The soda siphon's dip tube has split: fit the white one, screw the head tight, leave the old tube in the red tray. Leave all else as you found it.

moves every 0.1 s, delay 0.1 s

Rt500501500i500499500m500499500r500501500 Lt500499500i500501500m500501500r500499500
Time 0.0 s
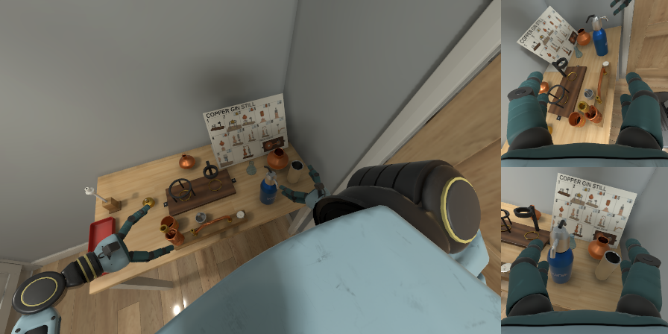C555 R543646336452529583582482554112t519434631i519566631m481566631r481434631e567592224 L431631287559546566557534425112t519566631i519434631m481434631r481566631e427611179 E463555

R496496502500499501500t500512500i500488500m500488500r500512500 L500498501t500495500i500505500m500505500r500495500
R490491507501497502500 L501497502500499500500t500495500i500505500m500505500r500495500
R479482513502494503500t500511499i500489499m500489499r500511499 L501494504500499499500t500495500i500505500m500505500r500495500
R469473520503492505500t500511499i500490499m500490499r500510499 L501492506500498499500t500499500i500501500m500501500r500499500
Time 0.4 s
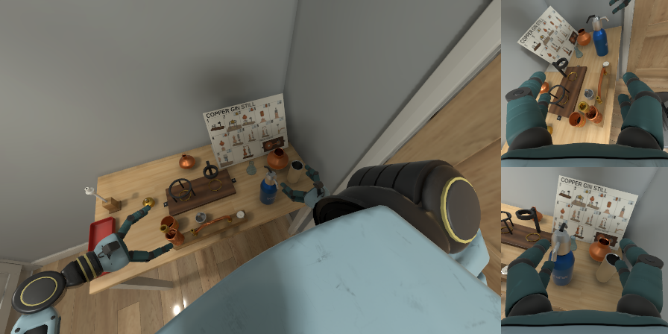C555 R541644337451528582582482555094t519445631i519556632m481556632r481444632e568592224 L431631287559546567558534426107t519561631i519438631m481438631r481562631e427611180 E463555

R460465525504490506500t500512500i500489500m500489500r500511500 L501489508501498498500t500489502i500516503m500516503r500484503
R455461529504488507500t500513500i500488500m500488500r500512500 L502487509501497498500t500499500i500502500m500502500r500498500
R453459530505488507500t500513500i500488500m500488500r500512500e534510542 L502484511501497498500t500489501i500517502m500517502r500483502
R452459530505487507500t500511500i500488500m500488500r500512500 L502482512501496498500t500501499i500499499m500499499r500501499
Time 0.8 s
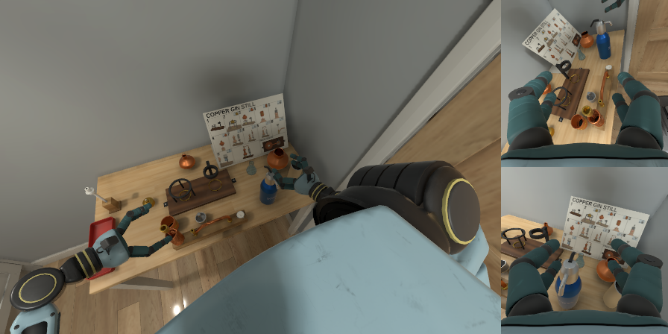C555 R528633345440522577576485563067t519460631i519543631m481543631r481457631e575595231 L432627290558544568560533427093t519555632i519446633m481446633r481554633e427611181 E463555

R452459529505487507500t500505500i500490500m500490500r500510500 L502480513501496498500t500504499i500495498m500495498r500505498
R451459528505487507500t500503500i500495500m500495500r500505500 L502479514501495497500i500491498m500491498r500509498
R450459528506487506500i500499500m500499500r500501500 L502478515501495497500
R450459528506487505500t500508499i500490498m500490498r500510498 L503478515501495497500
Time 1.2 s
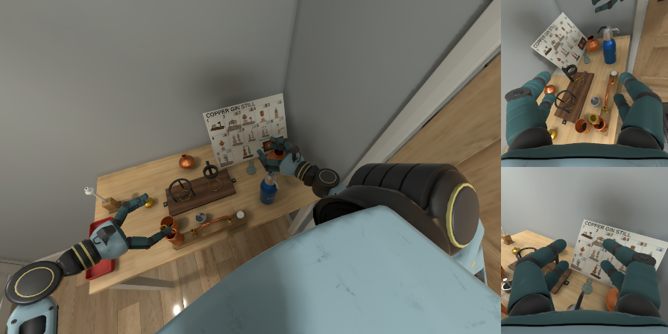C555 R512620355428513569567487573049t519468631i519533631m481533631r481467631e586598248 L432621294556542571565532431098t519558631i519444632m481444632r481556632e426612183 E463555

R449460528507487504500t500501500i500498500m500498500r500502500 L503478516501495497500
R448461527507486504500t500507499i500488498m500488498r500512498e503501574 L502478516501494496500
R447462526508486503500t500497501i500502501m500502501r500498501e495499574 L502478516502494496500
R447463526508487502500 L502478516502494496500
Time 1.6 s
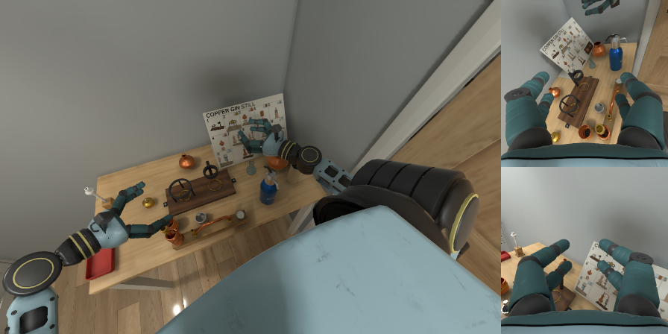C555 R495607363418504558556484581037t519473630i519526630m481526630r481474630e590599271 L433614300553539575570530435100t519558631i519443631m481443631r481557631e426613187 E463555

R445465525509487500500 L503479516502493496500
R443466524509487499500t500498500i500503500m500503500r500497500 L503479516502493495500
R441469523509487497500 L503481516502492495500
R440472522510487494500 L502482515502492495500
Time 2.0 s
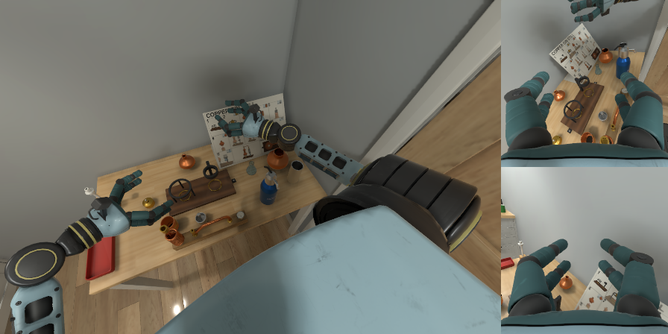C555 R478598370412499547546478586045t519469631i519530631m481530631r481470631e585598294 L434608304550536579575528440100t519558631i519443631m481443631r481557631e427614192 E463555

R438477521510488491500 L502484515501492495500
R436482520510489488500 L502486514501492495500
R435488517509489485500 L502488513502492495500
R437493513509491481500 L502491512502492495500
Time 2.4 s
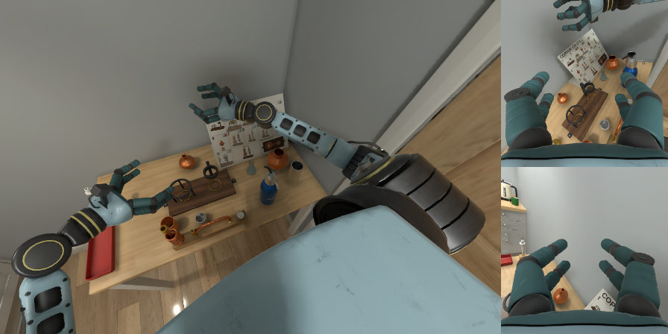C555 R455590378406503533530464588046t519469631i519531631m481531631r481469631e573593314 L434602311544532584582524448100t519558631i519442631m481442631r481558631e429615196 E463555

R441498508507492478500 L502494511502492495500
R447502505506494476500 L502496509502492495500
R455506500504495476500 L502499508502492495500
R463508496503497475500 L502501507502492495500
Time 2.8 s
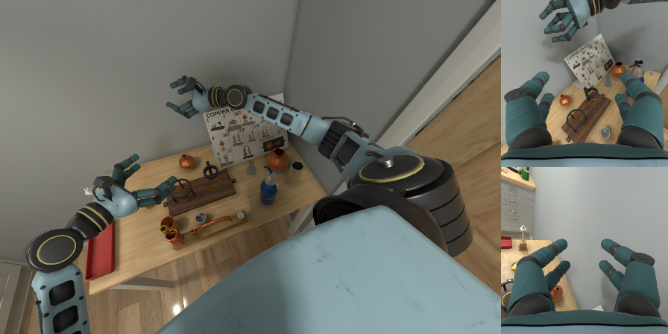C555 R439589380405519525514453587046t519469631i519531631m481531631r481469631e557585327 L435600314538529588587520455100t519558631i519442631m481442631r481558631e433616198 E463555

R470510492501498475500 L502504507502492495500
R476510489500499474500 L502506506501492495500
R482510486499499474500 L502508505501492495500
R487509483498499475500 L502511503501492496500
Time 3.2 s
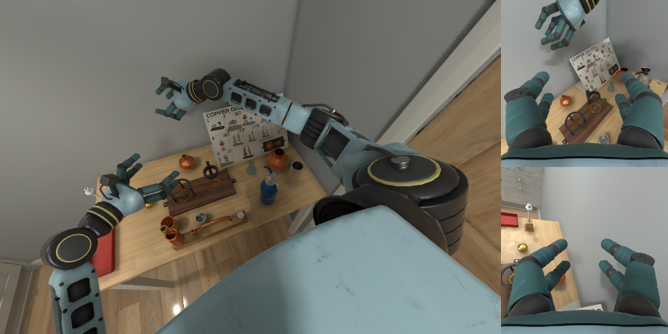C555 R428593379413544523498450587046t519469631i519531631m481531631r481469631e544579332 L435601317532525591592516464100t519558631i519442631m481442631r481558631e438617199 E463555

R492507480498499475500 L502514502502492495500
R496506477497500475500 L502516502502492495500
R500505475496500475500 L501519501502492495500
R503504473495500476500 L501521500501492495500
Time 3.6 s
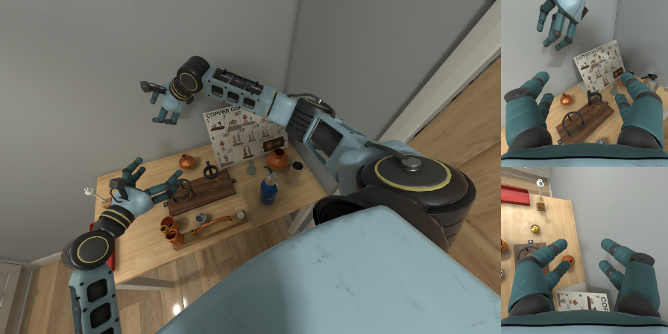C555 R425597373428567521483455588046t519469631i519531631m481531631r481469631e535574334 L436605319525522594595511472100t519558631i519442631m481442631r481558631e444617197 E463555

R506502471495500476500 L501523498501492495500
R508500469494500476500 L502525497501492496500
R511497466494501476500 L502526496501492496500
R513495464493501476500 L502525496501493496500
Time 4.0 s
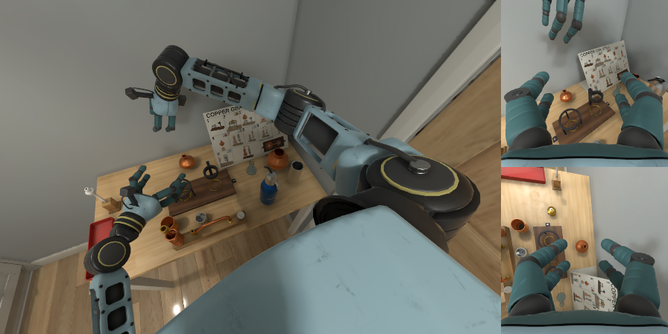C555 R426599365449584517473466590046t519469631i519531631m481531631r481469631e527568334 L436613319518520596598506481100t519558631i519442631m481442631r481558631e450617194 E463555

R515492462492501476500 L501523496501494497500
R516491460491501476500 L501520496501495497500
R516490460491501476500e475483493 L501517496501496498500
R516490461492501477500e477482493 L501515497501496498500
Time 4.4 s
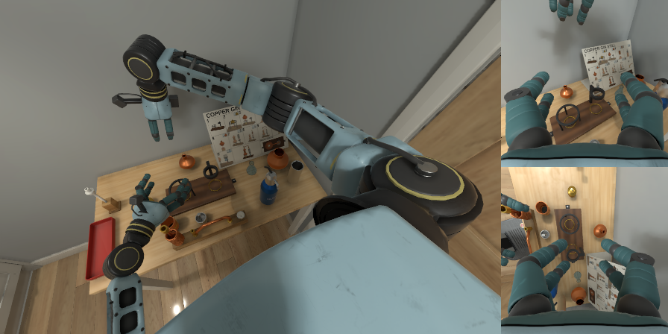C555 R432597351476597509466483593046t519469631i519531631m481531631r481469631e519563333 L436621318511518598599502489100t519558631i519442631m481442631r481558631e453617191 E463555

R515491466493501480500e479485493 L501512497
R512493473494501485500e482492493 L501509498500498498500
R508495482496501490500e488494495 L501505498500499499500
R505497489e493498497
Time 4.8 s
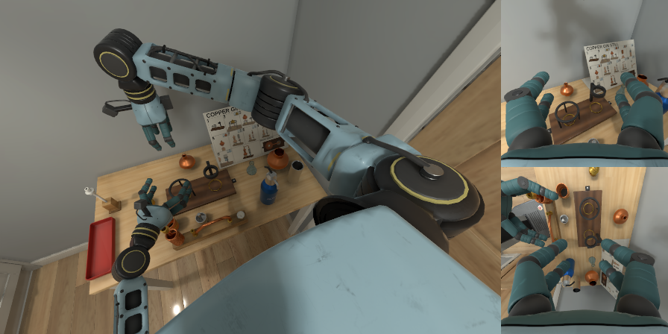C555 R437594341497600502466497594046t519469631i519531631m481531631r481469631e513559332 L436625318508517598600500492100t519558631i519442631m481442631r481558631e454617190 E463555

R503499495
R502500498499500499500
R501500499
hold
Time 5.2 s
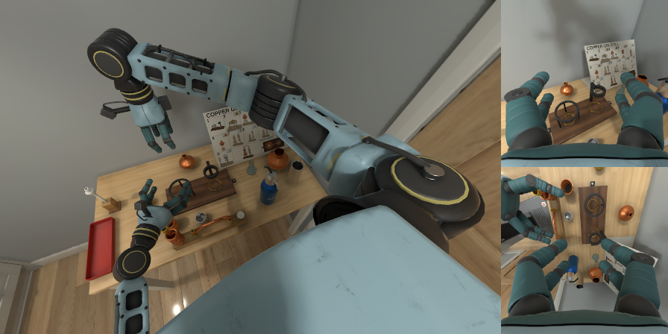C555 R438594340500600500466500594046t519469631i519531631m481531631r481469631e512558331 L436625317508517598600500492100t519558631i519442631m481442631r481558631e454617190 E463555

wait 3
R501499498 L501499499
R501499497
L501499498
hold
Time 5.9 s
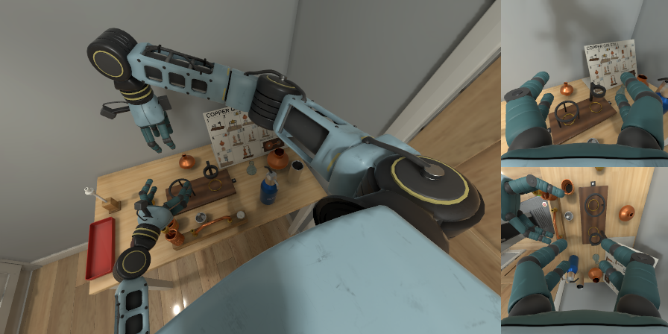C555 R438594340500600500466500594046t519469631i519531631m481531631r481469631e512558331 L436625317508517598600500492100t519558631i519442631m481442631r481558631e454617190 E463555

hold
hold
hold
B499499496
B496497484
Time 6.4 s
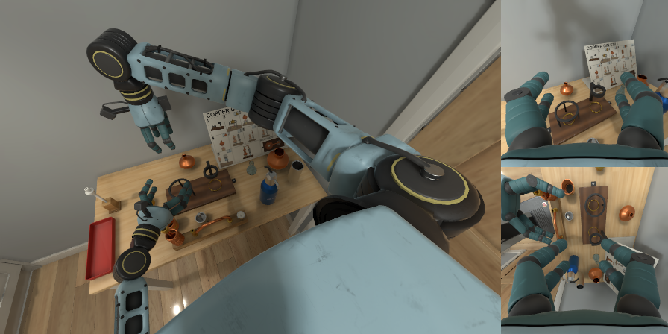C555 R438594339500600500466500594046t519469631i519531631m481531631r481469631e512558331 L436625317508517598600500492100t519558631i519442631m481442631r481558631e455617190 E463555

B491494469
B486492454
B483490442
B481488434
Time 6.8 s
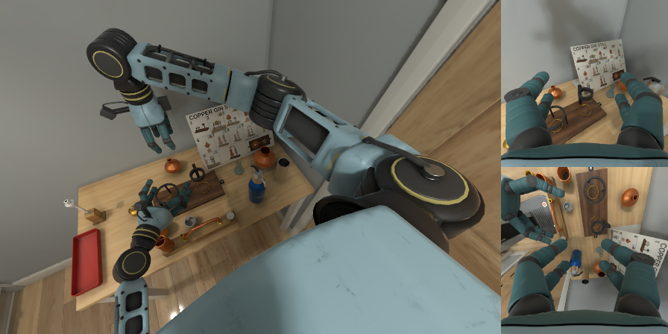C555 R438594339500600500466500594046t519469631i519531631m481531631r481469631e510558331 L437625317508517598600500492100t519558631i519442631m481442631r481558631e456617188 E463555

B479487429
B478488428
B479489430
B482489437
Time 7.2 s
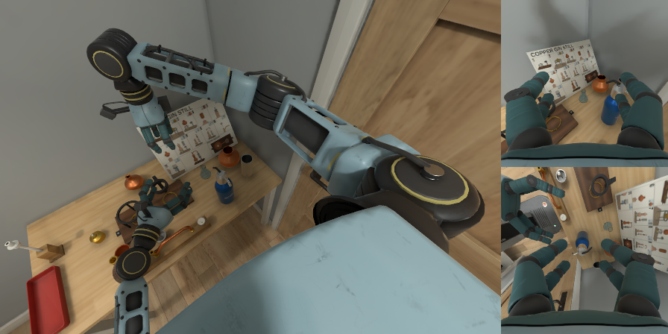C555 R438594339500600500466500594046t519469631i519531631m481531631r481469631e507558331 L436625317508517598600500492100t519558631i519442631m481442631r481558631e454617188 E463555

B485490446
B488493459
B492496473
hold
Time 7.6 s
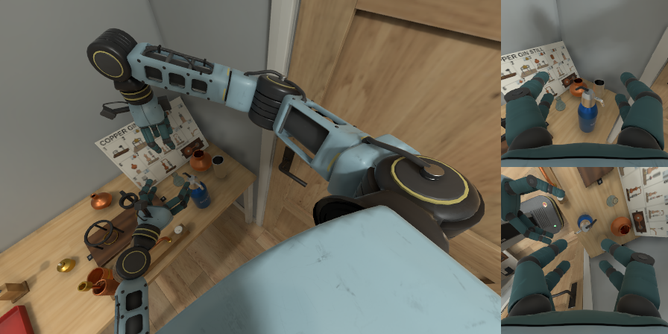C555 R437594339500600500466500594046t519469631i519531631m481531631r481469631e510558331 L436625317508517598600500492100t519558631i519442631m481442631r481558631e453617190 E463555

hold
hold
hold
hold
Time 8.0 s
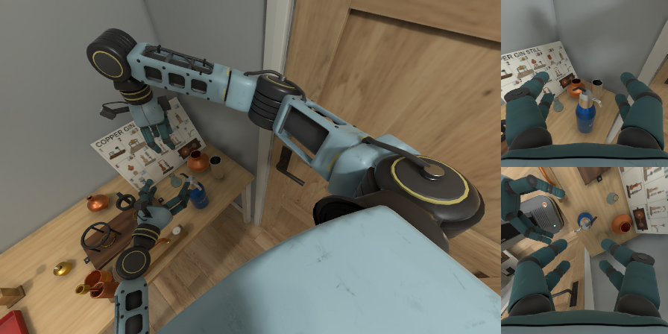C555 R438594339500600500466500594046t519469631i519531631m481531631r481469631e512558331 L436625317508517598600500492100t519558631i519442631m481442631r481558631e455617190 E463555

hold
hold
hold
hold
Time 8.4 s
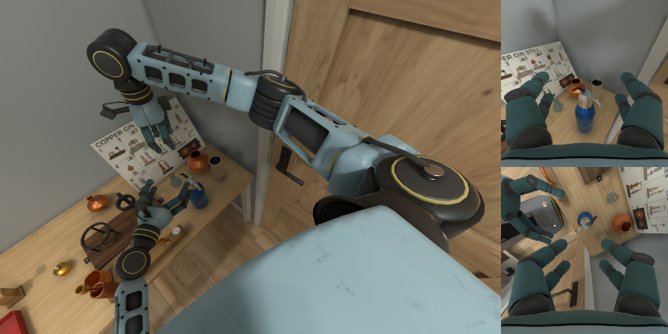C555 R438594339500600500466500594046t519469631i519531631m481531631r481469631e511558331 L436625317508517598600500492100t519558631i519442631m481442631r481558631e454617190 E463555

R500500499 L500500499
R501503499e499503500 L501503499e499504501
R502508499e499509500 L501508499e500509501
R502516499e499517500 L501516499e500517501
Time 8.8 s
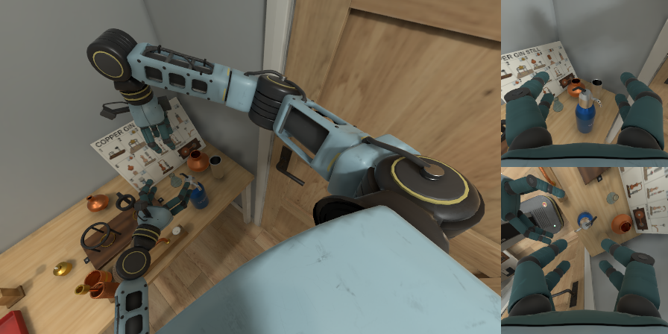C555 R438594339500600500466500594046t519469631i519531631m481531631r481469631e512558331 L436625317508517598600500492100t519558631i519442631m481442631r481558631e455617189 E463555

R501523499e499523499 L501524499e499523501
R500531499e499528499 L500531499e496527500
R500532499e499530499 L500532499e496528500
R500530499e500529499 L500530499e497528501
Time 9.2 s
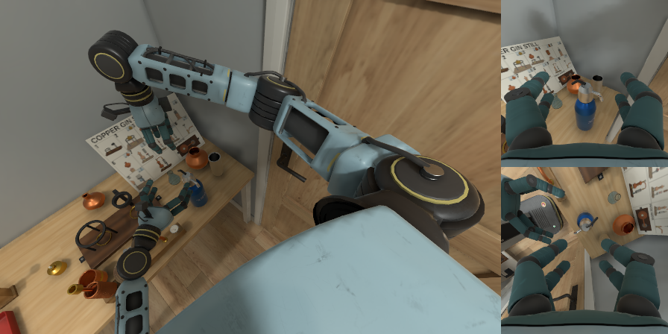C555 R438595339500600500466500594046t519469631i519531631m481531631r481469631e512559331 L436626317508517598600500492100t519558631i519442631m481442631r481558631e454617189 E463555

R501528499e500528500 L501528499e499528501
R501527499e499528500 L501527499e500528501
R501527499e499528500 L501527499e500528501
R501527499e499528500 L501527499e499528501
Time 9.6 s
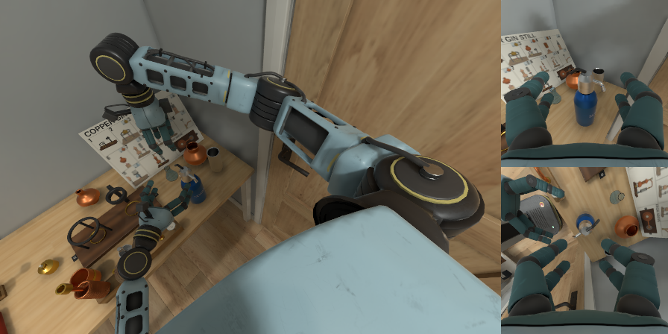C555 R438596339500600500466500594046t519469631i519531631m481531631r481469631e512559331 L436627317508517598600500492100t519558631i519442631m481442631r481558631e454617189 E463555

R501527499e499527500 L500527499e499528501
R501526499e499527500 L500527499e500528501
R501526499e499527500 L500527499e500528502
R501527499e499528500 L501527499e499528501
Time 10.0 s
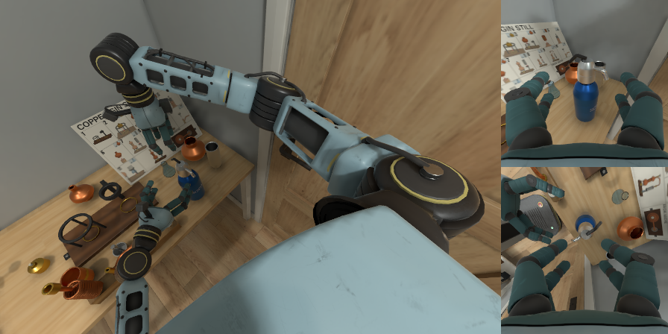C555 R438596339500600500466500594046t519469631i519531631m481531631r481469631e512558331 L436627317508517598600500492100t519558631i519442631m481442631r481558631e453616189 E463555

R501527499e499528500 L501527499e500528501
R501527499e499528500 L501526500e500528502
R501523499e499526500 L501523500e502528502
R501517499e498521500 L501517499e503525503
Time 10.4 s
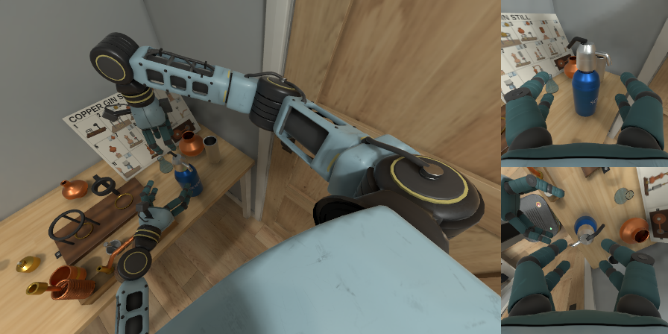C555 R438595339500600500466500594046t519469631i519531631m481531631r481469631e512558331 L436627317508517598600500492100t519558631i519442631m481442631r481558631e454616189 E463555

L500510499
R500504498
hold
L501500499
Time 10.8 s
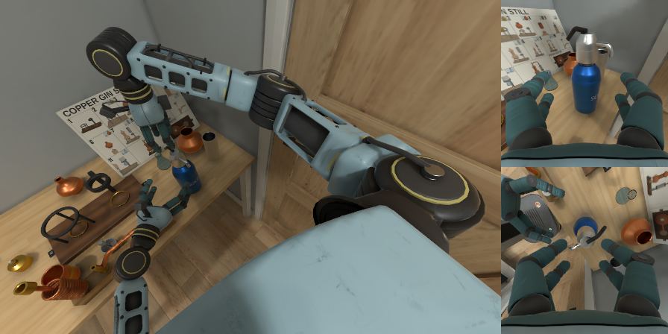C555 R438593339500600500466500594046t519469631i519531631m481531631r481469631e512558331 L436625317508517598600500492100t519558631i519442631m481442631r481558631e454617190 E463555

hold
hold
E502500
E515498
E541495
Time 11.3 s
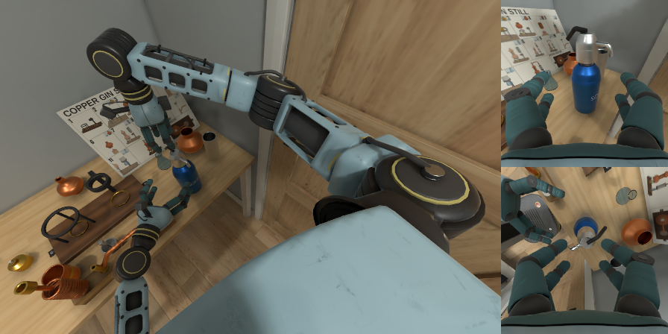C555 R438594340500600500466500594046t519469631i519531631m481531631r481469631e512558331 L437625317508517598600500492100t519558631i519442631m481442631r481558631e454617190 E463555

E574492
E607488
E631485
E646484
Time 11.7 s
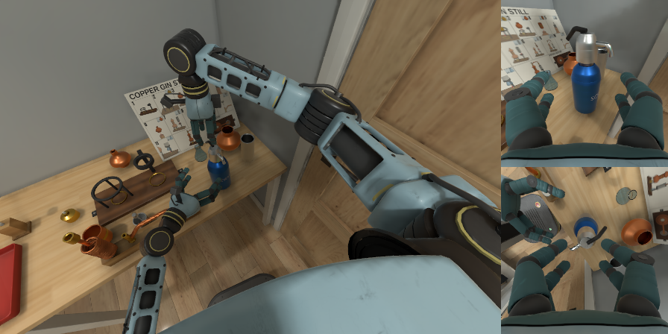C553 R475594353500600500498500600046t519469631i519531631m481531631r481469631e542559321 L467626332539517591592500461100t519558631i519442631m481442631r481558631e443617205 E482553

E649484
E640485
E619486
E589490
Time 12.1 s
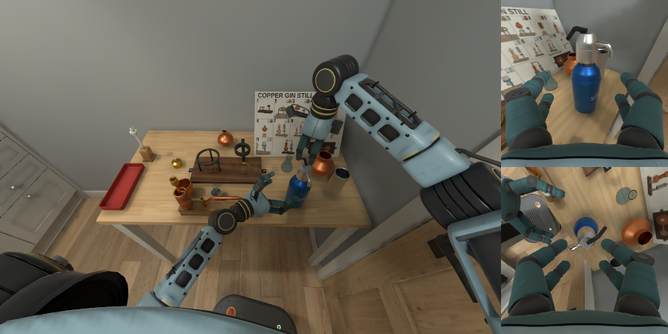C550 R542596346500600500551500586046t519469631i519531631m481531631r481469631e583560284 L524627333581517557558500418100t519558631i519442631m481442631r481558631e438618238 E513550

E553494
hold
hold
hold
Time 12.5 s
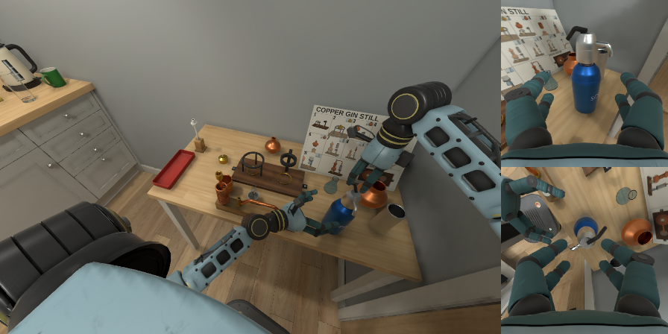C548 R575596327500600500574500567046t519469631i519531631m481531631r481469631e595561256 L554628320594517530530500405100t519558631i519442631m481442631r481558631e443619255 E531548

hold
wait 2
R502506498t500499500i500501500m500501500r500499500 L500501499
R504512498 L501503499
R506517497 L502505499500501500500
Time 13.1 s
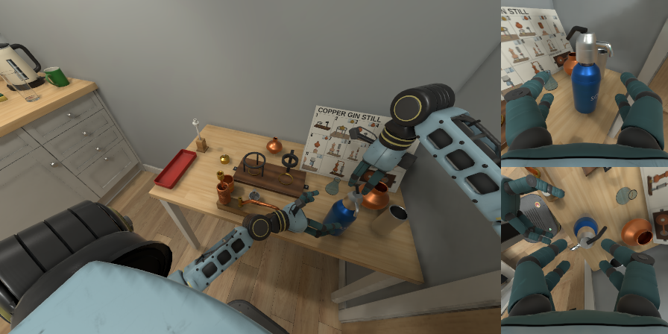C548 R576597326500600500575500566046t519468631i519531631m481531631r481469631e595561255 L555628320594517529529500404100t519558631i519442631m481442631r481558631e443619256 E531548

R506516498500503500500 L502507499
R504512498500521500500 L502508499
R502506498500542500500 L502509499500501500500
R500502499500558500500 L502509499
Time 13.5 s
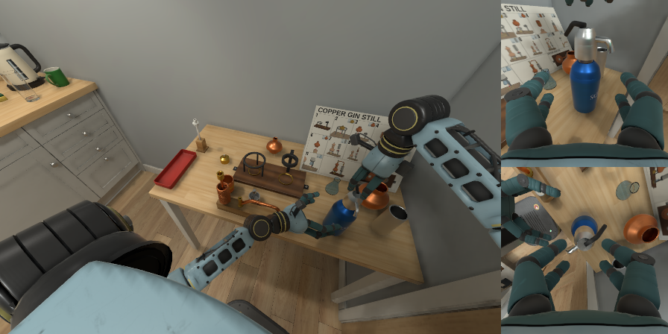C548 R578602326500600500578500562047t519468631i519532631m481532631r481468631e596564254 L555630320594517528529500404100t519558631i519442631m481442631r481558631e443619257 E531548

R500500499500565500500 L502508499
R500500499500568499500e498502501 L502506499500501500500
R499500499500565499500e501496500 L502504499
R499499499500547499500 L501502499
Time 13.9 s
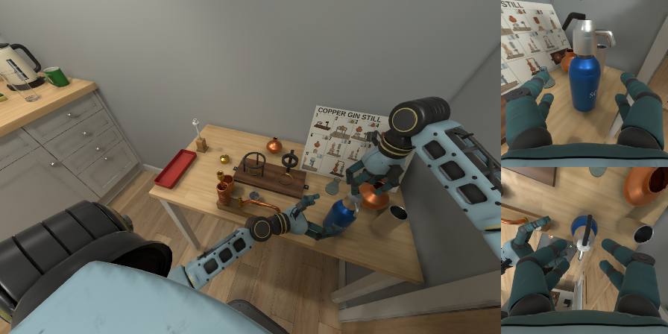C548 R578603326500600500600500499048t519468631i519532631m481532631r481468631e595566254 L556633320595517527528500404100t519558631i519442631m481442631r481558631e442619259 E531548

R499499499500527500500
hold
hold
hold
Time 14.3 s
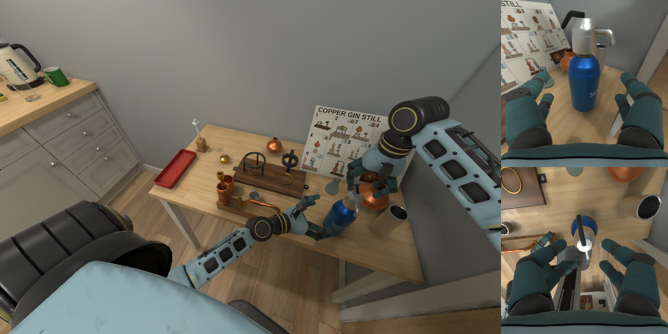C548 R578602326500600500591500459048t519468631i519532631m481532631r481468631e596565254 L557633320595517527527500404100t519558631i519442631m481442631r481558631e442619260 E531548

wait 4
R499508498 L506504501t500497501i500504501m500504501r500496501
R499517498 L513509503t500490502i500516502m500516502r500484502
R500529498 L523517506t500496501i500506501m500506501r500494501
R500536499t500501500i500498500m500498500r500502500 L530522509t500489501i500517501m500517501r500483501
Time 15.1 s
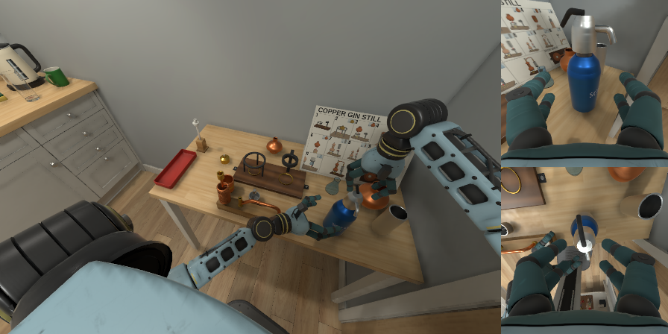C547 R578604326500600500591500458048t519468631i519532631m481532631r481468631e596566253 L558634320595517527527500404092t519555632i519447632m481447632r481553632e444620261 E531548

R500536499t500505499i500493499m500493499r500507499 L533523509t500504498i500492498m500492498r500508498
R499532499501499500500t500501500i500499500m500499500r500501500 L531521508
R499526499 L526516507
R499520498t500499500 L522512506
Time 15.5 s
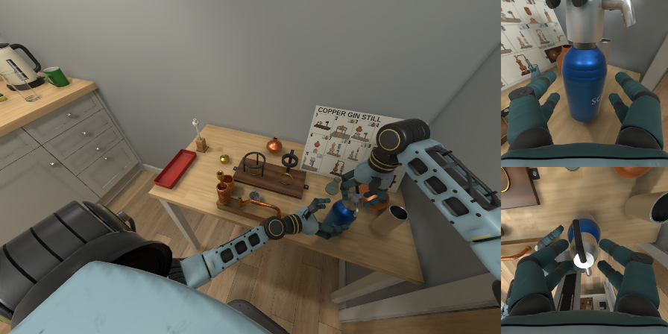C548 R578615326500600499591500458042t519470631i519528631m481528631r481472631e595571252 L567641322595517527527500404083t519551632i519452633m481452633r481548633e451620269 E531548

L519509505t500501500
L516507504
R499502499 L511504503
hold
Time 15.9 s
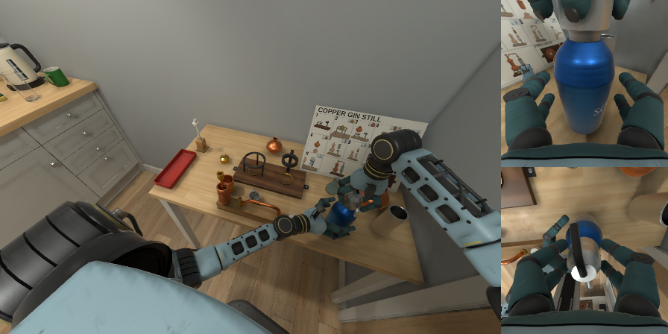C548 R578621326500600500591500459044t519470631i519530631m481530631r481470631e595573251 L575645325595517527527500404096t519556631i519444631m481444631r481556631e457619274 E531548

hold
R499499499 Lt500494500i500506500m500506500r500494500
Lt500488500i500512500m500512500r500488500
Lt500488500i500512500m500512500r500488500
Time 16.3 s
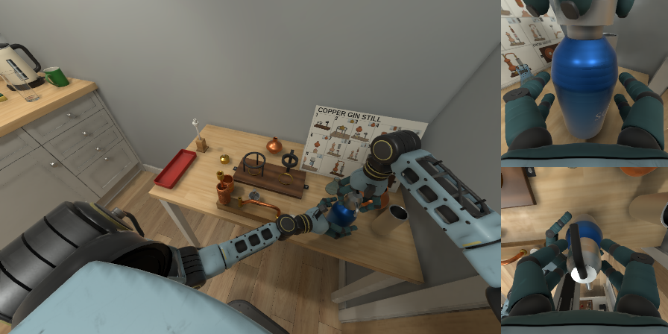C548 R578621326500600500591500459044t519470631i519530631m481530631r481470631e595573251 L577646325595517527527500404093t519555631i519445631m481445631r481555631e459619275 E531548

Lt500488500i500512500m500512500r500488500
Lt500494500i500509500m500509500r500491500
Lt500480499i500530497m500531497r500470497
Lt500467494i500550487m500550487r500451487
Lt500462491i500555482m500556482r500446482
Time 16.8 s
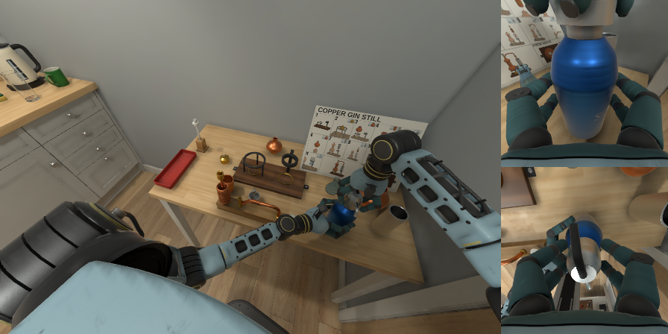C548 R578621326500600500591500459044t519470631i519530631m481530631r481470631e595573251 L577646325595517527527500404073t519544631i519455631m481454631r481545631e459619275 E531548

hold
hold
hold
hold
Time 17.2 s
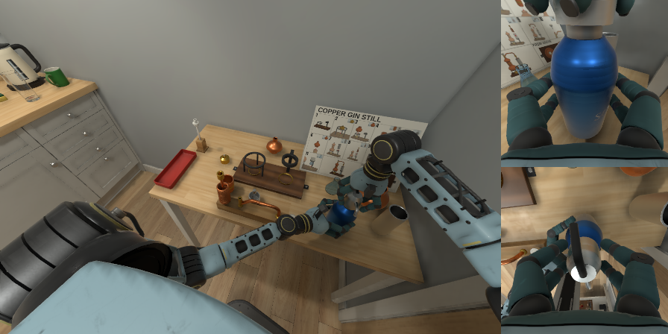C547 R578621326500600500591500459044t519470631i519530631m481530631r481470631e595573251 L577646326595517527528500404071t519543631i519456631m481455631r481544631e459619276 E531548

Rt500506500i500494500m500494500r500506500
Rt500503499i500495499m500495499r500505499
Rt500514497i500479494m500479494r500521494
Rt500504500i500496500m500496500r500504500
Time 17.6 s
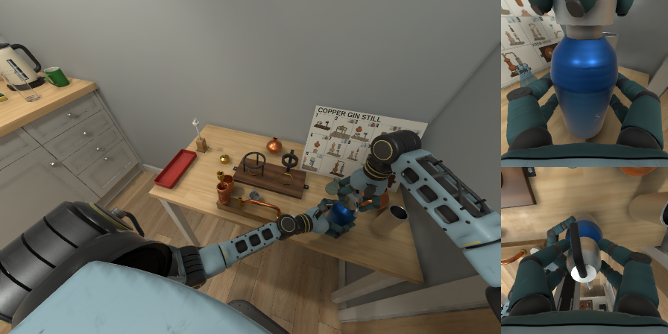C547 R578621326500600500591500459036t519474630i519526630m481526630r481474630e595573251 L577646326595518527528500404071t519543631i519456631m481455631r481544631e459619276 E531548

Rt500499501i500500501m500501501r500500501
Rt500512497i500480494m500482495r500520494
Rt500525489i500462480m500464481r500538480
Rt500531484i500454470m500456471r500546470
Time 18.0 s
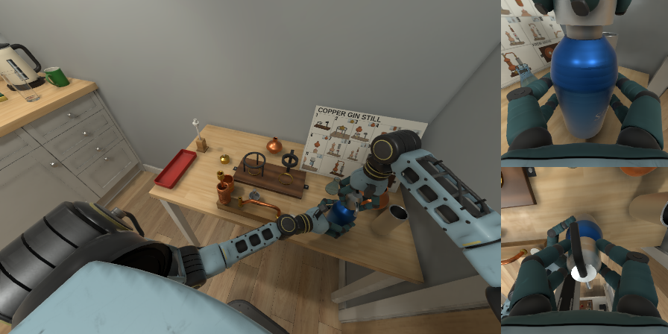C547 R578621326500600500591500459031t519476631i519523631m481522630r481477631e595573251 L577646326595518527527500404071t519543631i519456631m481455631r481544631e459619276 E531548

hold
Rm500459472r500543471 L499499499
Ri500455470r500542472
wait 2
R500499500500478500500e502493501
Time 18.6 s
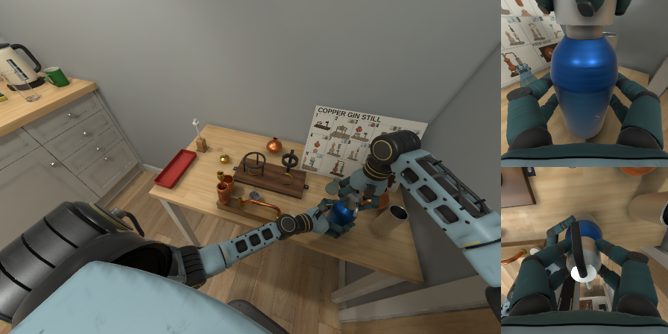C547 R578621326500600500591500459027t520478629i519522630m481519630r481480630e595573251 L577646326595518527527500404071t519543631i519456631m481455631r481544631e459619276 E531548

R500499500500456500500
R501498500500438500500
R501498500500431500500
R500498501500428500500
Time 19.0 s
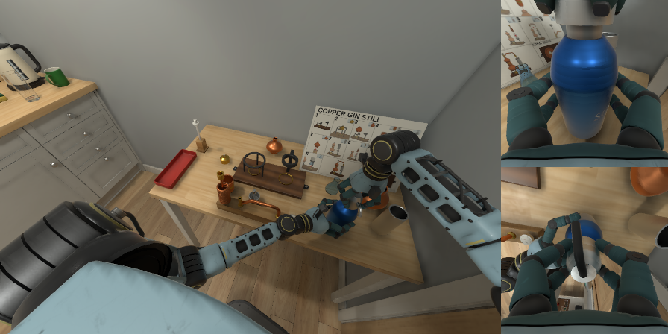C547 R578621326500600500600500495027t520479629i519522630m481519629r481480630e596572251 L577646326595518527528500404071t519543631i519456631m481455631r481544631e459619276 E531548

R500498501500428500500
R500498501500428500500e502490502
R500498500500428500500
R500498500499428500500
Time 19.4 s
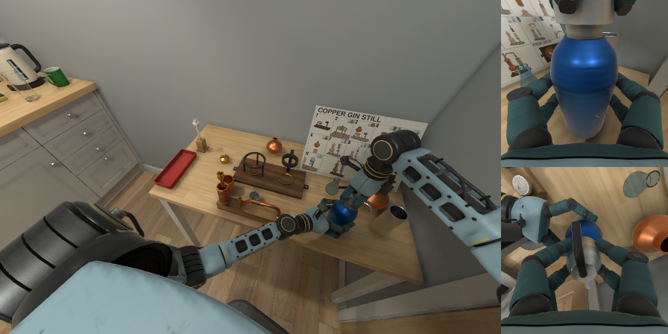C547 R578621326501600501573499568027t520479629i519522630m481518629r481480630e596570252 L577646326595517527528500404071t519543631i519456631m481455631r481543631e459619276 E531548

R500498500499428500500
R499498500499428500500
R499498500500427500500t498528486i501455470m501460473r501542472
R499498500500427500500
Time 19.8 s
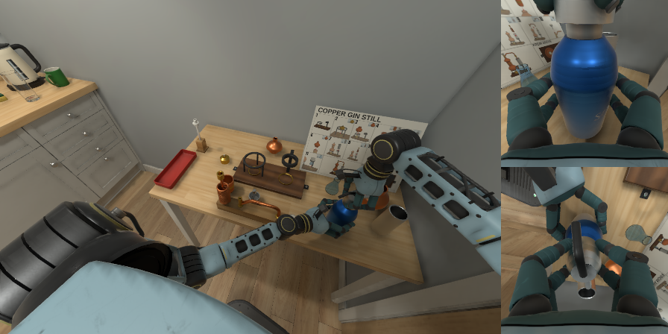C548 R578621326500600500502500600027t520479629i519522630m481519629r481480630e597568252 L577646326595517527528500404071t519543631i519456631m481455631r481544631e459619276 E531548

R499498500500428500500e500492503
R499498500500428500500
R499498500500428500500
R499498500500428499500
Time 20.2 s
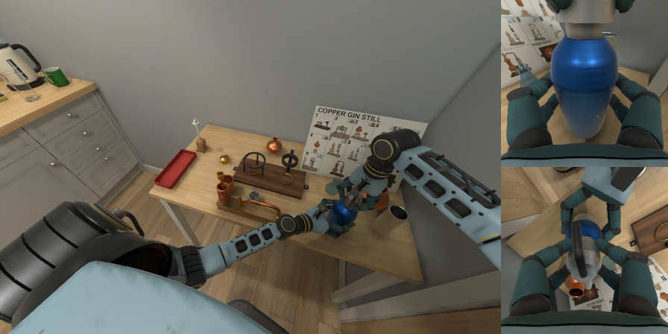C547 R578621327500600501429499570027t520478629i519522630m481519630r481480630e597566252 L577646326595517527528500404071t519543631i519456631m481455631r481543631e459619276 E531548

R499498500500428499500i501455470m501460473r501542472
R499498499500428499500i501455470m501460473r501542472
R499498499500428500500i501455470m501460473r501542472e500493502
R499498499500427500500i501455470m501460473r501541472
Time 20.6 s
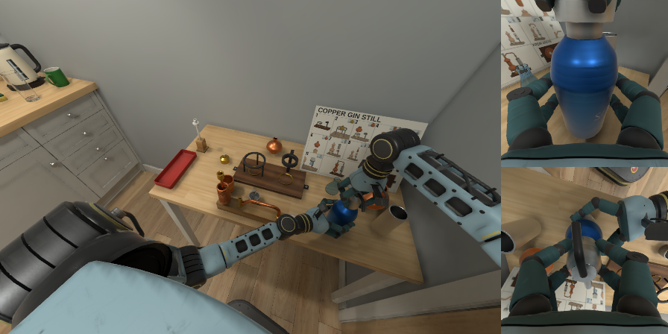C547 R578621327500600500400500497027t520479629i519522630m481519630r481480630e597565252 L577646326595517527528500404071t519543631i519456631m481455631r481543631e459619276 E531548

R499498499500427500500i501455470m501460473r501542472
R499498499500428499500i501455470m502460473r502541472
R499498498501428500500i502455469m502460473r502541472
R500498498501428500500i502455469m502460473r502541472
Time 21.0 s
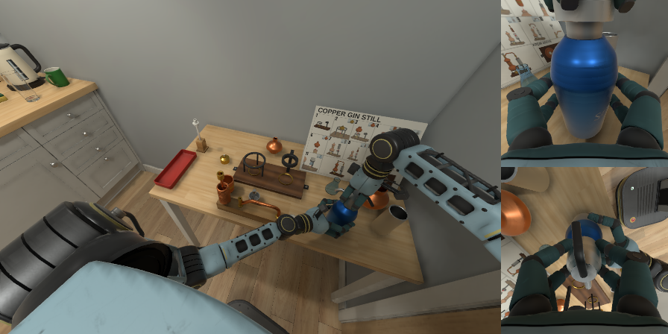C547 R578621326500600500433500426027t520479629i519522630m481519630r481480630e597563253 L577646326595517527528500404071t519543631i519456631m481455631r481543631e459619276 E531548

R500498499501431500500i502455469m502460473r502542472e502495499
R500498499500450500500i502455469m502460473r502542472
R500498499500472500500t499522491i502464480m502468482r502534481
R499497500t499508498i501486496m501488496r501513496
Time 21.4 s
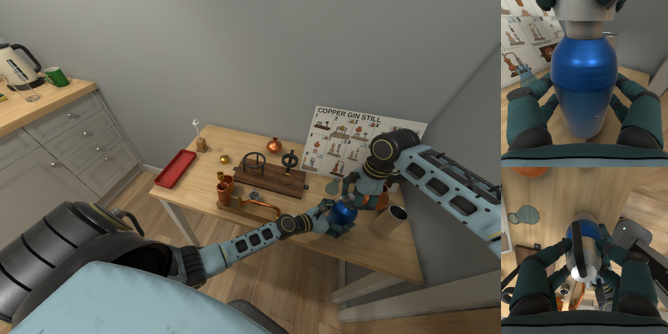C547 R578621326500600500495500400027t520479629i519522630m481519630r481480630e598562252 L577646326595518527528500404071t519543631i519456631m481455631r481543631e459619276 E531548

R499494500t500499500i500501500m500501500r500499500
R500483499501499500500t500497500i500503500m500503500r500497500
R500470499t500495500i500504500m500504500r500496500
R501459498t499494501i500505500m500508500r500493500
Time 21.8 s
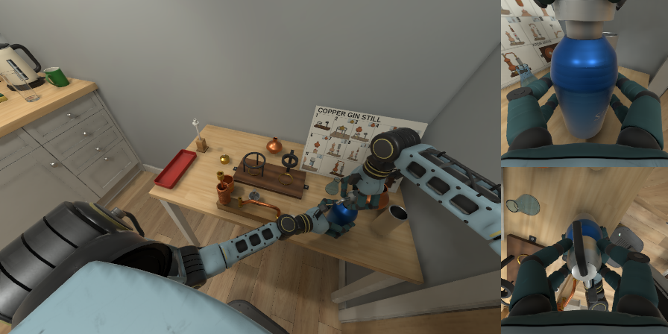C548 R578620326500600500511500401033t520476630i519525631m481522630r481477631e598561252 L577646326595517527528500404071t519543631i519456631m481455631r481543631e459619276 E531548

R501457498500504500500t499496501i500504500r500493500
R500467499499522500500m500505501
R500481499499543500500t499499500e499492501
R499493499499559500500e498495503
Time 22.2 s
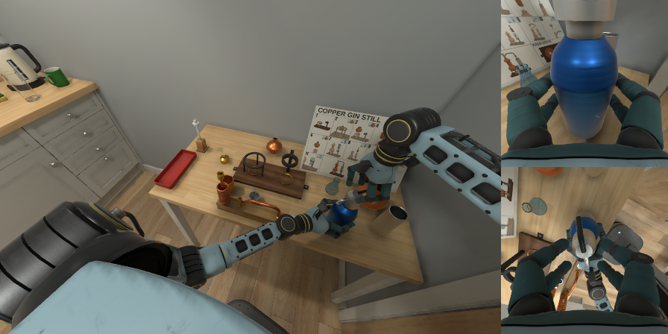C547 R578607326500600501505501400042t520471631i519529631m481529630r481471631e599556252 L577646326595517527527500404071t519543631i519456631m481455631r481543631e459619276 E531548

R499498499500566500500m500501500
R499499499500569500500
R499499499500570500500
R500500500500570500500
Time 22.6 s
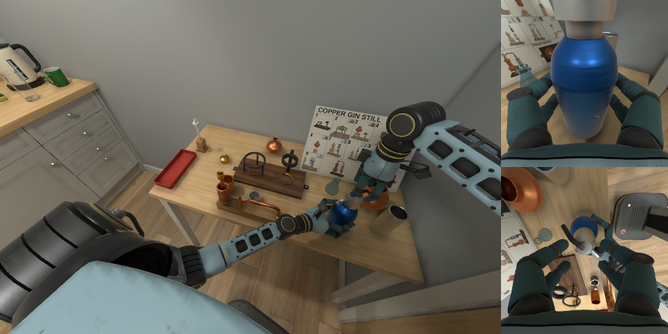C547 R578605326500600500449500414043t519470631i519530631m481530631r481470630e599555252 L577646326595517527527500404071t519543631i519456631m481455631r481543631e459619276 E531548

R500500500500570500500
R499500500500570500500e499501500
R499500499500570500500
R499499499500570500500
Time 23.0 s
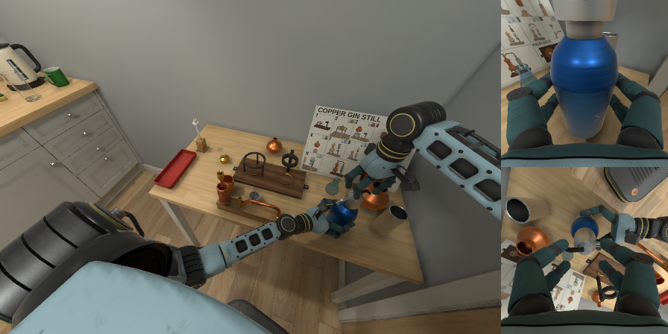C547 R578605326500600500403500475043t519470631i519530631m481530631r481470630e599557252 L577646326595517527527500404071t519543631i519456631m481455631r481543631e459619276 E531548

R499500499500570500500
R499500499500570500500
R500500499500570500500e499502501
R500499499500569500500
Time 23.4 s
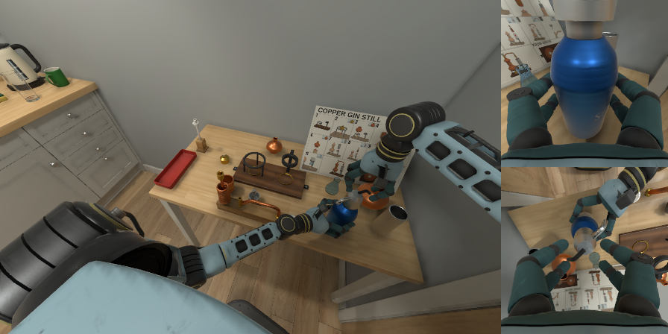C547 R578605326500600500414500551043t519470631i519530631m481530631r481470630e599558252 L577646326595517527527500404071t519543631i519456631m481455631r481543631e459619276 E531548

R499499500500569500500
R499499500500570500500
R499500500500570500500
R500500499500570500500e499502501
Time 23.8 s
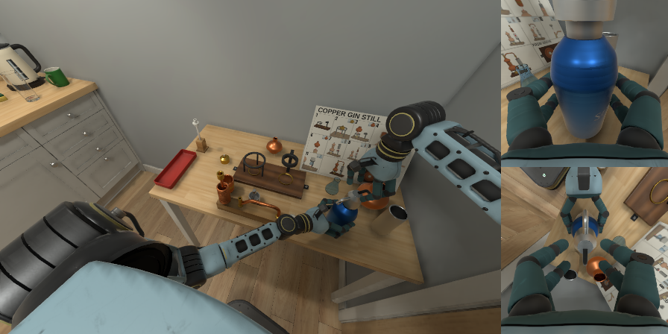C547 R578605326500600500484500599043t519470631i519530631m481530631r481470630e598558253 L577646326595517527527500404071t519543631i519456631m481455631r481543631e459619276 E531548

R500500499501570500500
R500499499501570500500
R499499499500570500500
R499500499500570500500e498503502
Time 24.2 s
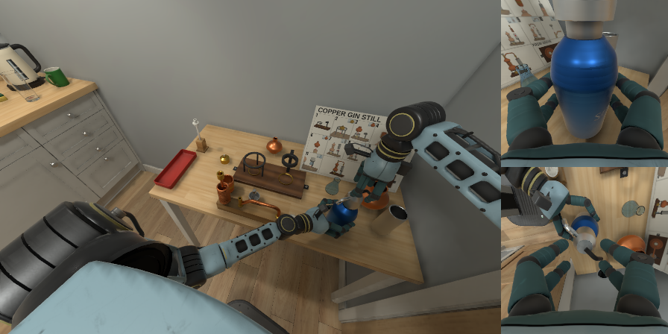C547 R578605326500600500558500581043t519470631i519530631m481530631r481470630e598559252 L577646326595517527527500404071t519543631i519456631m481455631r481543631e459619276 E531548

R499500499500570500500
R499500499500570500500
R500499499500570500500
R500499500500570500500e498503501
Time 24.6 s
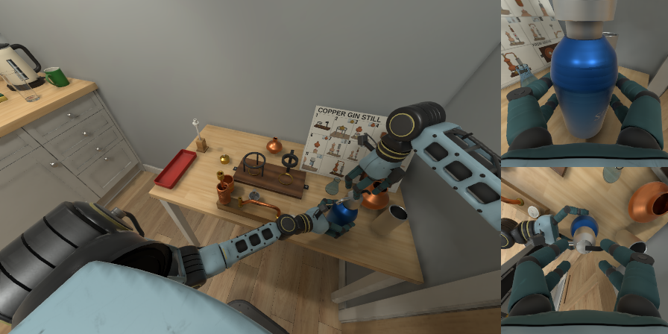C547 R578605326500600500597500526043t519470631i519530631m481530631r481470630e598561253 L577646326595517527527500404071t519543631i519456631m481455631r481543631e459619276 E531548

R500500500500570499500
R499500499500570499500
R499500499500566500500
R499499499500548500500
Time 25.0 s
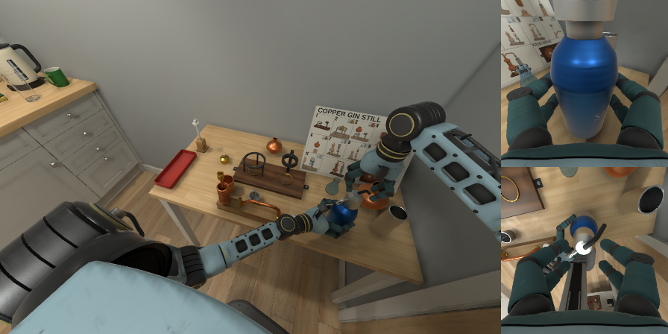C547 R578605326500600500587500450043t519470631i519530631m481530631r481470630e597562253 L577646326595517527527500404071t519543631i519456631m481455631r481543631e459619276 E531548

R499500499500527500500
hold
hold
hold
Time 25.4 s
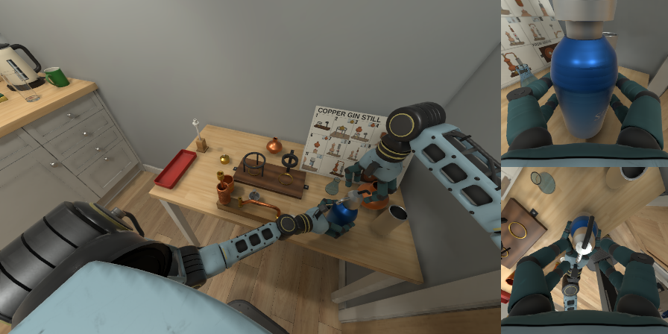C547 R578605326500600500551500414043t519470631i519530631m481530631r481470630e597564253 L577646326595517527527500404071t519543631i519456631m481455631r481543631e459619276 E531548

hold
R499514500500499500500
R499528500500498500500e499509499
R499538500
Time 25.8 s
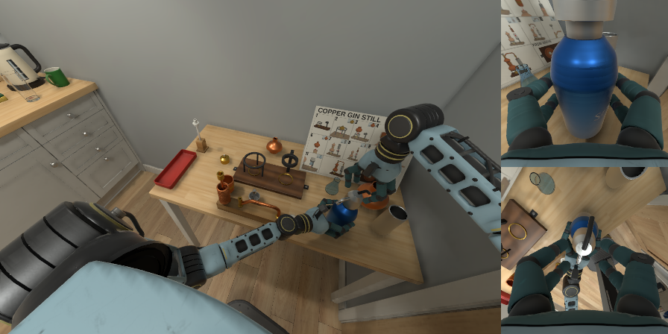C547 R578607326500600500551500414043t519470631i519530631m481530631r481470630e597564253 L577646326595517527527500404071t519543631i519456631m481455631r481543631e459619276 E531548

R499538500
R500530499
R500521499
R500512499
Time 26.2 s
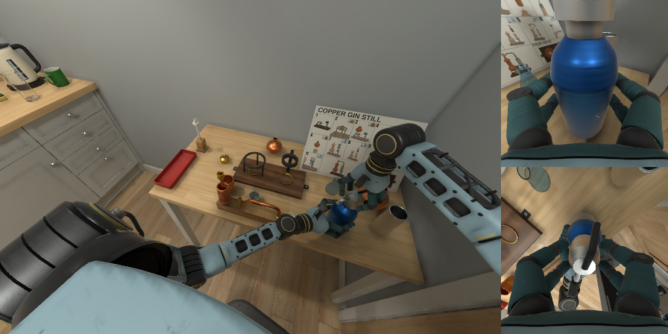C547 R578618326500600500552500414043t519470631i519530631m481530631r481470630e596568252 L577646326595517527527500404071t519543631i519456631m481455631r481543631e459619276 E531548

hold
hold
Rt500505500i500494500m500494500r500505500
Rt500502500i500496500m500495500r500504500
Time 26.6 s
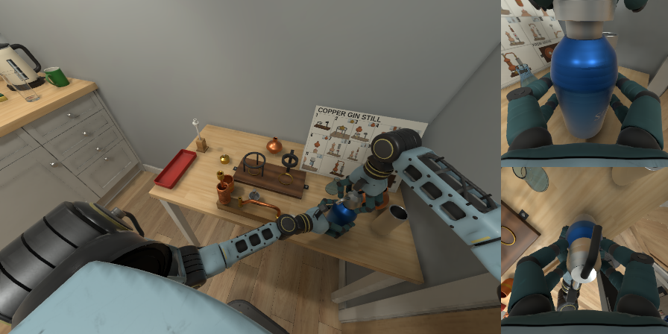C547 R578621326500600500552500414043t519470631i519530631m481530631r481470630e596570252 L577646326595517527527500404071t519543631i519456631m481455631r481543631e459619276 E531548

Rt500513497i500479494m500479494r500521495
Rt500504500i500496500m500495500r500504500
Rt500500501i500502501m500502501r500498501
Rt500510497i500482494m500482494r500519494
Rt500524490i500463481m500463481r500537482
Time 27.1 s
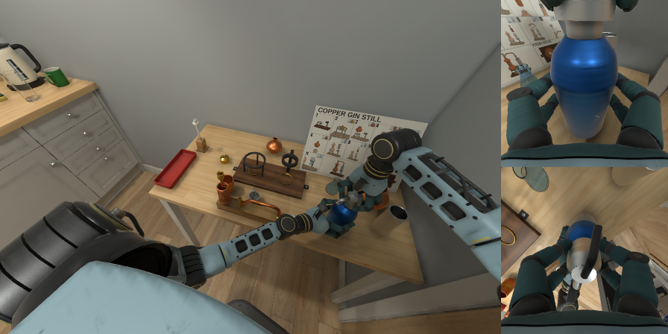C547 R578621326500600500552500414031t519476630i519523630m481523631r481475630e596570252 L577646326595517527527500404071t519543631i519456631m481455631r481543631e459619276 E531548

Rt500531484i500454470m500454470r500547470
R499499500500496500500
R499499500500478500500
R499499500500457500500t499528486
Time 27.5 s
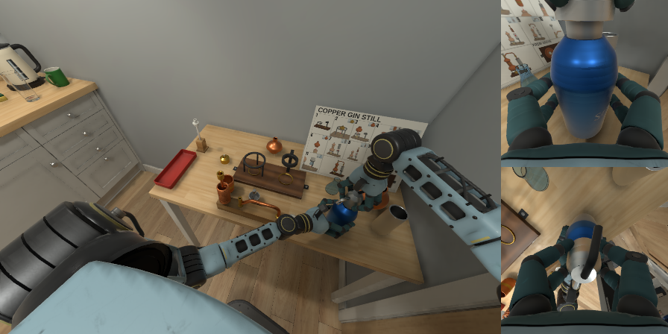C547 R578621326500600500552500415025t520479629i519521630m481520630r481478630e596570252 L577646326595517527527500404071t519543631i519456631m481455631r481543631e459619276 E531548

R499498499501441500500
R499498499501434500500e503492500
R500498499501431500500
R500498500500430500500
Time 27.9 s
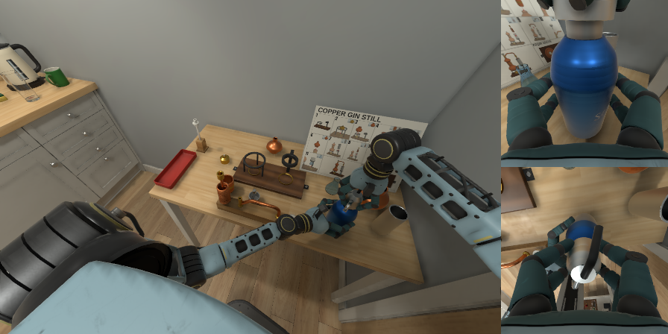C547 R578621326500600500593500463025t520479629i519521630m481520630r481478630e596569252 L577646326595517527528500404071t519543631i519456631m481455631r481543631e459619276 E531548

R499498499500430500500
R499498499500430500500
R499498499500430501500e502493500 Lt500464492i501554481m501555481r501447482
R500498499500430501500
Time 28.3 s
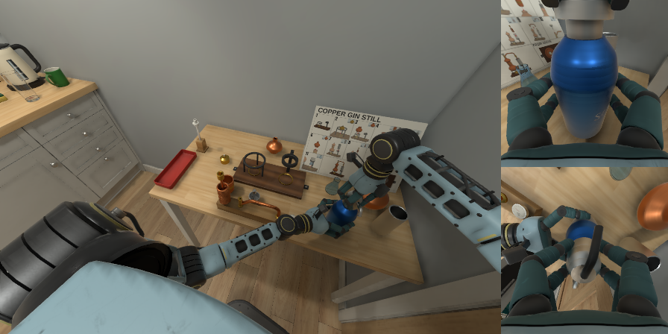C548 R578621326501600500592499539025t520479629i519521630m481520630r481478630e597567252 L577646325595517527527500404071t519543631i519456631m481455631r481543631e459619275 E531548

R500498499500430501500 Li501553481m501555481r501447482
R499498499500430500500 Li501553481m501555481r501447482
R499498499500430500500 Li501553481m501555481r501447482
R499498499500430500500e500494502 Li501553481m501555481r501447482
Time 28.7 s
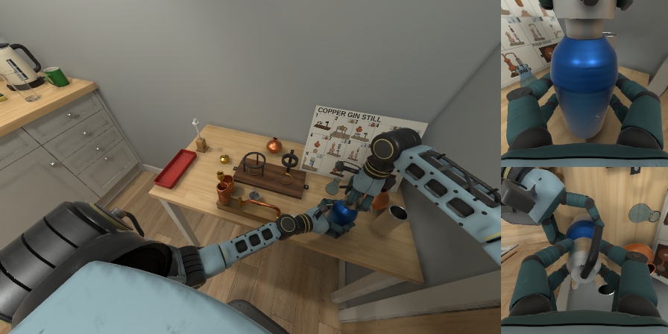C548 R578620326500600500546500589025t520479629i519521630m481520630r481478630e598565252 L577646325595517527527500404071t519543631i519456631m481455631r481544631e459619275 E531548

R500498499500430501500 Li501553481m501555481r501447482
R500498499499430500500 Li501553481m501555481r501447482
R500498499499430500500 Li501553481m501555481r501447482
R500498498499430500500 Li501553481m501555481r501447482
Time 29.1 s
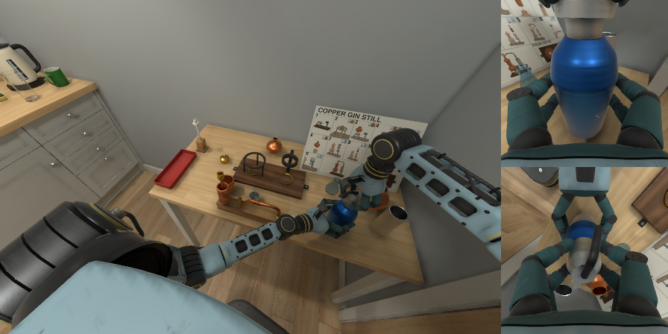C548 R578620326500600501470500595025t520479629i519521630m481520630r481478630e598564252 L577646325595517527527500404071t519543631i519456631m481455631r481544631e459619275 E531548

R500498498500430500500e501494501 Li501553481m501555481r501447482
R500498498500430500500 Li501553481m501555481r501447482
R500498499500430500500 Li501553481m501555481r501447482
R500498499499430500500 Li501553481m501555481r501447482
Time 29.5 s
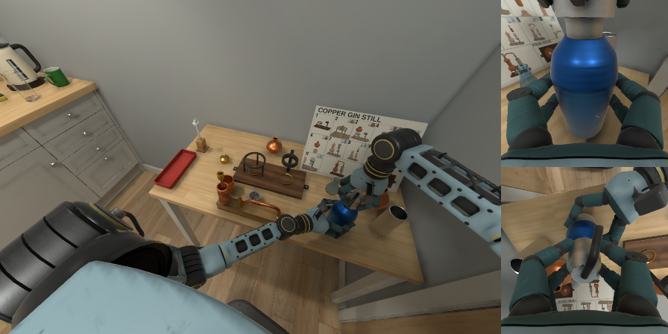C548 R578620326500600501407500538025t520479629i519521630m481520630r481478630e598562252 L577646325595517527527500404071t519543631i519456631m481455631r481544631e459619276 E531548

R500498499499430500500 Li501553481m501555481r501447482
R500498499500430499500 Li501553481m501555481r501447482
R500498499500430499500e499495503 Li501553481m501555481r501447482
R500498499500430499500t498528487i501456470m501457471r501545470 Li501553481m501555481r501447482
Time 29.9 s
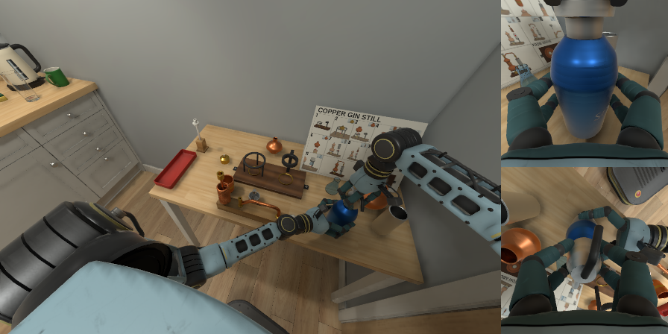C548 R578620326500600500404500471025t520479629i519521630m481520630r481478630e598562252 L577646326595518527527500404071t519543631i519456631m481455631r481544631e459619276 E531548

R500498499500430500500 Li501553481m501555481r501447482
R500498500500430500500 Li501554481m501555481r501447482
R500498500500430500500 Li501553481m501555481r501447482
R499498500500433499500i501456470m501457470r501545469e499495501 Li501553481m501555481r501447482
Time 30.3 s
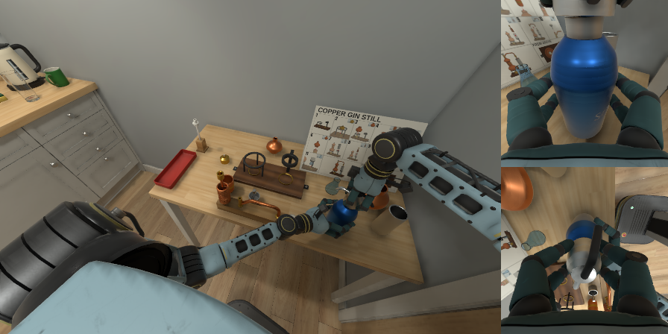C547 R578620326499600500462500408026t519479629i519521630m481520630r481478630e598561252 L577646326595518527528500404071t519543631i519456631m481455631r481543631e459619276 E531548

R499498499500451499500 Lt499464492i501554481m501555481r501447482
Rt499522491i501464480m501465480r501537480 Li502554481m501555481r502447482
R499497500t500508498i500487496m500487496r500514496 Li502553481m502555481r502447482
R499494500t500499500i500501500m500501500r500499500 Li502553481m502555481r502447482
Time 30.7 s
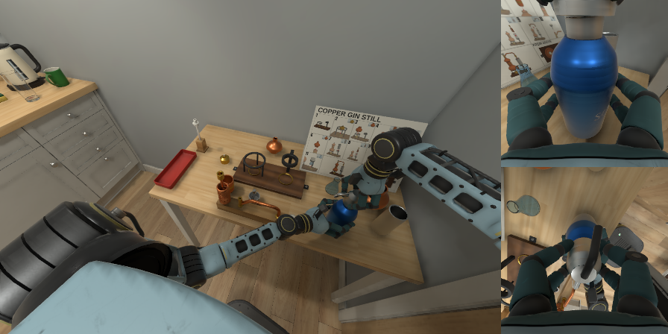C547 R578620326500600500512500401026t519478629i519521630m481520630r481477630e598560252 L577646326595517527528500404071t518543631i519456631m481455631r481543631e459619276 E531548

R499483500t500497500i500503500m500503500r500497500 Li502553481m502555481r502447482
R499470499t500495500i500504500m500504500r500495500 Li502553481m502555481r502447482
R500459499 Li502553481m501555481r502447482
R500457499500503500500t500498500i500504500m500504500 Li501553481m501555481r502447482
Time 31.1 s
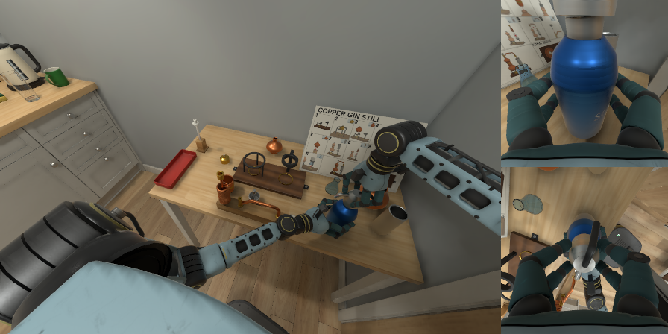C547 R578616326500600500513500401033t519475630i519524631m481524631r481474631e599558252 L577646326595517527528500404071t518543631i519456631m481455631r481543631e459619276 E531548

R500467499500521500500t500498501i500504500m500504500r500498500 Li501553481m501555481r501447482
R499481499500543500500t499498501m500504500e499492502 Li501553481m501555481r501447482
R499493499500559500500t499498501r500498500e499496501 Li501553481m501555481r501447482
R499498500500567500500e499498501 Li501553481m501555481r501447482
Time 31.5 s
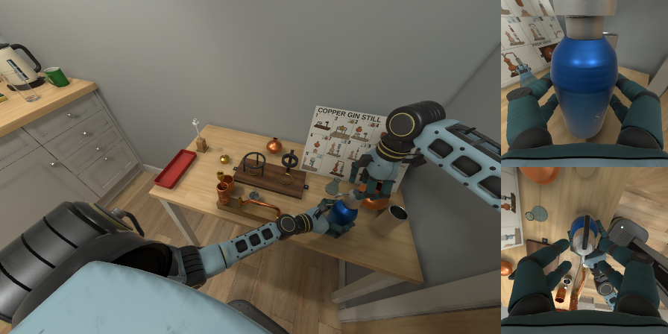C547 R578605326500600500495500400041t519472630i519528631m481528631r481471631e599554252 L577646326595517527527500404071t518543631i519456631m481455631r481543631e459619276 E531548

R499499500500569500500t500499500i500501500 Li501553481m501555481r501447482
R499500499500570500500 Li501553481m501555481r501447482
R499500499500570500500 Li501553481m501555481r501447482
R500500499500570500500e499501501 Li501553481m501555481r501447482
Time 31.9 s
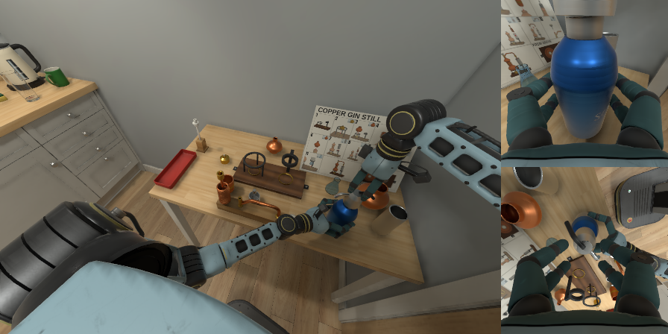C547 R578604326500600500421500438043t519470631i519529631m481529631r481470631e599553252 L577646326595517527527500404071t518543631i519456631m481455631r481543631e459619276 E531548

R500499500500570500500 Li501553481m501555481r501447482
R500499500500570500500 Li501553481m501555481r501447482
R499499500500570500500 Li501553481m501555481r501447482
R499500499500570500500e500500499 Li501553481m501555481r501447482
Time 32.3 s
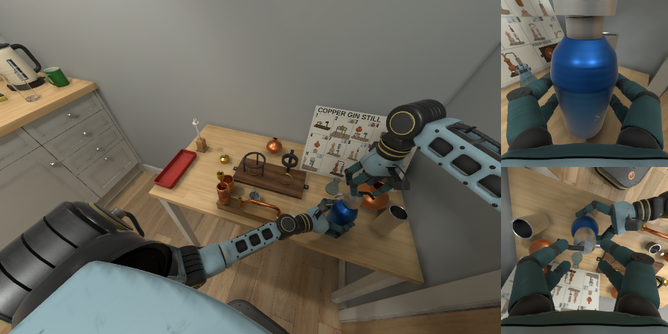C547 R578604326500600500400500502043t519470631i519530631m481529631r481470631e599554253 L577646326595517527527500404071t518543631i519456631m481455631r481543631e459619276 E531548

R499500499500570500500 Li501553481m501555481r501447482
R500500499500570500500 Li501553481m501555481r501447482
R500499499501570500500 Li501553481m501555481r501447482
R499500499500570500500 Li501553481m501555481r501447482
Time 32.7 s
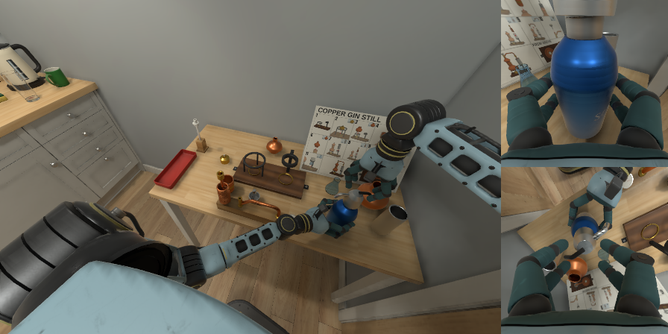C547 R578604326500600500431500572043t519470631i519530631m481529631r481470631e599554253 L577646326595517527527500404071t518543631i519456631m481455631r481543631e459619276 E531548

R499500499500570500500e500501499 Li501553481m501555481r501447482
R499500500500567500500 Li501553481m501555481r501447482
R499499500500549500500 Li501553481m501555481r501447482
Li501553481m501555481r501447482
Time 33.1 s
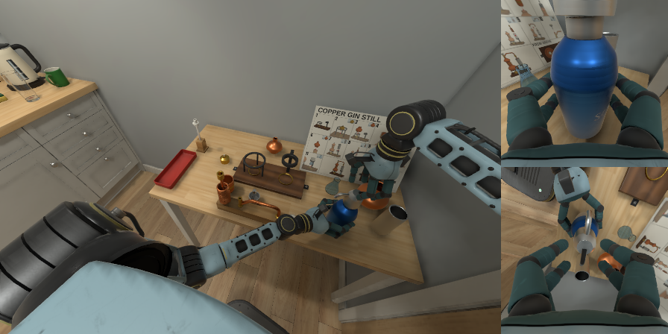C547 R578604326500600500510500600043t519470631i519530631m481529631r481470631e599555253 L577646326595517527527500404071t518543631i519456631m481455631r481543631e459619276 E531548

Li501553481m501555481r501447482
Li501553481m501555481r501447482
Li501553481m501555481r501447482
Li501553481m501555481r501447482
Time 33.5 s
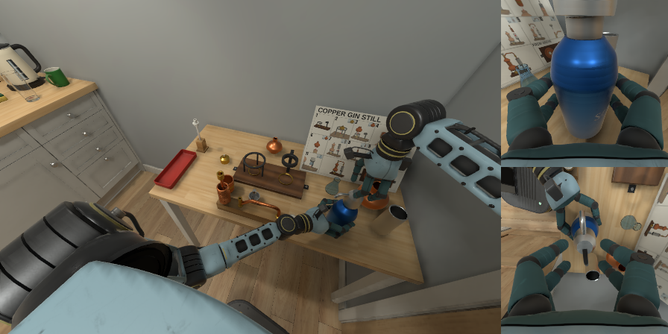C547 R578604326500600500525500597043t519470631i519530631m481529631r481470631e599555253 L577646326595517527527500404071t518543631i519456631m481455631r481543631e459619276 E531548

R500508499 Li501553481m501555481r501447482
R500522499 Li501553481m501555481r501447482
R500534499 Li501553481m501555481r501447482
R500539499 Li501553481m501555481r501447482
R500535499 Li501553481m501555481r501447482
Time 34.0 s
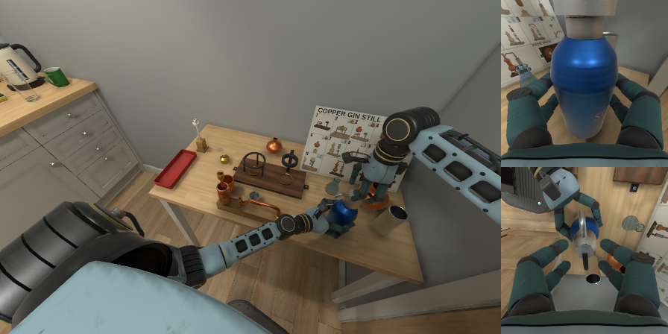C547 R578608326500600500525500597043t519470631i519530631m481530631r481470631e599558252 L577646326595517527527500404071t518543631i519456631m481455631r481543631e459619276 E531548

R499526499 Li501553481m501555481r501447482
R499516499 Li501553481m501555481r501447482
Li501553481m501555481r501447482
Li501553481m501555481r501447482
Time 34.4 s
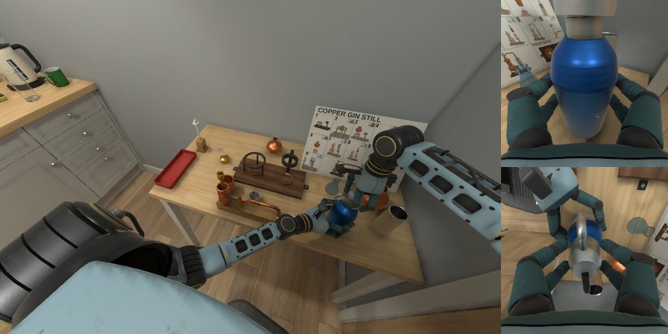C547 R578619326500600500525501597043t519470631i519530631m481530631r481470631e598562252 L577646326595517527527500404071t518543631i519456631m481455631r481543631e459619276 E531548

hold
Rt500510500i500490500m500490500r500510500
Rt500508499i500488498m500488498r500512498
Rt500503500i500497500m500497500r500503500
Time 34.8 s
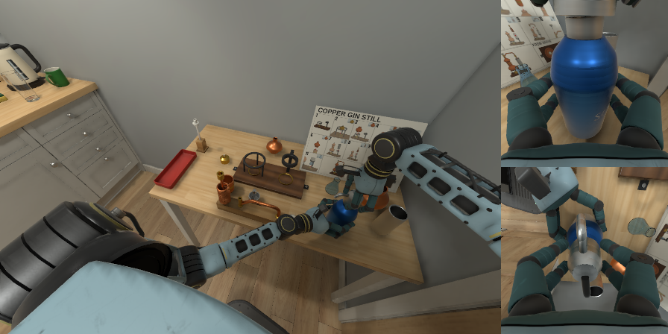C547 R578620326500600500525500597039t519472631i519528631m481528631r481472631e598563252 L577646326595517527527500404071t518543631i519456631m481455631r481543631e459619276 E531548

Rt500502500i500497500m500497500r500502500
Rt500516495i500477492m500478492r500522492
Rt500528488i500460479m500461479r500539480
Rt500532483i500453470m500455470r500545471
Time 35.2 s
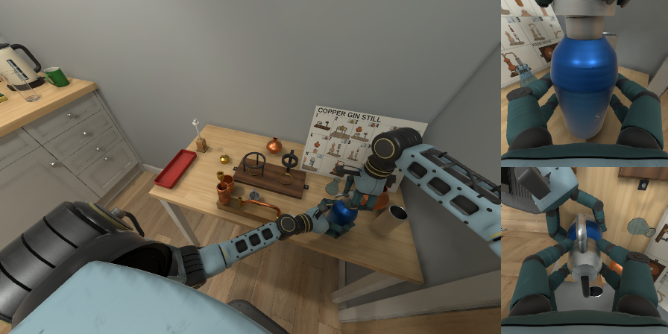C547 R578620326500600500525500597028t519479630i519523631m481521630r481479630e598563252 L577646326595517527527500404071t518543631i519456631m481455631r481543631e459619276 E531548

Ri500455470r500543472
R499499500500489500500t499529485i500456471m500457472r500542473
R499499500500468500500t498528486i500456472m500458472r500541473e500494500
R499498500500448500500m500459473r500540474
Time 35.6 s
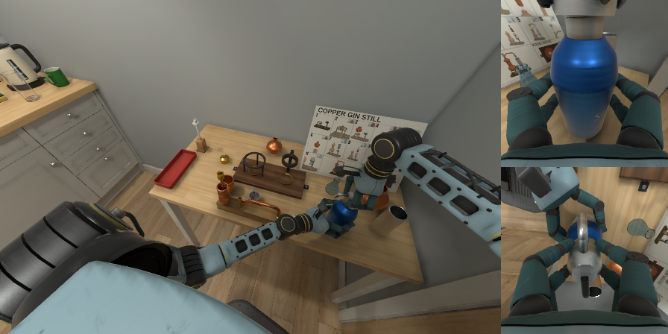C547 R578620326500600500519500598025t520480629i519522630m481520630r481480630e598563252 L577646326595517527527500404071t518543631i519456631m481455631r481543631e459619276 E531548

R499498499500436500500
R499498499500431500500
R500498499500429500500i500457473m500459474r500540475
R500498499500429500500
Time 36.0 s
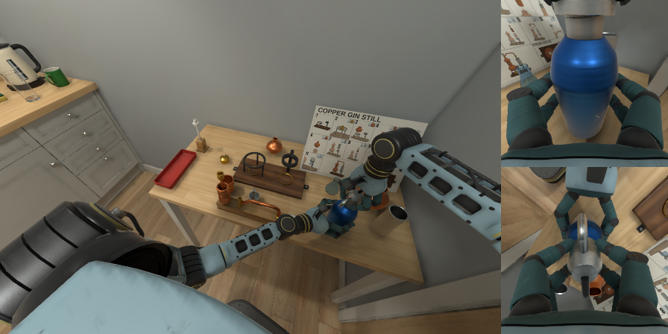C548 R578620326500600500452500588026t520480629i519522630m481520630r481480630e598561252 L577646326595517527527500404071t518543631i519456631m481455631r481543631e459619276 E531548

R500498499500429500500e500495501
R499498499500429500500t499527487
R499498499500429500500
R500498499500429500500
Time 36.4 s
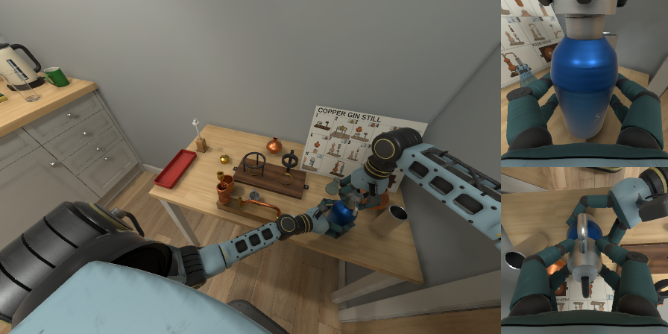C548 R578620326500600500404500527026t520480629i519522630m481520630r481480630e599560252 L577646325595517527527500404071t518543631i519456631m481455631r481543631e459619276 E531548

R500498499500429500500
R500498499500429499500e499496502
R500498499500429499500
R500498499500429499500
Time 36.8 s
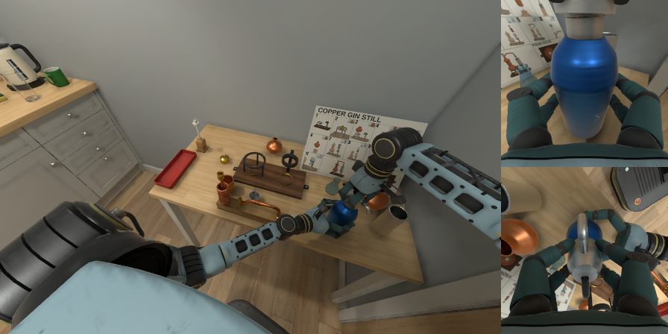C548 R578620326500600500413500451025t520480629i519522630m481520630r481480630e598560252 L577646325595517527527500404071t518543631i519456631m481455631r481543631e459619276 E531548

R500498499500430500500
R500498499500430500500
R500498499500429500500e500496500
R500498499500441500500
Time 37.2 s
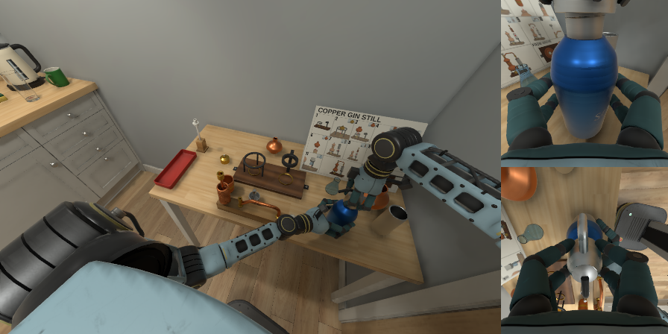C548 R578620326500600500474500404025t520480629i519522630m481520630r481480630e598560252 L577646325595517527527500404071t518543631i519456631m481455631r481543631e459619276 E531548

R500498499500462500500
Rt499514495i501476490m501477490r501522491
R500496499t500501500i500501500m500501500r500501500
R500489499t500498500i500502500m500502500r500498500
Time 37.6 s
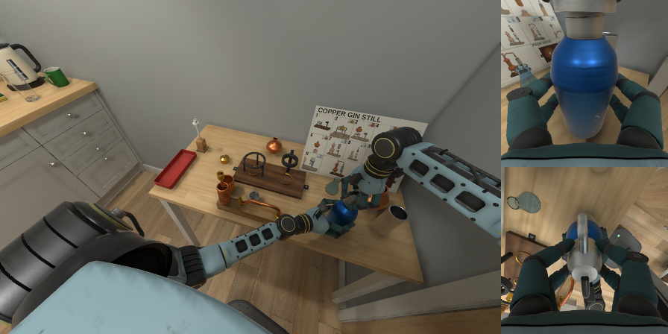C548 R578620326500600500516500401027t520479630i519522630m481520630r481480630e598559252 L577646326595517527527500404071t518543631i519456631m481455631r481543631e459619276 E531548

R500477499t500496500i500503500m500504500r500497500
R500464499t499494500i500505500m500506500r500494500
R500456499t499493501i500506500m500507500r500493500
R500461500500511500500i500504500
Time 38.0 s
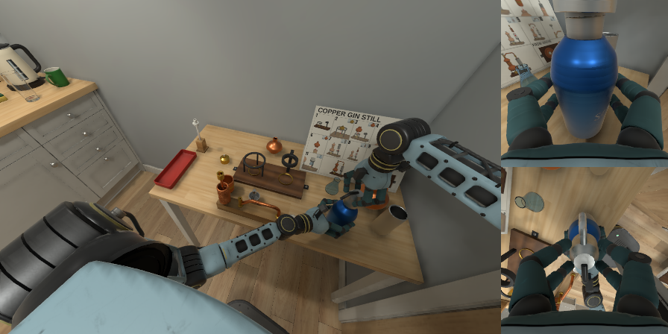C547 R578612326500600500517500401037t520474630i519527631m481526631r481474631e599556252 L577646326595517527527500404071t518543631i519456631m481455631r481543631e459619276 E531548

R499474499500532500500m500503500r500497500e499487501
R499487499500552500500e499493501
R499496499500564500500e499497501
R500499500500568500500e499500501
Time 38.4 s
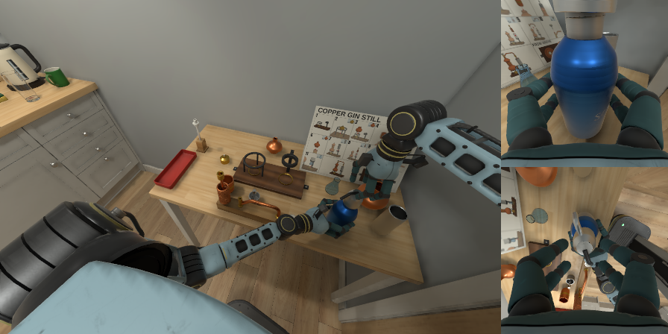C547 R578604326500600500489500401043t519470631i519530631m481530631r481470631e599552252 L577646326595517527527500404071t518543631i519456631m481455631r481543631e459619276 E531548

R500500500500570500500
R499500500500570500500
R499500499500570500500
R499499499500570500500e500500501
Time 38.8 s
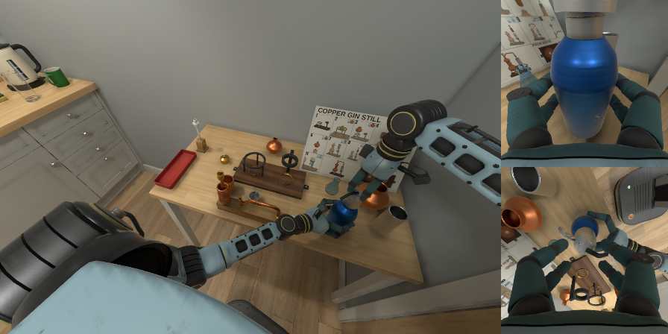C547 R578604326500600501417500444043t519470631i519530631m481530631r481470631e599552252 L577646326595517527527500404071t518543631i519456631m481455631r481543631e459619276 E531548

R499499499500570500500
R499499499500570500500
R499500499500570500500e499499501
R500500500500570500500
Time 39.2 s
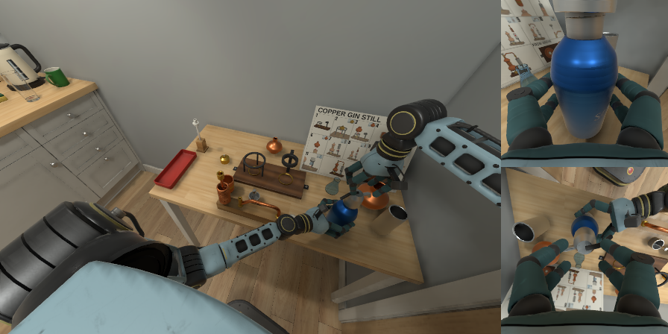C547 R578604326500600500402500518043t519470631i519530631m481530631r481470631e599552252 L577646326595517527527500404071t518543631i519456631m481455631r481543631e459619276 E531548

R500500500500571500500
R500500500500571500500
R499500499500570500500e500500500
R499499499501570500500
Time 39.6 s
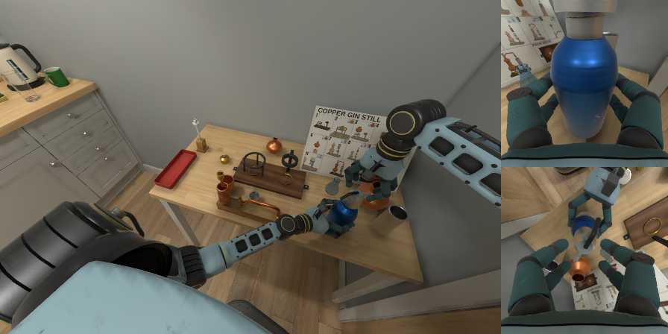C547 R578604326500600500444500583043t519470631i519530631m481530631r481470631e599552253 L577646326595517527527500404071t518543631i519456631m481455631r481543631e459619276 E531548

R499499499501570500500
R500499499501570500500
R500500499500570500500e499500501
R499500500500570500500
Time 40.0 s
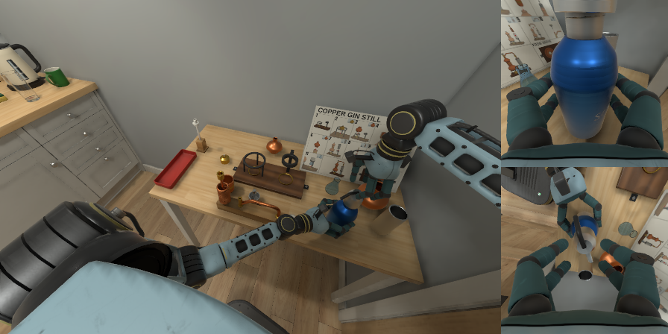C547 R578604326501600500519500598043t519470631i519530631m481530631r481470631e599553252 L577646326595517527527500404071t518543631i519456631m481455631r481543631e459619276 E531548

R499500500500570500500
R499499500501570500500
R499500499501571500500e501499500
R499500499501571500500
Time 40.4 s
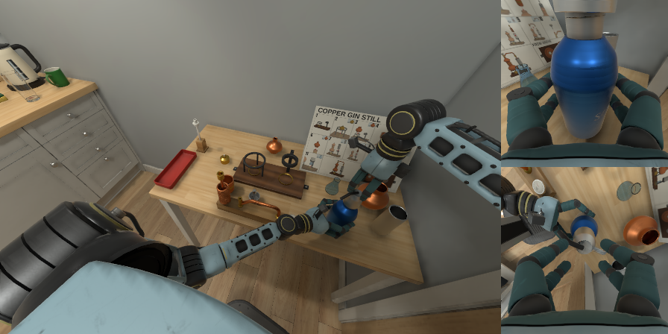C547 R578604326500600500583500556043t519470631i519530631m481530631r481470631e599553253 L577646326595517527527500404071t518543631i519456631m481455631r481543631e459619276 E531548

R500500499500570500500
R500499499500570500500
R500499499500570500500
R499499499500570500500e499500501
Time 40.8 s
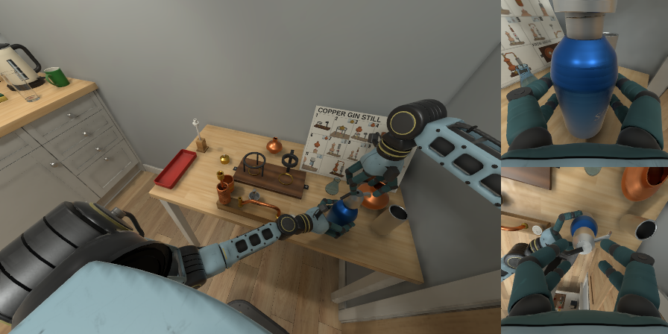C547 R578604326500600500600500491043t519470631i519530631m481530631r481470631e599553252 L577646326595517527527500404071t518543631i519456631m481455631r481543631e459619276 E531548

R499500500500570500500
R499500500500559500500
R499500500500538500500
hold
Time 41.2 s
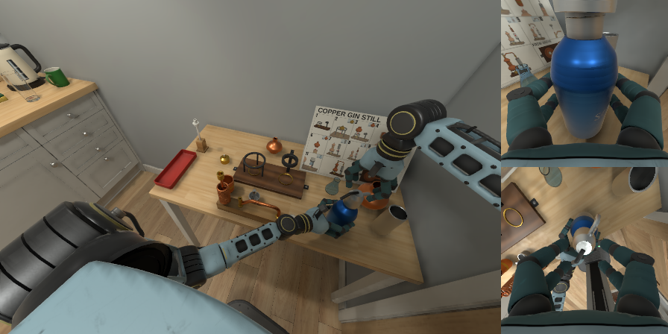C547 R578604326500600500566500425043t519470631i519530631m481530631r481470631e599553253 L577646326595517527527500404071t518543631i519456631m481455631r481543631e459619276 E531548

hold
hold
hold
R499514499
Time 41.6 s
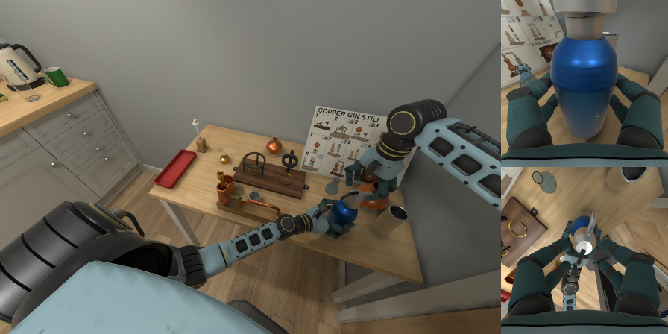C547 R578604326500600500553500415043t519470631i519530631m481530631r481470631e599554253 L577646326595517527527500404071t518543631i519456631m481455631r481543631e459619276 E531548

R499528499
R499538499
R500538499e498515501
R499531499e498511501
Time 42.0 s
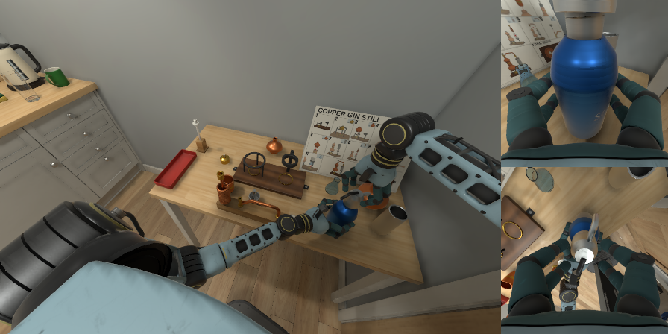C547 R578611326500600500553500415043t519470631i519530631m481530631r481470631e599557253 L577646326595517527527500404071t518543631i519456631m481455631r481543631e459619276 E531548

R499521499
R499512499
hold
hold
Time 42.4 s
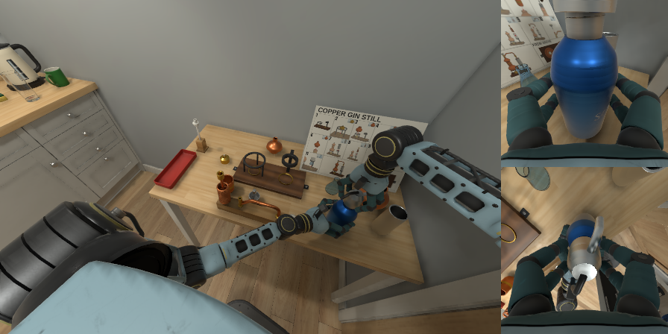C547 R578619326500600500553500415043t519470631i519530631m481530631r481470631e598560252 L577646326595517527527500404071t518543631i519456631m481455631r481543631e459619276 E531548

Rt499506500i500495500m500495500r500505500
Rt499503500i500496500m500496500r500504500
Rt500514497i500479495m500479495r500521495
Rt500505500i500496500m500496500r500504500
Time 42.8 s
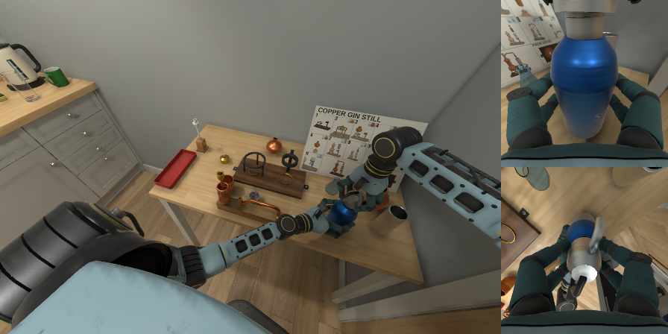C547 R578619326500600500553500415036t518474631i519526631m481526630r481474631e598560252 L577646326595517527527500404071t518543631i519456631m481455631r481543631e459619276 E531548

Rt500500501
Rt500512496i500480493m500482494r500520493
Rt500525488i500462480m500463481r500538480
Rt500532483i500454470m500456471r500546470
hold
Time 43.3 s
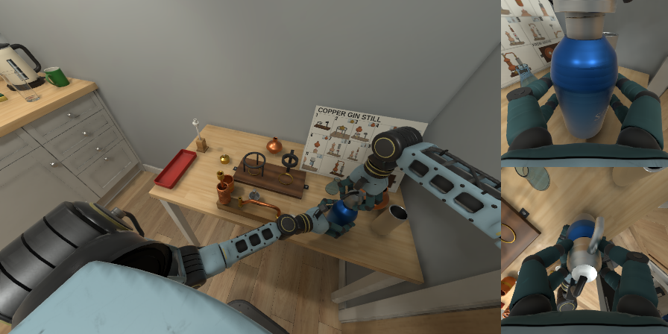C547 R578620326500600500553500415028t519478630i519522630m481521630r481478630e598560252 L577646326595517527527500404071t518543631i519456631m481455631r481543631e459619276 E531548

Rt499529485m500458472r500543471
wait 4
R500498500
hold
hold
R501497500501478500500
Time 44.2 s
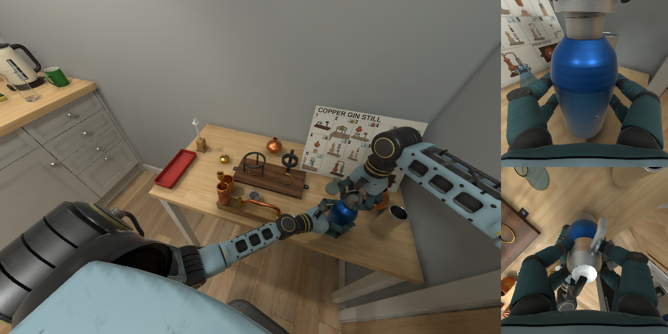C547 R578620326500600500553500415026t520480629i519521630m481520630r481479630e598560252 L577646326595518527527500404071t518543631i519456631m481455631r481543631e459619276 E531548

R501497500501456500500
R501497500501439500500
R500496500501432500500e500494502
R500496500500430500500
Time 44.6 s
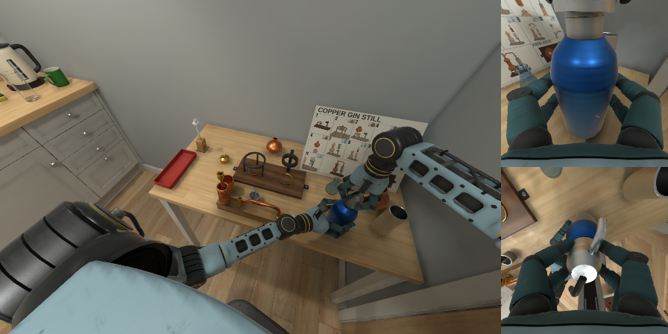C547 R578620326500600500580500440025t520480629i519521630m481519630r481479630e598560252 L577646326595518527527500404071t518543631i519456631m481455631r481543631e459619276 E531548

R500496500500429500500
R500495500500429500500
R500495500501429500500
R500496500501430501500e500497501
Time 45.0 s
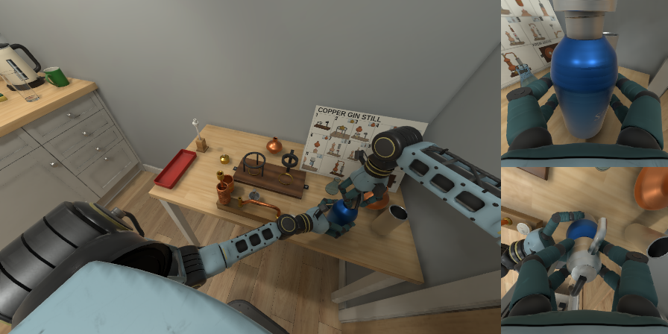C548 R578619326501600500599500513025t520480629i519521630m481519630r481479630e598559252 L577646326595517527528500404071t518543631i519456631m481455631r481543631e459619276 E531548

R500496500500430501500e499497501
R499496500500430500500t498528486i501456470m501459473r501543471e499495501
R499496499500430500500i501456470m501459473r501543471
R499496499500430500500i501456470m501459473r501543471
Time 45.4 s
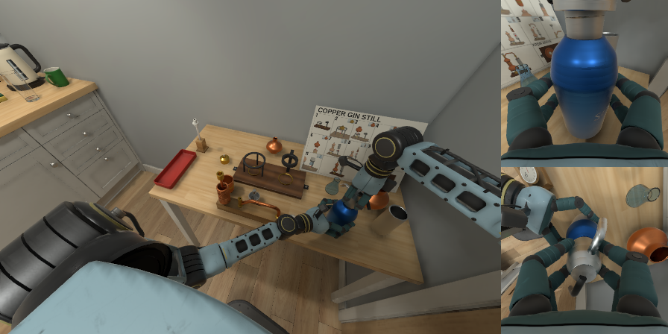C548 R578619326500600500561500579026t520480629i519521630m481519630r481479630e598558252 L577646326595517527528500404071t518543631i519456631m481455631r481543631e459619276 E531548

R500496499500430500500i501456470m501459473r501543471
R500496499500430500500i501456470m501459473r501543471
R499496499500429500500i501456470m502459473r502543471e499496502
R499496499499429500500i502456470m502459472r502543471
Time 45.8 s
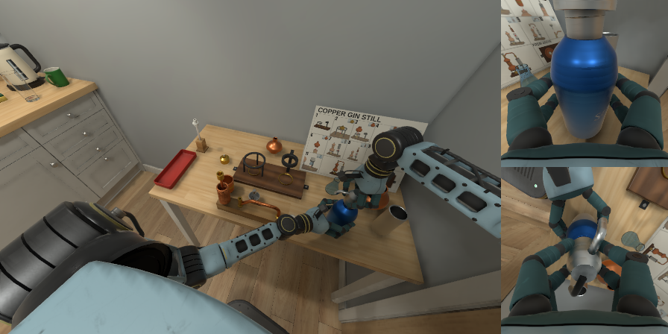C548 R578619326500600501487499599026t520480629i519521630m481519630r481480630e598558252 L577646325595517527527500404071t518543631i519456631m481455631r481543631e459619275 E531548

R499496499499430500500i502456470m502459472r502543471
R499496500500430500500i502456470m502459472r502543471
R499496499500430500500i502456470m502459472r502543471
R499496499500430500500t497528486i502456470m502459472r502543471e499497501
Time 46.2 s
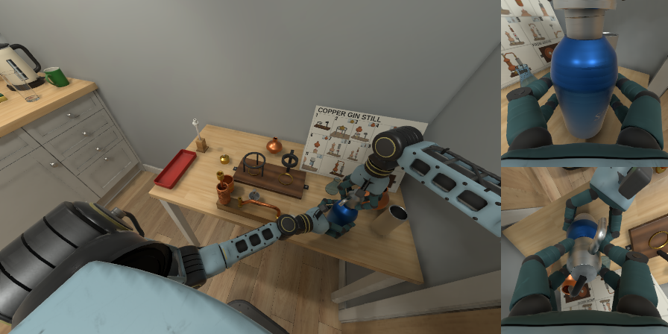C548 R578619326500600500421500561026t520480629i519521630m481519630r481480630e598558252 L577646325595517527527500404071t518543631i519456631m481455631r481543631e459619275 E531548

R500496499500430499500i502456470m502459472r502543471e499494502
R500496499500429499500i502456470m502459472r502543471
R499495499500433499500t498528486i502456470m502459472r502542471
R500494499500451499500i502456470m502459472r502542471
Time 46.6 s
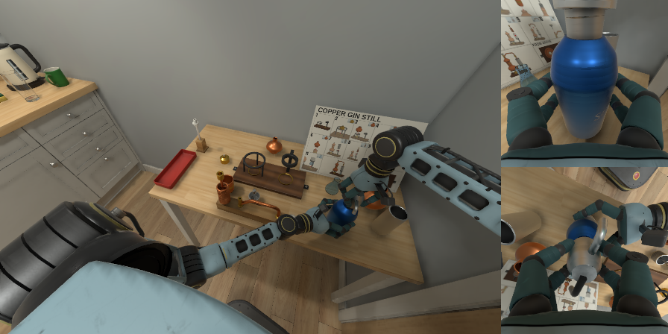C548 R578619326500600501400500497026t520479629i519521630m481519630r481480630e598557252 L577646326595517527527500404071t518543631i519456631m481455631r481543631e459619276 E531548

R499496499i502456469m502459472r502543471
Ri502456469m502459472r502543471
Ri502456470m502459472r502543471
R499499499500499500500i502456470m502459472r502543471
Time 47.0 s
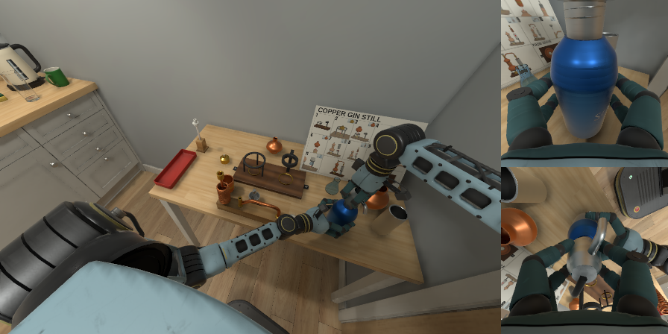C547 R578618326500600501415501447026t520479629i519521630m481519630r481480630e599556252 L577646326595517527527500404071t518543631i519456631m481455631r481543631e459619276 E531548

Ri502456470m502459472r502543471
Ri502456470m502459472r502543471
Ri502456470m502459472r502543471
Ri502456470m502459472r502543471
Ri502456470m502459472r502543471
Ri502456470m502459472r502543471 L499499499500500500500
Ri502456470m503459472r502543471
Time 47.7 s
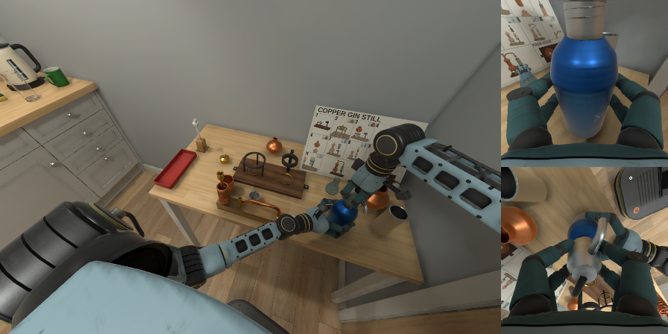C547 R578618326500600501416501446026t520479629i519521630m481519630r481480630e599556252 L577646326595517527527500404071t518543631i519456631m481455631r481543631e459619276 E531548

Ri502456470m503459472r503543471
Ri503456470m503459472r503543471 L499499499
R500496500i503456470m503459472r503543471 Lt500477498i500534494m500535494r500466494
R499488500i503456470m503459472r503543471 Lt500496500i500506500m500506500r500494500
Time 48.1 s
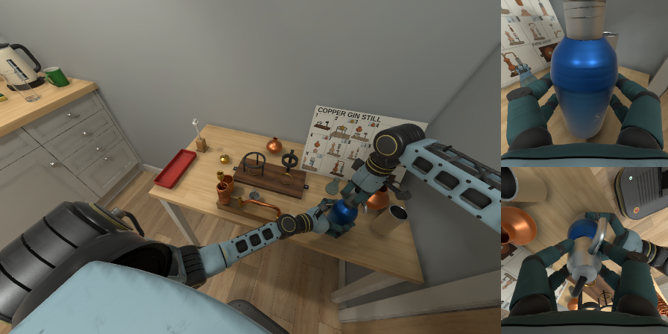C547 R578618326500600501416501446026t520479629i519521630m481519630r481480630e599556252 L577646326595518527527500404071t518543631i519456631m481455631r481543631e459619276 E531548

R499478500i503456470m503459472r503543471 Lt500502500i500498500m500498500r500502500
R499470499i503456470m503459472r503543471 Lt500503500i500497500m500496500r500504500
R502463499i503456470m503459472r503543471 Lt500508500i500493500m500493500r500507500
R507457500501500498500t498528487i503456470m503459472r503543471 Lt500509500i500491500m500491500r500509500
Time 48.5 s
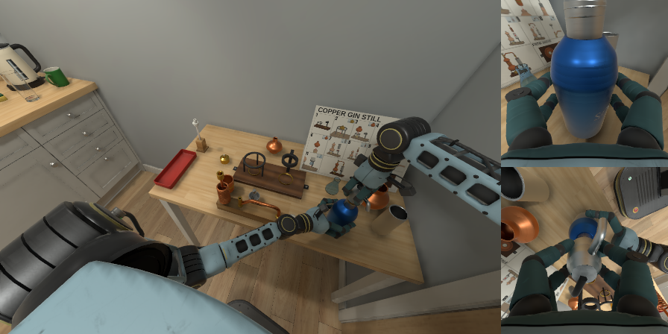C548 R578612326500600501416501446026t520479629i519521630m481519630r481480630e599554252 L577646326595518527527500404077t518546631i519453631m481452631r481546631e459619276 E531548

R518460501503500495500i503456470m503459472r503543471 L497495498501501500500t500506500i500494500m500496500r500506500
R535476504506500491500i503456470m503459472r503543471 L493486496501504503500t500502500i500498500r500502500
R551496506509500487500i503456470m503459472r503543471e512493487 L487474495501507506500t500489500i500510500m500510500r500489500e492501501
R561510507511500485500i503456469m503459472r503543471 L482461495501511511500t500488500i500512500m500512500r500488500e488502493
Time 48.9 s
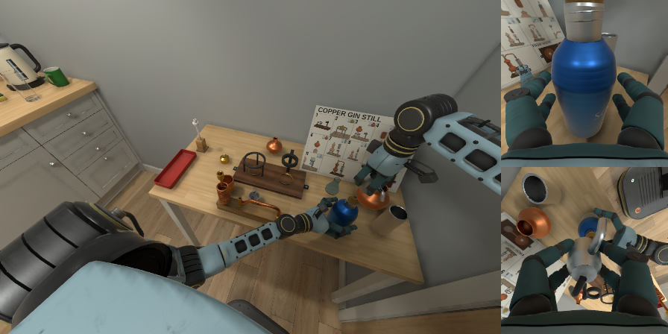C548 R582601327503600503416504446026t520479629i519521630m481519630r481480630e600549251 L577645325595518526527500404091t518554631i519446631m481446631r481553631e458619276 E531548

R566515507512500484500i503456469m503459472r503543471 L480455497501513515500t500488500i500511500m500512500r500488500
R567517507512500483500i503456469m503459472r503543471 L485456499501515517500t500488500i500496500m500505500r500488500
R566517507512500483500i503456470m503459472r503543471 L493460502501516518500t500493500i500498500m500501500r500493500
R564518508512500483500i503456470m503459472r503543471 L500464504501517519500t500493499i500514499m500513499r500489499
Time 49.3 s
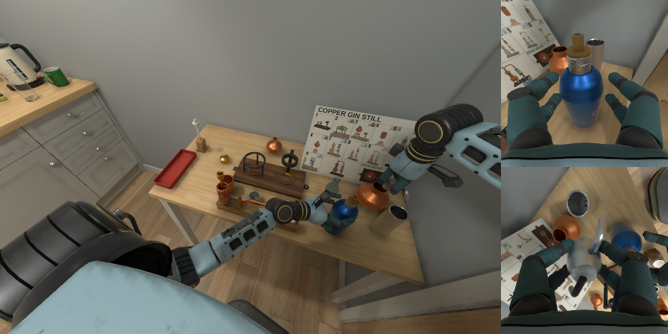C548 R604604330521597515418526449026t520479629i519521630m481519630r481480630e605549246 L571632323594531513512504401067t518539631i519456631m481457631r481540631e455619275 E531548

R558517507511500485500i503456470m503459472r503543471 L504467505502518519500t500482496i500537493m500533494r500472493
R547513505509500488500i503456470m503459472r503543471 L506467505502518519500t500497500i500504500m500505500r500496500
R532509503507500491500i503456470m503459472r503543471 L506468505502518519500t500500501i500501500m500501500r500502501
R518504501i503456470m503459472r503543471 L507468505501518518500t500507502m500492502r500511503
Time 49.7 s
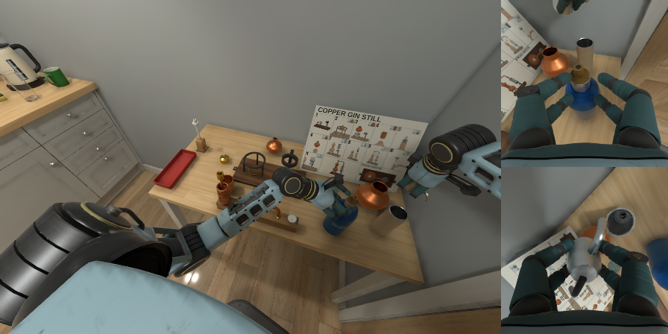C548 R624610333536589526424545453026t520479629i519521630m481519630r481480630e607552242 L572622324587550496492506401033t519525629i519475629m481477629r481521629e460615289 E531548

Ri503456470m503459472r503543471 L507469504501518518500t500503501r500506501
Ri503456470m503459472r503543471 L507469504501518518500
Ri503456470m503459472r503543471 L506472504501516516500
Ri503456470m503459472r503543471 L504477503501513513500
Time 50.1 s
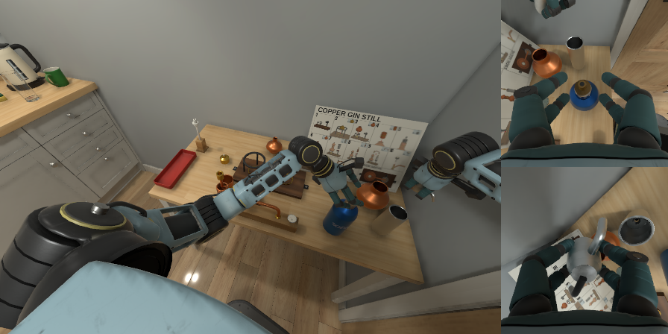C548 R629611334540587529426550455026t520479629i519521630m481519630r481480630e608553241 L574613326574564483474504404046t518531631i519469631m481469631r481531631e471604303 E531548

Ri503456470m503459472r503543471 L502483502501509509500
Ri503456470m504459472r503543471 L501489500
Ri503456470m504459472r504543471
Ri503456470m504459472r504543471 L499498499500501501500
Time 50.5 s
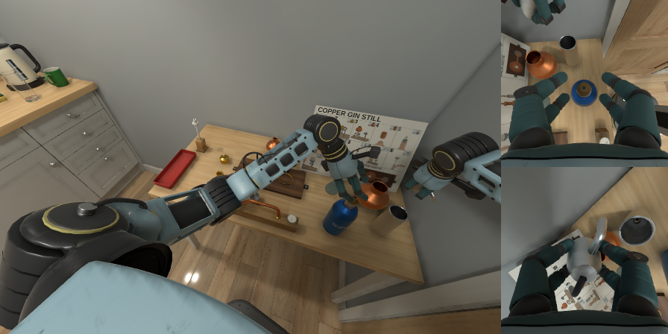C548 R629611333540587530426550455026t520479629i519521630m481519630r481480630e608553241 L575607327561574474460501408047t518532631i519469631m481469631r481532631e479595309 E531548

Ri504456470m504459472r504543471
Ri504456470m504459472r504543471
Ri504456470m504459472r504543471
Ri504456470m504459472r504543471
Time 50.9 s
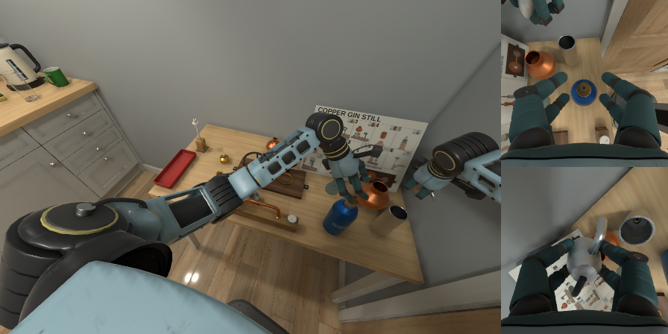C548 R629611333540587530426550455026t520479629i519521630m481519630r481480630e608553241 L575606327560575473459500409047t518532631i519469631m481469631r481532631e479594309 E531548

Ri504456469m504459472r504543471
Ri504456469m504459472r504543471
Ri504456469m504459472r504543471
Ri504456469m504459472r504543471
Ri504456469m504459472r504543471
Ri504456469m504459472r504543471
Ri504456469m504459472r504543471
Ri504456469m504459472r504543471
Ri504456469m504459472r504543471
R498499498i504456469m504459472r504543471 L498499500
Ri504456469m504459472r504543471
Ri504456469m504459472r504543471
R498499499i504456469m504459472r504543471
Ri504456469m504459472r504543471
Ri504456469m504459472r504543471
Rt497528487i504456469m504459472r504543471 L499500499t500496500i500503500m500504500r500496500
Ri504456469m504459472r504543471 L502506497t500495500i500505500m500505500r500495500
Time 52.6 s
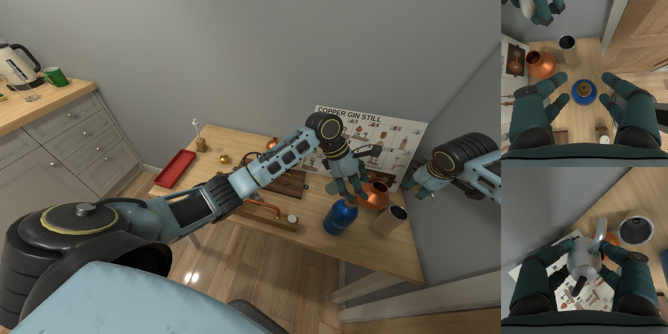C548 R628611333540587530426550455026t520479629i519521630m481519630r481480630e608553241 L575606327560575473459500409047t518532631i519469631m481469631r481532631e479594309 E531548

Ri504456469m504459472r504543471 L507513496t500495500m500505500r500495500
Rt498528487i504456469m504459472r504543471 L510517495t500494500i500505500m500505500r500495500
Ri504456469m505459472r504543471 L510518495t500495500i500505500m500505500r500495500
Ri504456469m505459472r504543471 L508516495m500504500r500496500
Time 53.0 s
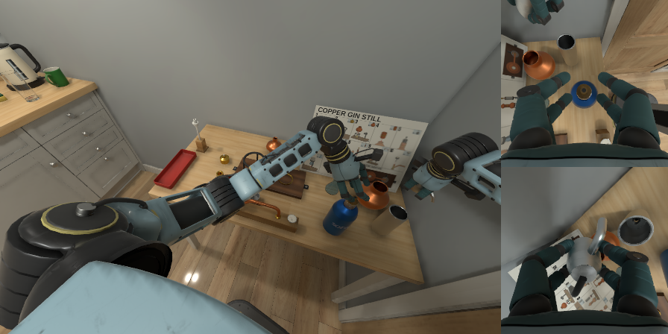C548 R628611333540587530426550455026t519479630i519521630m481519630r481480630e608553241 L577608326560575473459500409038t518527631i519473631m481473631r481527631e480595308 E531548

Ri504456469m505459472r504543471 L506513496t500495498i500507498m500508498r500492498
Ri504456469m505459472r505543471 L504509497t500499500i500502500m500501500r500498500
Ri504456469m505459472r505543471
Ri504456469m505459472r505543471
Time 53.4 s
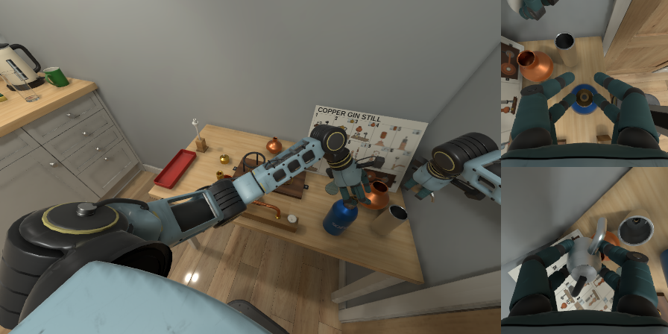C548 R628611333540587530426550455026t519479630i519521630m481519630r481480630e608553241 L580614325560575473459500409026t518521630i519479630m481479631r481521631e481595307 E531548

Ri504456469m505459472r505543471 Lt500497500i500502501m500503500r500497500
Ri504456469m505459472r505543471 Lt500495500i500504501m500505500r500495500
Ri504456469m505459472r505543471 Lt500495500i500504500
Ri505456469m505459472r505543471 Lt500495500i500505500m500505500r500495500
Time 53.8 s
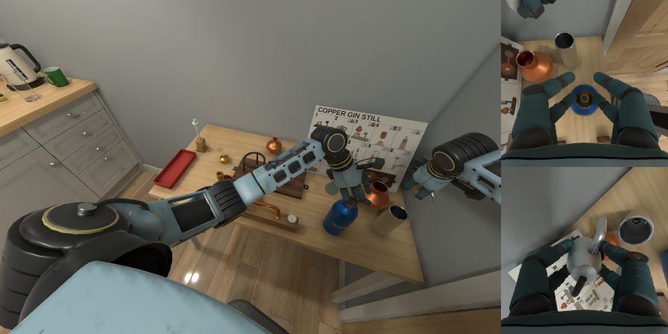C548 R628611333540587530426550455026t519479630i519521630m481519630r481480630e608553241 L580615325560575473459500409023t518519631i519480631m481481631r481519631e482595307 E531548

Ri505456469m505459472r505543471 Lt500495500i500506500m500505500r500495500
Ri505456469m505459472r505543471 Lt500495500m500505500r500495500
Ri505456469m505459472r505543471 Lt500495500i500505500m500505500r500495500
Ri505456469m505459472r505543471 Lt500495500i500505500m500501500r500501500
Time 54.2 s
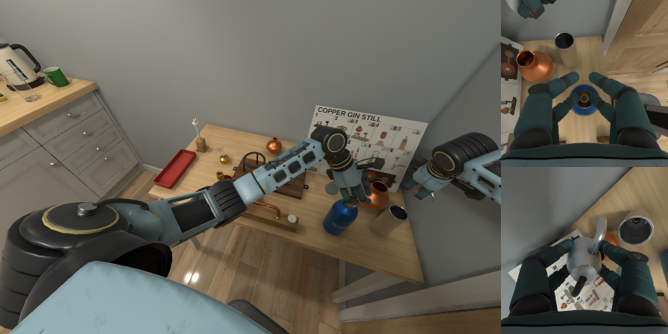C548 R628611333540587530426550455026t519479630i519521630m481519630r481480630e608553241 L580615325560575473459500409011t518513631i519486631m481486631r481514631e482595307 E531548

Ri505456469m505459472r505543471 Lt500495500i500505500m500499500r500501500
Ri505456469m505459472r505543471 L499499499t500495500i500505500
Ri505456469m505459472r505543471 Lt500496500i500505500
Ri505456469m505459472r505543471 Lt500498499i500504498m500506498r500494498
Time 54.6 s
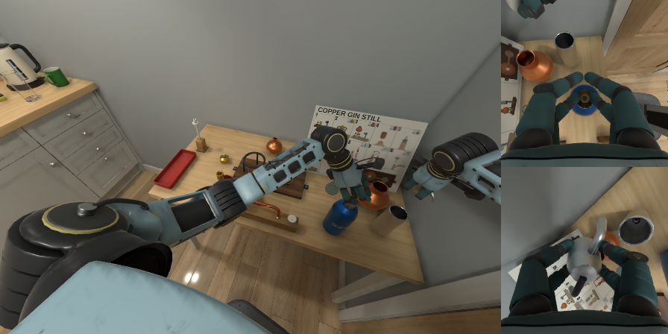C548 R628611333540587530426550455026t519479630i519521630m481519630r481480630e608553241 L580615325560575473459500409000t518507631i519491631m481486631r481515632e482595307 E531548

Ri505456469m505459472r505543471 Lt500488494i500519490m500521491r500479491
Ri505456469m505459472r505543471 Lt500489494i500517491m500519492r500481492
Ri505456469m505459472r505543471 Lt500496498i500506497m500508497r500492497
Ri505456469m505459472r505543471 Lt500498499i500503498m500506498r500494498
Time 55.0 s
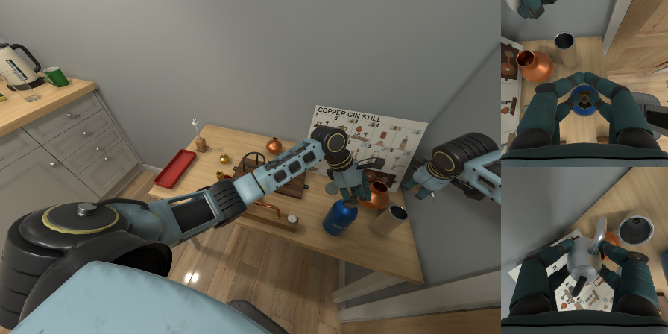C548 R628611333540587530426550455026t519479630i519521630m481519630r481480630e608553241 L580614325560575473459500409000t518505631i519494631m481488631r481513631e482595307 E531548

Ri505456469m505459472r505543471 Lt500499499
Ri505456469m505459472r505543471 L498497499m500506498
Ri505456469m505459472r505543471 L498490499
Ri505456469m505459472r505543471 L499481499
Ri505456469m505459472r505543471 L499471499
Ri505456469m505459472r505543471 L499461499i500503499
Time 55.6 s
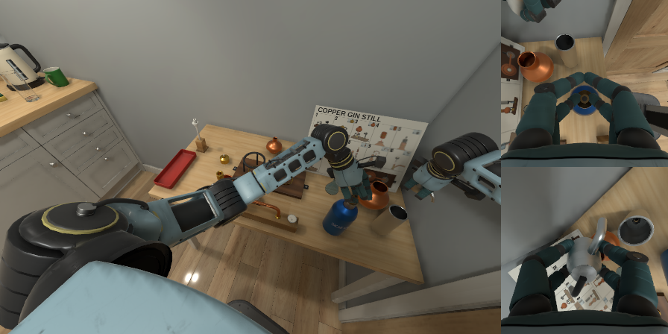C548 R628611333540587530426550455026t519479630i519521630m481519630r481480630e608553241 L580612325560575473459500409000t518506630i519493630m481487631r481513631e482595307 E531548

Ri505456469m505459472r505543471 L499450500
Ri505456469m505459472r505543471 L499441499
Ri505456469m505459472r505543471 L499436499
Ri505456469m505459472r505543471 L498435499
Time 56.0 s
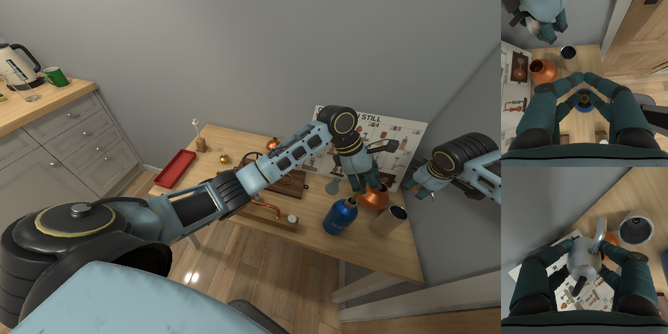C548 R628611333540587530426550455026t519479630i519521630m481519630r481480630e608553241 L581598325560575473459500409000t518506630i519493631m481487631r481513631e485589310 E531548

Ri505456469m505459472r505543471 L498434499
Ri505456469m505459472r505543471 L497434499
Ri505456468m505459471r505543470 L495435500500499500500
Ri505456468m505459471r505543470 L486443504500497499500
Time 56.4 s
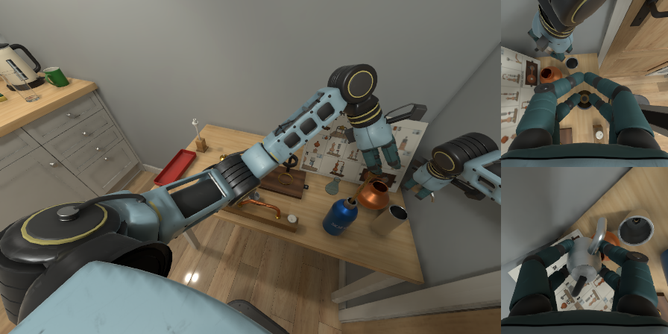C548 R628611333540587530426550455026t519479630i519521630m481519630r481480630e608553241 L580579325560575473459500409000t518506630i519493631m481487631r481513631e490579313 E531548

Ri505456469m505459472r505543471 L469460512500492498500
Ri505456469m505459472r505543470 L452480520501488498500e467509519
Ri505456469m505459472r505543470 L441499525501486498500e449520523
Ri505456469m505459472r505543471 L436511526501485498500e438524522
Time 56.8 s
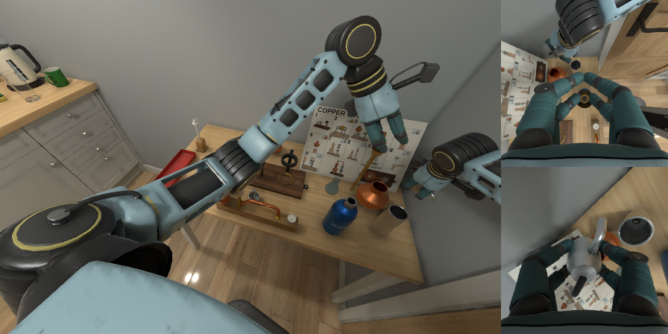C548 R628611333540587530426550455026t519479630i519521630m481519630r481480630e608553241 L575563327562575476463501407000t518506630i519493631m481487631r481513631e488574317 E531548

Ri505456469m505459472r505543471 L435517526501485497500e437528515
Ri505456468m505459471r505543470e498497503 L435519526501485498500
Ri505456468m505459471r505543470 L435520526501485498500
Ri505456469m505459472r505543470 L436519525501485498500
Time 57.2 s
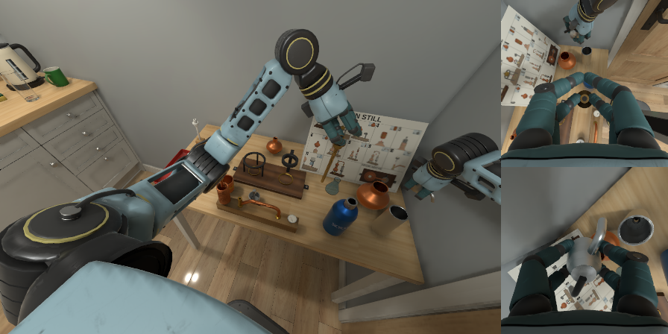C548 R628611333540587530426550455026t519479630i519521630m481519630r481480630e608553240 L556565336568573488480503402000t518506630i519493631m481487631r481513631e468583322 E531548

Ri505456469m505459472r505543470 L435520525501485498500
Ri505456468m506459471r505543470 L435520526501485498500
Ri505456468m506459471r505543470 L436520527501485498500e449522485
Ri505456468m506459471r505543470 L436520527501485498500e452520482
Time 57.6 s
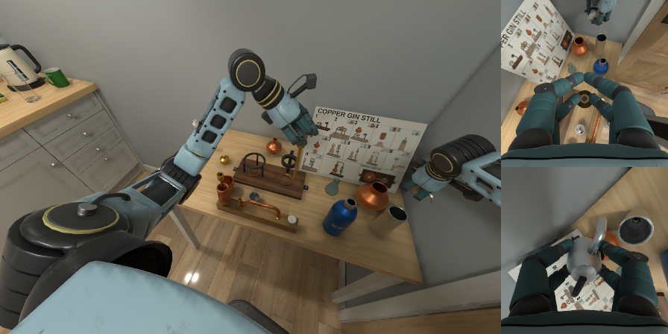C548 R628612333540587530426550455026t519479630i519521630m481519630r481480630e608554241 L536572345571571501497504400000t518506630i519493631m481487631r481513631e450592320 E531548

Ri505456468m506459471r505543470 L436519526501484498500
Ri505456468m506459471r506543470 L436519526501484499500
Ri505456468m506459471r506543470 L436519526501484499500
Ri505456468m506459471r506543470 L436519526501484499500
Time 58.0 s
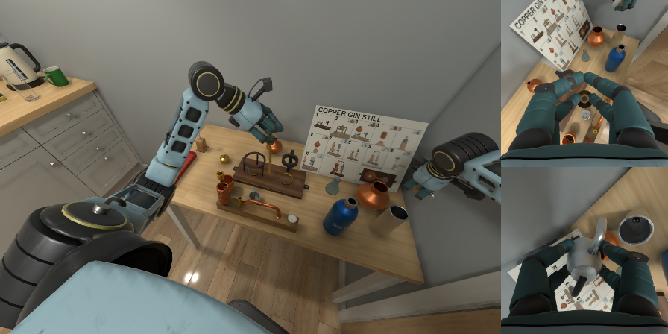C548 R628611333540587530426550455026t519479630i519521630m481519630r481480630e608553241 L513578355572568515517505402000t518506630i519493631m481487631r481513631e434597313 E531548

Ri505456468m506459471r506543470 L436520526501484498500
Ri505456468m506459471r506543470 L436520526501484498500
Ri505456468m506459471r506543470 L436520526501484498500
Ri505456468m506459471r506543470 L436519526501484499500
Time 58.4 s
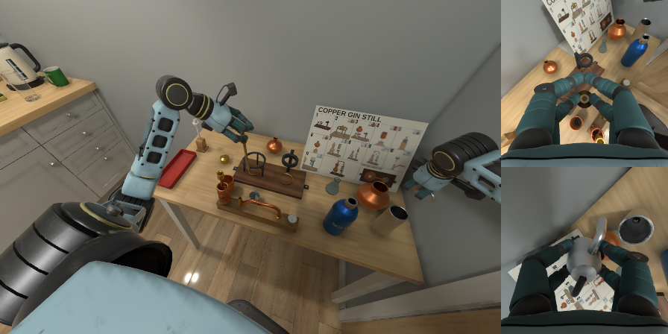C548 R629611333540587530426550455026t519479630i519521630m481519630r481480630e609553241 L493584364570566528533505406000t518506630i519493631m481487631r481513631e424601303 E531548

Ri505456468m506459471r506543470 L436519527501484499500
Ri506456468m506459471r506543470 L436519527502484499500
Ri506456468m506459471r506543470 L436520527502484498500
Ri506456468m506459471r506543470 L437520526502484498500
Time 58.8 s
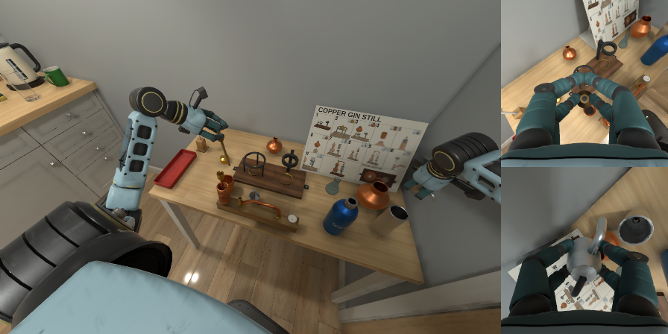C548 R629611333540587530426550455026t519479630i519521630m481519630r481480630e609553241 L472589374566563540549505413000t518506630i519493631m481487631r481513631e419604295 E531548

Ri506456468m506459471r506543470 L437520526501483498500
Ri506456468m506459471r506543470 L437520526501483499500
Ri506456468m506459471r506543470 L436519526501483499500
Ri506456468m506459471r506543470 L436519526501484499500
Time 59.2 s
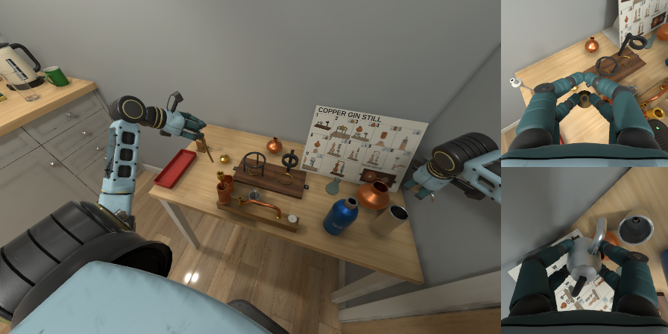C548 R629611333540587530426550455026t519479630i519521630m481519630r481480630e609553241 L452595383560561552564504423000t518506630i519493631m481487631r481513631e417605291 E531548

Ri506456468m506459471r506543470 L436519526501484498500
Ri506456468m506459471r506543470 L437519526501483498500
Ri506456468m506459471r506543470 L437520526502483498500
Ri506456468m506459471r506543470 L441520524502482498500
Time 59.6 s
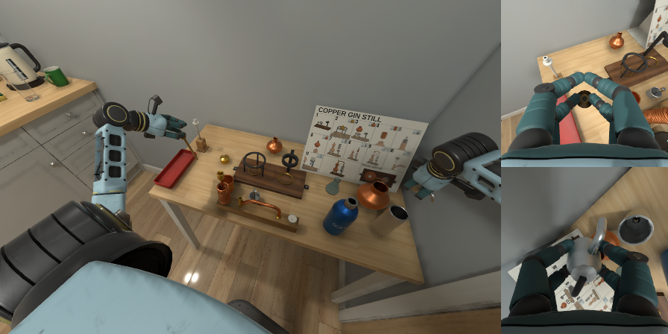C548 R629611333540587530426550455026t519479630i519521630m481519630r481480630e609553241 L432601392552559562576502435000t518506630i519493631m481487631r481513631e416604291 E531548

Ri506456468m506459471r506543470 L450521520502481498500
Ri506456468m506459471r506543470 L460520515501481498500
Ri506456468m506459471r506543470 L472518509501484499500
Ri506456468m506459471r506543470 L482513505501488500500
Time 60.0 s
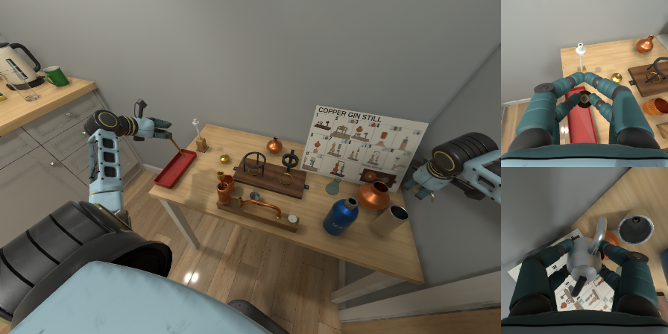C548 R629611333540587530426550455026t519479630i519521630m481519630r481480630e609553241 L416607399542556571586501449000t518506630i519493631m481487631r481513631e416604292 E531548

Ri506456468m506459471r506543470 L490508502501492500500
Ri506456468m506459471r506543470
Ri506456468m506459471r506543470
Ri506456468m506459471r506543470
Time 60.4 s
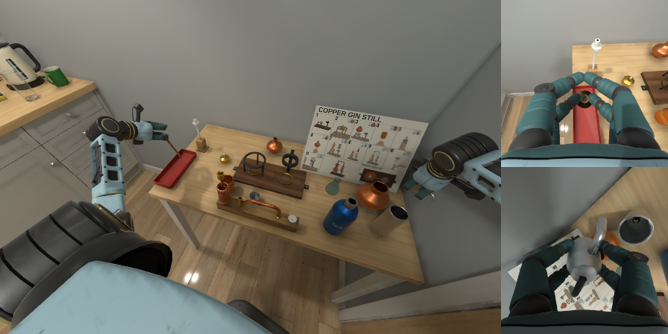C548 R629611333540587529426550455026t519479630i519521630m481519630r481480630e609553241 L410611402533555576592500461000t518506630i519493631m481487631r481513631e417605291 E531548

Ri506456468m506459471r506543470
Ri506456468m506459471r506543470
Ri506456468m506459471r506543470
Ri506456468m506459471r506543470 L501498498
Ri506456468m506459471r506543470 L502498498
Ri506456468m506459471r506543470
Ri506456468m506459471r506543470
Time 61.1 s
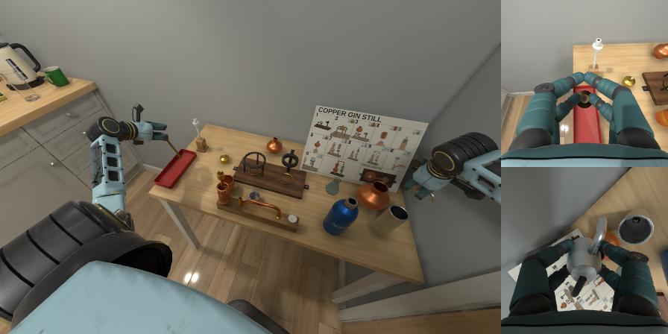C548 R629611333540587529426550455026t519479630i519521630m481519630r481480630e609553241 L410611402532555577592500461000t518506630i519493631m481487631r481513631e417605291 E531548

Ri506456468m506459471r506543470
Ri506456468m506459471r506543470
Ri506456468m506459471r506543470
Ri506456468m506459471r506543470
Ri506456468m506459471r506543470 L501503499502500499500
Ri506456468m506459471r506543470 L503509500506500498500
Ri506456468m506459471r506543470 L504518501510500496500
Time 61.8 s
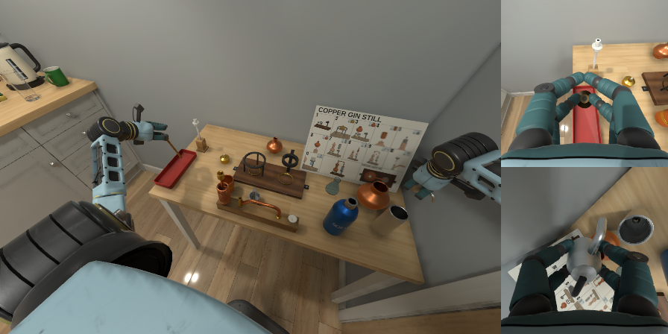C548 R629611333540587529426550455026t519479630i519521630m481519630r481480630e609553241 L410611402532555577592500461000t518506630i519493631m481487631r481513631e418605291 E531548

Ri506456468m507459471r506543470 L505524502514500494500
Ri506456468m507459471r506543470 L504527498513500495500
Ri506456468m507459471r506543470 L501526493509500496500
Ri506456468m507459471r506543470 L496525483502500499500
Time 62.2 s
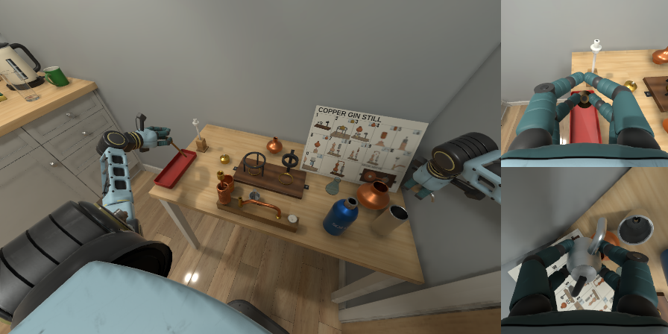C548 R629611333540587529426550455026t519479630i519521630m481519630r481480630e609553241 L412618403535543583592500461000t518506630i519493631m481487631r481513631e423609288 E531548

Ri506456468m507459471r506543470 L491524475495500502500
Ri506456468m507459471r506543470 L488526471490500504500
Ri506456468m507459471r506543470 L488527470488500506500
Ri506456468m507459471r506543470 L489530472487500506500
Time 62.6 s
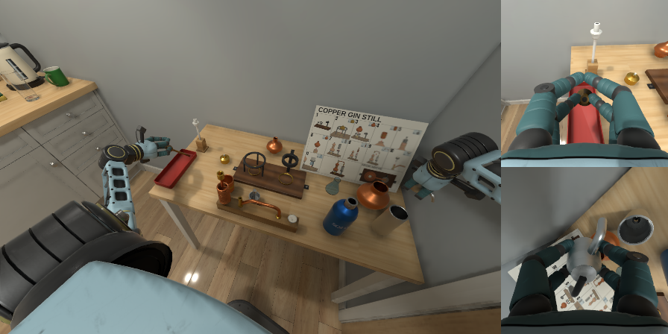C548 R629611334540587530426550455026t519479630i519521630m481519630r481480630e609553241 L409627396535545582592500461000t518506630i519493631m481487631r481513631e424612283 E531548

Ri506456468m507459471r506543470 L490532474486500506500
Ri506456468m507459471r506543470 L491534477486500506500
Ri506456468m507459471r506543470 L492536480486500506500
Ri506456468m507459471r507543470 L493535483487500505500
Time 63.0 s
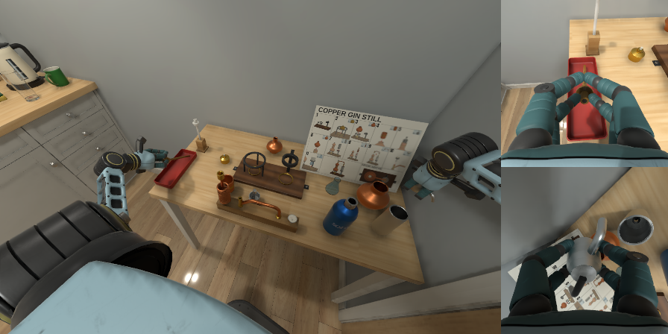C548 R629611334540587529426550455026t519479630i519521630m481519630r481480630e609553241 L406637388532559575592500461000t518506630i519493631m481487631r481513631e421612278 E531548

Ri506456468m507459471r507543470 L495533486488500505500
Ri506456468m507459471r507543470 L496530490490500504500
Ri506456468m507459471r507543470 L497527492491500504500
Ri506456468m507459471r507543470 L498524495492500504500
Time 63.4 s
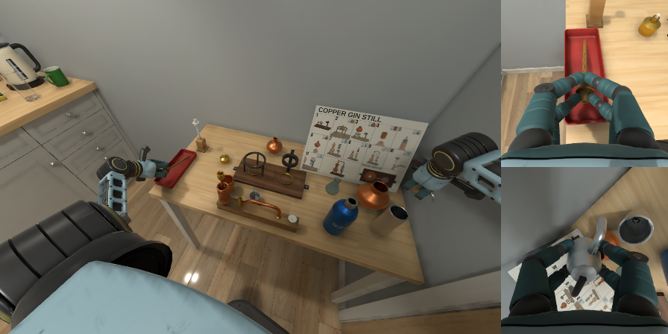C548 R629611334540587529426550455026t519479630i519521630m481519630r481480630e609553241 L404649383528570566592500461000t518506630i519493631m481487631r481513631e420611277 E531548

Ri506456468m507459471r507543470 L499521496493500503500
Ri506456468m507459471r507543470 L500515497495500502500
Ri506456468m507459471r507543470 L500508498
Ri506456468m507459471r507543470
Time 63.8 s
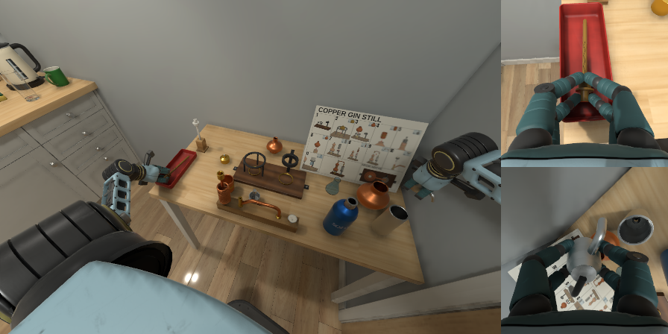C548 R629611334540587529426550455026t519479630i519521630m481519630r481480630e609553241 L403657382526576560592500461000t518506630i519493631m481487631r481513631e419611279 E531548

Ri506456468m507459471r507543470
Ri506456468m507459471r507543470
Ri506456468m507459471r507543470
Ri506456468m507459471r507543470 Lm500506498r500494498
Ri506456468m507459471r507543470 Lt500503500i500499500m500503499r500497499
Ri506456468m507459471r507543470 Lt500508500i500494500m500499499r500500499
Ri506456468m507459471r507543470 Lt500510501i500491501m500498500r500502500
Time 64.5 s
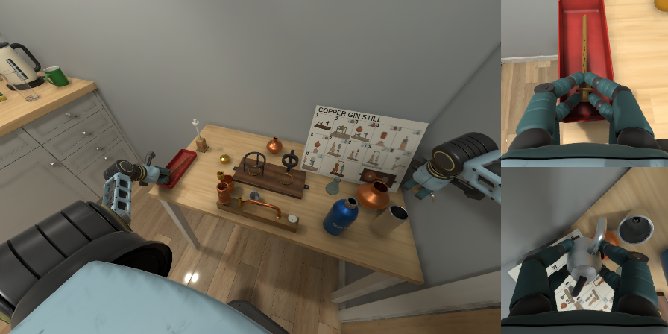C548 R629611334540587529426550455026t519479630i519521630m481519630r481480630e609553241 L403658382525577559592500461000t518506630i519493631m481487631r481513631e419611279 E531548

Ri506456468m507459471r507543470 Lm500498500
Ri506456468m507459471r507543470 Lt500503500i500496500
Ri506456468m507459471r507543469 L500496498t500505500i500495500m500495500r500504500
Ri506456468m507459471r507543469 L499487496t500503500m500496500
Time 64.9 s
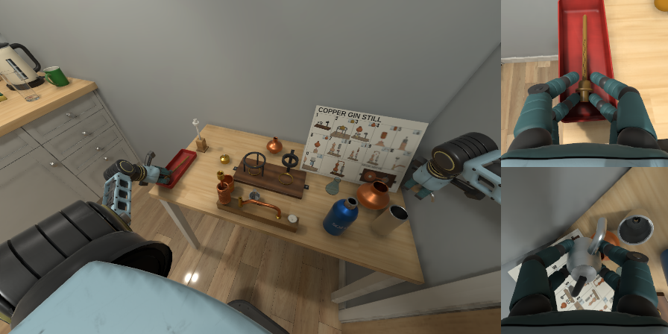C548 R629611334540587529426550455026t519479630i519521630m481519630r481480630e609553241 L403658382525577559592500461015t518516631i519485631m481485631r481515631e419611279 E531548

Ri506456468m507459471r507543470 L498476494t500507500i500492500m500492500r500508500
Ri506456468m507459471r507543470 L498466493
Ri506456468m507459471r507543470 L498457494t500504500
Ri506456468m507459471r507543469 L499447496500499500500
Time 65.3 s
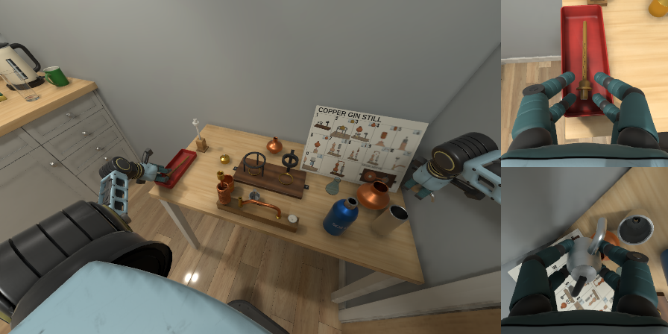C548 R629611334540587529426550455026t519479630i519521630m481519630r481480630e609553241 L403652381525577559592500461028t518522631i519478631m481478631r481522631e418610277 E531548

Ri506456468m507459471r507543469 L500438499501498500500
Ri506456468m507459471r507543470 L501431501501497500500
Ri506456468m507459471r507543470 L502427501
Ri506456468m507459471r507543469 L502426501501498500500
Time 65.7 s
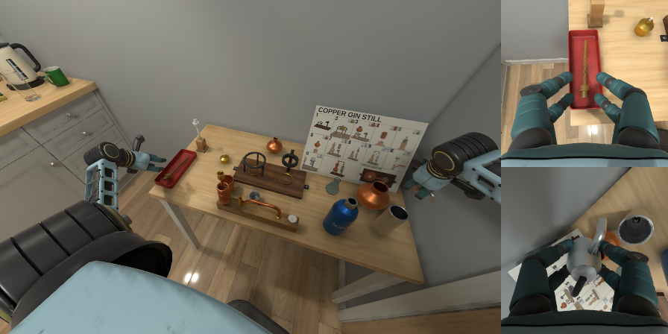C548 R629611334540587529426550455026t519479630i519521630m481519630r481480630e609553241 L403636380524576560593500462031t518524631i519476631m481476631r481524631e415609277 E531548

Ri506456468m507459471r507543469 L502425502501498500500
Ri506456468m507459471r507543469 L502426503501497499500
Ri506456468m507459471r507543470 L506430509t500502500i500498500m500498500r500502500
Ri506456468m507459471r507543470 L514440522501497499500
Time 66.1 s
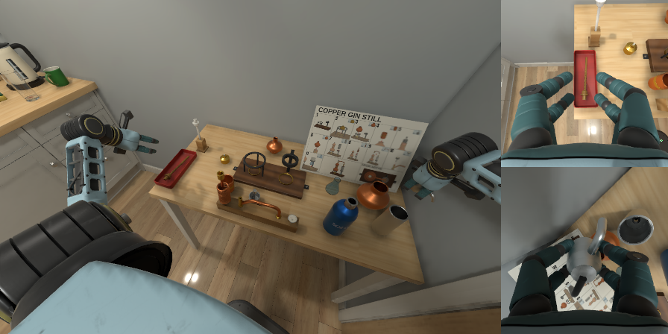C548 R629611334540587529426550455026t519479630i519521630m481519630r481480630e609553241 L403610382522576561594501465032t518524631i519476631m481476631r481524631e410604283 E531548

Ri506456468m507459471r507543469 L522456536501497500500t500502500
Ri506456468m507459471r507543469 L529478549501497500500
Ri506456468m507459471r507543469 L533497556501497500500
Ri506456468m507459471r507543470 L535509559
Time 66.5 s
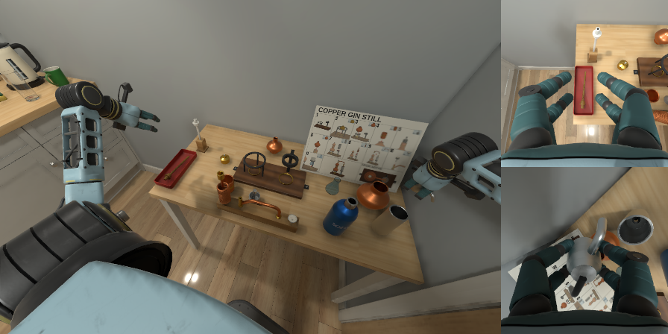C548 R629611334540587530426550455026t519479630i519521630m481519630r481480630e609553241 L408595390521575562595500468035t518526631i519474631m481475631r481525631e408595295 E531548

Ri506456468m507459471r507543470 L536515560502498500500
Ri506456468m507459471r507543469 L536516560502498500500
Ri506456468m507459471r507543469 L536517559502498500500
Ri506456468m507459471r507543469 L535517558502498500500
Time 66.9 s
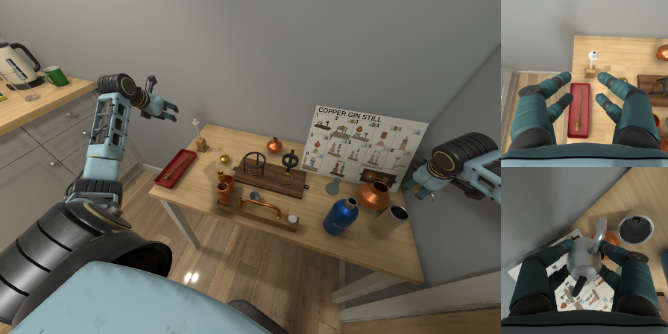C548 R629611333540587529426550455026t519479630i519521630m481519630r481480630e609553241 L420598411519576563596500471036t518526631i519474631m481474631r481526631e412588307 E531548

Ri506456468m507459471r507543470 L532515553502498500500
Ri507456468m507459471r507543470 L527511542
Ri507456468m507459471r507543469 L521507529
Ri507456468m507459471r507543469 L513503516
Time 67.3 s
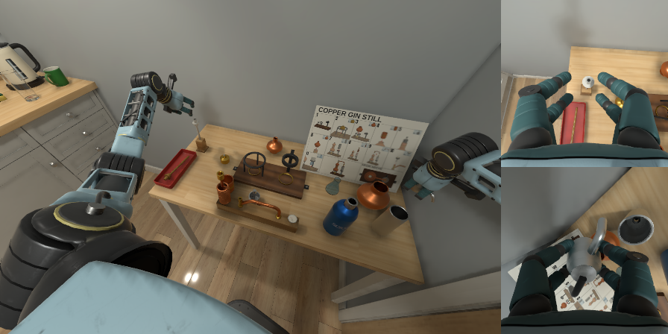C548 R629611333540587529426550455026t519479630i519521630m481519630r481480630e609553240 L429603427518575563596499473036t518526631i519474631m481474631r481526631e423581320 E531548

Ri507456468m507459471r507543469
Ri507456468m507459471r507543469
Ri507456468m507459471r507543469
Ri507456468m507459471r507543469 L501500498
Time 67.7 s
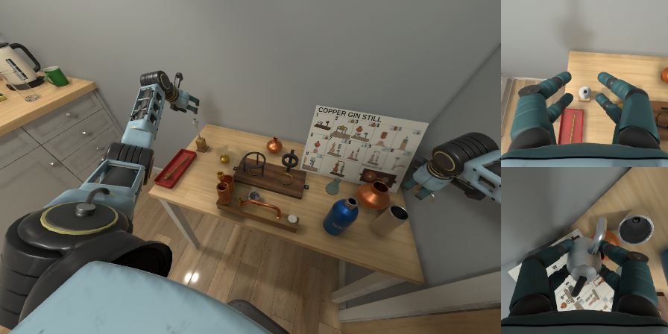C548 R628611333540587530426550455026t519479630i519521630m481519630r481480630e609553240 L433604434518575564596500473036t518526631i519474631m481474631r481526631e428578323 E531548

Ri507456468m507459471r507543469
Ri507456468m507459471r507543469
Ri507456468m507459471r507543469
Ri507456468m507459471r507543469
Ri507456468m507459471r507543469
Ri507456468m507459471r507543469
Ri507456468m507459471r507543469
Ri507456468m507459471r507543469
Ri507456468m507459471r507543469
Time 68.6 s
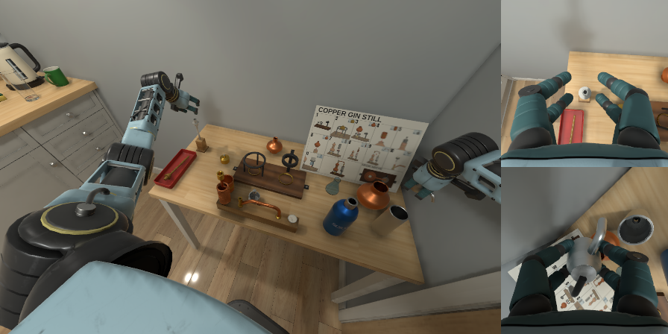C548 R629611333540587529426550455026t519479630i519521630m481519630r481480630e609553240 L433604434518575564596500473036t518526631i519474631m481474631r481526631e428578323 E531548

Ri507456468m507459471r507543469
Ri507456468m507459471r507543469
Ri507456468m507459471r507543469 L500498497
Ri507456468m507459471r507543469
Ri507456468m507459471r507543469
Ri507456468m507459471r507543469
Ri507456468m507459471r507543469
Ri507456468m507459471r507543469
Ri507456468m507459471r507543469 L501499498t500496500i500504500m500504500r500496500
Ri507456468m507459471r507543469 L501505499t500494499i500510498m500510498r500490498
Ri507456468m507459471r507543469 L502513501t500498500i500503500m500503500r500497500
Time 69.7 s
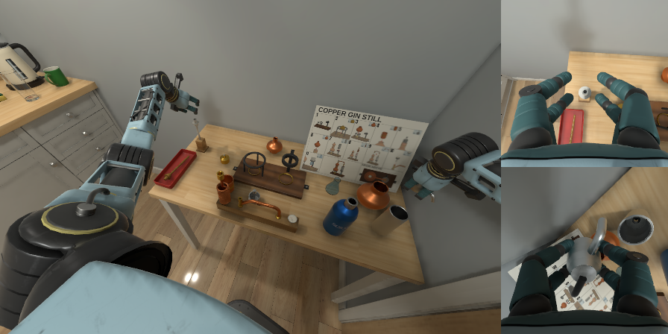C548 R629611333540587529426550455026t519479630i519521630m481519630r481480630e609553240 L433604433518575564596500473034t518525631i519475631m481475631r481525631e427578323 E531548

Ri507456468m507459471r507543469 L503521503t500499500
Ri507456468m507459471r507543469 L503526504
Ri507456468m507459471r507543469 L503524504i500499500
Ri507456468m507459471r507543469 L502520504
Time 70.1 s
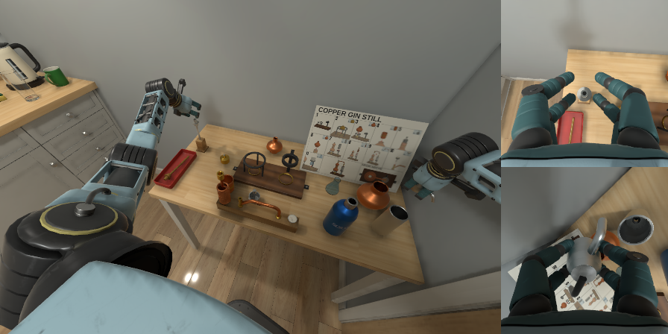C548 R629611333540587529426550455026t519479630i519521630m481519630r481480630e609553240 L434610435518575564596500473027t518522631i519478631m481479631r481521631e429579323 E531548

Ri507456468m507459471r507543469 L502515503
Ri507456468m507459471r507543469 L502511503
Ri507456468m507459471r507543469 L502507502
Ri507456468m507459471r507543469
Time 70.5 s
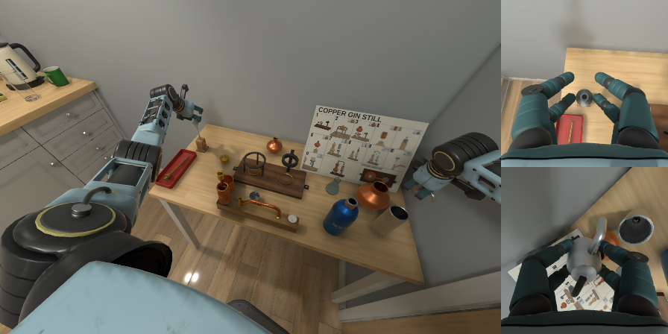C548 R628611333540587530426550455026t519479630i519521630m481519630r481480630e609553240 L434617437518575564596500473028t518522631i519478631m481478631r481522631e432578325 E531548

Ri507456468m507459471r507543469
Ri507456468m507459471r507543469 Lt500497500i500503500m500504500r500496500
Ri507456468m507459471r507543469 Lt500495500i500504500m500505500r500495500
Ri507456468m507459471r507543469 Li500504500m500505500r500494500
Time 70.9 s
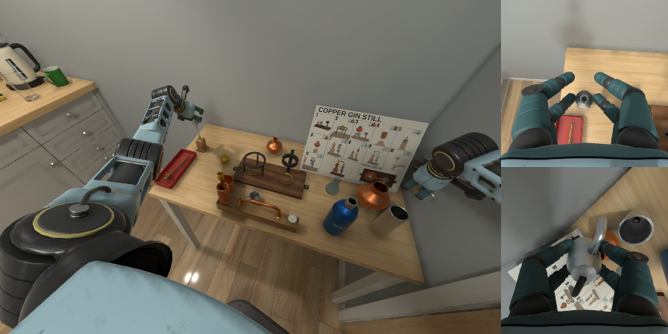C548 R628611333540587529426550455026t519479630i519521630m481519630r481480630e609553240 L435618437518575564596500473025t518520631i519479631m481480631r481520631e433577325 E531548

Ri507456468m507459471r507543469 Lt500495500i500504500m500505500r500494500
Ri507456468m507459471r507543469 Lt500495500i500504500m500505500r500494500
Ri507456468m507459471r507543469 Lt500495500i500504500m500505500r500494500
Ri507456468m507459471r507543469 Lt500495500i500504500m500505500r500494500
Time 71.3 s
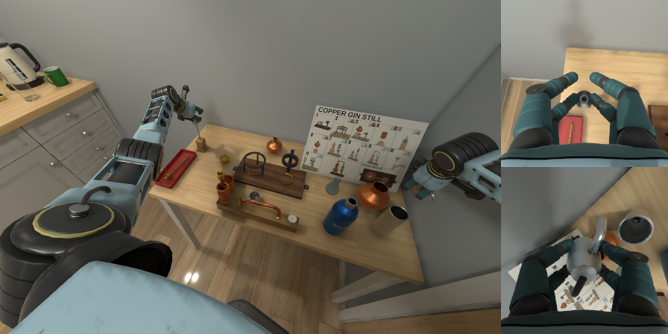C548 R628611333540587529426550455026t519479630i519521630m481519630r481480630e609553240 L435618437518575564596500473014t518514631i519484631m481485631r481514631e433577325 E531548

Ri507456468m507459471r507543469 Lt500495500i500504500m500501499r500499499
Ri507456468m507459471r507543469 Lt500495500i500504500m500500499r500500499
Ri507456468m507459471r507543469 Lt500495500i500504500
Ri507456468m507459471r507543469 Lt500495500i500504500
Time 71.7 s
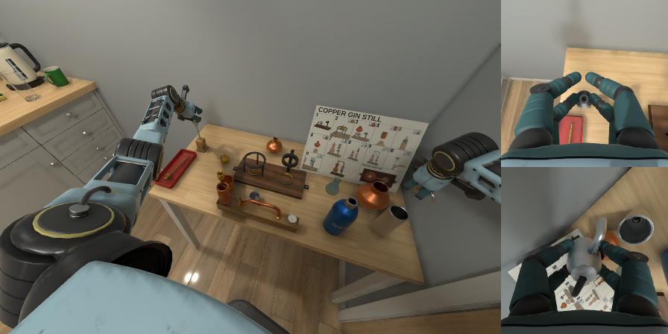C548 R628611333540587529426550455026t519479630i519521630m481519630r481480630e609553240 L435618437518575564596500473005t518509631i519488631m481485631r481513632e433577325 E531548

Ri507456468m507459471r507543469 Lt500497500i500504500
Ri507456468m507459471r507543469 Li500504500
Ri507456468m507459471r507543469 Li500505500
Ri507456468m507459471r507543469 Lt500494497i500509496m500509497r500491497
Ri507456468m507459471r507543469 Lt500495498i500505497m500507498r500493498
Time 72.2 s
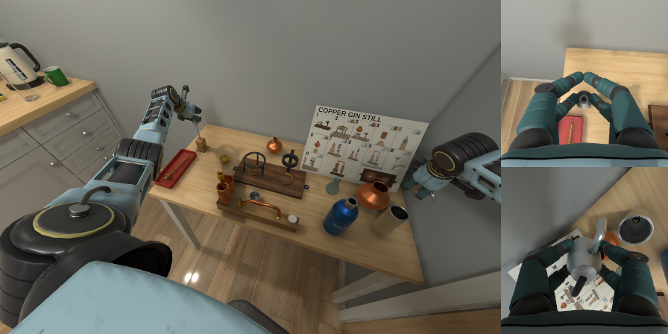C548 R628611333540587529426550455026t519479630i519521630m481519630r481480630e609553240 L435618437518575564596500473000t518505631i519492632m481485631r481513631e433577325 E531548

Ri507456468m507459471r507543469 Lt500496498m500505498r500495498
Ri507456468m507459471r507543469 Li500504498
Ri507456468m507459471r507543469
Ri507456468m507459471r507543469 L500495497
Ri507456468m507459471r507543469 L500488497
Ri507456468m507459471r507543469 L500479497t500498499i500504498
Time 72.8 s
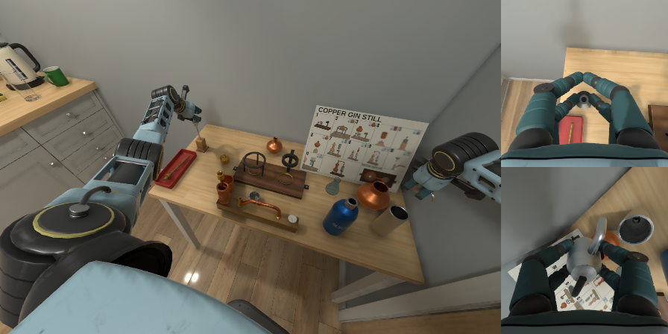C548 R628611333540587529426550455026t519479630i519521630m481519630r481480630e609553240 L435618437518575564596500473000t518504631i519492631m481486631r481512631e433577325 E531548

Ri507456468m507459471r507543469 L500469498
Ri507456468m507459471r507543469 L500458498
Ri507456468m507459471r507543469 L500446498
Ri507456468m507459471r507543469 L503439495
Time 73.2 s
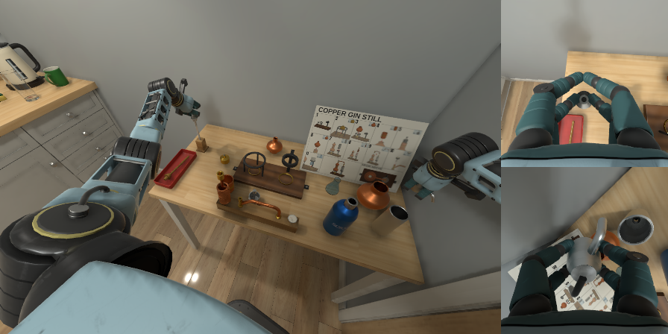C548 R629611333540587529426550455026t519479630i519521630m481519630r481480630e609553240 L435609437518575564596500473000t518504631i519492631m481486631r481512631e432575325 E531548

Ri507456468m507459471r507543469 L509436491500502500500
Ri507456468m507459471r507543469 L518440484500504500500
Ri507456468m507459471r507543469 L531450474500508500500e494502497
Ri507456468m507459471r507543469 L543462465500511500500
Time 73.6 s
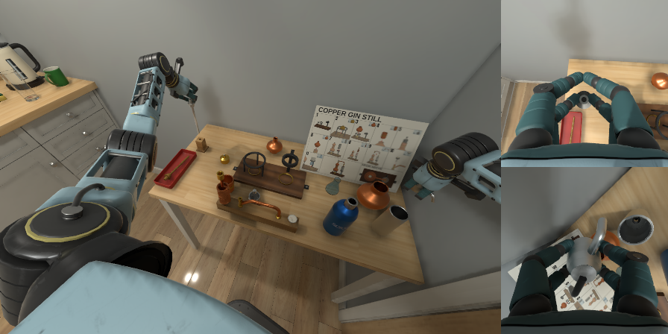C548 R629611333540587529426550455026t519479630i519521630m481519630r481480630e609553240 L436592436518575564596500472000t518504631i519492631m481486631r481512631e431571327 E531548

Ri507456468m507459471r507543469 L552476458500513500500i500503499
Ri507456468m507459471r507543469 L556484455500515499500
Ri507456468m507459471r507543469 L558489454500515499500
Ri507456468m507459471r507543469 L559491454499516499500t500498499
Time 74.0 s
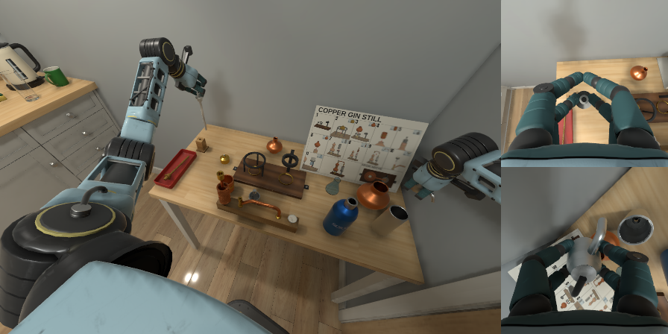C548 R629611333540587529426550455026t519479630i519521630m481519630r481480630e609553240 L449580426525574562593501462000t518504631i519491631m481486631r481512631e428577324 E531548

Ri507456468m507459471r507543469 L559492453499516499500i500503498
Ri507456468m507459471r507543469 L559492453499516500500
Ri507456468m507459471r507543469 L559492453499516499500
Ri507456468m507459471r507543469 L558491454500515500500e513509499
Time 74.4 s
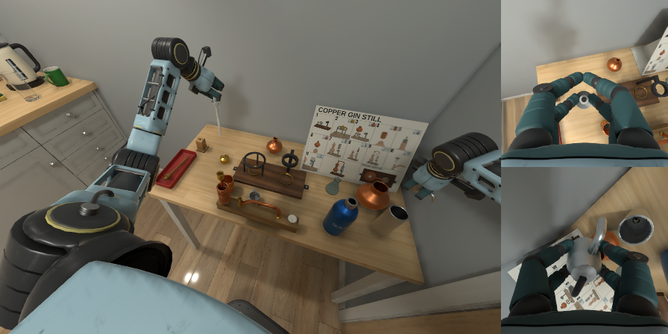C548 R628611333540587529426550455026t519479630i519521630m481519630r481480630e609553241 L471577410536574556584501445000t518504631i519491630m481486631r481512631e430583321 E531548

Ri507456468m507459471r507543469 L559492454499515499500e515507501
Ri507456468m507459471r507543469 L559491454499516499500
Ri507456468m507459471r507543469 L559491454499516499500
Ri507456468m507459471r507543469 L559491454500516499500
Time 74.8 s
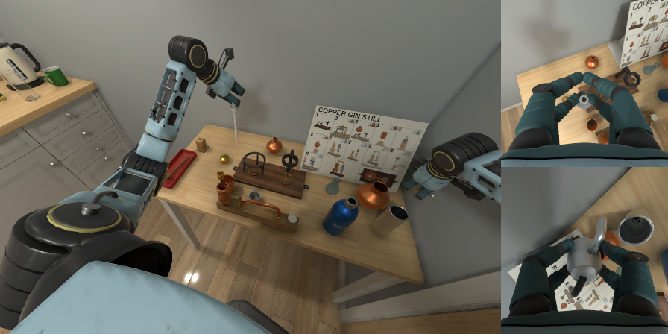C548 R628611333540587529426550455026t519479630i519521630m481519630r481480630e608553241 L487574397543574551575501434000t518504631i519491630m481486631r481512631e434586321 E531548

Ri507456468m507459471r507543469 L559491454500516500500
Ri507456468m507459471r507543469 L559491454500516500500
Ri507456468m507459471r507543469 L559491454499515500500
Ri507456468m507459471r507543469 L558491454499515499500
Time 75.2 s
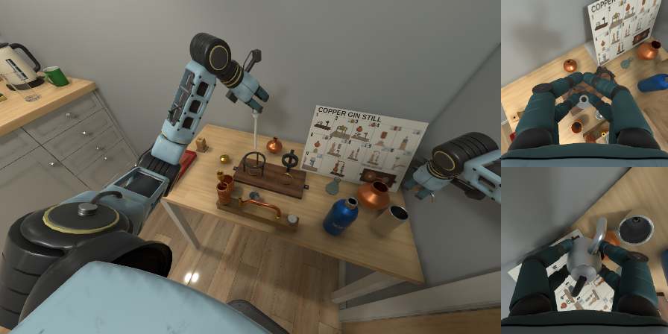C548 R628611333540587529426550455026t519479630i519521630m481519630r481480630e608553241 L506572383551574543563501422000t518504631i519491630m481486631r481512631e442587322 E531548

Ri507456468m507459471r507543469 L558491454499515499500
Ri507456468m507459471r507543469 L558491455500516499500
Ri507456468m507459471r507543469 L558490455500516499500
Ri507456468m507459471r507543469 L558490455500515499500
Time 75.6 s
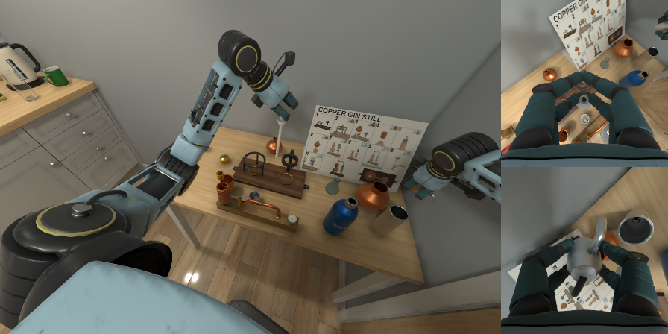C548 R628611333540587529426550455026t519479630i519521630m481519630r481480630e608553241 L527569367558575532548500412000t518504631i519491630m481486631r481512631e453586323 E531548

Ri507456468m507459471r507543469 L557490454500515500500
Ri507456468m507459471r507543469 L557490455500515500500
Ri507456468m507459471r507543469 L557490455500515499500
Ri507456468m507459471r507543469 L557491455500515499500
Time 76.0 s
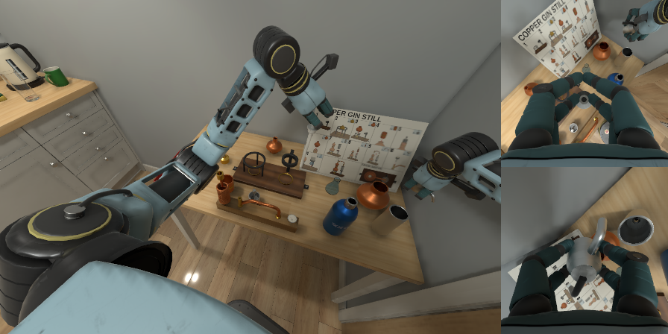C548 R628611333540587529426550455026t519479630i519521630m481519630r481480630e608553241 L546566352563575522532501405000t518504631i519491630m481486631r481512631e466583323 E531548

Ri507456468m507459471r507543469 L557491455500515499500
Ri507456468m507459471r507543469 L556491455500515499500
Ri507456468m507459471r507543469 L555491456500514499500i500504499
Ri507456468m507459471r507543469 L550495461500513499500
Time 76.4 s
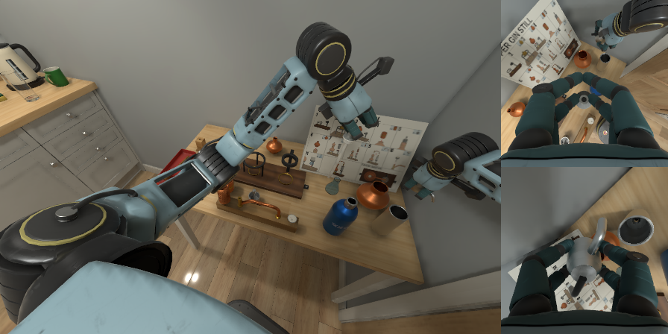C548 R628611333540587530426550455026t519479630i519521630m481519630r481480630e608553241 L565563338566575511516500401000t518504631i519491630m481486631r481512631e479579320 E531548

Ri507456468m507459471r507543469 L539504469500510499500
Ri507456468m507459471r507543469 L526514479500507499500
Ri507456468m507459471r507543469 L513521489e501508495
Ri507456468m507459471r507543469 L504521495
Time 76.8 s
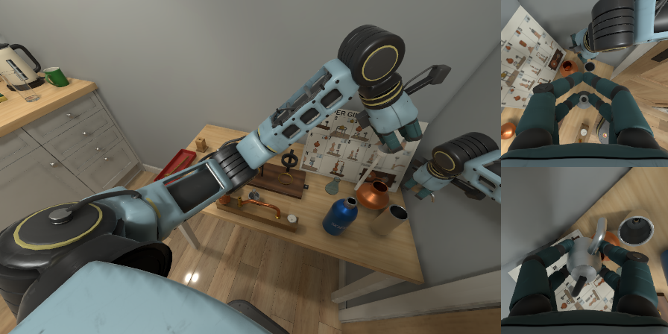C548 R628611333540587530426550455026t519479630i519521630m481519630r481480630e608553241 L580564327566575503504500400000t518504631i519491631m481486631r481512631e488575316 E531548

Ri507456468m507459471r507543469 L500515498
Ri507456468m507459471r507543469
Ri507456468m507459471r507543469
Ri507456468m507459471r507543469
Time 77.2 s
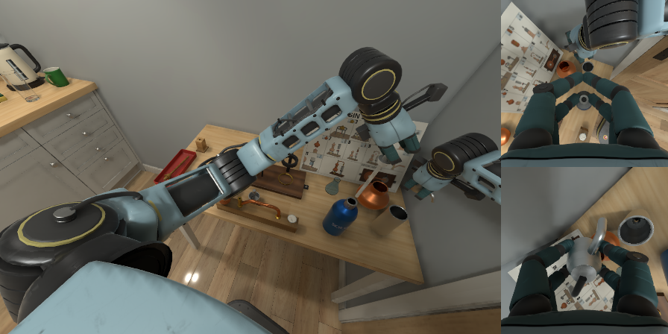C548 R628611333540587530426550455026t519479630i519521630m481519630r481480630e608553241 L581569325567574502502500400000t518504631i519491631m481486631r481512631e487578315 E531548

Ri507456468m507459471r507543469
Ri507456468m507459471r507543469
Ri507456468m507459471r507543469
Ri507456468m507459471r507543469 L497499500
Ri507456468m507459471r507543469 L496500501
Ri507456468m507459471r507543469
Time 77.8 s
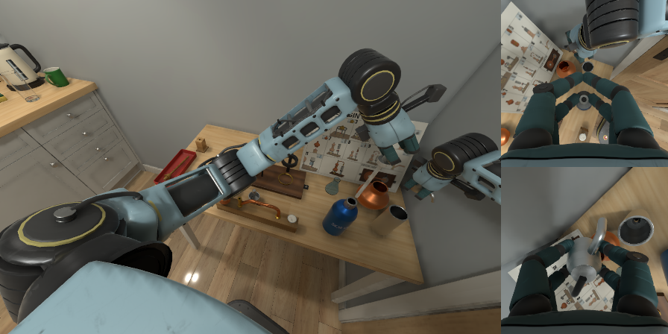C548 R628611333540587530426550455026t519479630i519521630m481519630r481480630e608553241 L581570325567574502502500400000t518504631i519491631m481486631r481512631e487579315 E531548

Ri507456468m507459471r507543469
Ri507456468m507459471r507543469 L498499500
Ri507456468m507459471r507543469
Ri507456468m507459471r507543469
Ri507456468m507459471r507543469
Ri507456468m507459471r507543469 L498502498
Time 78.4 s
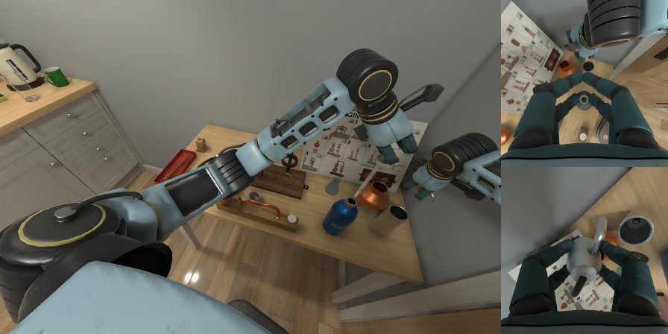C548 R628611333540587530426550455026t519479630i519521630m481519630r481480630e608553241 L581570326567574502502500400000t518504631i519491631m481486631r481512631e486579316 E531548

Ri507456468m507459471r507543469 L496509496
Ri507456468m507459471r507543469 L495516495
Ri507456468m507459471r507543469 L496521496
Ri507456468m508459471r507543469 L497527498
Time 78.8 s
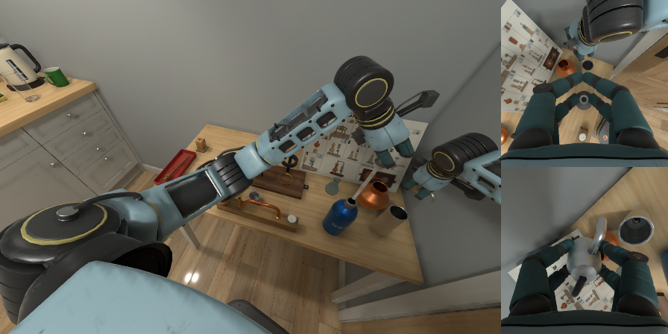C548 R628611333540587530426550455026t519479630i519521630m481519630r481480630e608553241 L580572325567574502503500400000t518504631i519491631m481486631r481512631e485581315 E531548

Ri507456468m508459471r507543469 L499535500
Ri507456468m508459471r507543469 L499544500
Ri507456468m508459471r507543469 L500552500
Ri507456468m508459471r507543469 L500558500
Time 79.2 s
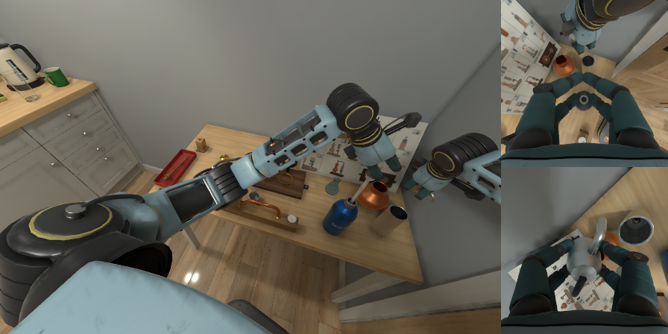C548 R628611333540587530426550455026t519479630i519521630m481519630r481480630e608553241 L580583325567574502502500400000t518504631i519491631m481486631r481512631e482587314 E531548

Ri507456468m508459471r507543469 L500560501
Ri507456468m508459471r507543469 L500555501
Ri507456468m508459471r507543469 L499544501i500503499
Ri507456468m508459471r507543469 L499530500
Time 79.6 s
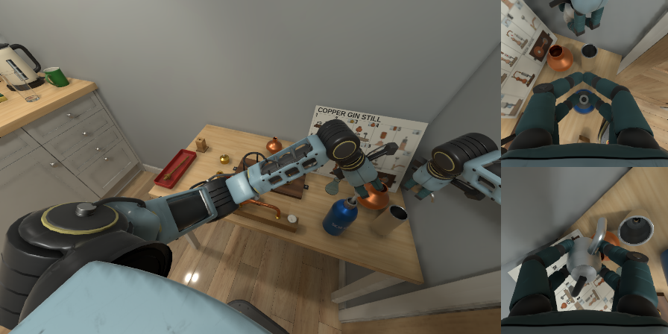C548 R628611333540587530426550455026t519479630i519521630m481519630r481480630e608553241 L581604325567574502502500400000t518504631i519491631m481486631r481512631e477595310 E531548

Ri507456468m508459471r507543469 L499517500
Ri507456468m508459471r507543469
Ri507456468m508459471r507543469
Ri507456467m508459471r507543469
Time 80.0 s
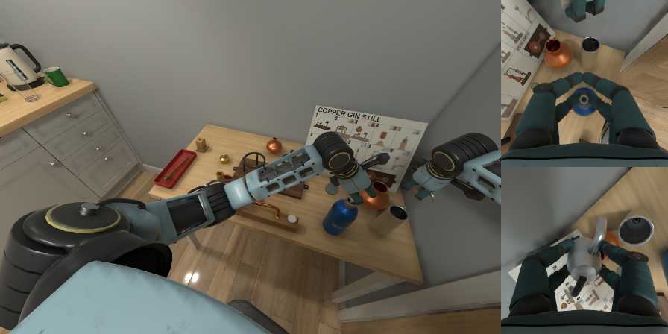C548 R628611333540587530426550455026t519479630i519521630m481519630r481480630e608553241 L581610326567574502502500400000t518504631i519491631m481486631r481512631e475598308 E531548

Ri507456467m508459471r507543469
Ri507456468m508459471r507543469 L498499499
Ri507456468m508459471r507543469 L498504499
Ri507456468m508459471r507543469 L497509498
Ri507456468m508459471r507543469 L498512498
Ri507456468m508459471r507543469 L498512498
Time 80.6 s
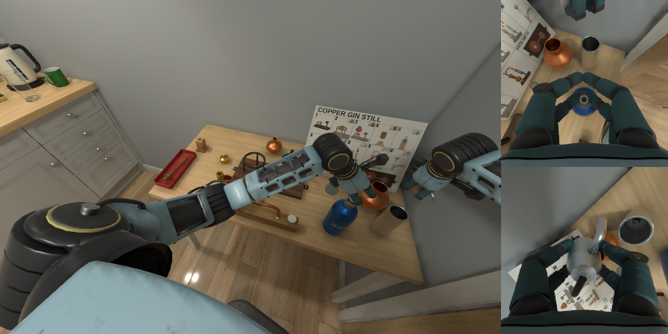C548 R628611333540587530426550455026t519479630i519521630m481519630r481480630e608553241 L581611326567574502502500400000t518504631i519491631m481486631r481512631e475599307 E531548

Ri507456468m508459471r507543469 L498508499t500501500i500501499m500503499r500497499
Ri507456468m508459471r507543469 Lt500507500i500496500m500501500r500500499
Ri507456468m508459471r507543469 Lt500511500i500493500m500499500r500502500
Ri507456468m508459471r507543469 Lt500510500r500502500
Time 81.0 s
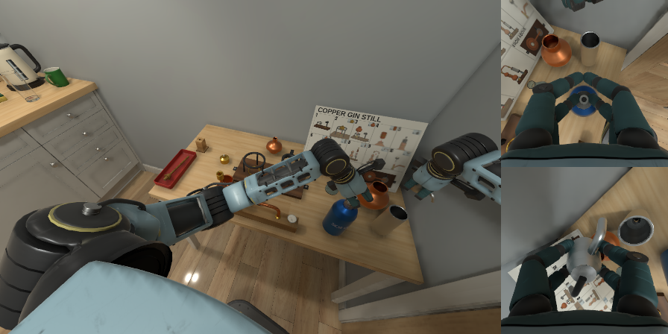C548 R628611333540587530426550455026t519479630i519521630m481519630r481480630e608553241 L581614325567574502502500400000t518506631i519490630m481486631r481513631e474600307 E531548

Ri507456468m508459471r507543469 Lm500499500r500502500
R498498499i507456468m508459471r507543469 Lt500506500i500494500m500495500r500505500
R492496498499498501500i507456468m508459471r507543469 L494494499500500498500t500516500i500483500m500484500r500516500
R483493497497496503500i507456468m508459471r507543469 L488488499501499496500t500527500i500473500m500473500r500527500
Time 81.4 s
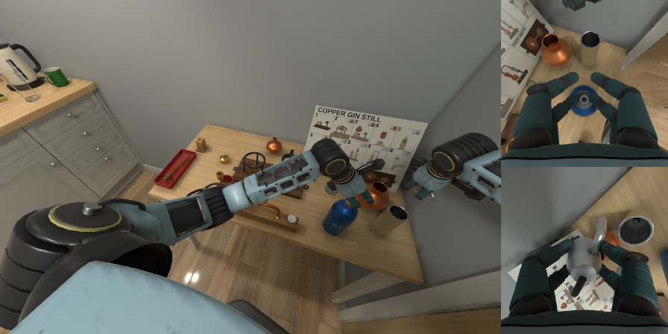C548 R628611333540587530426550455026t519479630i519521630m481519630r481480630e608553241 L581614325567574502502500400017t518517631i519484631m481484631r481516631e474600307 E531548

R470488495494493505500i507456468m508459471r507543469 L480483498501497492500t500526500i500474500m500473500r500527500e477508502
R458484494491491508500i507456468m508459471r507543469 L476483498502496489500t500516500i500482500
R448480493489489510500i507456468m508459471r507543469 L477494497502495486500
R443479493488488511500i507456468m508459471r507543469 L481507496502494484500
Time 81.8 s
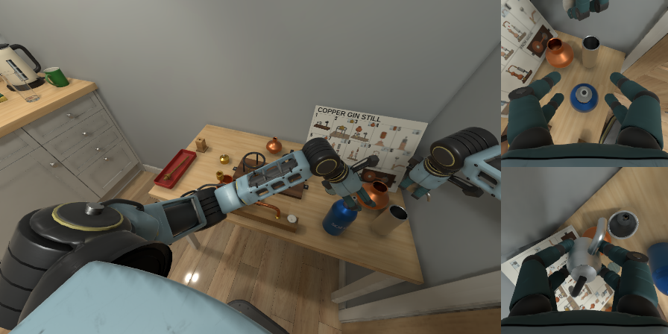C548 R621608332534590527427544448026t519479630i519521630m481519630r481480630e608552241 L576610325572569504505501400072t518545631i519457631m481457631r481543631e467602307 E531548

R440478492487487512500i507456468m508459471r507543469e489489515 L485519496502494483500
R440478492487487512500i507456468m508459471r507543469e487487516 L487525495503494482500
R440478492486487512500i507456468m508459471r507543469 L487528495503494482500
R440478492487487512500i507456468m508459471r507543469 L487528494503493482500
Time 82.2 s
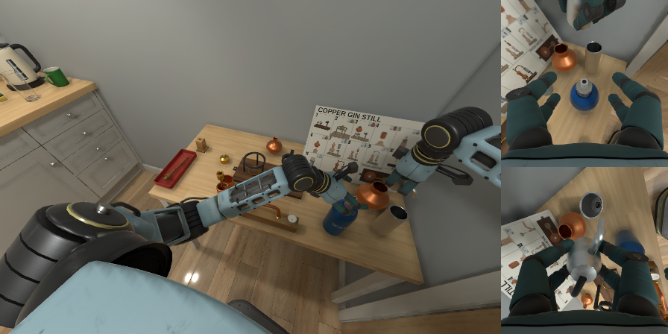C548 R602602330520596518431527433026t519479630i519521630m481519630r481480630e606548244 L571613324583555511512502401077t518547631i519453631m481453631r481546631e456610300 E531548

R442479492487487511500i507456468m508459471r507543469 L488528494503493482500
R446481492488488511500i507456468m508459471r507543469 L488528494503493482500
R458489494491490509500i507456468m508459471r507543469 L488528494503493482500
R472499495493494506500i507456468m508459471r508543469 L489527494503494483500
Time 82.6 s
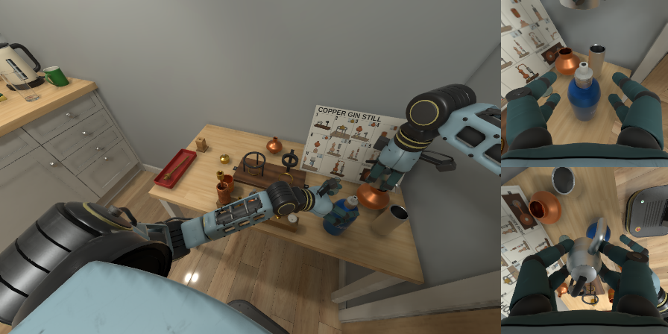C548 R584595328506600506439509421026t519479630i519521630m481519630r481480630e601545250 L568622323591537519520502402077t518547631i519453631m481453631r481546631e446615289 E531548

R485504497i507456468m508459471r508543469 L491523495502495485500
R493503498i507456468m508459471r508543469 L493518496502496489500
Ri507456468m508459471r508543469 L495511497501497493500
Ri507456468m508459471r508543469
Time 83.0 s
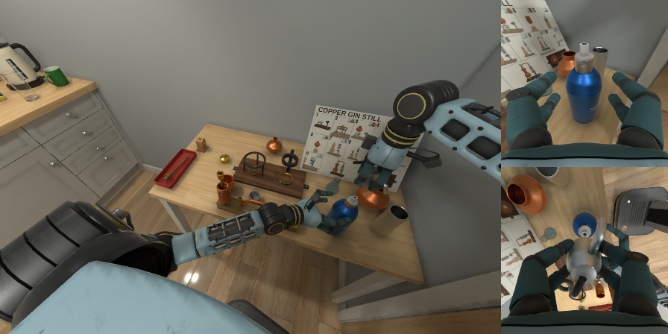C548 R577595327501600501443501418026t519479630i519521630m481519630r481480630e598546253 L565629322595520525526500403077t518547631i519453631m481453631r481546631e441617282 E531548

Ri507456468m508459471r508543469
Ri507456468m508459471r508543469
Ri507456468m508459471r508543469
Ri507456468m508459471r508543469
Ri507456468m508459471r508543469
Ri507456468m508459471r508543469
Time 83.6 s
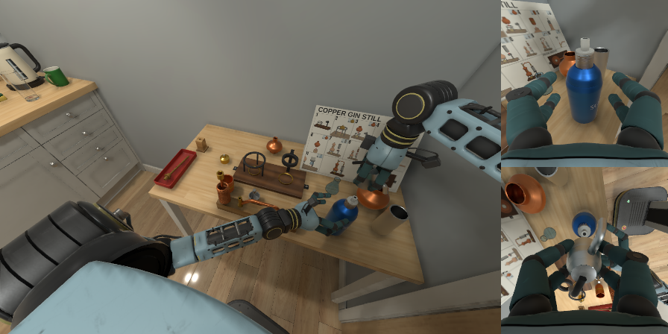C548 R576595327501600500443501418026t519479630i519521630m481519630r481480630e598546253 L564631322595518527527500404077t518547631i519453631m481453631r481546631e440617281 E531548

Ri507456468m508459471r508543469
Ri507456468m508459471r508543469
Ri507456468m508459471r508543469
Ri507456468m508459471r508543469
Ri507456468m508459471r508543469
Ri507456468m508459471r508543469
R500500498i507456468m508459471r508543469 L501499499
Ri507456468m508459471r508543469
Ri507456468m508459471r508543469
R500499499i507456468m508459471r508543469
Ri507456468m508459471r508543469
Ri507456468m508459471r508543469
Ri507456468m508459471r508543469
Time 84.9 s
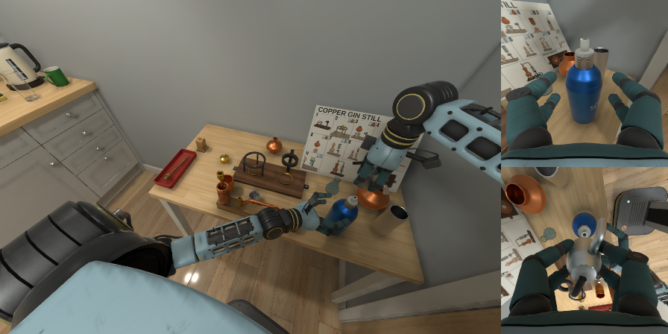C548 R577596326501600500443501418026t519479630i519521630m481519630r481480630e598546253 L565631322595518527527500404077t518547631i519453631m481453631r481546631e441617281 E531548

R500503498i507456468m508459471r508543469 L501503499t500509500i500491500m500491500r500510500
R501513498i507456468m508459471r508543469 L505511500
R502525497i507456468m508459471r508543469 L511521502i500492500m500492500
R502536497i507456468m508459471r508543469 L516530504t500503500
R502540497i507456468m508459471r508543469e503516498 L519532505r500501500
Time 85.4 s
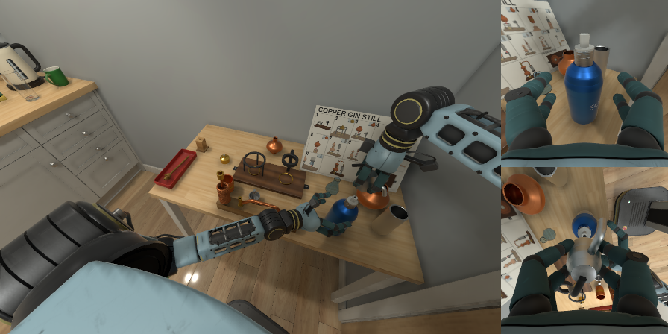C548 R577599326501600501443501418026t519479630i519521630m481519630r481480630e599548253 L566634322595517527527500404093t518555631i519446631m481446631r481555631e442617282 E531548

R501538497i507456468m508459471r508543469 L520527505
R500531498501499500500i507456468m508459471r508543469 L520519505
R499523498i507456468m508459471r508543469 L519512505
R499517498i507456468m508459471r508543469 L516507504
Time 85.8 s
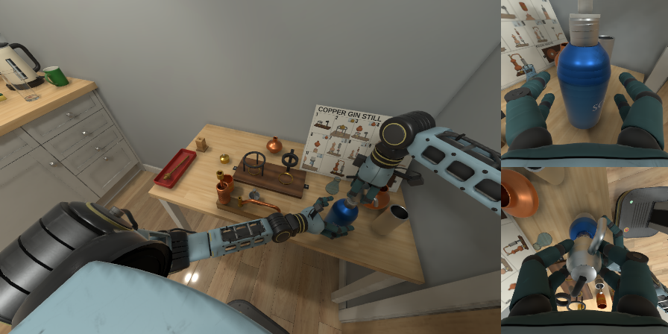C548 R578611326501600500443501418026t519479630i519521630m481519630r481480630e599552252 L573643324595517527527500404096t518556631i519444631m481444631r481556631e449617285 E531548

R500512499i507456468m508459471r508543469
R500510499i507456468m508459471r508543469 Lt500490500i500510500m500510500r500490500
R499508499i508456468m508459471r508543469 Lt500489500i500511500m500511500r500488500
R499506499i508456468m508459471r508543469 Lt500489500i500511500m500511500r500489500
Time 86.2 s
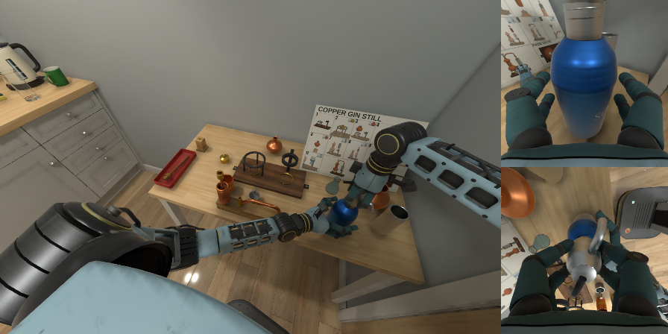C548 R578616326501600501444501417026t519479630i519521630m481519630r481480630e599555252 L577645325595517527527500404092t518554631i519446631m481446631r481554631e454616287 E531548

R499504499i508456468m508459471r508543469 Lt500489500i500511500m500511500r500489500
Ri508456468m508459471r508543469 Lt500496500i500506500m500507500r500494500
Ri508456468m508459471r508543469 Lt500482499i500528497m500529497r500472497
Ri508456468m508459471r508543469 Lt500469494i500548487m500549487r500452487
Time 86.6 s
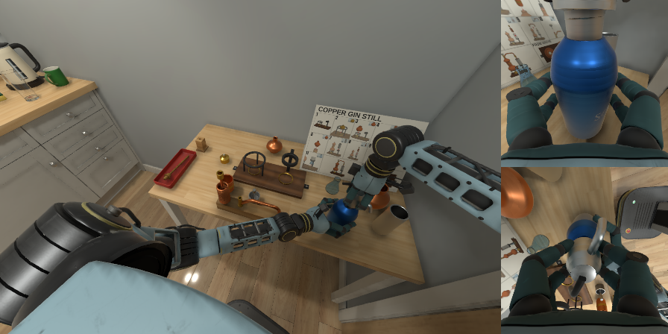C548 R578618326500600501444501417026t519479630i519521630m481519629r481480630e599556252 L577645325595518527527500404073t518544631i519455631m481454631r481545631e454616287 E531548

Ri508456468m508459471r508543469 Lt500463491i500555481m500556481r500445481
R499499499500503500500i508456468m508459471r508543469
R500500499500520500500i508456468m508459471r508543469
R500500499500541500500i508456468m508459471r508543469
R500500499500558501500i508456468m508459471r508543469e499499501
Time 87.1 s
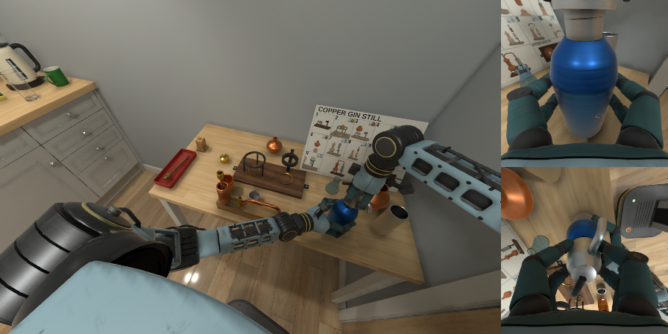C548 R578618326500600501442501419026t519479630i519521630m481519629r481480630e599556252 L577645325595518527527500404070t519543631i519456631m481455631r481543631e454616287 E531548

R500500499500566501500i508456468m508459471r508543469
R500500499500569501500i508456468m508459471r508543469
R500501499500570500500i508456468m508459471r508543469
R500501499500571500500i508456468m508459471r508543469 L498500499
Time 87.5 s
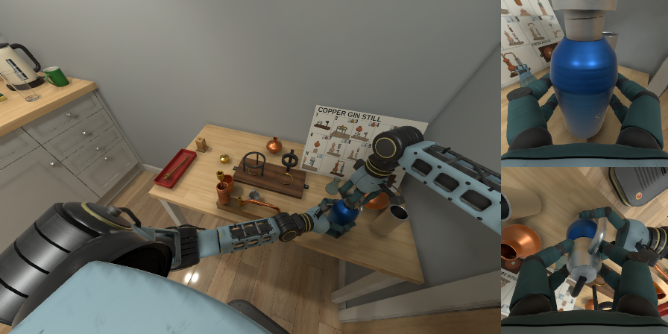C548 R578619326500600501406500467026t519479630i519521630m481519629r481480630e599556252 L577645325595518527527500404071t519543631i519456631m481455631r481543631e454616287 E531548

R500500498500571500500i508456468m508459471r508543469e499500501
R500500498500571501500i508456468m508459471r508543469
R500501498500570501500i508456468m508459471r508543469
R500501498500570501500i508456468m508459471r508543469
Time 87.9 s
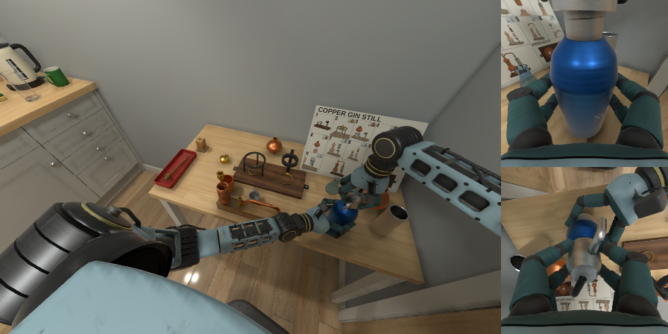C548 R578619326501600501415500552026t519479630i519521630m481519629r481480630e599557252 L577645325595518527527500404070t519543631i519456631m481455631r481543631e454616287 E531548

R500501498500570501500i508456468m508459471r508543469e500502499
R500501498500571501500i508456468m508459471r508543469
R500501498500571501500i508456468m508459471r508543469
R500501498500571500500i508456468m508459471r508543469
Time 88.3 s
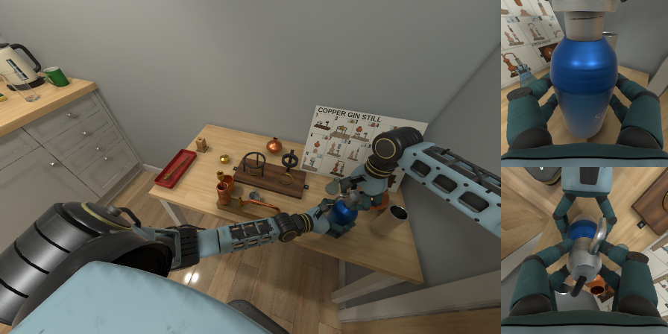C548 R578619326500600501476499597026t519479630i519521630m481519629r481480630e599558252 L577646325595518527527500404070t519543631i519456631m481455631r481543631e454616287 E531548

R499501498500570500500i508456468m508459471r508543469e499501501
R499501498500570500500i508456468m508459471r508543469
R499501498501570501500i508456468m508459471r508543469
R499501498501570501500i508456468m508459471r508543469
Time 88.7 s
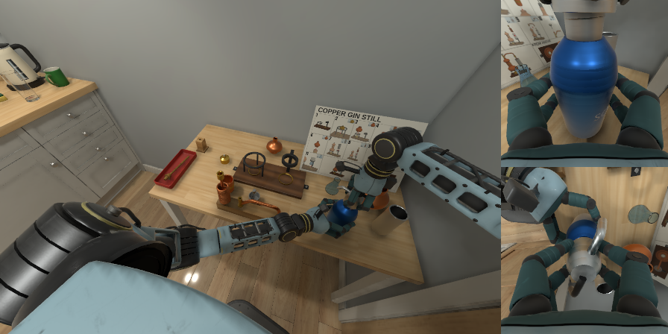C548 R578619326501600501544499590026t519479630i519521630m481519629r481480630e599558252 L577646325595518527527500404070t519543631i519456631m481455631r481543631e454616288 E531548

R499501498501570501500i508456468m508459471r508543469e500500501
R499501498500571501500i508456468m508459471r508543469
R499501499500571501500i508456468m508459471r508543469
R499501499500571501500i508456468m508459471r508543469
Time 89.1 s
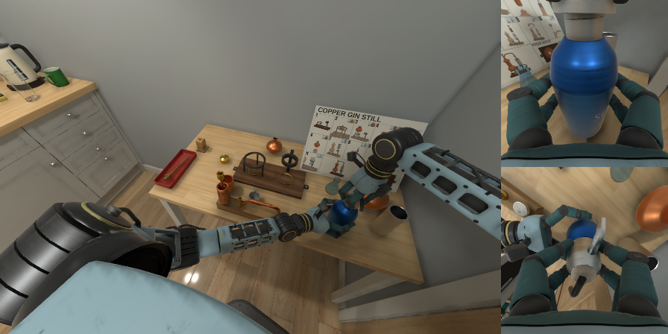C548 R578619326501600501594499533026t519479630i519521630m481519629r481480630e599558252 L577645325595518527527500404070t519542631i519456631m481455631r481543631e454616288 E531548

R498501499500570501500i508456468m508459471r508543469
R498501499500570500500i508456468m508459471r508543469e498503501
R498501499500568500500i508456468m508459471r508543469
R499501499500551500500i508456468m508459471r508543469
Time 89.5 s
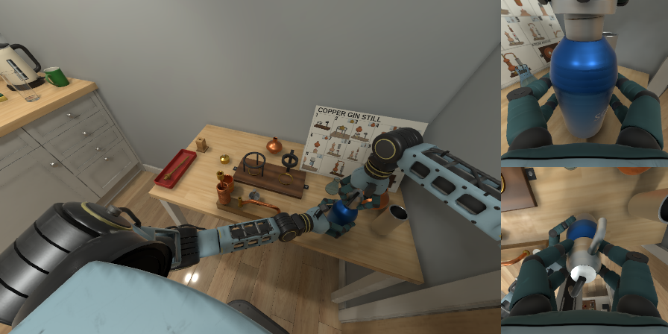C548 R578620326500600501585500447026t519479630i519521630m481519629r481480630e599560252 L577646325595518527527500404070t519542631i519456631m481455631r481543631e454616288 E531548

Rt499523490i505461475m506464478r506539476
R499500499t499509497i503484494m503485494r503516494
R499497499t500499500i500501500m500501500r500499500
R499486499500501500500t500497500i500503500m500503500r500497500
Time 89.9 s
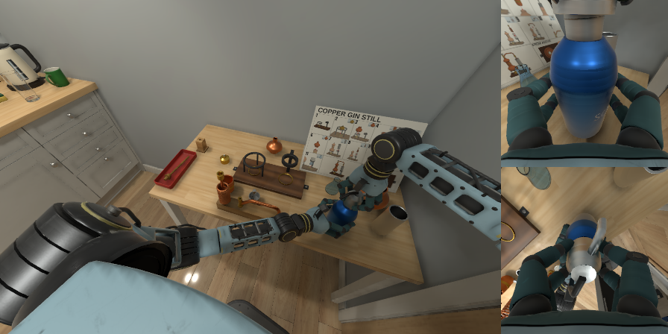C548 R578620326500600501554500416027t520478630i519521630m481519629r481479630e599560252 L577646325595518527527500404070t519542631i519456631m481455631r481543631e455616288 E531548

R500473500t499496500i500504500m500505500r500496500
R500458500t499494500i500505500m500508500r500495500e501480502
R500454499500497500500t499495501i500505501m500508501r500494501e501476501
R499463499500480500500m500505501r500496501
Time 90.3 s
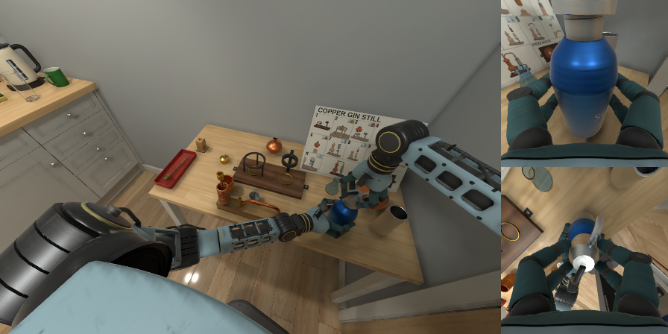C548 R578613326500600501554500416036t519473630i519526630m481525630r481474630e599557252 L577646325595518527527500404070t519542631i519456631m481455631r481543631e454616288 E531548

R499478500500459500500
R499491500500442500500
R500498500500434499500
R500499499500431499500i500501500
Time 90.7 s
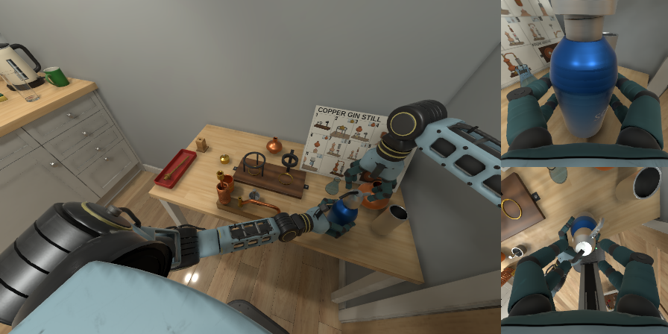C548 R578604326500600501579500439043t518470631i519529631m481529631r481470631e599552252 L577645325595518527527500404070t519542631i519456631m481455631r481543631e454616288 E531548

R499500499500430499500e499497502
R499500499500430500500
R499500499500430500500
R499499499500430500500
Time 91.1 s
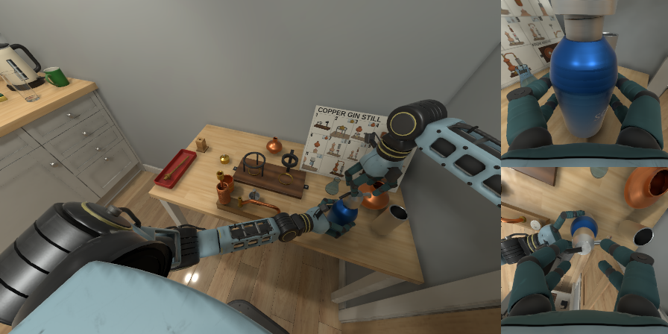C548 R578604326500600501599500512044t518470631i519530631m481530631r481470631e599552252 L577645325595518527527500404070t519542631i519456631m481455631r481543631e454616288 E531548

R499499499500430499500
R499499499500430499500e499498502
R499500499500430499500
R499499499500430499500
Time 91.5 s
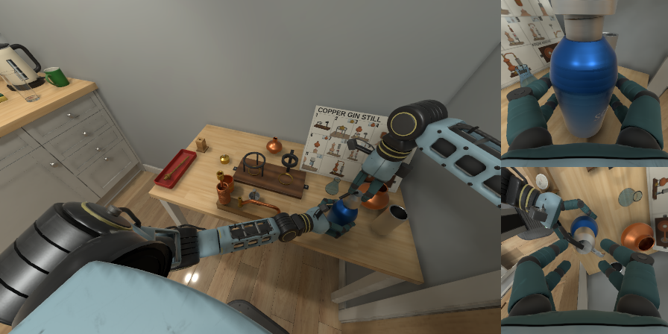C548 R578604326500600501562499579044t518470631i519530631m481530631r481470631e599552252 L577646325595518527527500404070t519542631i519456631m481455631r481543631e454616288 E531548

R499499499500430499500
R499499500499430499500
R499500500499430499500e498498502
R499500500499430499500
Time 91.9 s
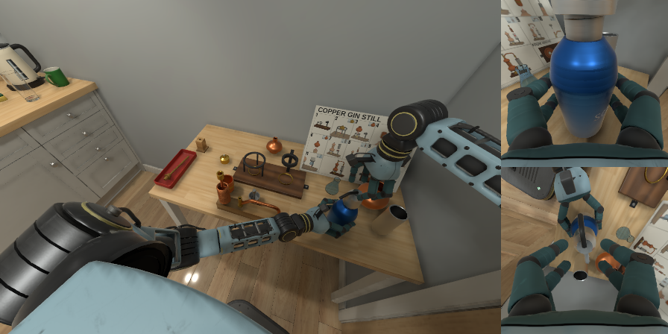C548 R578604326500600501488499599044t518470631i519530631m481530631r481470631e599552252 L577645325595518527527500404070t519542631i519456631m481455631r481543631e454616288 E531548

R500499499500430500500
R499499499500430500500
R499499499500430500500e500499500
R499500499500430499500
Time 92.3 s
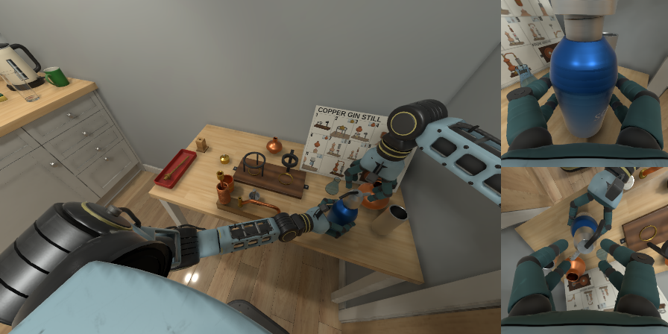C548 R578604326500600501422499562044t518470631i519530631m481530631r481470631e599552252 L577645325595518527527500404070t519542631i519456631m481455631r481543631e454616288 E531548

R499500499500430499500
R499500499500430499500
R499499499500430499500e500498501
R499499499500430499500
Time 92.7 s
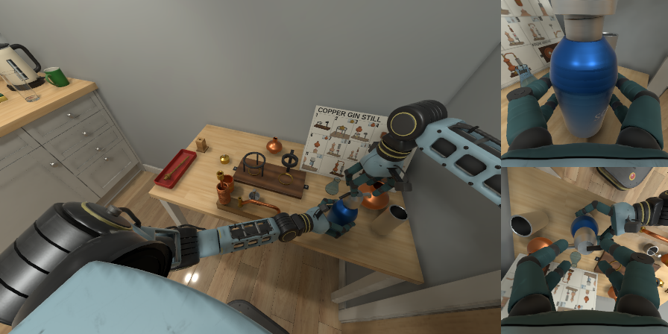C548 R578604326500600501400500499044t518470631i519530631m481530631r481470631e599552252 L577645325595518527527500404070t519542631i519456631m481455631r481543631e454616288 E531548

R499499499500430499500
R499499499500430499500
R499500499500430499500
R499500500500429499500e500499501
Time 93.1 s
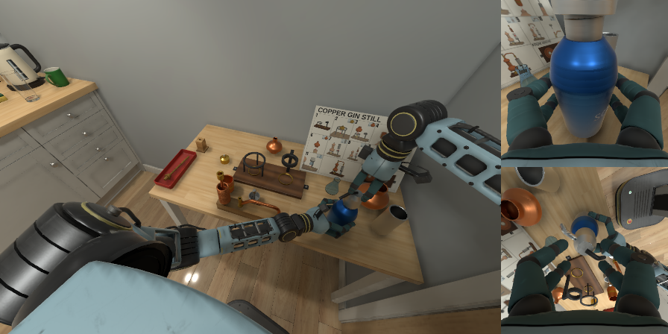C548 R578604326500600501430501428044t518470631i519530631m481530631r481470631e600552252 L577646325595518527527500404070t519542631i519456631m481455631r481543631e454616288 E531548

R499500500500432499500
R500499500500449500500
R499499499500471500500
hold
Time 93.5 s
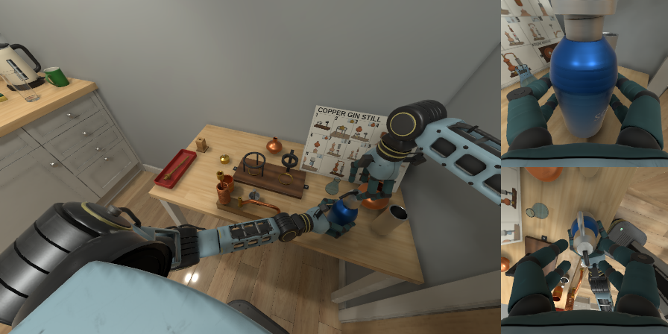C548 R578604326500600501500501400044t518470631i519530631m481530631r481470631e599552252 L577645325595518527527500404070t519542631i519456631m481455631r481543631e454616288 E531548

hold
hold
hold
R500514499499500500500
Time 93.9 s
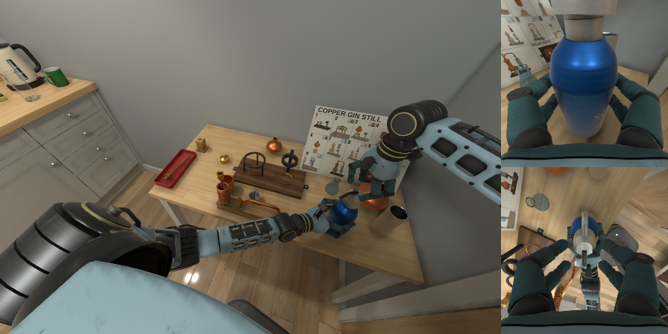C548 R578604326500600501517501401044t518470631i519530631m481530631r481470631e600552252 L577645325595518527527500404070t519542631i519456631m481455631r481543631e454616288 E531548

R500528500499499500500
R499538500
R499538499
R499530499
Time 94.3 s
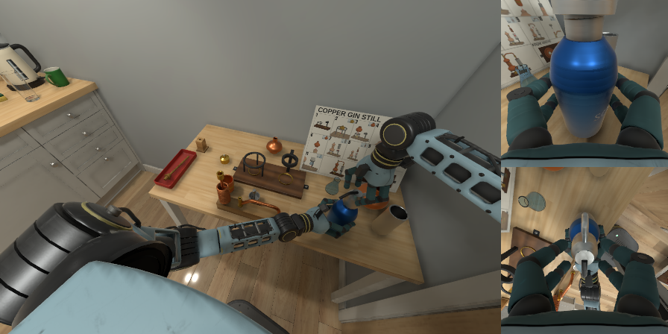C548 R578612326500600500518500402044t518470631i519530631m481530631r481470631e599555252 L577645325595518527527500404070t519542631i519456631m481455631r481543631e454616288 E531548

R499521499e498507501
R499512499
hold
hold
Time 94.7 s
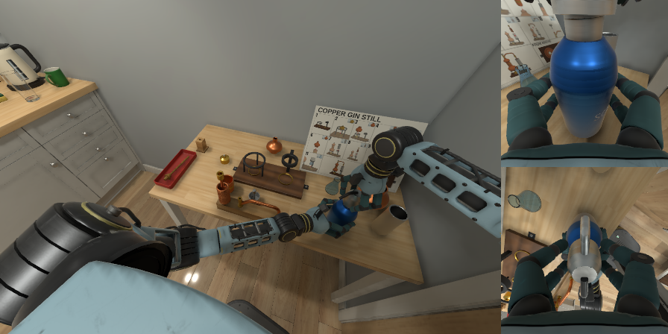C548 R578620326500600500518500402044t518470631i519530631m481530631r481470631e598558252 L577646325595518527527500404070t519542631i519456631m481455631r481543631e454616288 E531548

Rt500506500i500494500m500495500r500506500
Rt500503499i500495499r500506499
Rt500514496i500478494m500478494r500522493
Rt500504500i500496500m500496500r500505500
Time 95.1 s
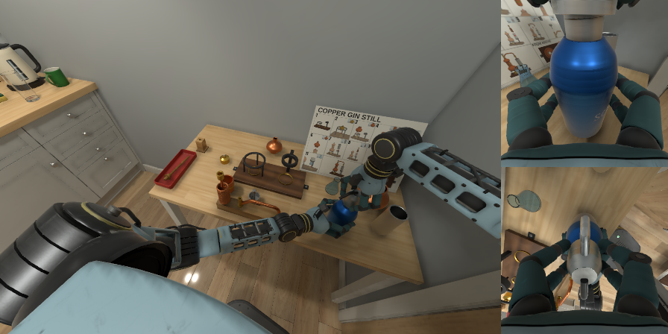C548 R578620326500600500518500402035t518474630i519525630m481526631r481475631e598558252 L577646325595518527527500404070t519542631i519456631m481455631r481543631e454616288 E531548

Rt500499501i500501501r500501500
Rt500511497i500482494m500480493r500521493
Rt500524490i500463481m500462480r500538480
Rt500530485i500456471m500454470r500546470
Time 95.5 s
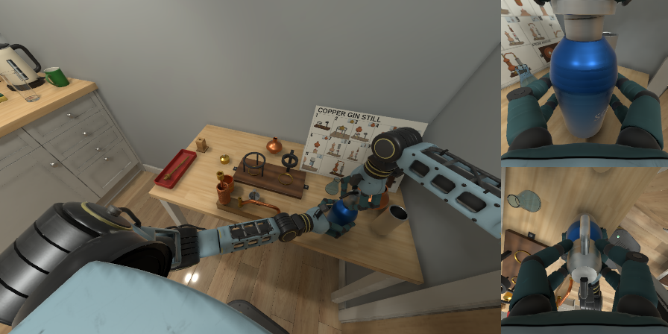C548 R578620326500600500518500402027t519478630i519521630m481522630r481478630e599558252 L577646325595518527527500404070t519542631i519456631m481455631r481543631e454616288 E531548

R500499499500504500500m500456471r500545470
R500499499500522500500
R500499499500543500500t499525488i500460474m500460474r500542473
R499499499500559499500t499519492i500467482m500467482r500536481
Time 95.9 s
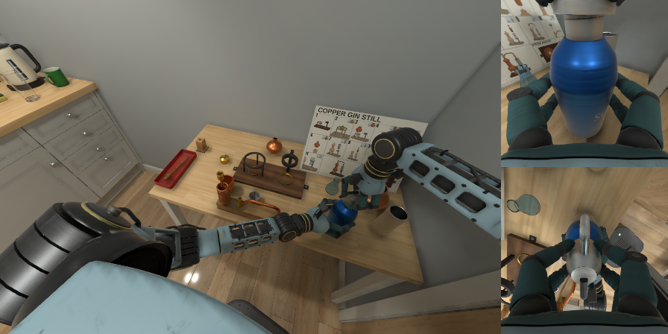C548 R578620326500600500506500400023t520480629i519520630m481520630r481479630e598559252 L577646325595518527527500404070t519542631i519456631m481455631r481543631e454616288 E531548

R499499499500567499500m500466482e499501500
R499499499500569500500t499523490i500463478m500462478r500540477
R499499499500570500500t499526487i500459473m500459473r500543472 L498500499
R500499499500570500500t499527487i500458471m500457471r500545470e499501501
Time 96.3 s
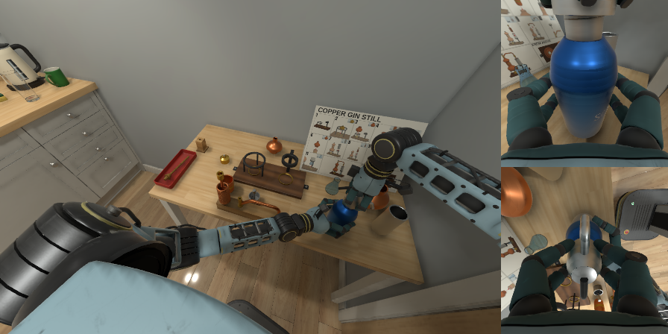C548 R578620326500600500446500416024t520480629i519520630m481520630r481478630e599559252 L577646325595518527527500404070t519542631i519456631m481455631r481543631e454616288 E531548

R500499499500570500500
R500499499500570499500
R499499499500571500500e498500503
R499499499499571500500
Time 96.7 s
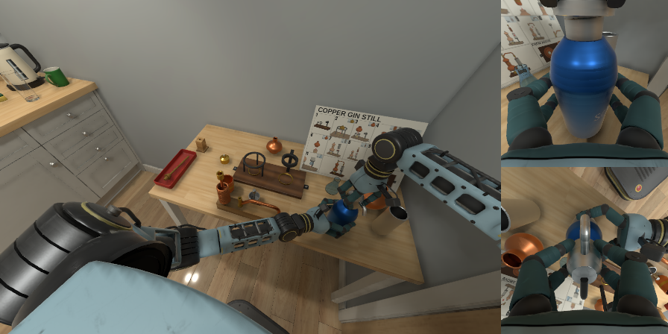C548 R578620326500600501401500488023t520480629i519520630m481520630r481479630e599560252 L577645325595518527527500404070t519542631i519456631m481455631r481543631e454616288 E531548

R499499499499571500500
R500499499499570500500
R500499499500570500500
R499499499500570500500e499500500
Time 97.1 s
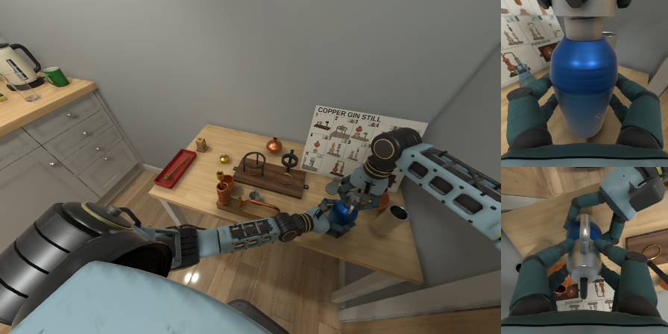C548 R578620326500600500416500554023t520480629i519520630m481520630r481479630e598560252 L577646325595518527527500404070t519542631i519456631m481455631r481543631e454616287 E531548

R499499499500570500500
R499499499500570500500
R499499499500570501500
R499499498500570501500
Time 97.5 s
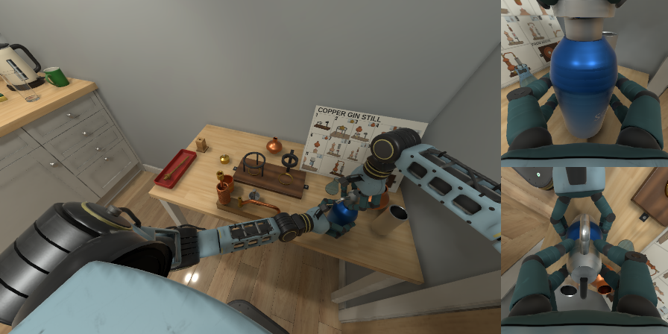C548 R578620326501600501488500599023t520480629i519520630m481520630r481479630e598561252 L577646325595519527527500404070t519542631i519456631m481455631r481543631e454616287 E531548

R499499498500570501500e499502501
R499499498500571500500
R499499499500571500500
R499499499500570501500
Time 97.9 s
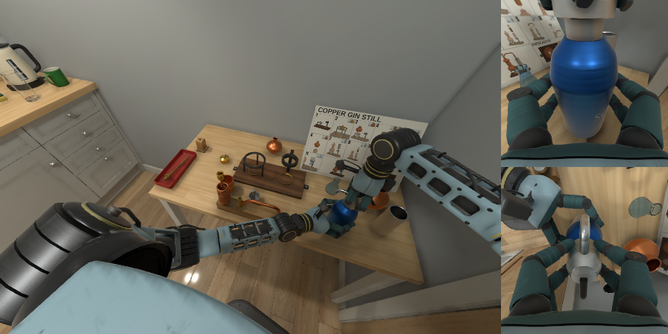C548 R578620326501600500554499584023t520480629i519520630m481520630r481479630e598562252 L577646325595518527527500404070t519542631i519456631m481455631r481543631e454616287 E531548

R500499499500570501500e499503500
R499499499500570501500
R499499499500570500500
R499499499501570500500
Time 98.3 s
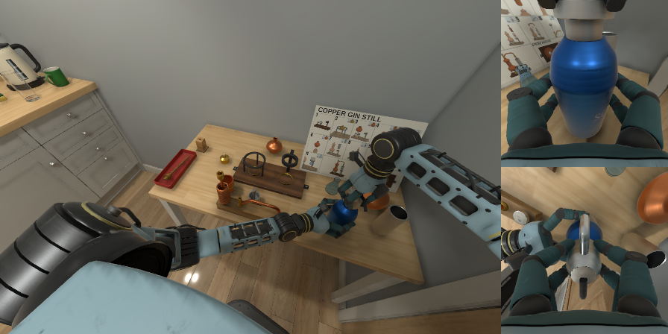C548 R578620326500600500598500521023t520480629i519519630m481520630r481479630e598563252 L577645325595518527527500404070t519542631i519456631m481455631r481543631e454616287 E531548

R499499499501570500500e499504500
R499499499501570500500
R499499499500567500500t498526487i501458471m501457471r501545469
R499499499500549500500i501458471m501457471r501545469
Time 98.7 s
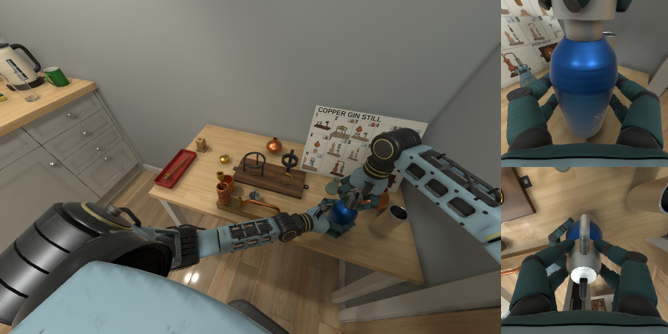C548 R578620326500600500579500438023t520480629i519519630m481520630r481479630e598564252 L577645325595518527527500404070t519542631i519456631m481455631r481543631e454616287 E531548

Rt499520492i501466481m501465481r501536480
R500498499501511500500t500507498i500487496m500487496r500514496
R500495499t500499500i500501500m500501500r500499500
R500484499t500497500i500503500m500503500r500497500e502490501
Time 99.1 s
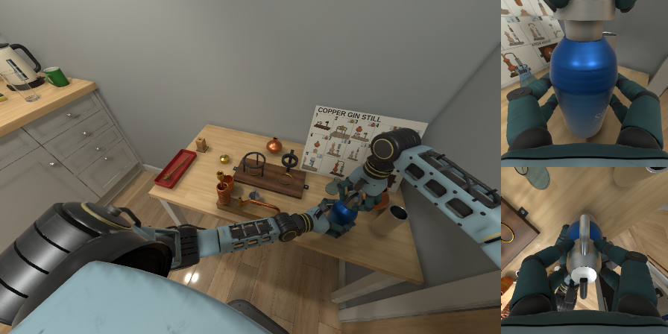C548 R578620326500600500555500416024t520479629i519520630m481521630r481478630e597566252 L577645325595518527527500404070t519542631i519456631m481455631r481543631e454616288 E531548

R499470499t500496500i500504500m500504500r500496500
R499457499t499494501i500507500m500507500r500495500
R499455499500496500500m500507500r500495500
R499466499499477500500t499496501m500504500r500497500
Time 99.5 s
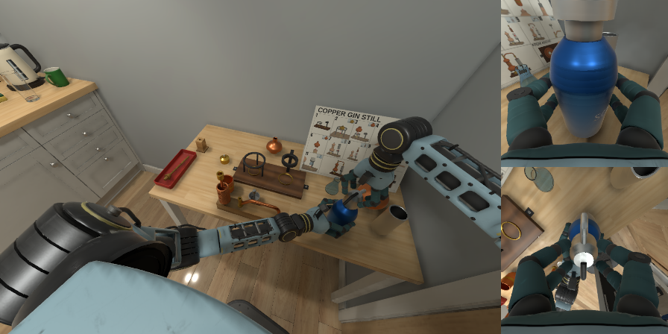C548 R578611326500600501554500416037t519473630i519526630m481527631r481472631e598562252 L577646325595518527527500404070t519542631i519456631m481455631r481543631e454616288 E531548

R499481499499456500500i500503501
R499493499499439500500
R499498500500431500500e500494500
R499499499500428500500
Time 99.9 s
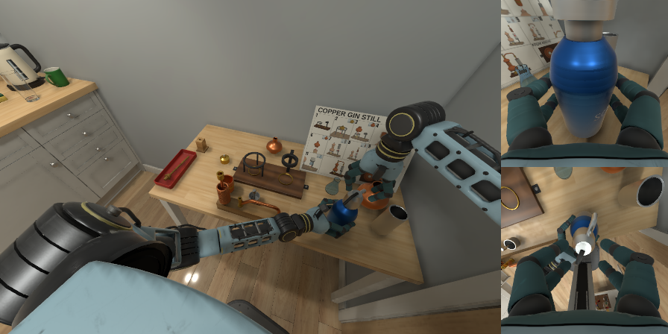C548 R578605326500600500586500450043t519471631i519530631m481530631r481471631e598558252 L577646325595518527527500404070t519542631i519456631m481455631r481543631e454616288 E531548

R499499499500427500500
R499499499500427500500
R500499499500427500500
R500500499500427500500e500495501
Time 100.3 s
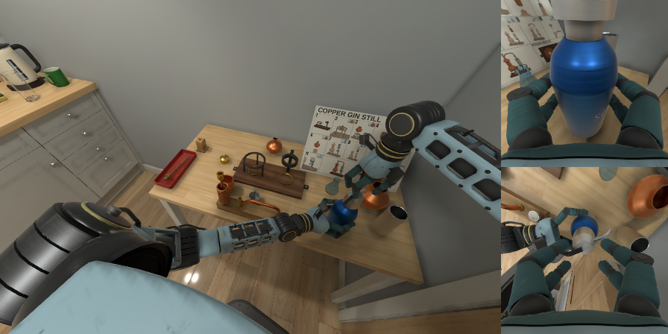C548 R578605326500600500596500528043t519471631i519530631m481530631r481471631e598557252 L577646325595518527527500404070t519542631i519456631m481455631r481543631e454616288 E531548

R499500499500427500500
R499499499500427500500
R499499499500427500500
R499499500500427500500
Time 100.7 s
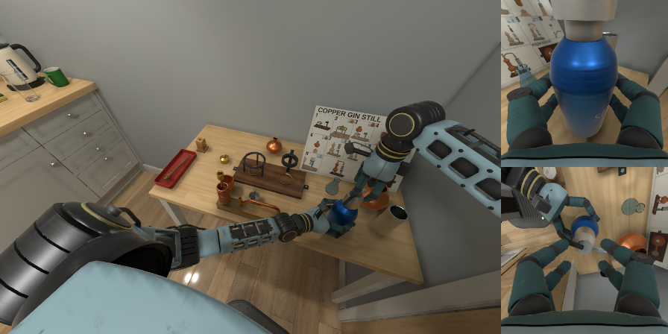C548 R578605326500600500545500589043t519471631i519530631m481530631r481471631e599556252 L577646325595518527527500404070t519542631i519456631m481455631r481543631e454616288 E531548

R499500500500427500500
R499500500500427500500e499498501
R499500499500431500500
R499499499500450500500
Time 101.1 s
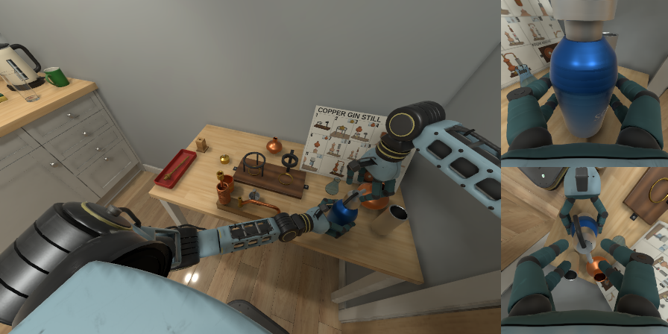C548 R578605326500600500466500594043t519471631i519530631m481530631r481471631e599556252 L577646325595518527527500404070t519542631i519456631m481455631r481543631e454616288 E531548

hold
R499499499500489500500
hold
hold
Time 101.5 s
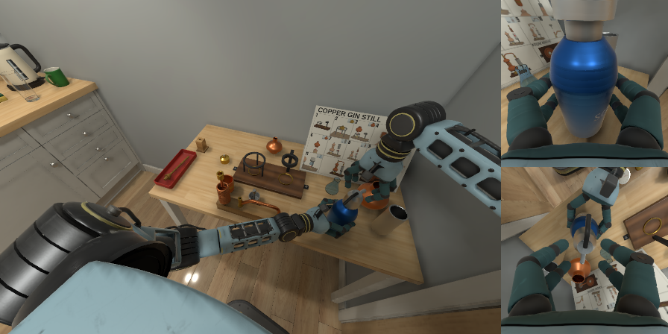C548 R578605326500600500437500577043t519471631i519530631m481530631r481471631e599555252 L577646325595518527527500404070t519542631i519456631m481455631r481543631e454616288 E531548

hold
R500514499500499500500
R500528499500497500500
R500538499
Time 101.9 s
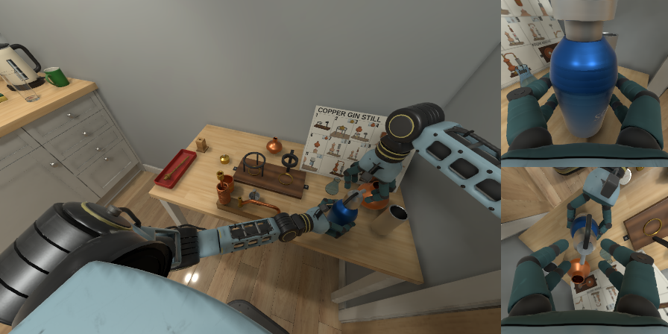C548 R578605326500600500436500577043t519471631i519530631m481530631r481471631e599556252 L577646325595518527527500404070t519542631i519456631m481455631r481543631e454616288 E531548

R499538499
R499530499e498510500
R499521499
hold
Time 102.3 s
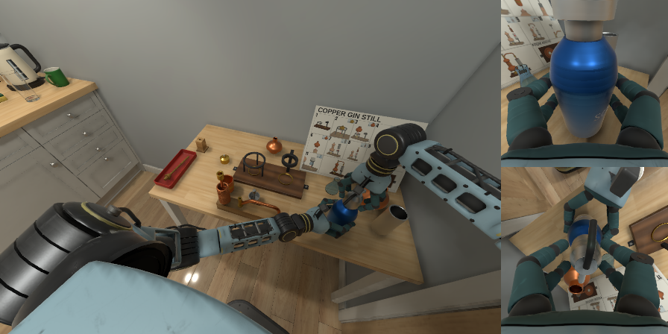C548 R578618326500600500434500575043t519471631i519530631m481530631r481471631e598561252 L577646325595518527527500404070t519542631i519456631m481455631r481543631e454616288 E531548

R499505499
hold
Rt500505501i500494500m500495501r500505501
Rt500503500i500494499m500495500r500505500
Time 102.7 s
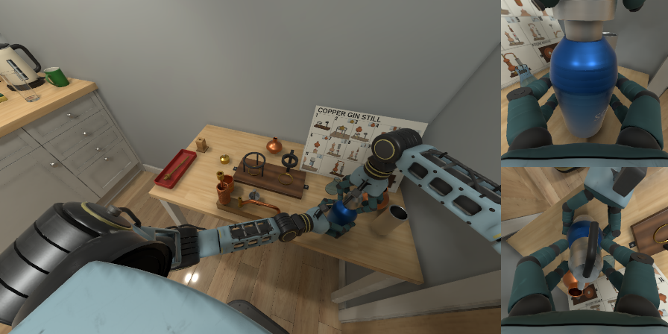C548 R578620326500600500434500575043t519471631i519530631m481529631r481471631e598562252 L577646325595518527527500404070t519542631i519456631m481455631r481543631e454616288 E531548

Rt500514497i500478494m500478494r500522494
Rt500505500i500495500m500495500r500505500
Rt500501500i500498500m500497500r500502500
Rt500514495i500478492m500478492r500521492
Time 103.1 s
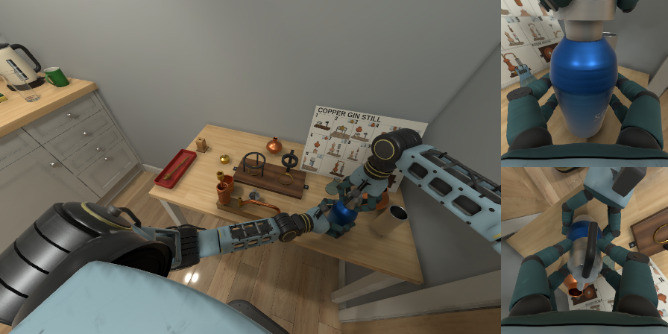C548 R578620326500600500434500575031t519477630i519524631m481523630r481478630e598562252 L577646325595518527527500404070t519542631i519456631m481455631r481543631e454616288 E531548

Rt500526488i500460478m500460478r500538479
Rt500531484i500453469m500454469r500544470
R499499499500504500500m500455470r500543471
R499499499500523500500
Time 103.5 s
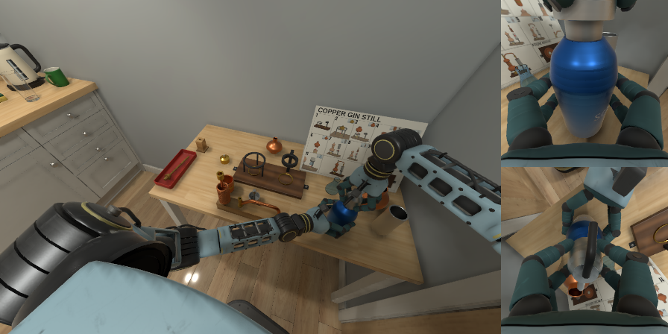C548 R578621326500600500434499576026t520479629i519522630m481521630r481481630e598562252 L577646325595518527527500404070t519542631i519456631m481455631r481543631e454616287 E531548

R499499499499545500500i500456470m500457471
R499499499499562500500t498528486
R499499499499570500500e498502501
R499499499500572499500
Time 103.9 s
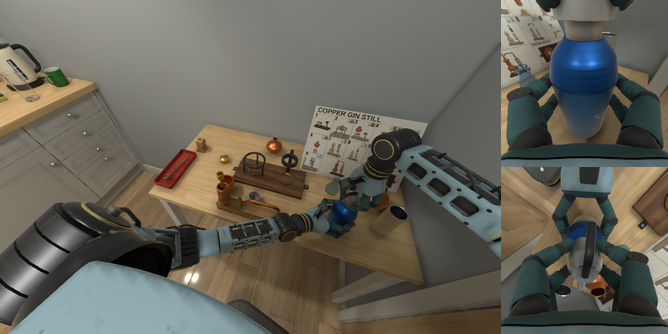C548 R578621326500600500477500597026t520480629i519521630m481520630r481480630e598563252 L577646325595518527527500404070t519542631i519456631m481455631r481543631e454616288 E531548

R499499499500573500500
R499499499500574500500
R499499499500574500500
R500499499500574500500e498502502
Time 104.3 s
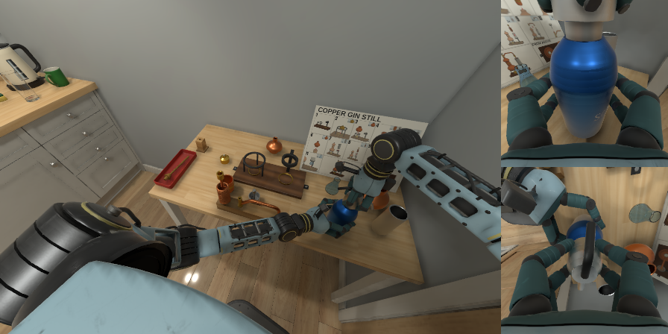C548 R578621326500600500546500589025t520480629i519521630m481520630r481480630e598564252 L577645325595518527527500404070t519542631i519456631m481455631r481543631e454616288 E531548

R499499499500574500500
R499499499500574500500
R499499499500574500500
R499499499500574500500e498504500
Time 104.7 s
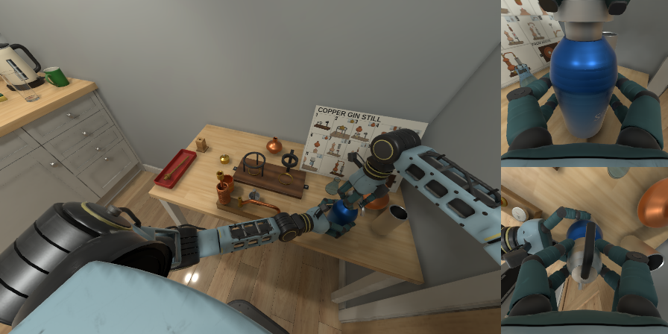C548 R578621326500600500599500516025t520480629i519521630m481520630r481480630e598565252 L577645325595519527527500404070t519542631i519456631m481455631r481543631e454616288 E531548

R500499499500574500500
R500499499500574500500
R500499499500570500500
R499499499500551500500
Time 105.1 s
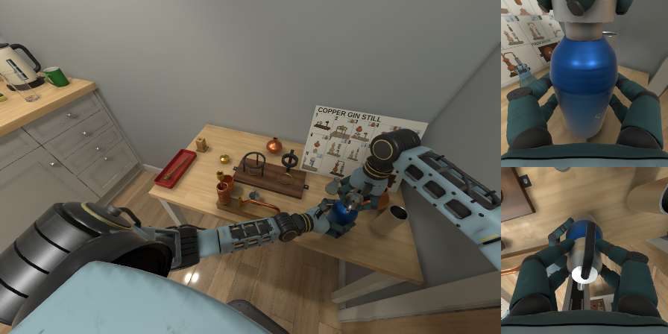C548 R578621326501600500579500438025t520480629i519521630m481520630r481480630e597566251 L577646325595519527527500404070t519542631i519456631m481455631r481543631e454616287 E531548

Rt499522491i501465481m501465481r501535481
R499497499t499508498i500487496m500487496r500513496e500497500
R500494499t500499500i500501500m500501500r500499500
R500483499t500497500i500503500m500503500r500497500
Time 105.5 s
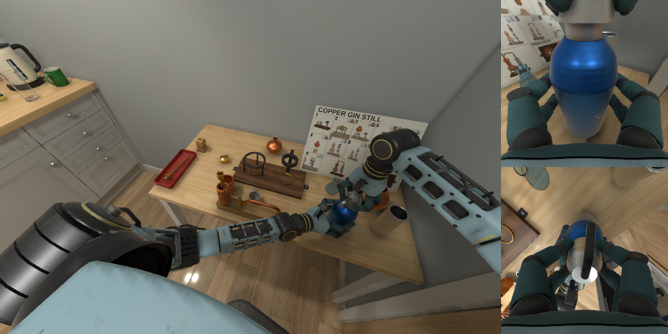C548 R578621326500600500554500416027t520479630i519522630m481521631r481479631e597568252 L577645325595519527527500404070t519542631i519456631m481455631r481543631e454616287 E531548

R500470499t500496500i500505500m500504500r500496500
R499457499t499494501i500506500m500506500r500494500
R499455499500497500500m500506500r500493500
R499466499500478500500r500495500
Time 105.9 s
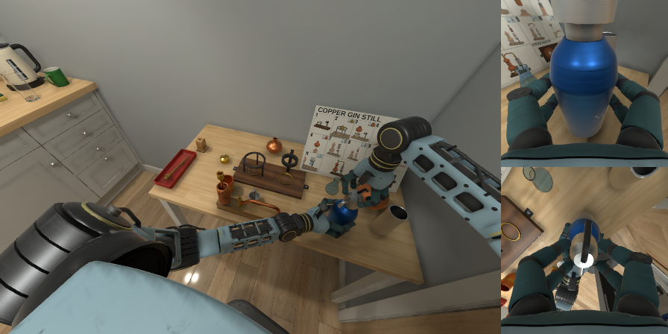C548 R578611326500600500553500415038t520473630i519527630m481527631r481473631e598564252 L577645325595518527527500404070t519542631i519456631m481455631r481543631e454616288 E531548

R499481499500457500500r500498500e501488501
R499493499500441500500e501490501
R499498499500433500500
R499499499500431500500t499499500
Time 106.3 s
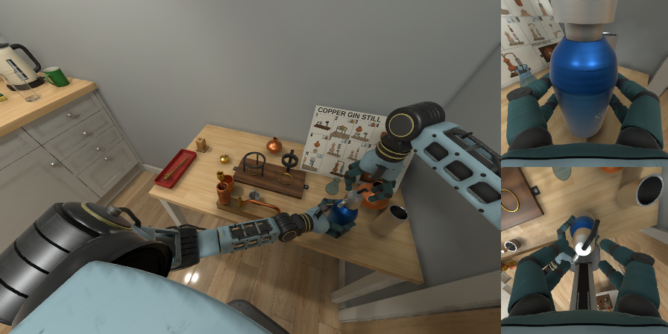C548 R578605326500600500580500440042t519471631i519529630m481530631r481470631e598560252 L577645325595518527527500404070t519542631i519456631m481455631r481543631e454616288 E531548

R499499499500430500500
R499499499500430500500
R499499499500430500500
R499499499499430500500e499496501
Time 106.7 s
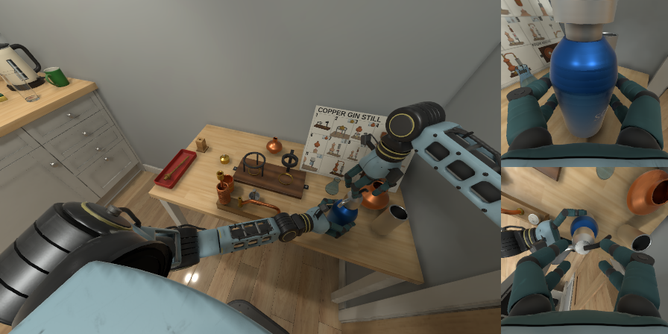C548 R578605326500600500597500523043t518470631i519529630m481530631r481470631e598559252 L577645325595518527527500404070t519542631i519456631m481455631r481543631e454616288 E531548

R499499500499430500500 Lt500465492i501554481m501556481r501447481
R499500500500430500500
R499500500500430500500
R499500499500429500500e500495501
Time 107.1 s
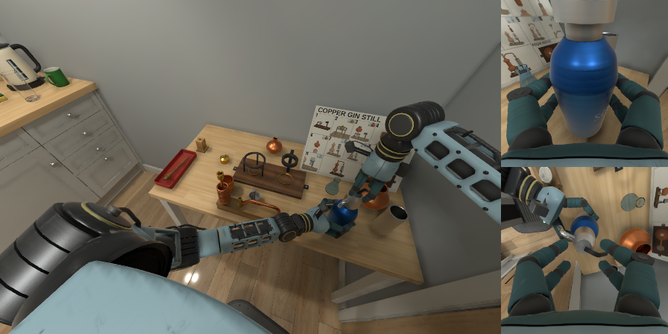C548 R578605326500600500553500585043t518470631i519529630m481530631r481470631e598558252 L577646325595518527527500404070t519542631i519456631m481455631r481543631e454616288 E531548

R499499499500429500500
R499499499500430500500
R500499499500430500500
R500500499500430500500
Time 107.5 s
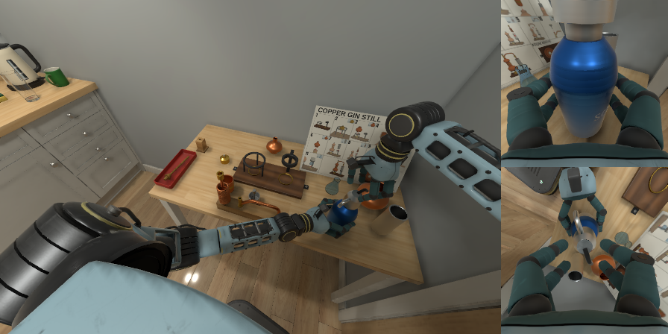C548 R578605326500600500477500597043t518470631i519529630m481530631r481470631e599557252 L577646325595518527527500404070t519542631i519456631m481455631r481543631e454616288 E531548

R499500499500430500500
R499500499500430500500e499497502 Li501554481m501555481r501447481
R499499499500430500500
R499499499500430500500
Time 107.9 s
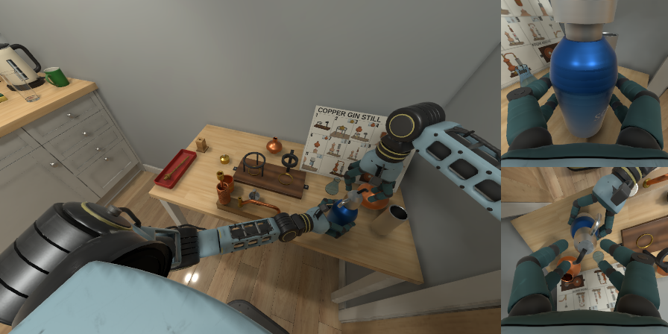C548 R578605326500600500421500561043t518470631i519529630m481530631r481470631e599557252 L577646325595518527527500404070t519542631i519456631m481455631r481543631e454616288 E531548

R499499499500430500500 Li501554481m501555481r501447481
R499499499500430499500e499495502 Li501554481m501555481r501447481
R499500499500429499500 Li501554481m501555481r501447481
R499499499500429499500 Li501554481m501555481r501447481
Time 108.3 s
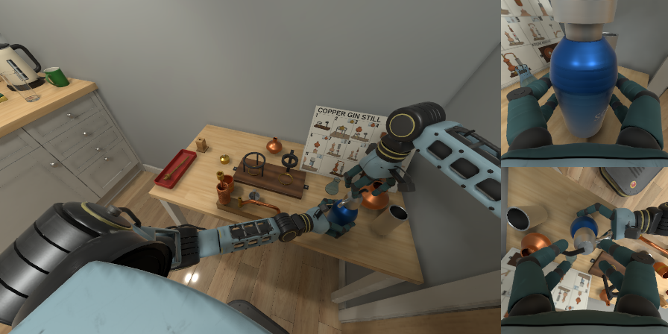C548 R578605326500600500403500477043t518470631i519529630m481530631r481470631e599556252 L577646325595518527527500404070t519542631i519456631m481455631r481543631e454616288 E531548

R499499499500430500500 Li501554481m501555481r501447481
R499499499500430500500 Li501554481m501555481r501447481
R499500500500430500500 Li501554481m501555481r501447481
R499500500500430500500e499496501 Li501554481m501555481r501447481
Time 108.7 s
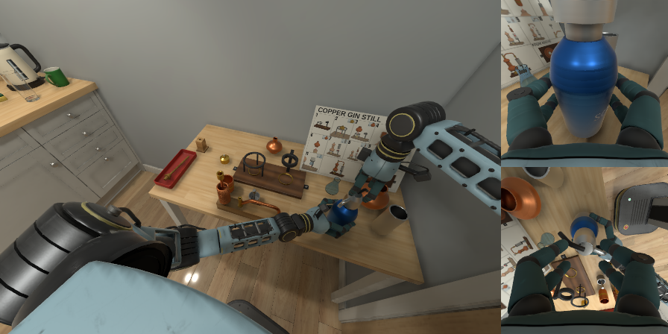C548 R578605326500600500447500415043t518470631i519529630m481530631r481470631e599555252 L577645325595518527527500404070t519542631i519456631m481455631r481543631e454616288 E531548

R499500499500433500500 Li501554481m501555481r501447481
R500499499500451500500 Li501554481m501555481r501447481
Li501554481m501555481r501447481
Li501554481m501555481r501447481
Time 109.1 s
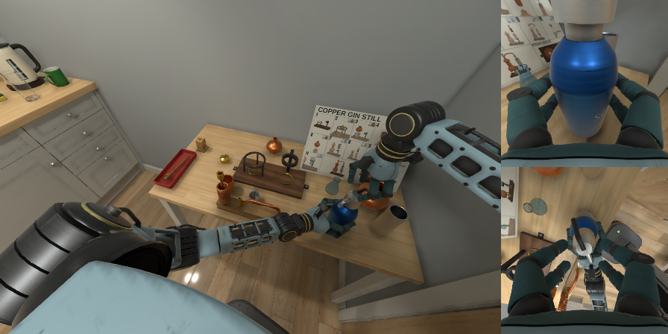C548 R578605326500600500508500400043t518470631i519529630m481530631r481470631e599554252 L577645325595518527527500404070t519542631i519456631m481455631r481543631e454616288 E531548

Li501554481m501555481r501447481
Li501554481m501555481r501447481
Li501554481m501555481r501447481
R498507499 Li501554481m501555481r501447481
R498521499 Li501554481m501555481r501447481
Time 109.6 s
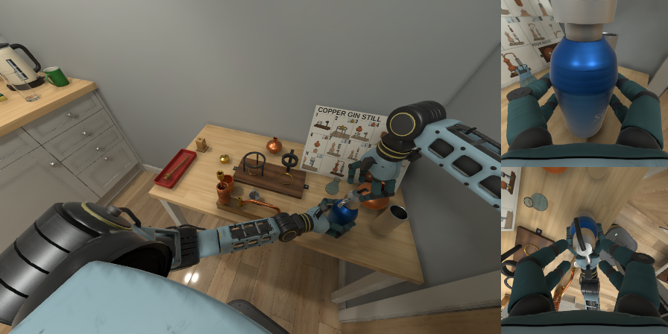C548 R578605326500600500517500401043t518470631i519529630m481530631r481470631e599554252 L577645325595518527527500404070t519542631i519456631m481455631r481543631e454616288 E531548

R498533499 Li501554481m501555481r501447481
R499539499 Li501554481m501555481r501447481
R499535499 Li501554481m501555481r501447481
R499526499 Li501554481m501555481r501447481
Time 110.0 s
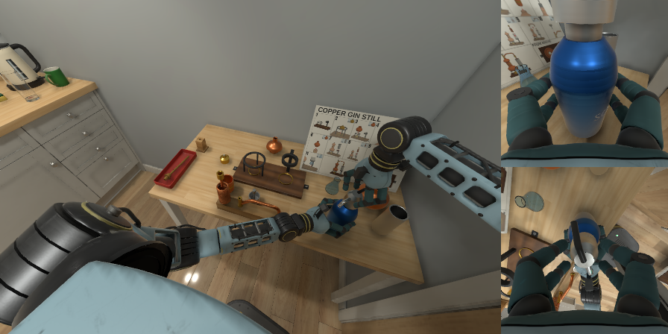C548 R578615326500600500517500401043t518470631i519529630m481530631r481470631e599558252 L577645325595518527527500404070t519542631i519456631m481455631r481543631e454616288 E531548

R499516499 Li501554481m501555481r501447481
Li501554481m501555481r501447481
Li502554481m501555481r501447481
Li502554481m502555481r502447481
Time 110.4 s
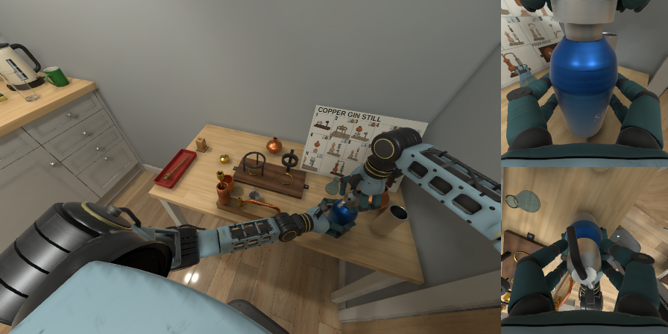C548 R578620326500600500517500401043t518470631i519529630m481530631r481470631e598561252 L577645325595518527527500404070t519542631i519456631m481455631r481543631e454616288 E531548

Rt500511500i500489500m500489500r500511500 Li502554481m502555481r502447481
Rt500504499i500494499m500494499r500507499 Li502554481m502555481r502447481
Rt500515496i500478493m500477493r500523493 Li502554481m502555481r502447481
Rt500502500i500498500m500497500r500504500 Li502554481m502555481r502447481
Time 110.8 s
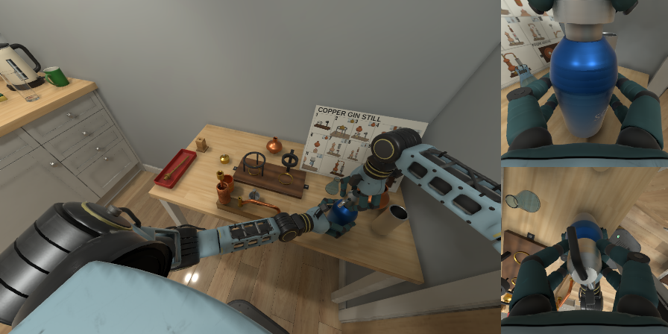C548 R578620326500600500517500401031t518476630i519523630m481524630r481476631e598561252 L577645325595518527527500404070t519542631i519456631m481455631r481543631e454616288 E531548

Rt500514496i500480493m500479493r500523492 Li502554481m502555481r502447481
Rt500526489i500463481m500463480r500539479 Li502554481m502555481r502447481
Rt500532483i500455471m500455470r500546469 Li502554481m502555481r502447481
Rt500526488i500462478m500461478r500540477 Li502554481m502555481r502447481
Rt500520492i500468484m500467484r500534483 Li502554481m502555481r502447481
Li502554481m502555481r502447481
Li502554481m502555481r502447481
Li502554481m502555481r502447481
Li502554481m502555481r502447481
Li502554481m502555481r502447481
R499499499500503500500 Li502554481m502555481r502447481
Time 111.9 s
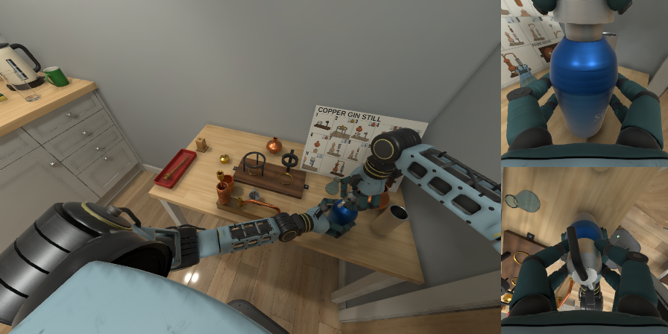C548 R578620326500600500517500401025t519479629i519521630m481522630r481478630e598561252 L577645325595518527527500404070t519542631i519456631m481455631r481543631e454616287 E531548

R499499499500522500500 Li502554481m502555481r502447481
R500500499500543499500 Li502554481m502555481r502447481
R500500499500559499500e499500500 Li502554481m502555481r502447481
R500500499500566499500t499523490i500463479m500462479r500538478 Li502554481m502555481r502447481
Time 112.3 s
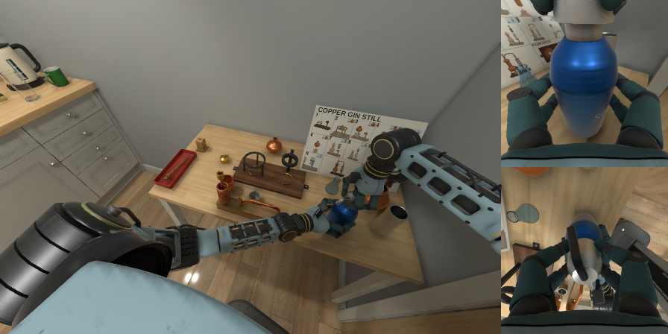C548 R578620326500600500489500401025t519479629i519521630m481522630r481478630e598562252 L577645325595518527527500404070t519542631i519456631m481455631r481543631e454616287 E531548

R499500499501569500500t499526488i500460475m500459475r500542474 Li502554481m502555481r502447481
R499500499500570500500t499529486i501456471m501456471r500545470 Li502554481m502555481r502447481
R499500499500570500500 Li502554481m502555481r502447481
R499500499500570500500e499502500 Li502554481m502555481r502447481
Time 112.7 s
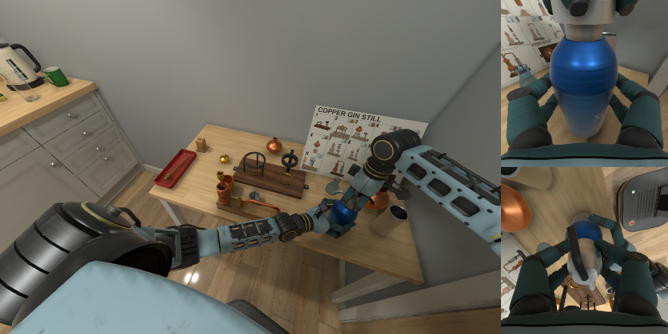C548 R578621326500600500424500435024t519480629i519521630m481522630r481478630e598562252 L577645325595518527527500404070t519542631i519456631m481455631r481543631e454616288 E531548

R499500499500570500500i501457471r501545470 Li502554481m502555481r502447481
R499500499500570500500 Li502554481m502555481r502447481
R499500499499570500500 Li502554481m502555481r502447481
R499500499499570500500 Li502554481m502555481r502447481
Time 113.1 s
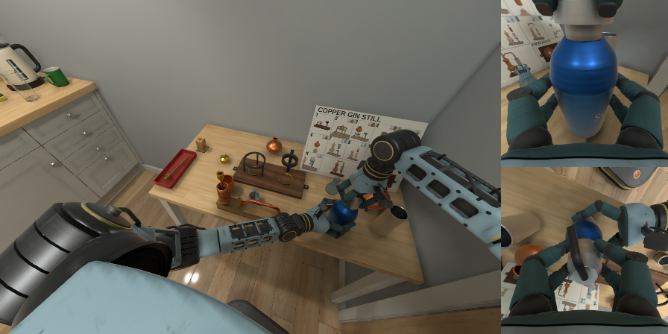C548 R578621326500600501400500508024t520480629i519521630m481522630r481478630e598563251 L577645325595518527527500404070t519542631i519456631m481455631r481543631e454616288 E531548

R499500499499570500500e497503502 Li502554481m502555481r502447481
R499500499500570500500 Li502554481m502555481r502447481
R499499499500570500500 Li502554481m502555481r502447481
R499499499500570500500t498526487i501457471m501455470r501545470 Li502554481m502555481r502447481
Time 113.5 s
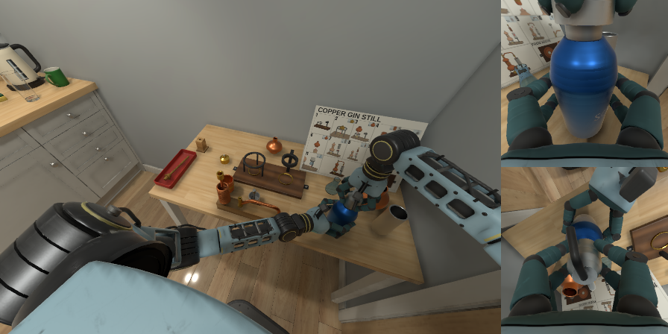C548 R578621326501600501435500576023t520481629i519520630m481522630r481478630e598565252 L577646325595518527527500404070t519542631i519456631m481455631r481543631e454616288 E531548

R499499499500570501500e498504501 Li502554481m502555481r502447481
R499499499500570501500 Li502554481m502555481r502447481
R499499499500570501500i501457471m501456471r501545470 Li502554481m502555481r502447481
R499499499500570501500e498503501 Li502554481m502555481r502447481
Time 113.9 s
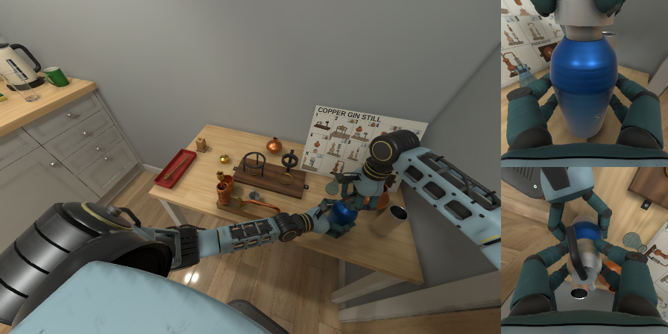C548 R578621326501600501507499600023t520481629i519520630m481522630r481478630e597566251 L577646325595519527527500404070t519542631i519456631m481455631r481543631e454616287 E531548

R499499499500571501500i501457471m501455470r501545470 Li502554481m502555481r502447481
R500500498500571501500i501457471m501455470r501545470 Li502554481m502555481r502447481
R500500498500570501500i501457471m501455470r501545470 Li502554481m502555481r502447481
R500500498500567500500i501457471m501455470r501545470 Li502554481m502555481r502447481
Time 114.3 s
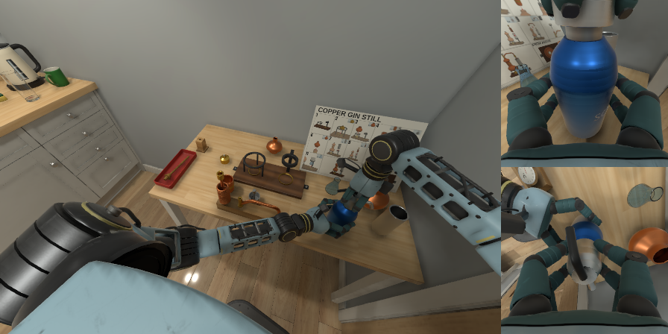C548 R578621326501600500576499565023t520481629i519520630m481522630r481478630e597568251 L577646325595518527527500404070t519542631i519456631m481455631r481543631e454616287 E531548

R499500498500555500500i501457471m501455470r501545470e498503501 Li502554481m502555481r502447481
R499500499500541500500i502457471m502455470r502545470 Li502554481m502555481r502447481
R499499499500529501500i502457471m502455470r502545470 Li502554481m502555481r502447481
R500499499500524501500i502457471m502455470r502545470 Li502554481m502555481r502447481
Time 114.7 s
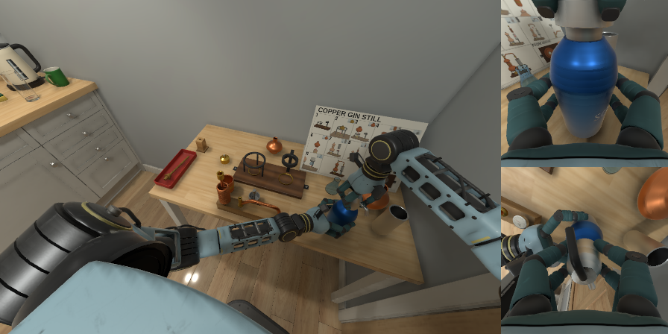C548 R578621326501600500599499511022t520481629i519520630m481522630r481478630e596569252 L577645325595518527527501404070t519542631i519456631m481455631r481543631e454616287 E531548

R500499498500522501500i502457471m502455470r502545470 Li502554481m502555481r502447481
R499499498500521500500i502457471m502455470r502545470 Li502554481m502555481r502447481
R499499498501521500500i502457471m502455470r502545470 Li502554481m502555481r502447481
R499499499501521500500i502457471m502455470r502545470 Li502554481m502555481r502447481
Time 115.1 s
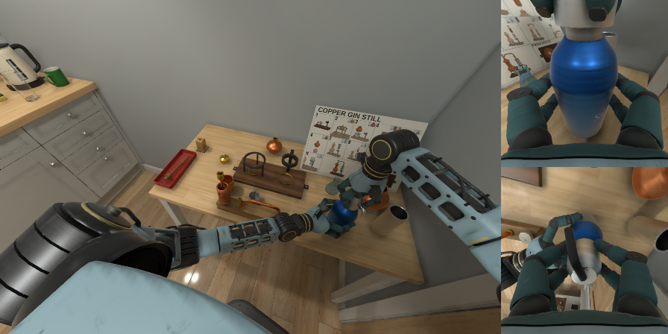C548 R578621326501600500599499487022t520481629i519520630m481522630r481478630e596570251 L577645325595518526527501404070t519542631i519456631m481455631r481543631e454616288 E531548

R499500499501522501500i502458471m502455470r502545470 Li502554481m502555481r502447481
R499500499500523501500i502458471m502455470r502545470 Li502554481m502555481r502447481
R499500499500523501500i502458471m502455469r502545469 Li502554482m502555481r502447481
R499499499500522500500i502458471m502455469r502545469 Li502554482m502555481r502447481
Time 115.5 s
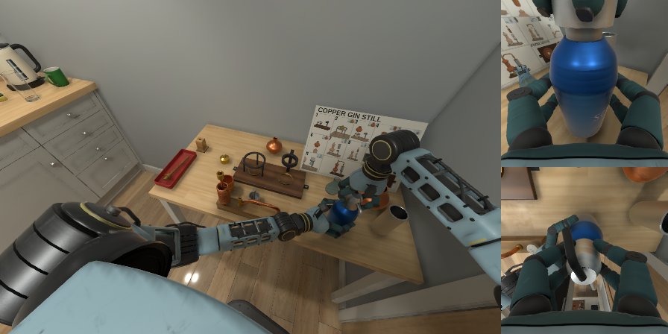C548 R578621326500600500594500465022t520481629i519519629m481522630r481478630e596571251 L577645325595518525526501403070t519542631i519456631m481455631r481543631e454615289 E531548

R499499499500519500500i502459472m502455470r502545470 Lt499465493i502554482m502556481r502448481
R499499499501515500500i502459472m502455469r502545469 L499500500500497499500i502554482m502556481r502448481
R500499499500496500500i502460472m502455469r502545469 L499499499500500500500t500465493i502554482m502556481r502448481
Ri502460472m502455469r502545469 Li502554481m502556481r502448481
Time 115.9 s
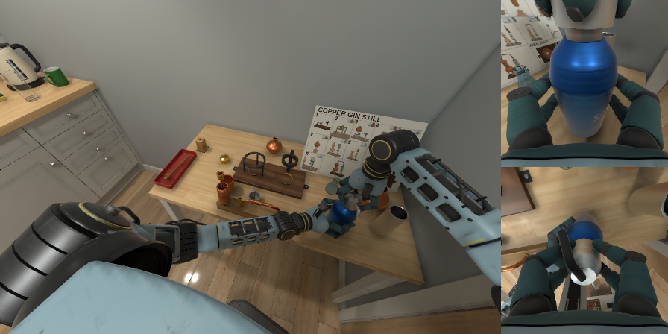C548 R578621326501600500587499451021t519481629i519518629m481522630r481478630e595571251 L577645325595518524524500403070t518542631i519456631m481455631r481543631e454615291 E531548

Ri502460472m502456470r502545469 Li502554482m502556481r502448481
Ri502459472m502456470r502545469 Li502554482m502556481r502448481
R499499499i502459472m502456470r502545469 Li502554482m502556481r502448481
Rt499515494i502475488m502472487r502529487 Lt500480498i501532495m501533495r501469494
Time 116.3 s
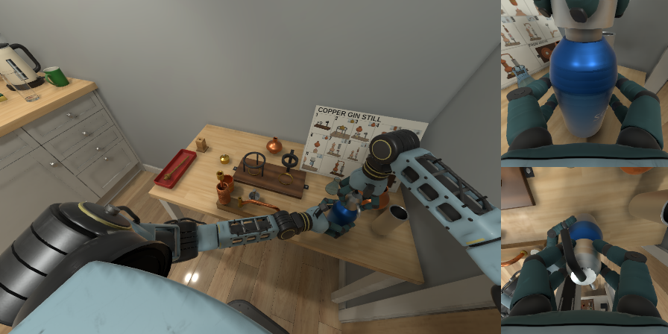C548 R578621326500600499590499457021t520481629i519518629m481522630r481478630e595571251 L577645325595519523524500403070t518542631i519456631m481455631r481543631e453615291 E531548

R499498499t500501499i500498499m500497499r500503499 Lt500498500i500503500m500503500r500497500
R499493499t500498500i500502500m500502500r500498500 Lt500502500i500498500m500498500r500502500
R499484499t500496500i500504500m500504500r500496500 Lt500504500i500496500m500496500r500504500
R499473499t499491501i500510500m500509500r500492500 Lt500510500i500492500m500492500r500509500
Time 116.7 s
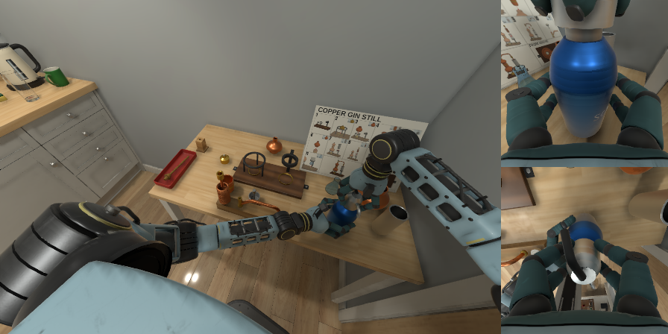C548 R578621325501600499590499457026t520479629i519521630m481525630r481475631e595571251 L577645325595518524524500403076t518545631i519453631m481452631r481545631e453615291 E531548

R499463499t499483501i500518501m500516500r500485500 Lt500518500i500483500m500484500r500517500
R501459501501500499500i500519500m500511500r500489500 L496498498t500514500i500487500m500489500r500513500
R506459506503500498500t499492501i500510501 L489493497t500506500i500494500m500495500
R515469515506500496500i500502500m500502500 L479487494r500502500
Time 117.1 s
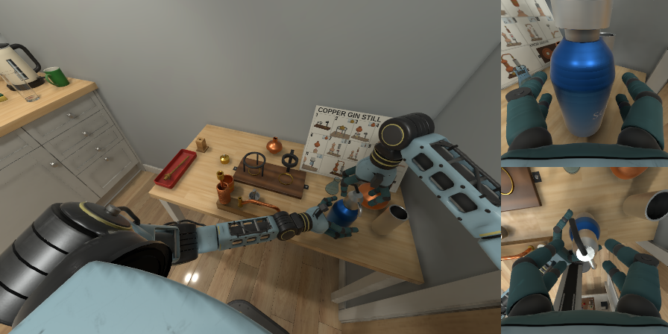C548 R578609326501600500590499457059t519463630i519538631m481537630r481463631e596568252 L576645325595518524525500403107t518561631i519439631m481439631r481560631e453615290 E531548

R527485526510500493500e498484506 L470481492
R536500535513500491500 L464476490500501501500
R542510541516500489500 L462471489500502503500
R544514543517500488500 L463465490499505506500
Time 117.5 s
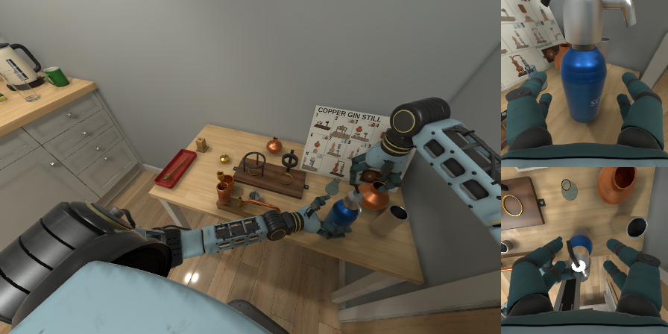C548 R587605335508599511590498456060t519462631i519539631m481538631r481462631e596562254 L567639323595519524524500403105t518561631i519439631m481440631r481561631e444616287 E531548

R545516544518500488500 L465461491498508510500
R545516543518500488500 L469461492498509512500
R543516542517500488500 L476467492498509512500
R538513537516500489500 L483476494498506509500
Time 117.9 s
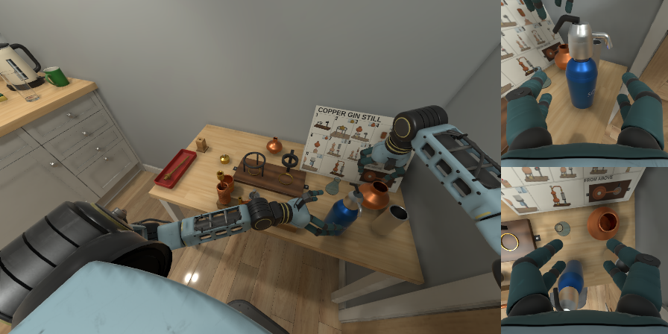C548 R600609348518595526590495456060t519462631i519538631m481538631r481462631e592562257 L557629320594528518518501402105t518561631i519439632m481440631r481561631e432613289 E531548

R531510528513500491500 L491486495499504505500
R521507519509500493500 L496493497
R512504509506500496500
hold
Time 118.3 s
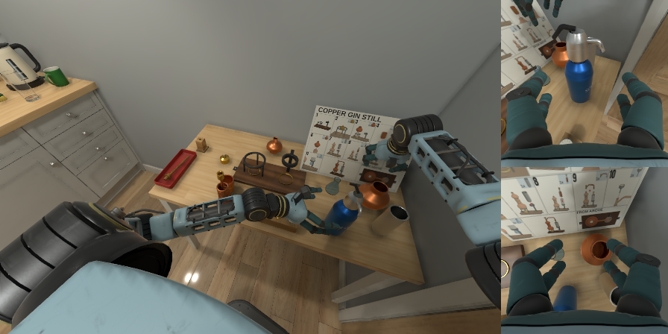C548 R611613359527588539589493455060t519462631i519538631m481538631r481462631e586563261 L553623318593536512513500401105t518561631i519439631m481440631r481561631e428609293 E531548

hold
hold
hold
hold
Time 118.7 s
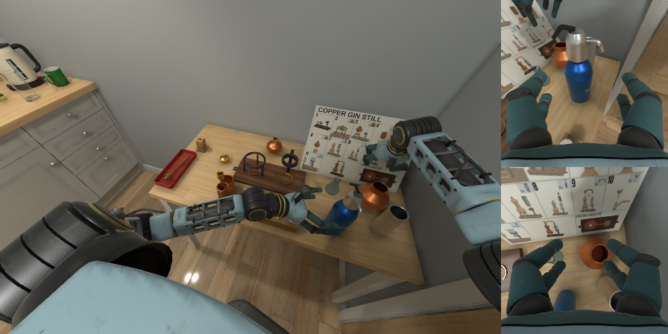C548 R612613360529586541589492455060t519462631i519538631m481538631r481462631e586563261 L553623318593536512512500401105t518561631i519439631m481440631r481561631e427609294 E531548

hold
hold
hold
hold
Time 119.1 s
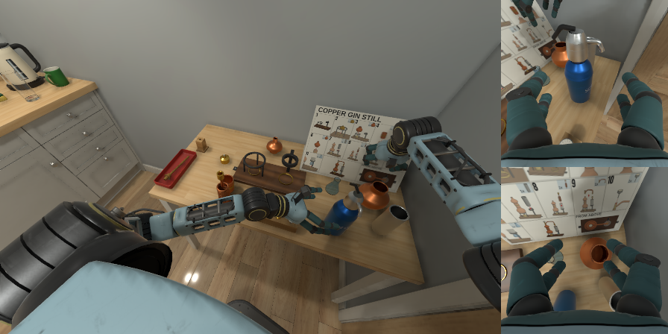C548 R612613360529586541589492455060t519462631i519538631m481538631r481462631e586563261 L553623318593536512512500401105t518561631i519439631m481440631r481561631e428609294 E531548

hold
hold
hold
hold
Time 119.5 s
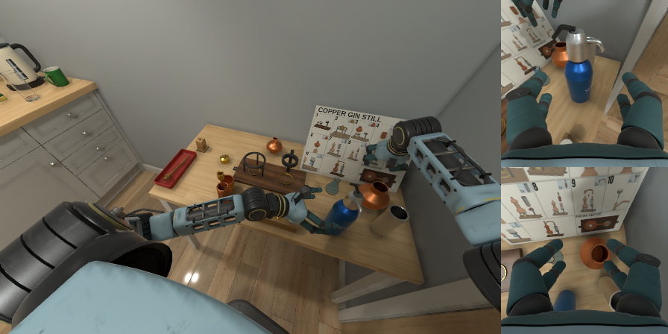C548 R612613360529586541589492455060t519462631i519538631m481538631r481462631e586563261 L553623318593536512512500401105t518561631i519439631m481440631r481561631e428609294 E531548

done
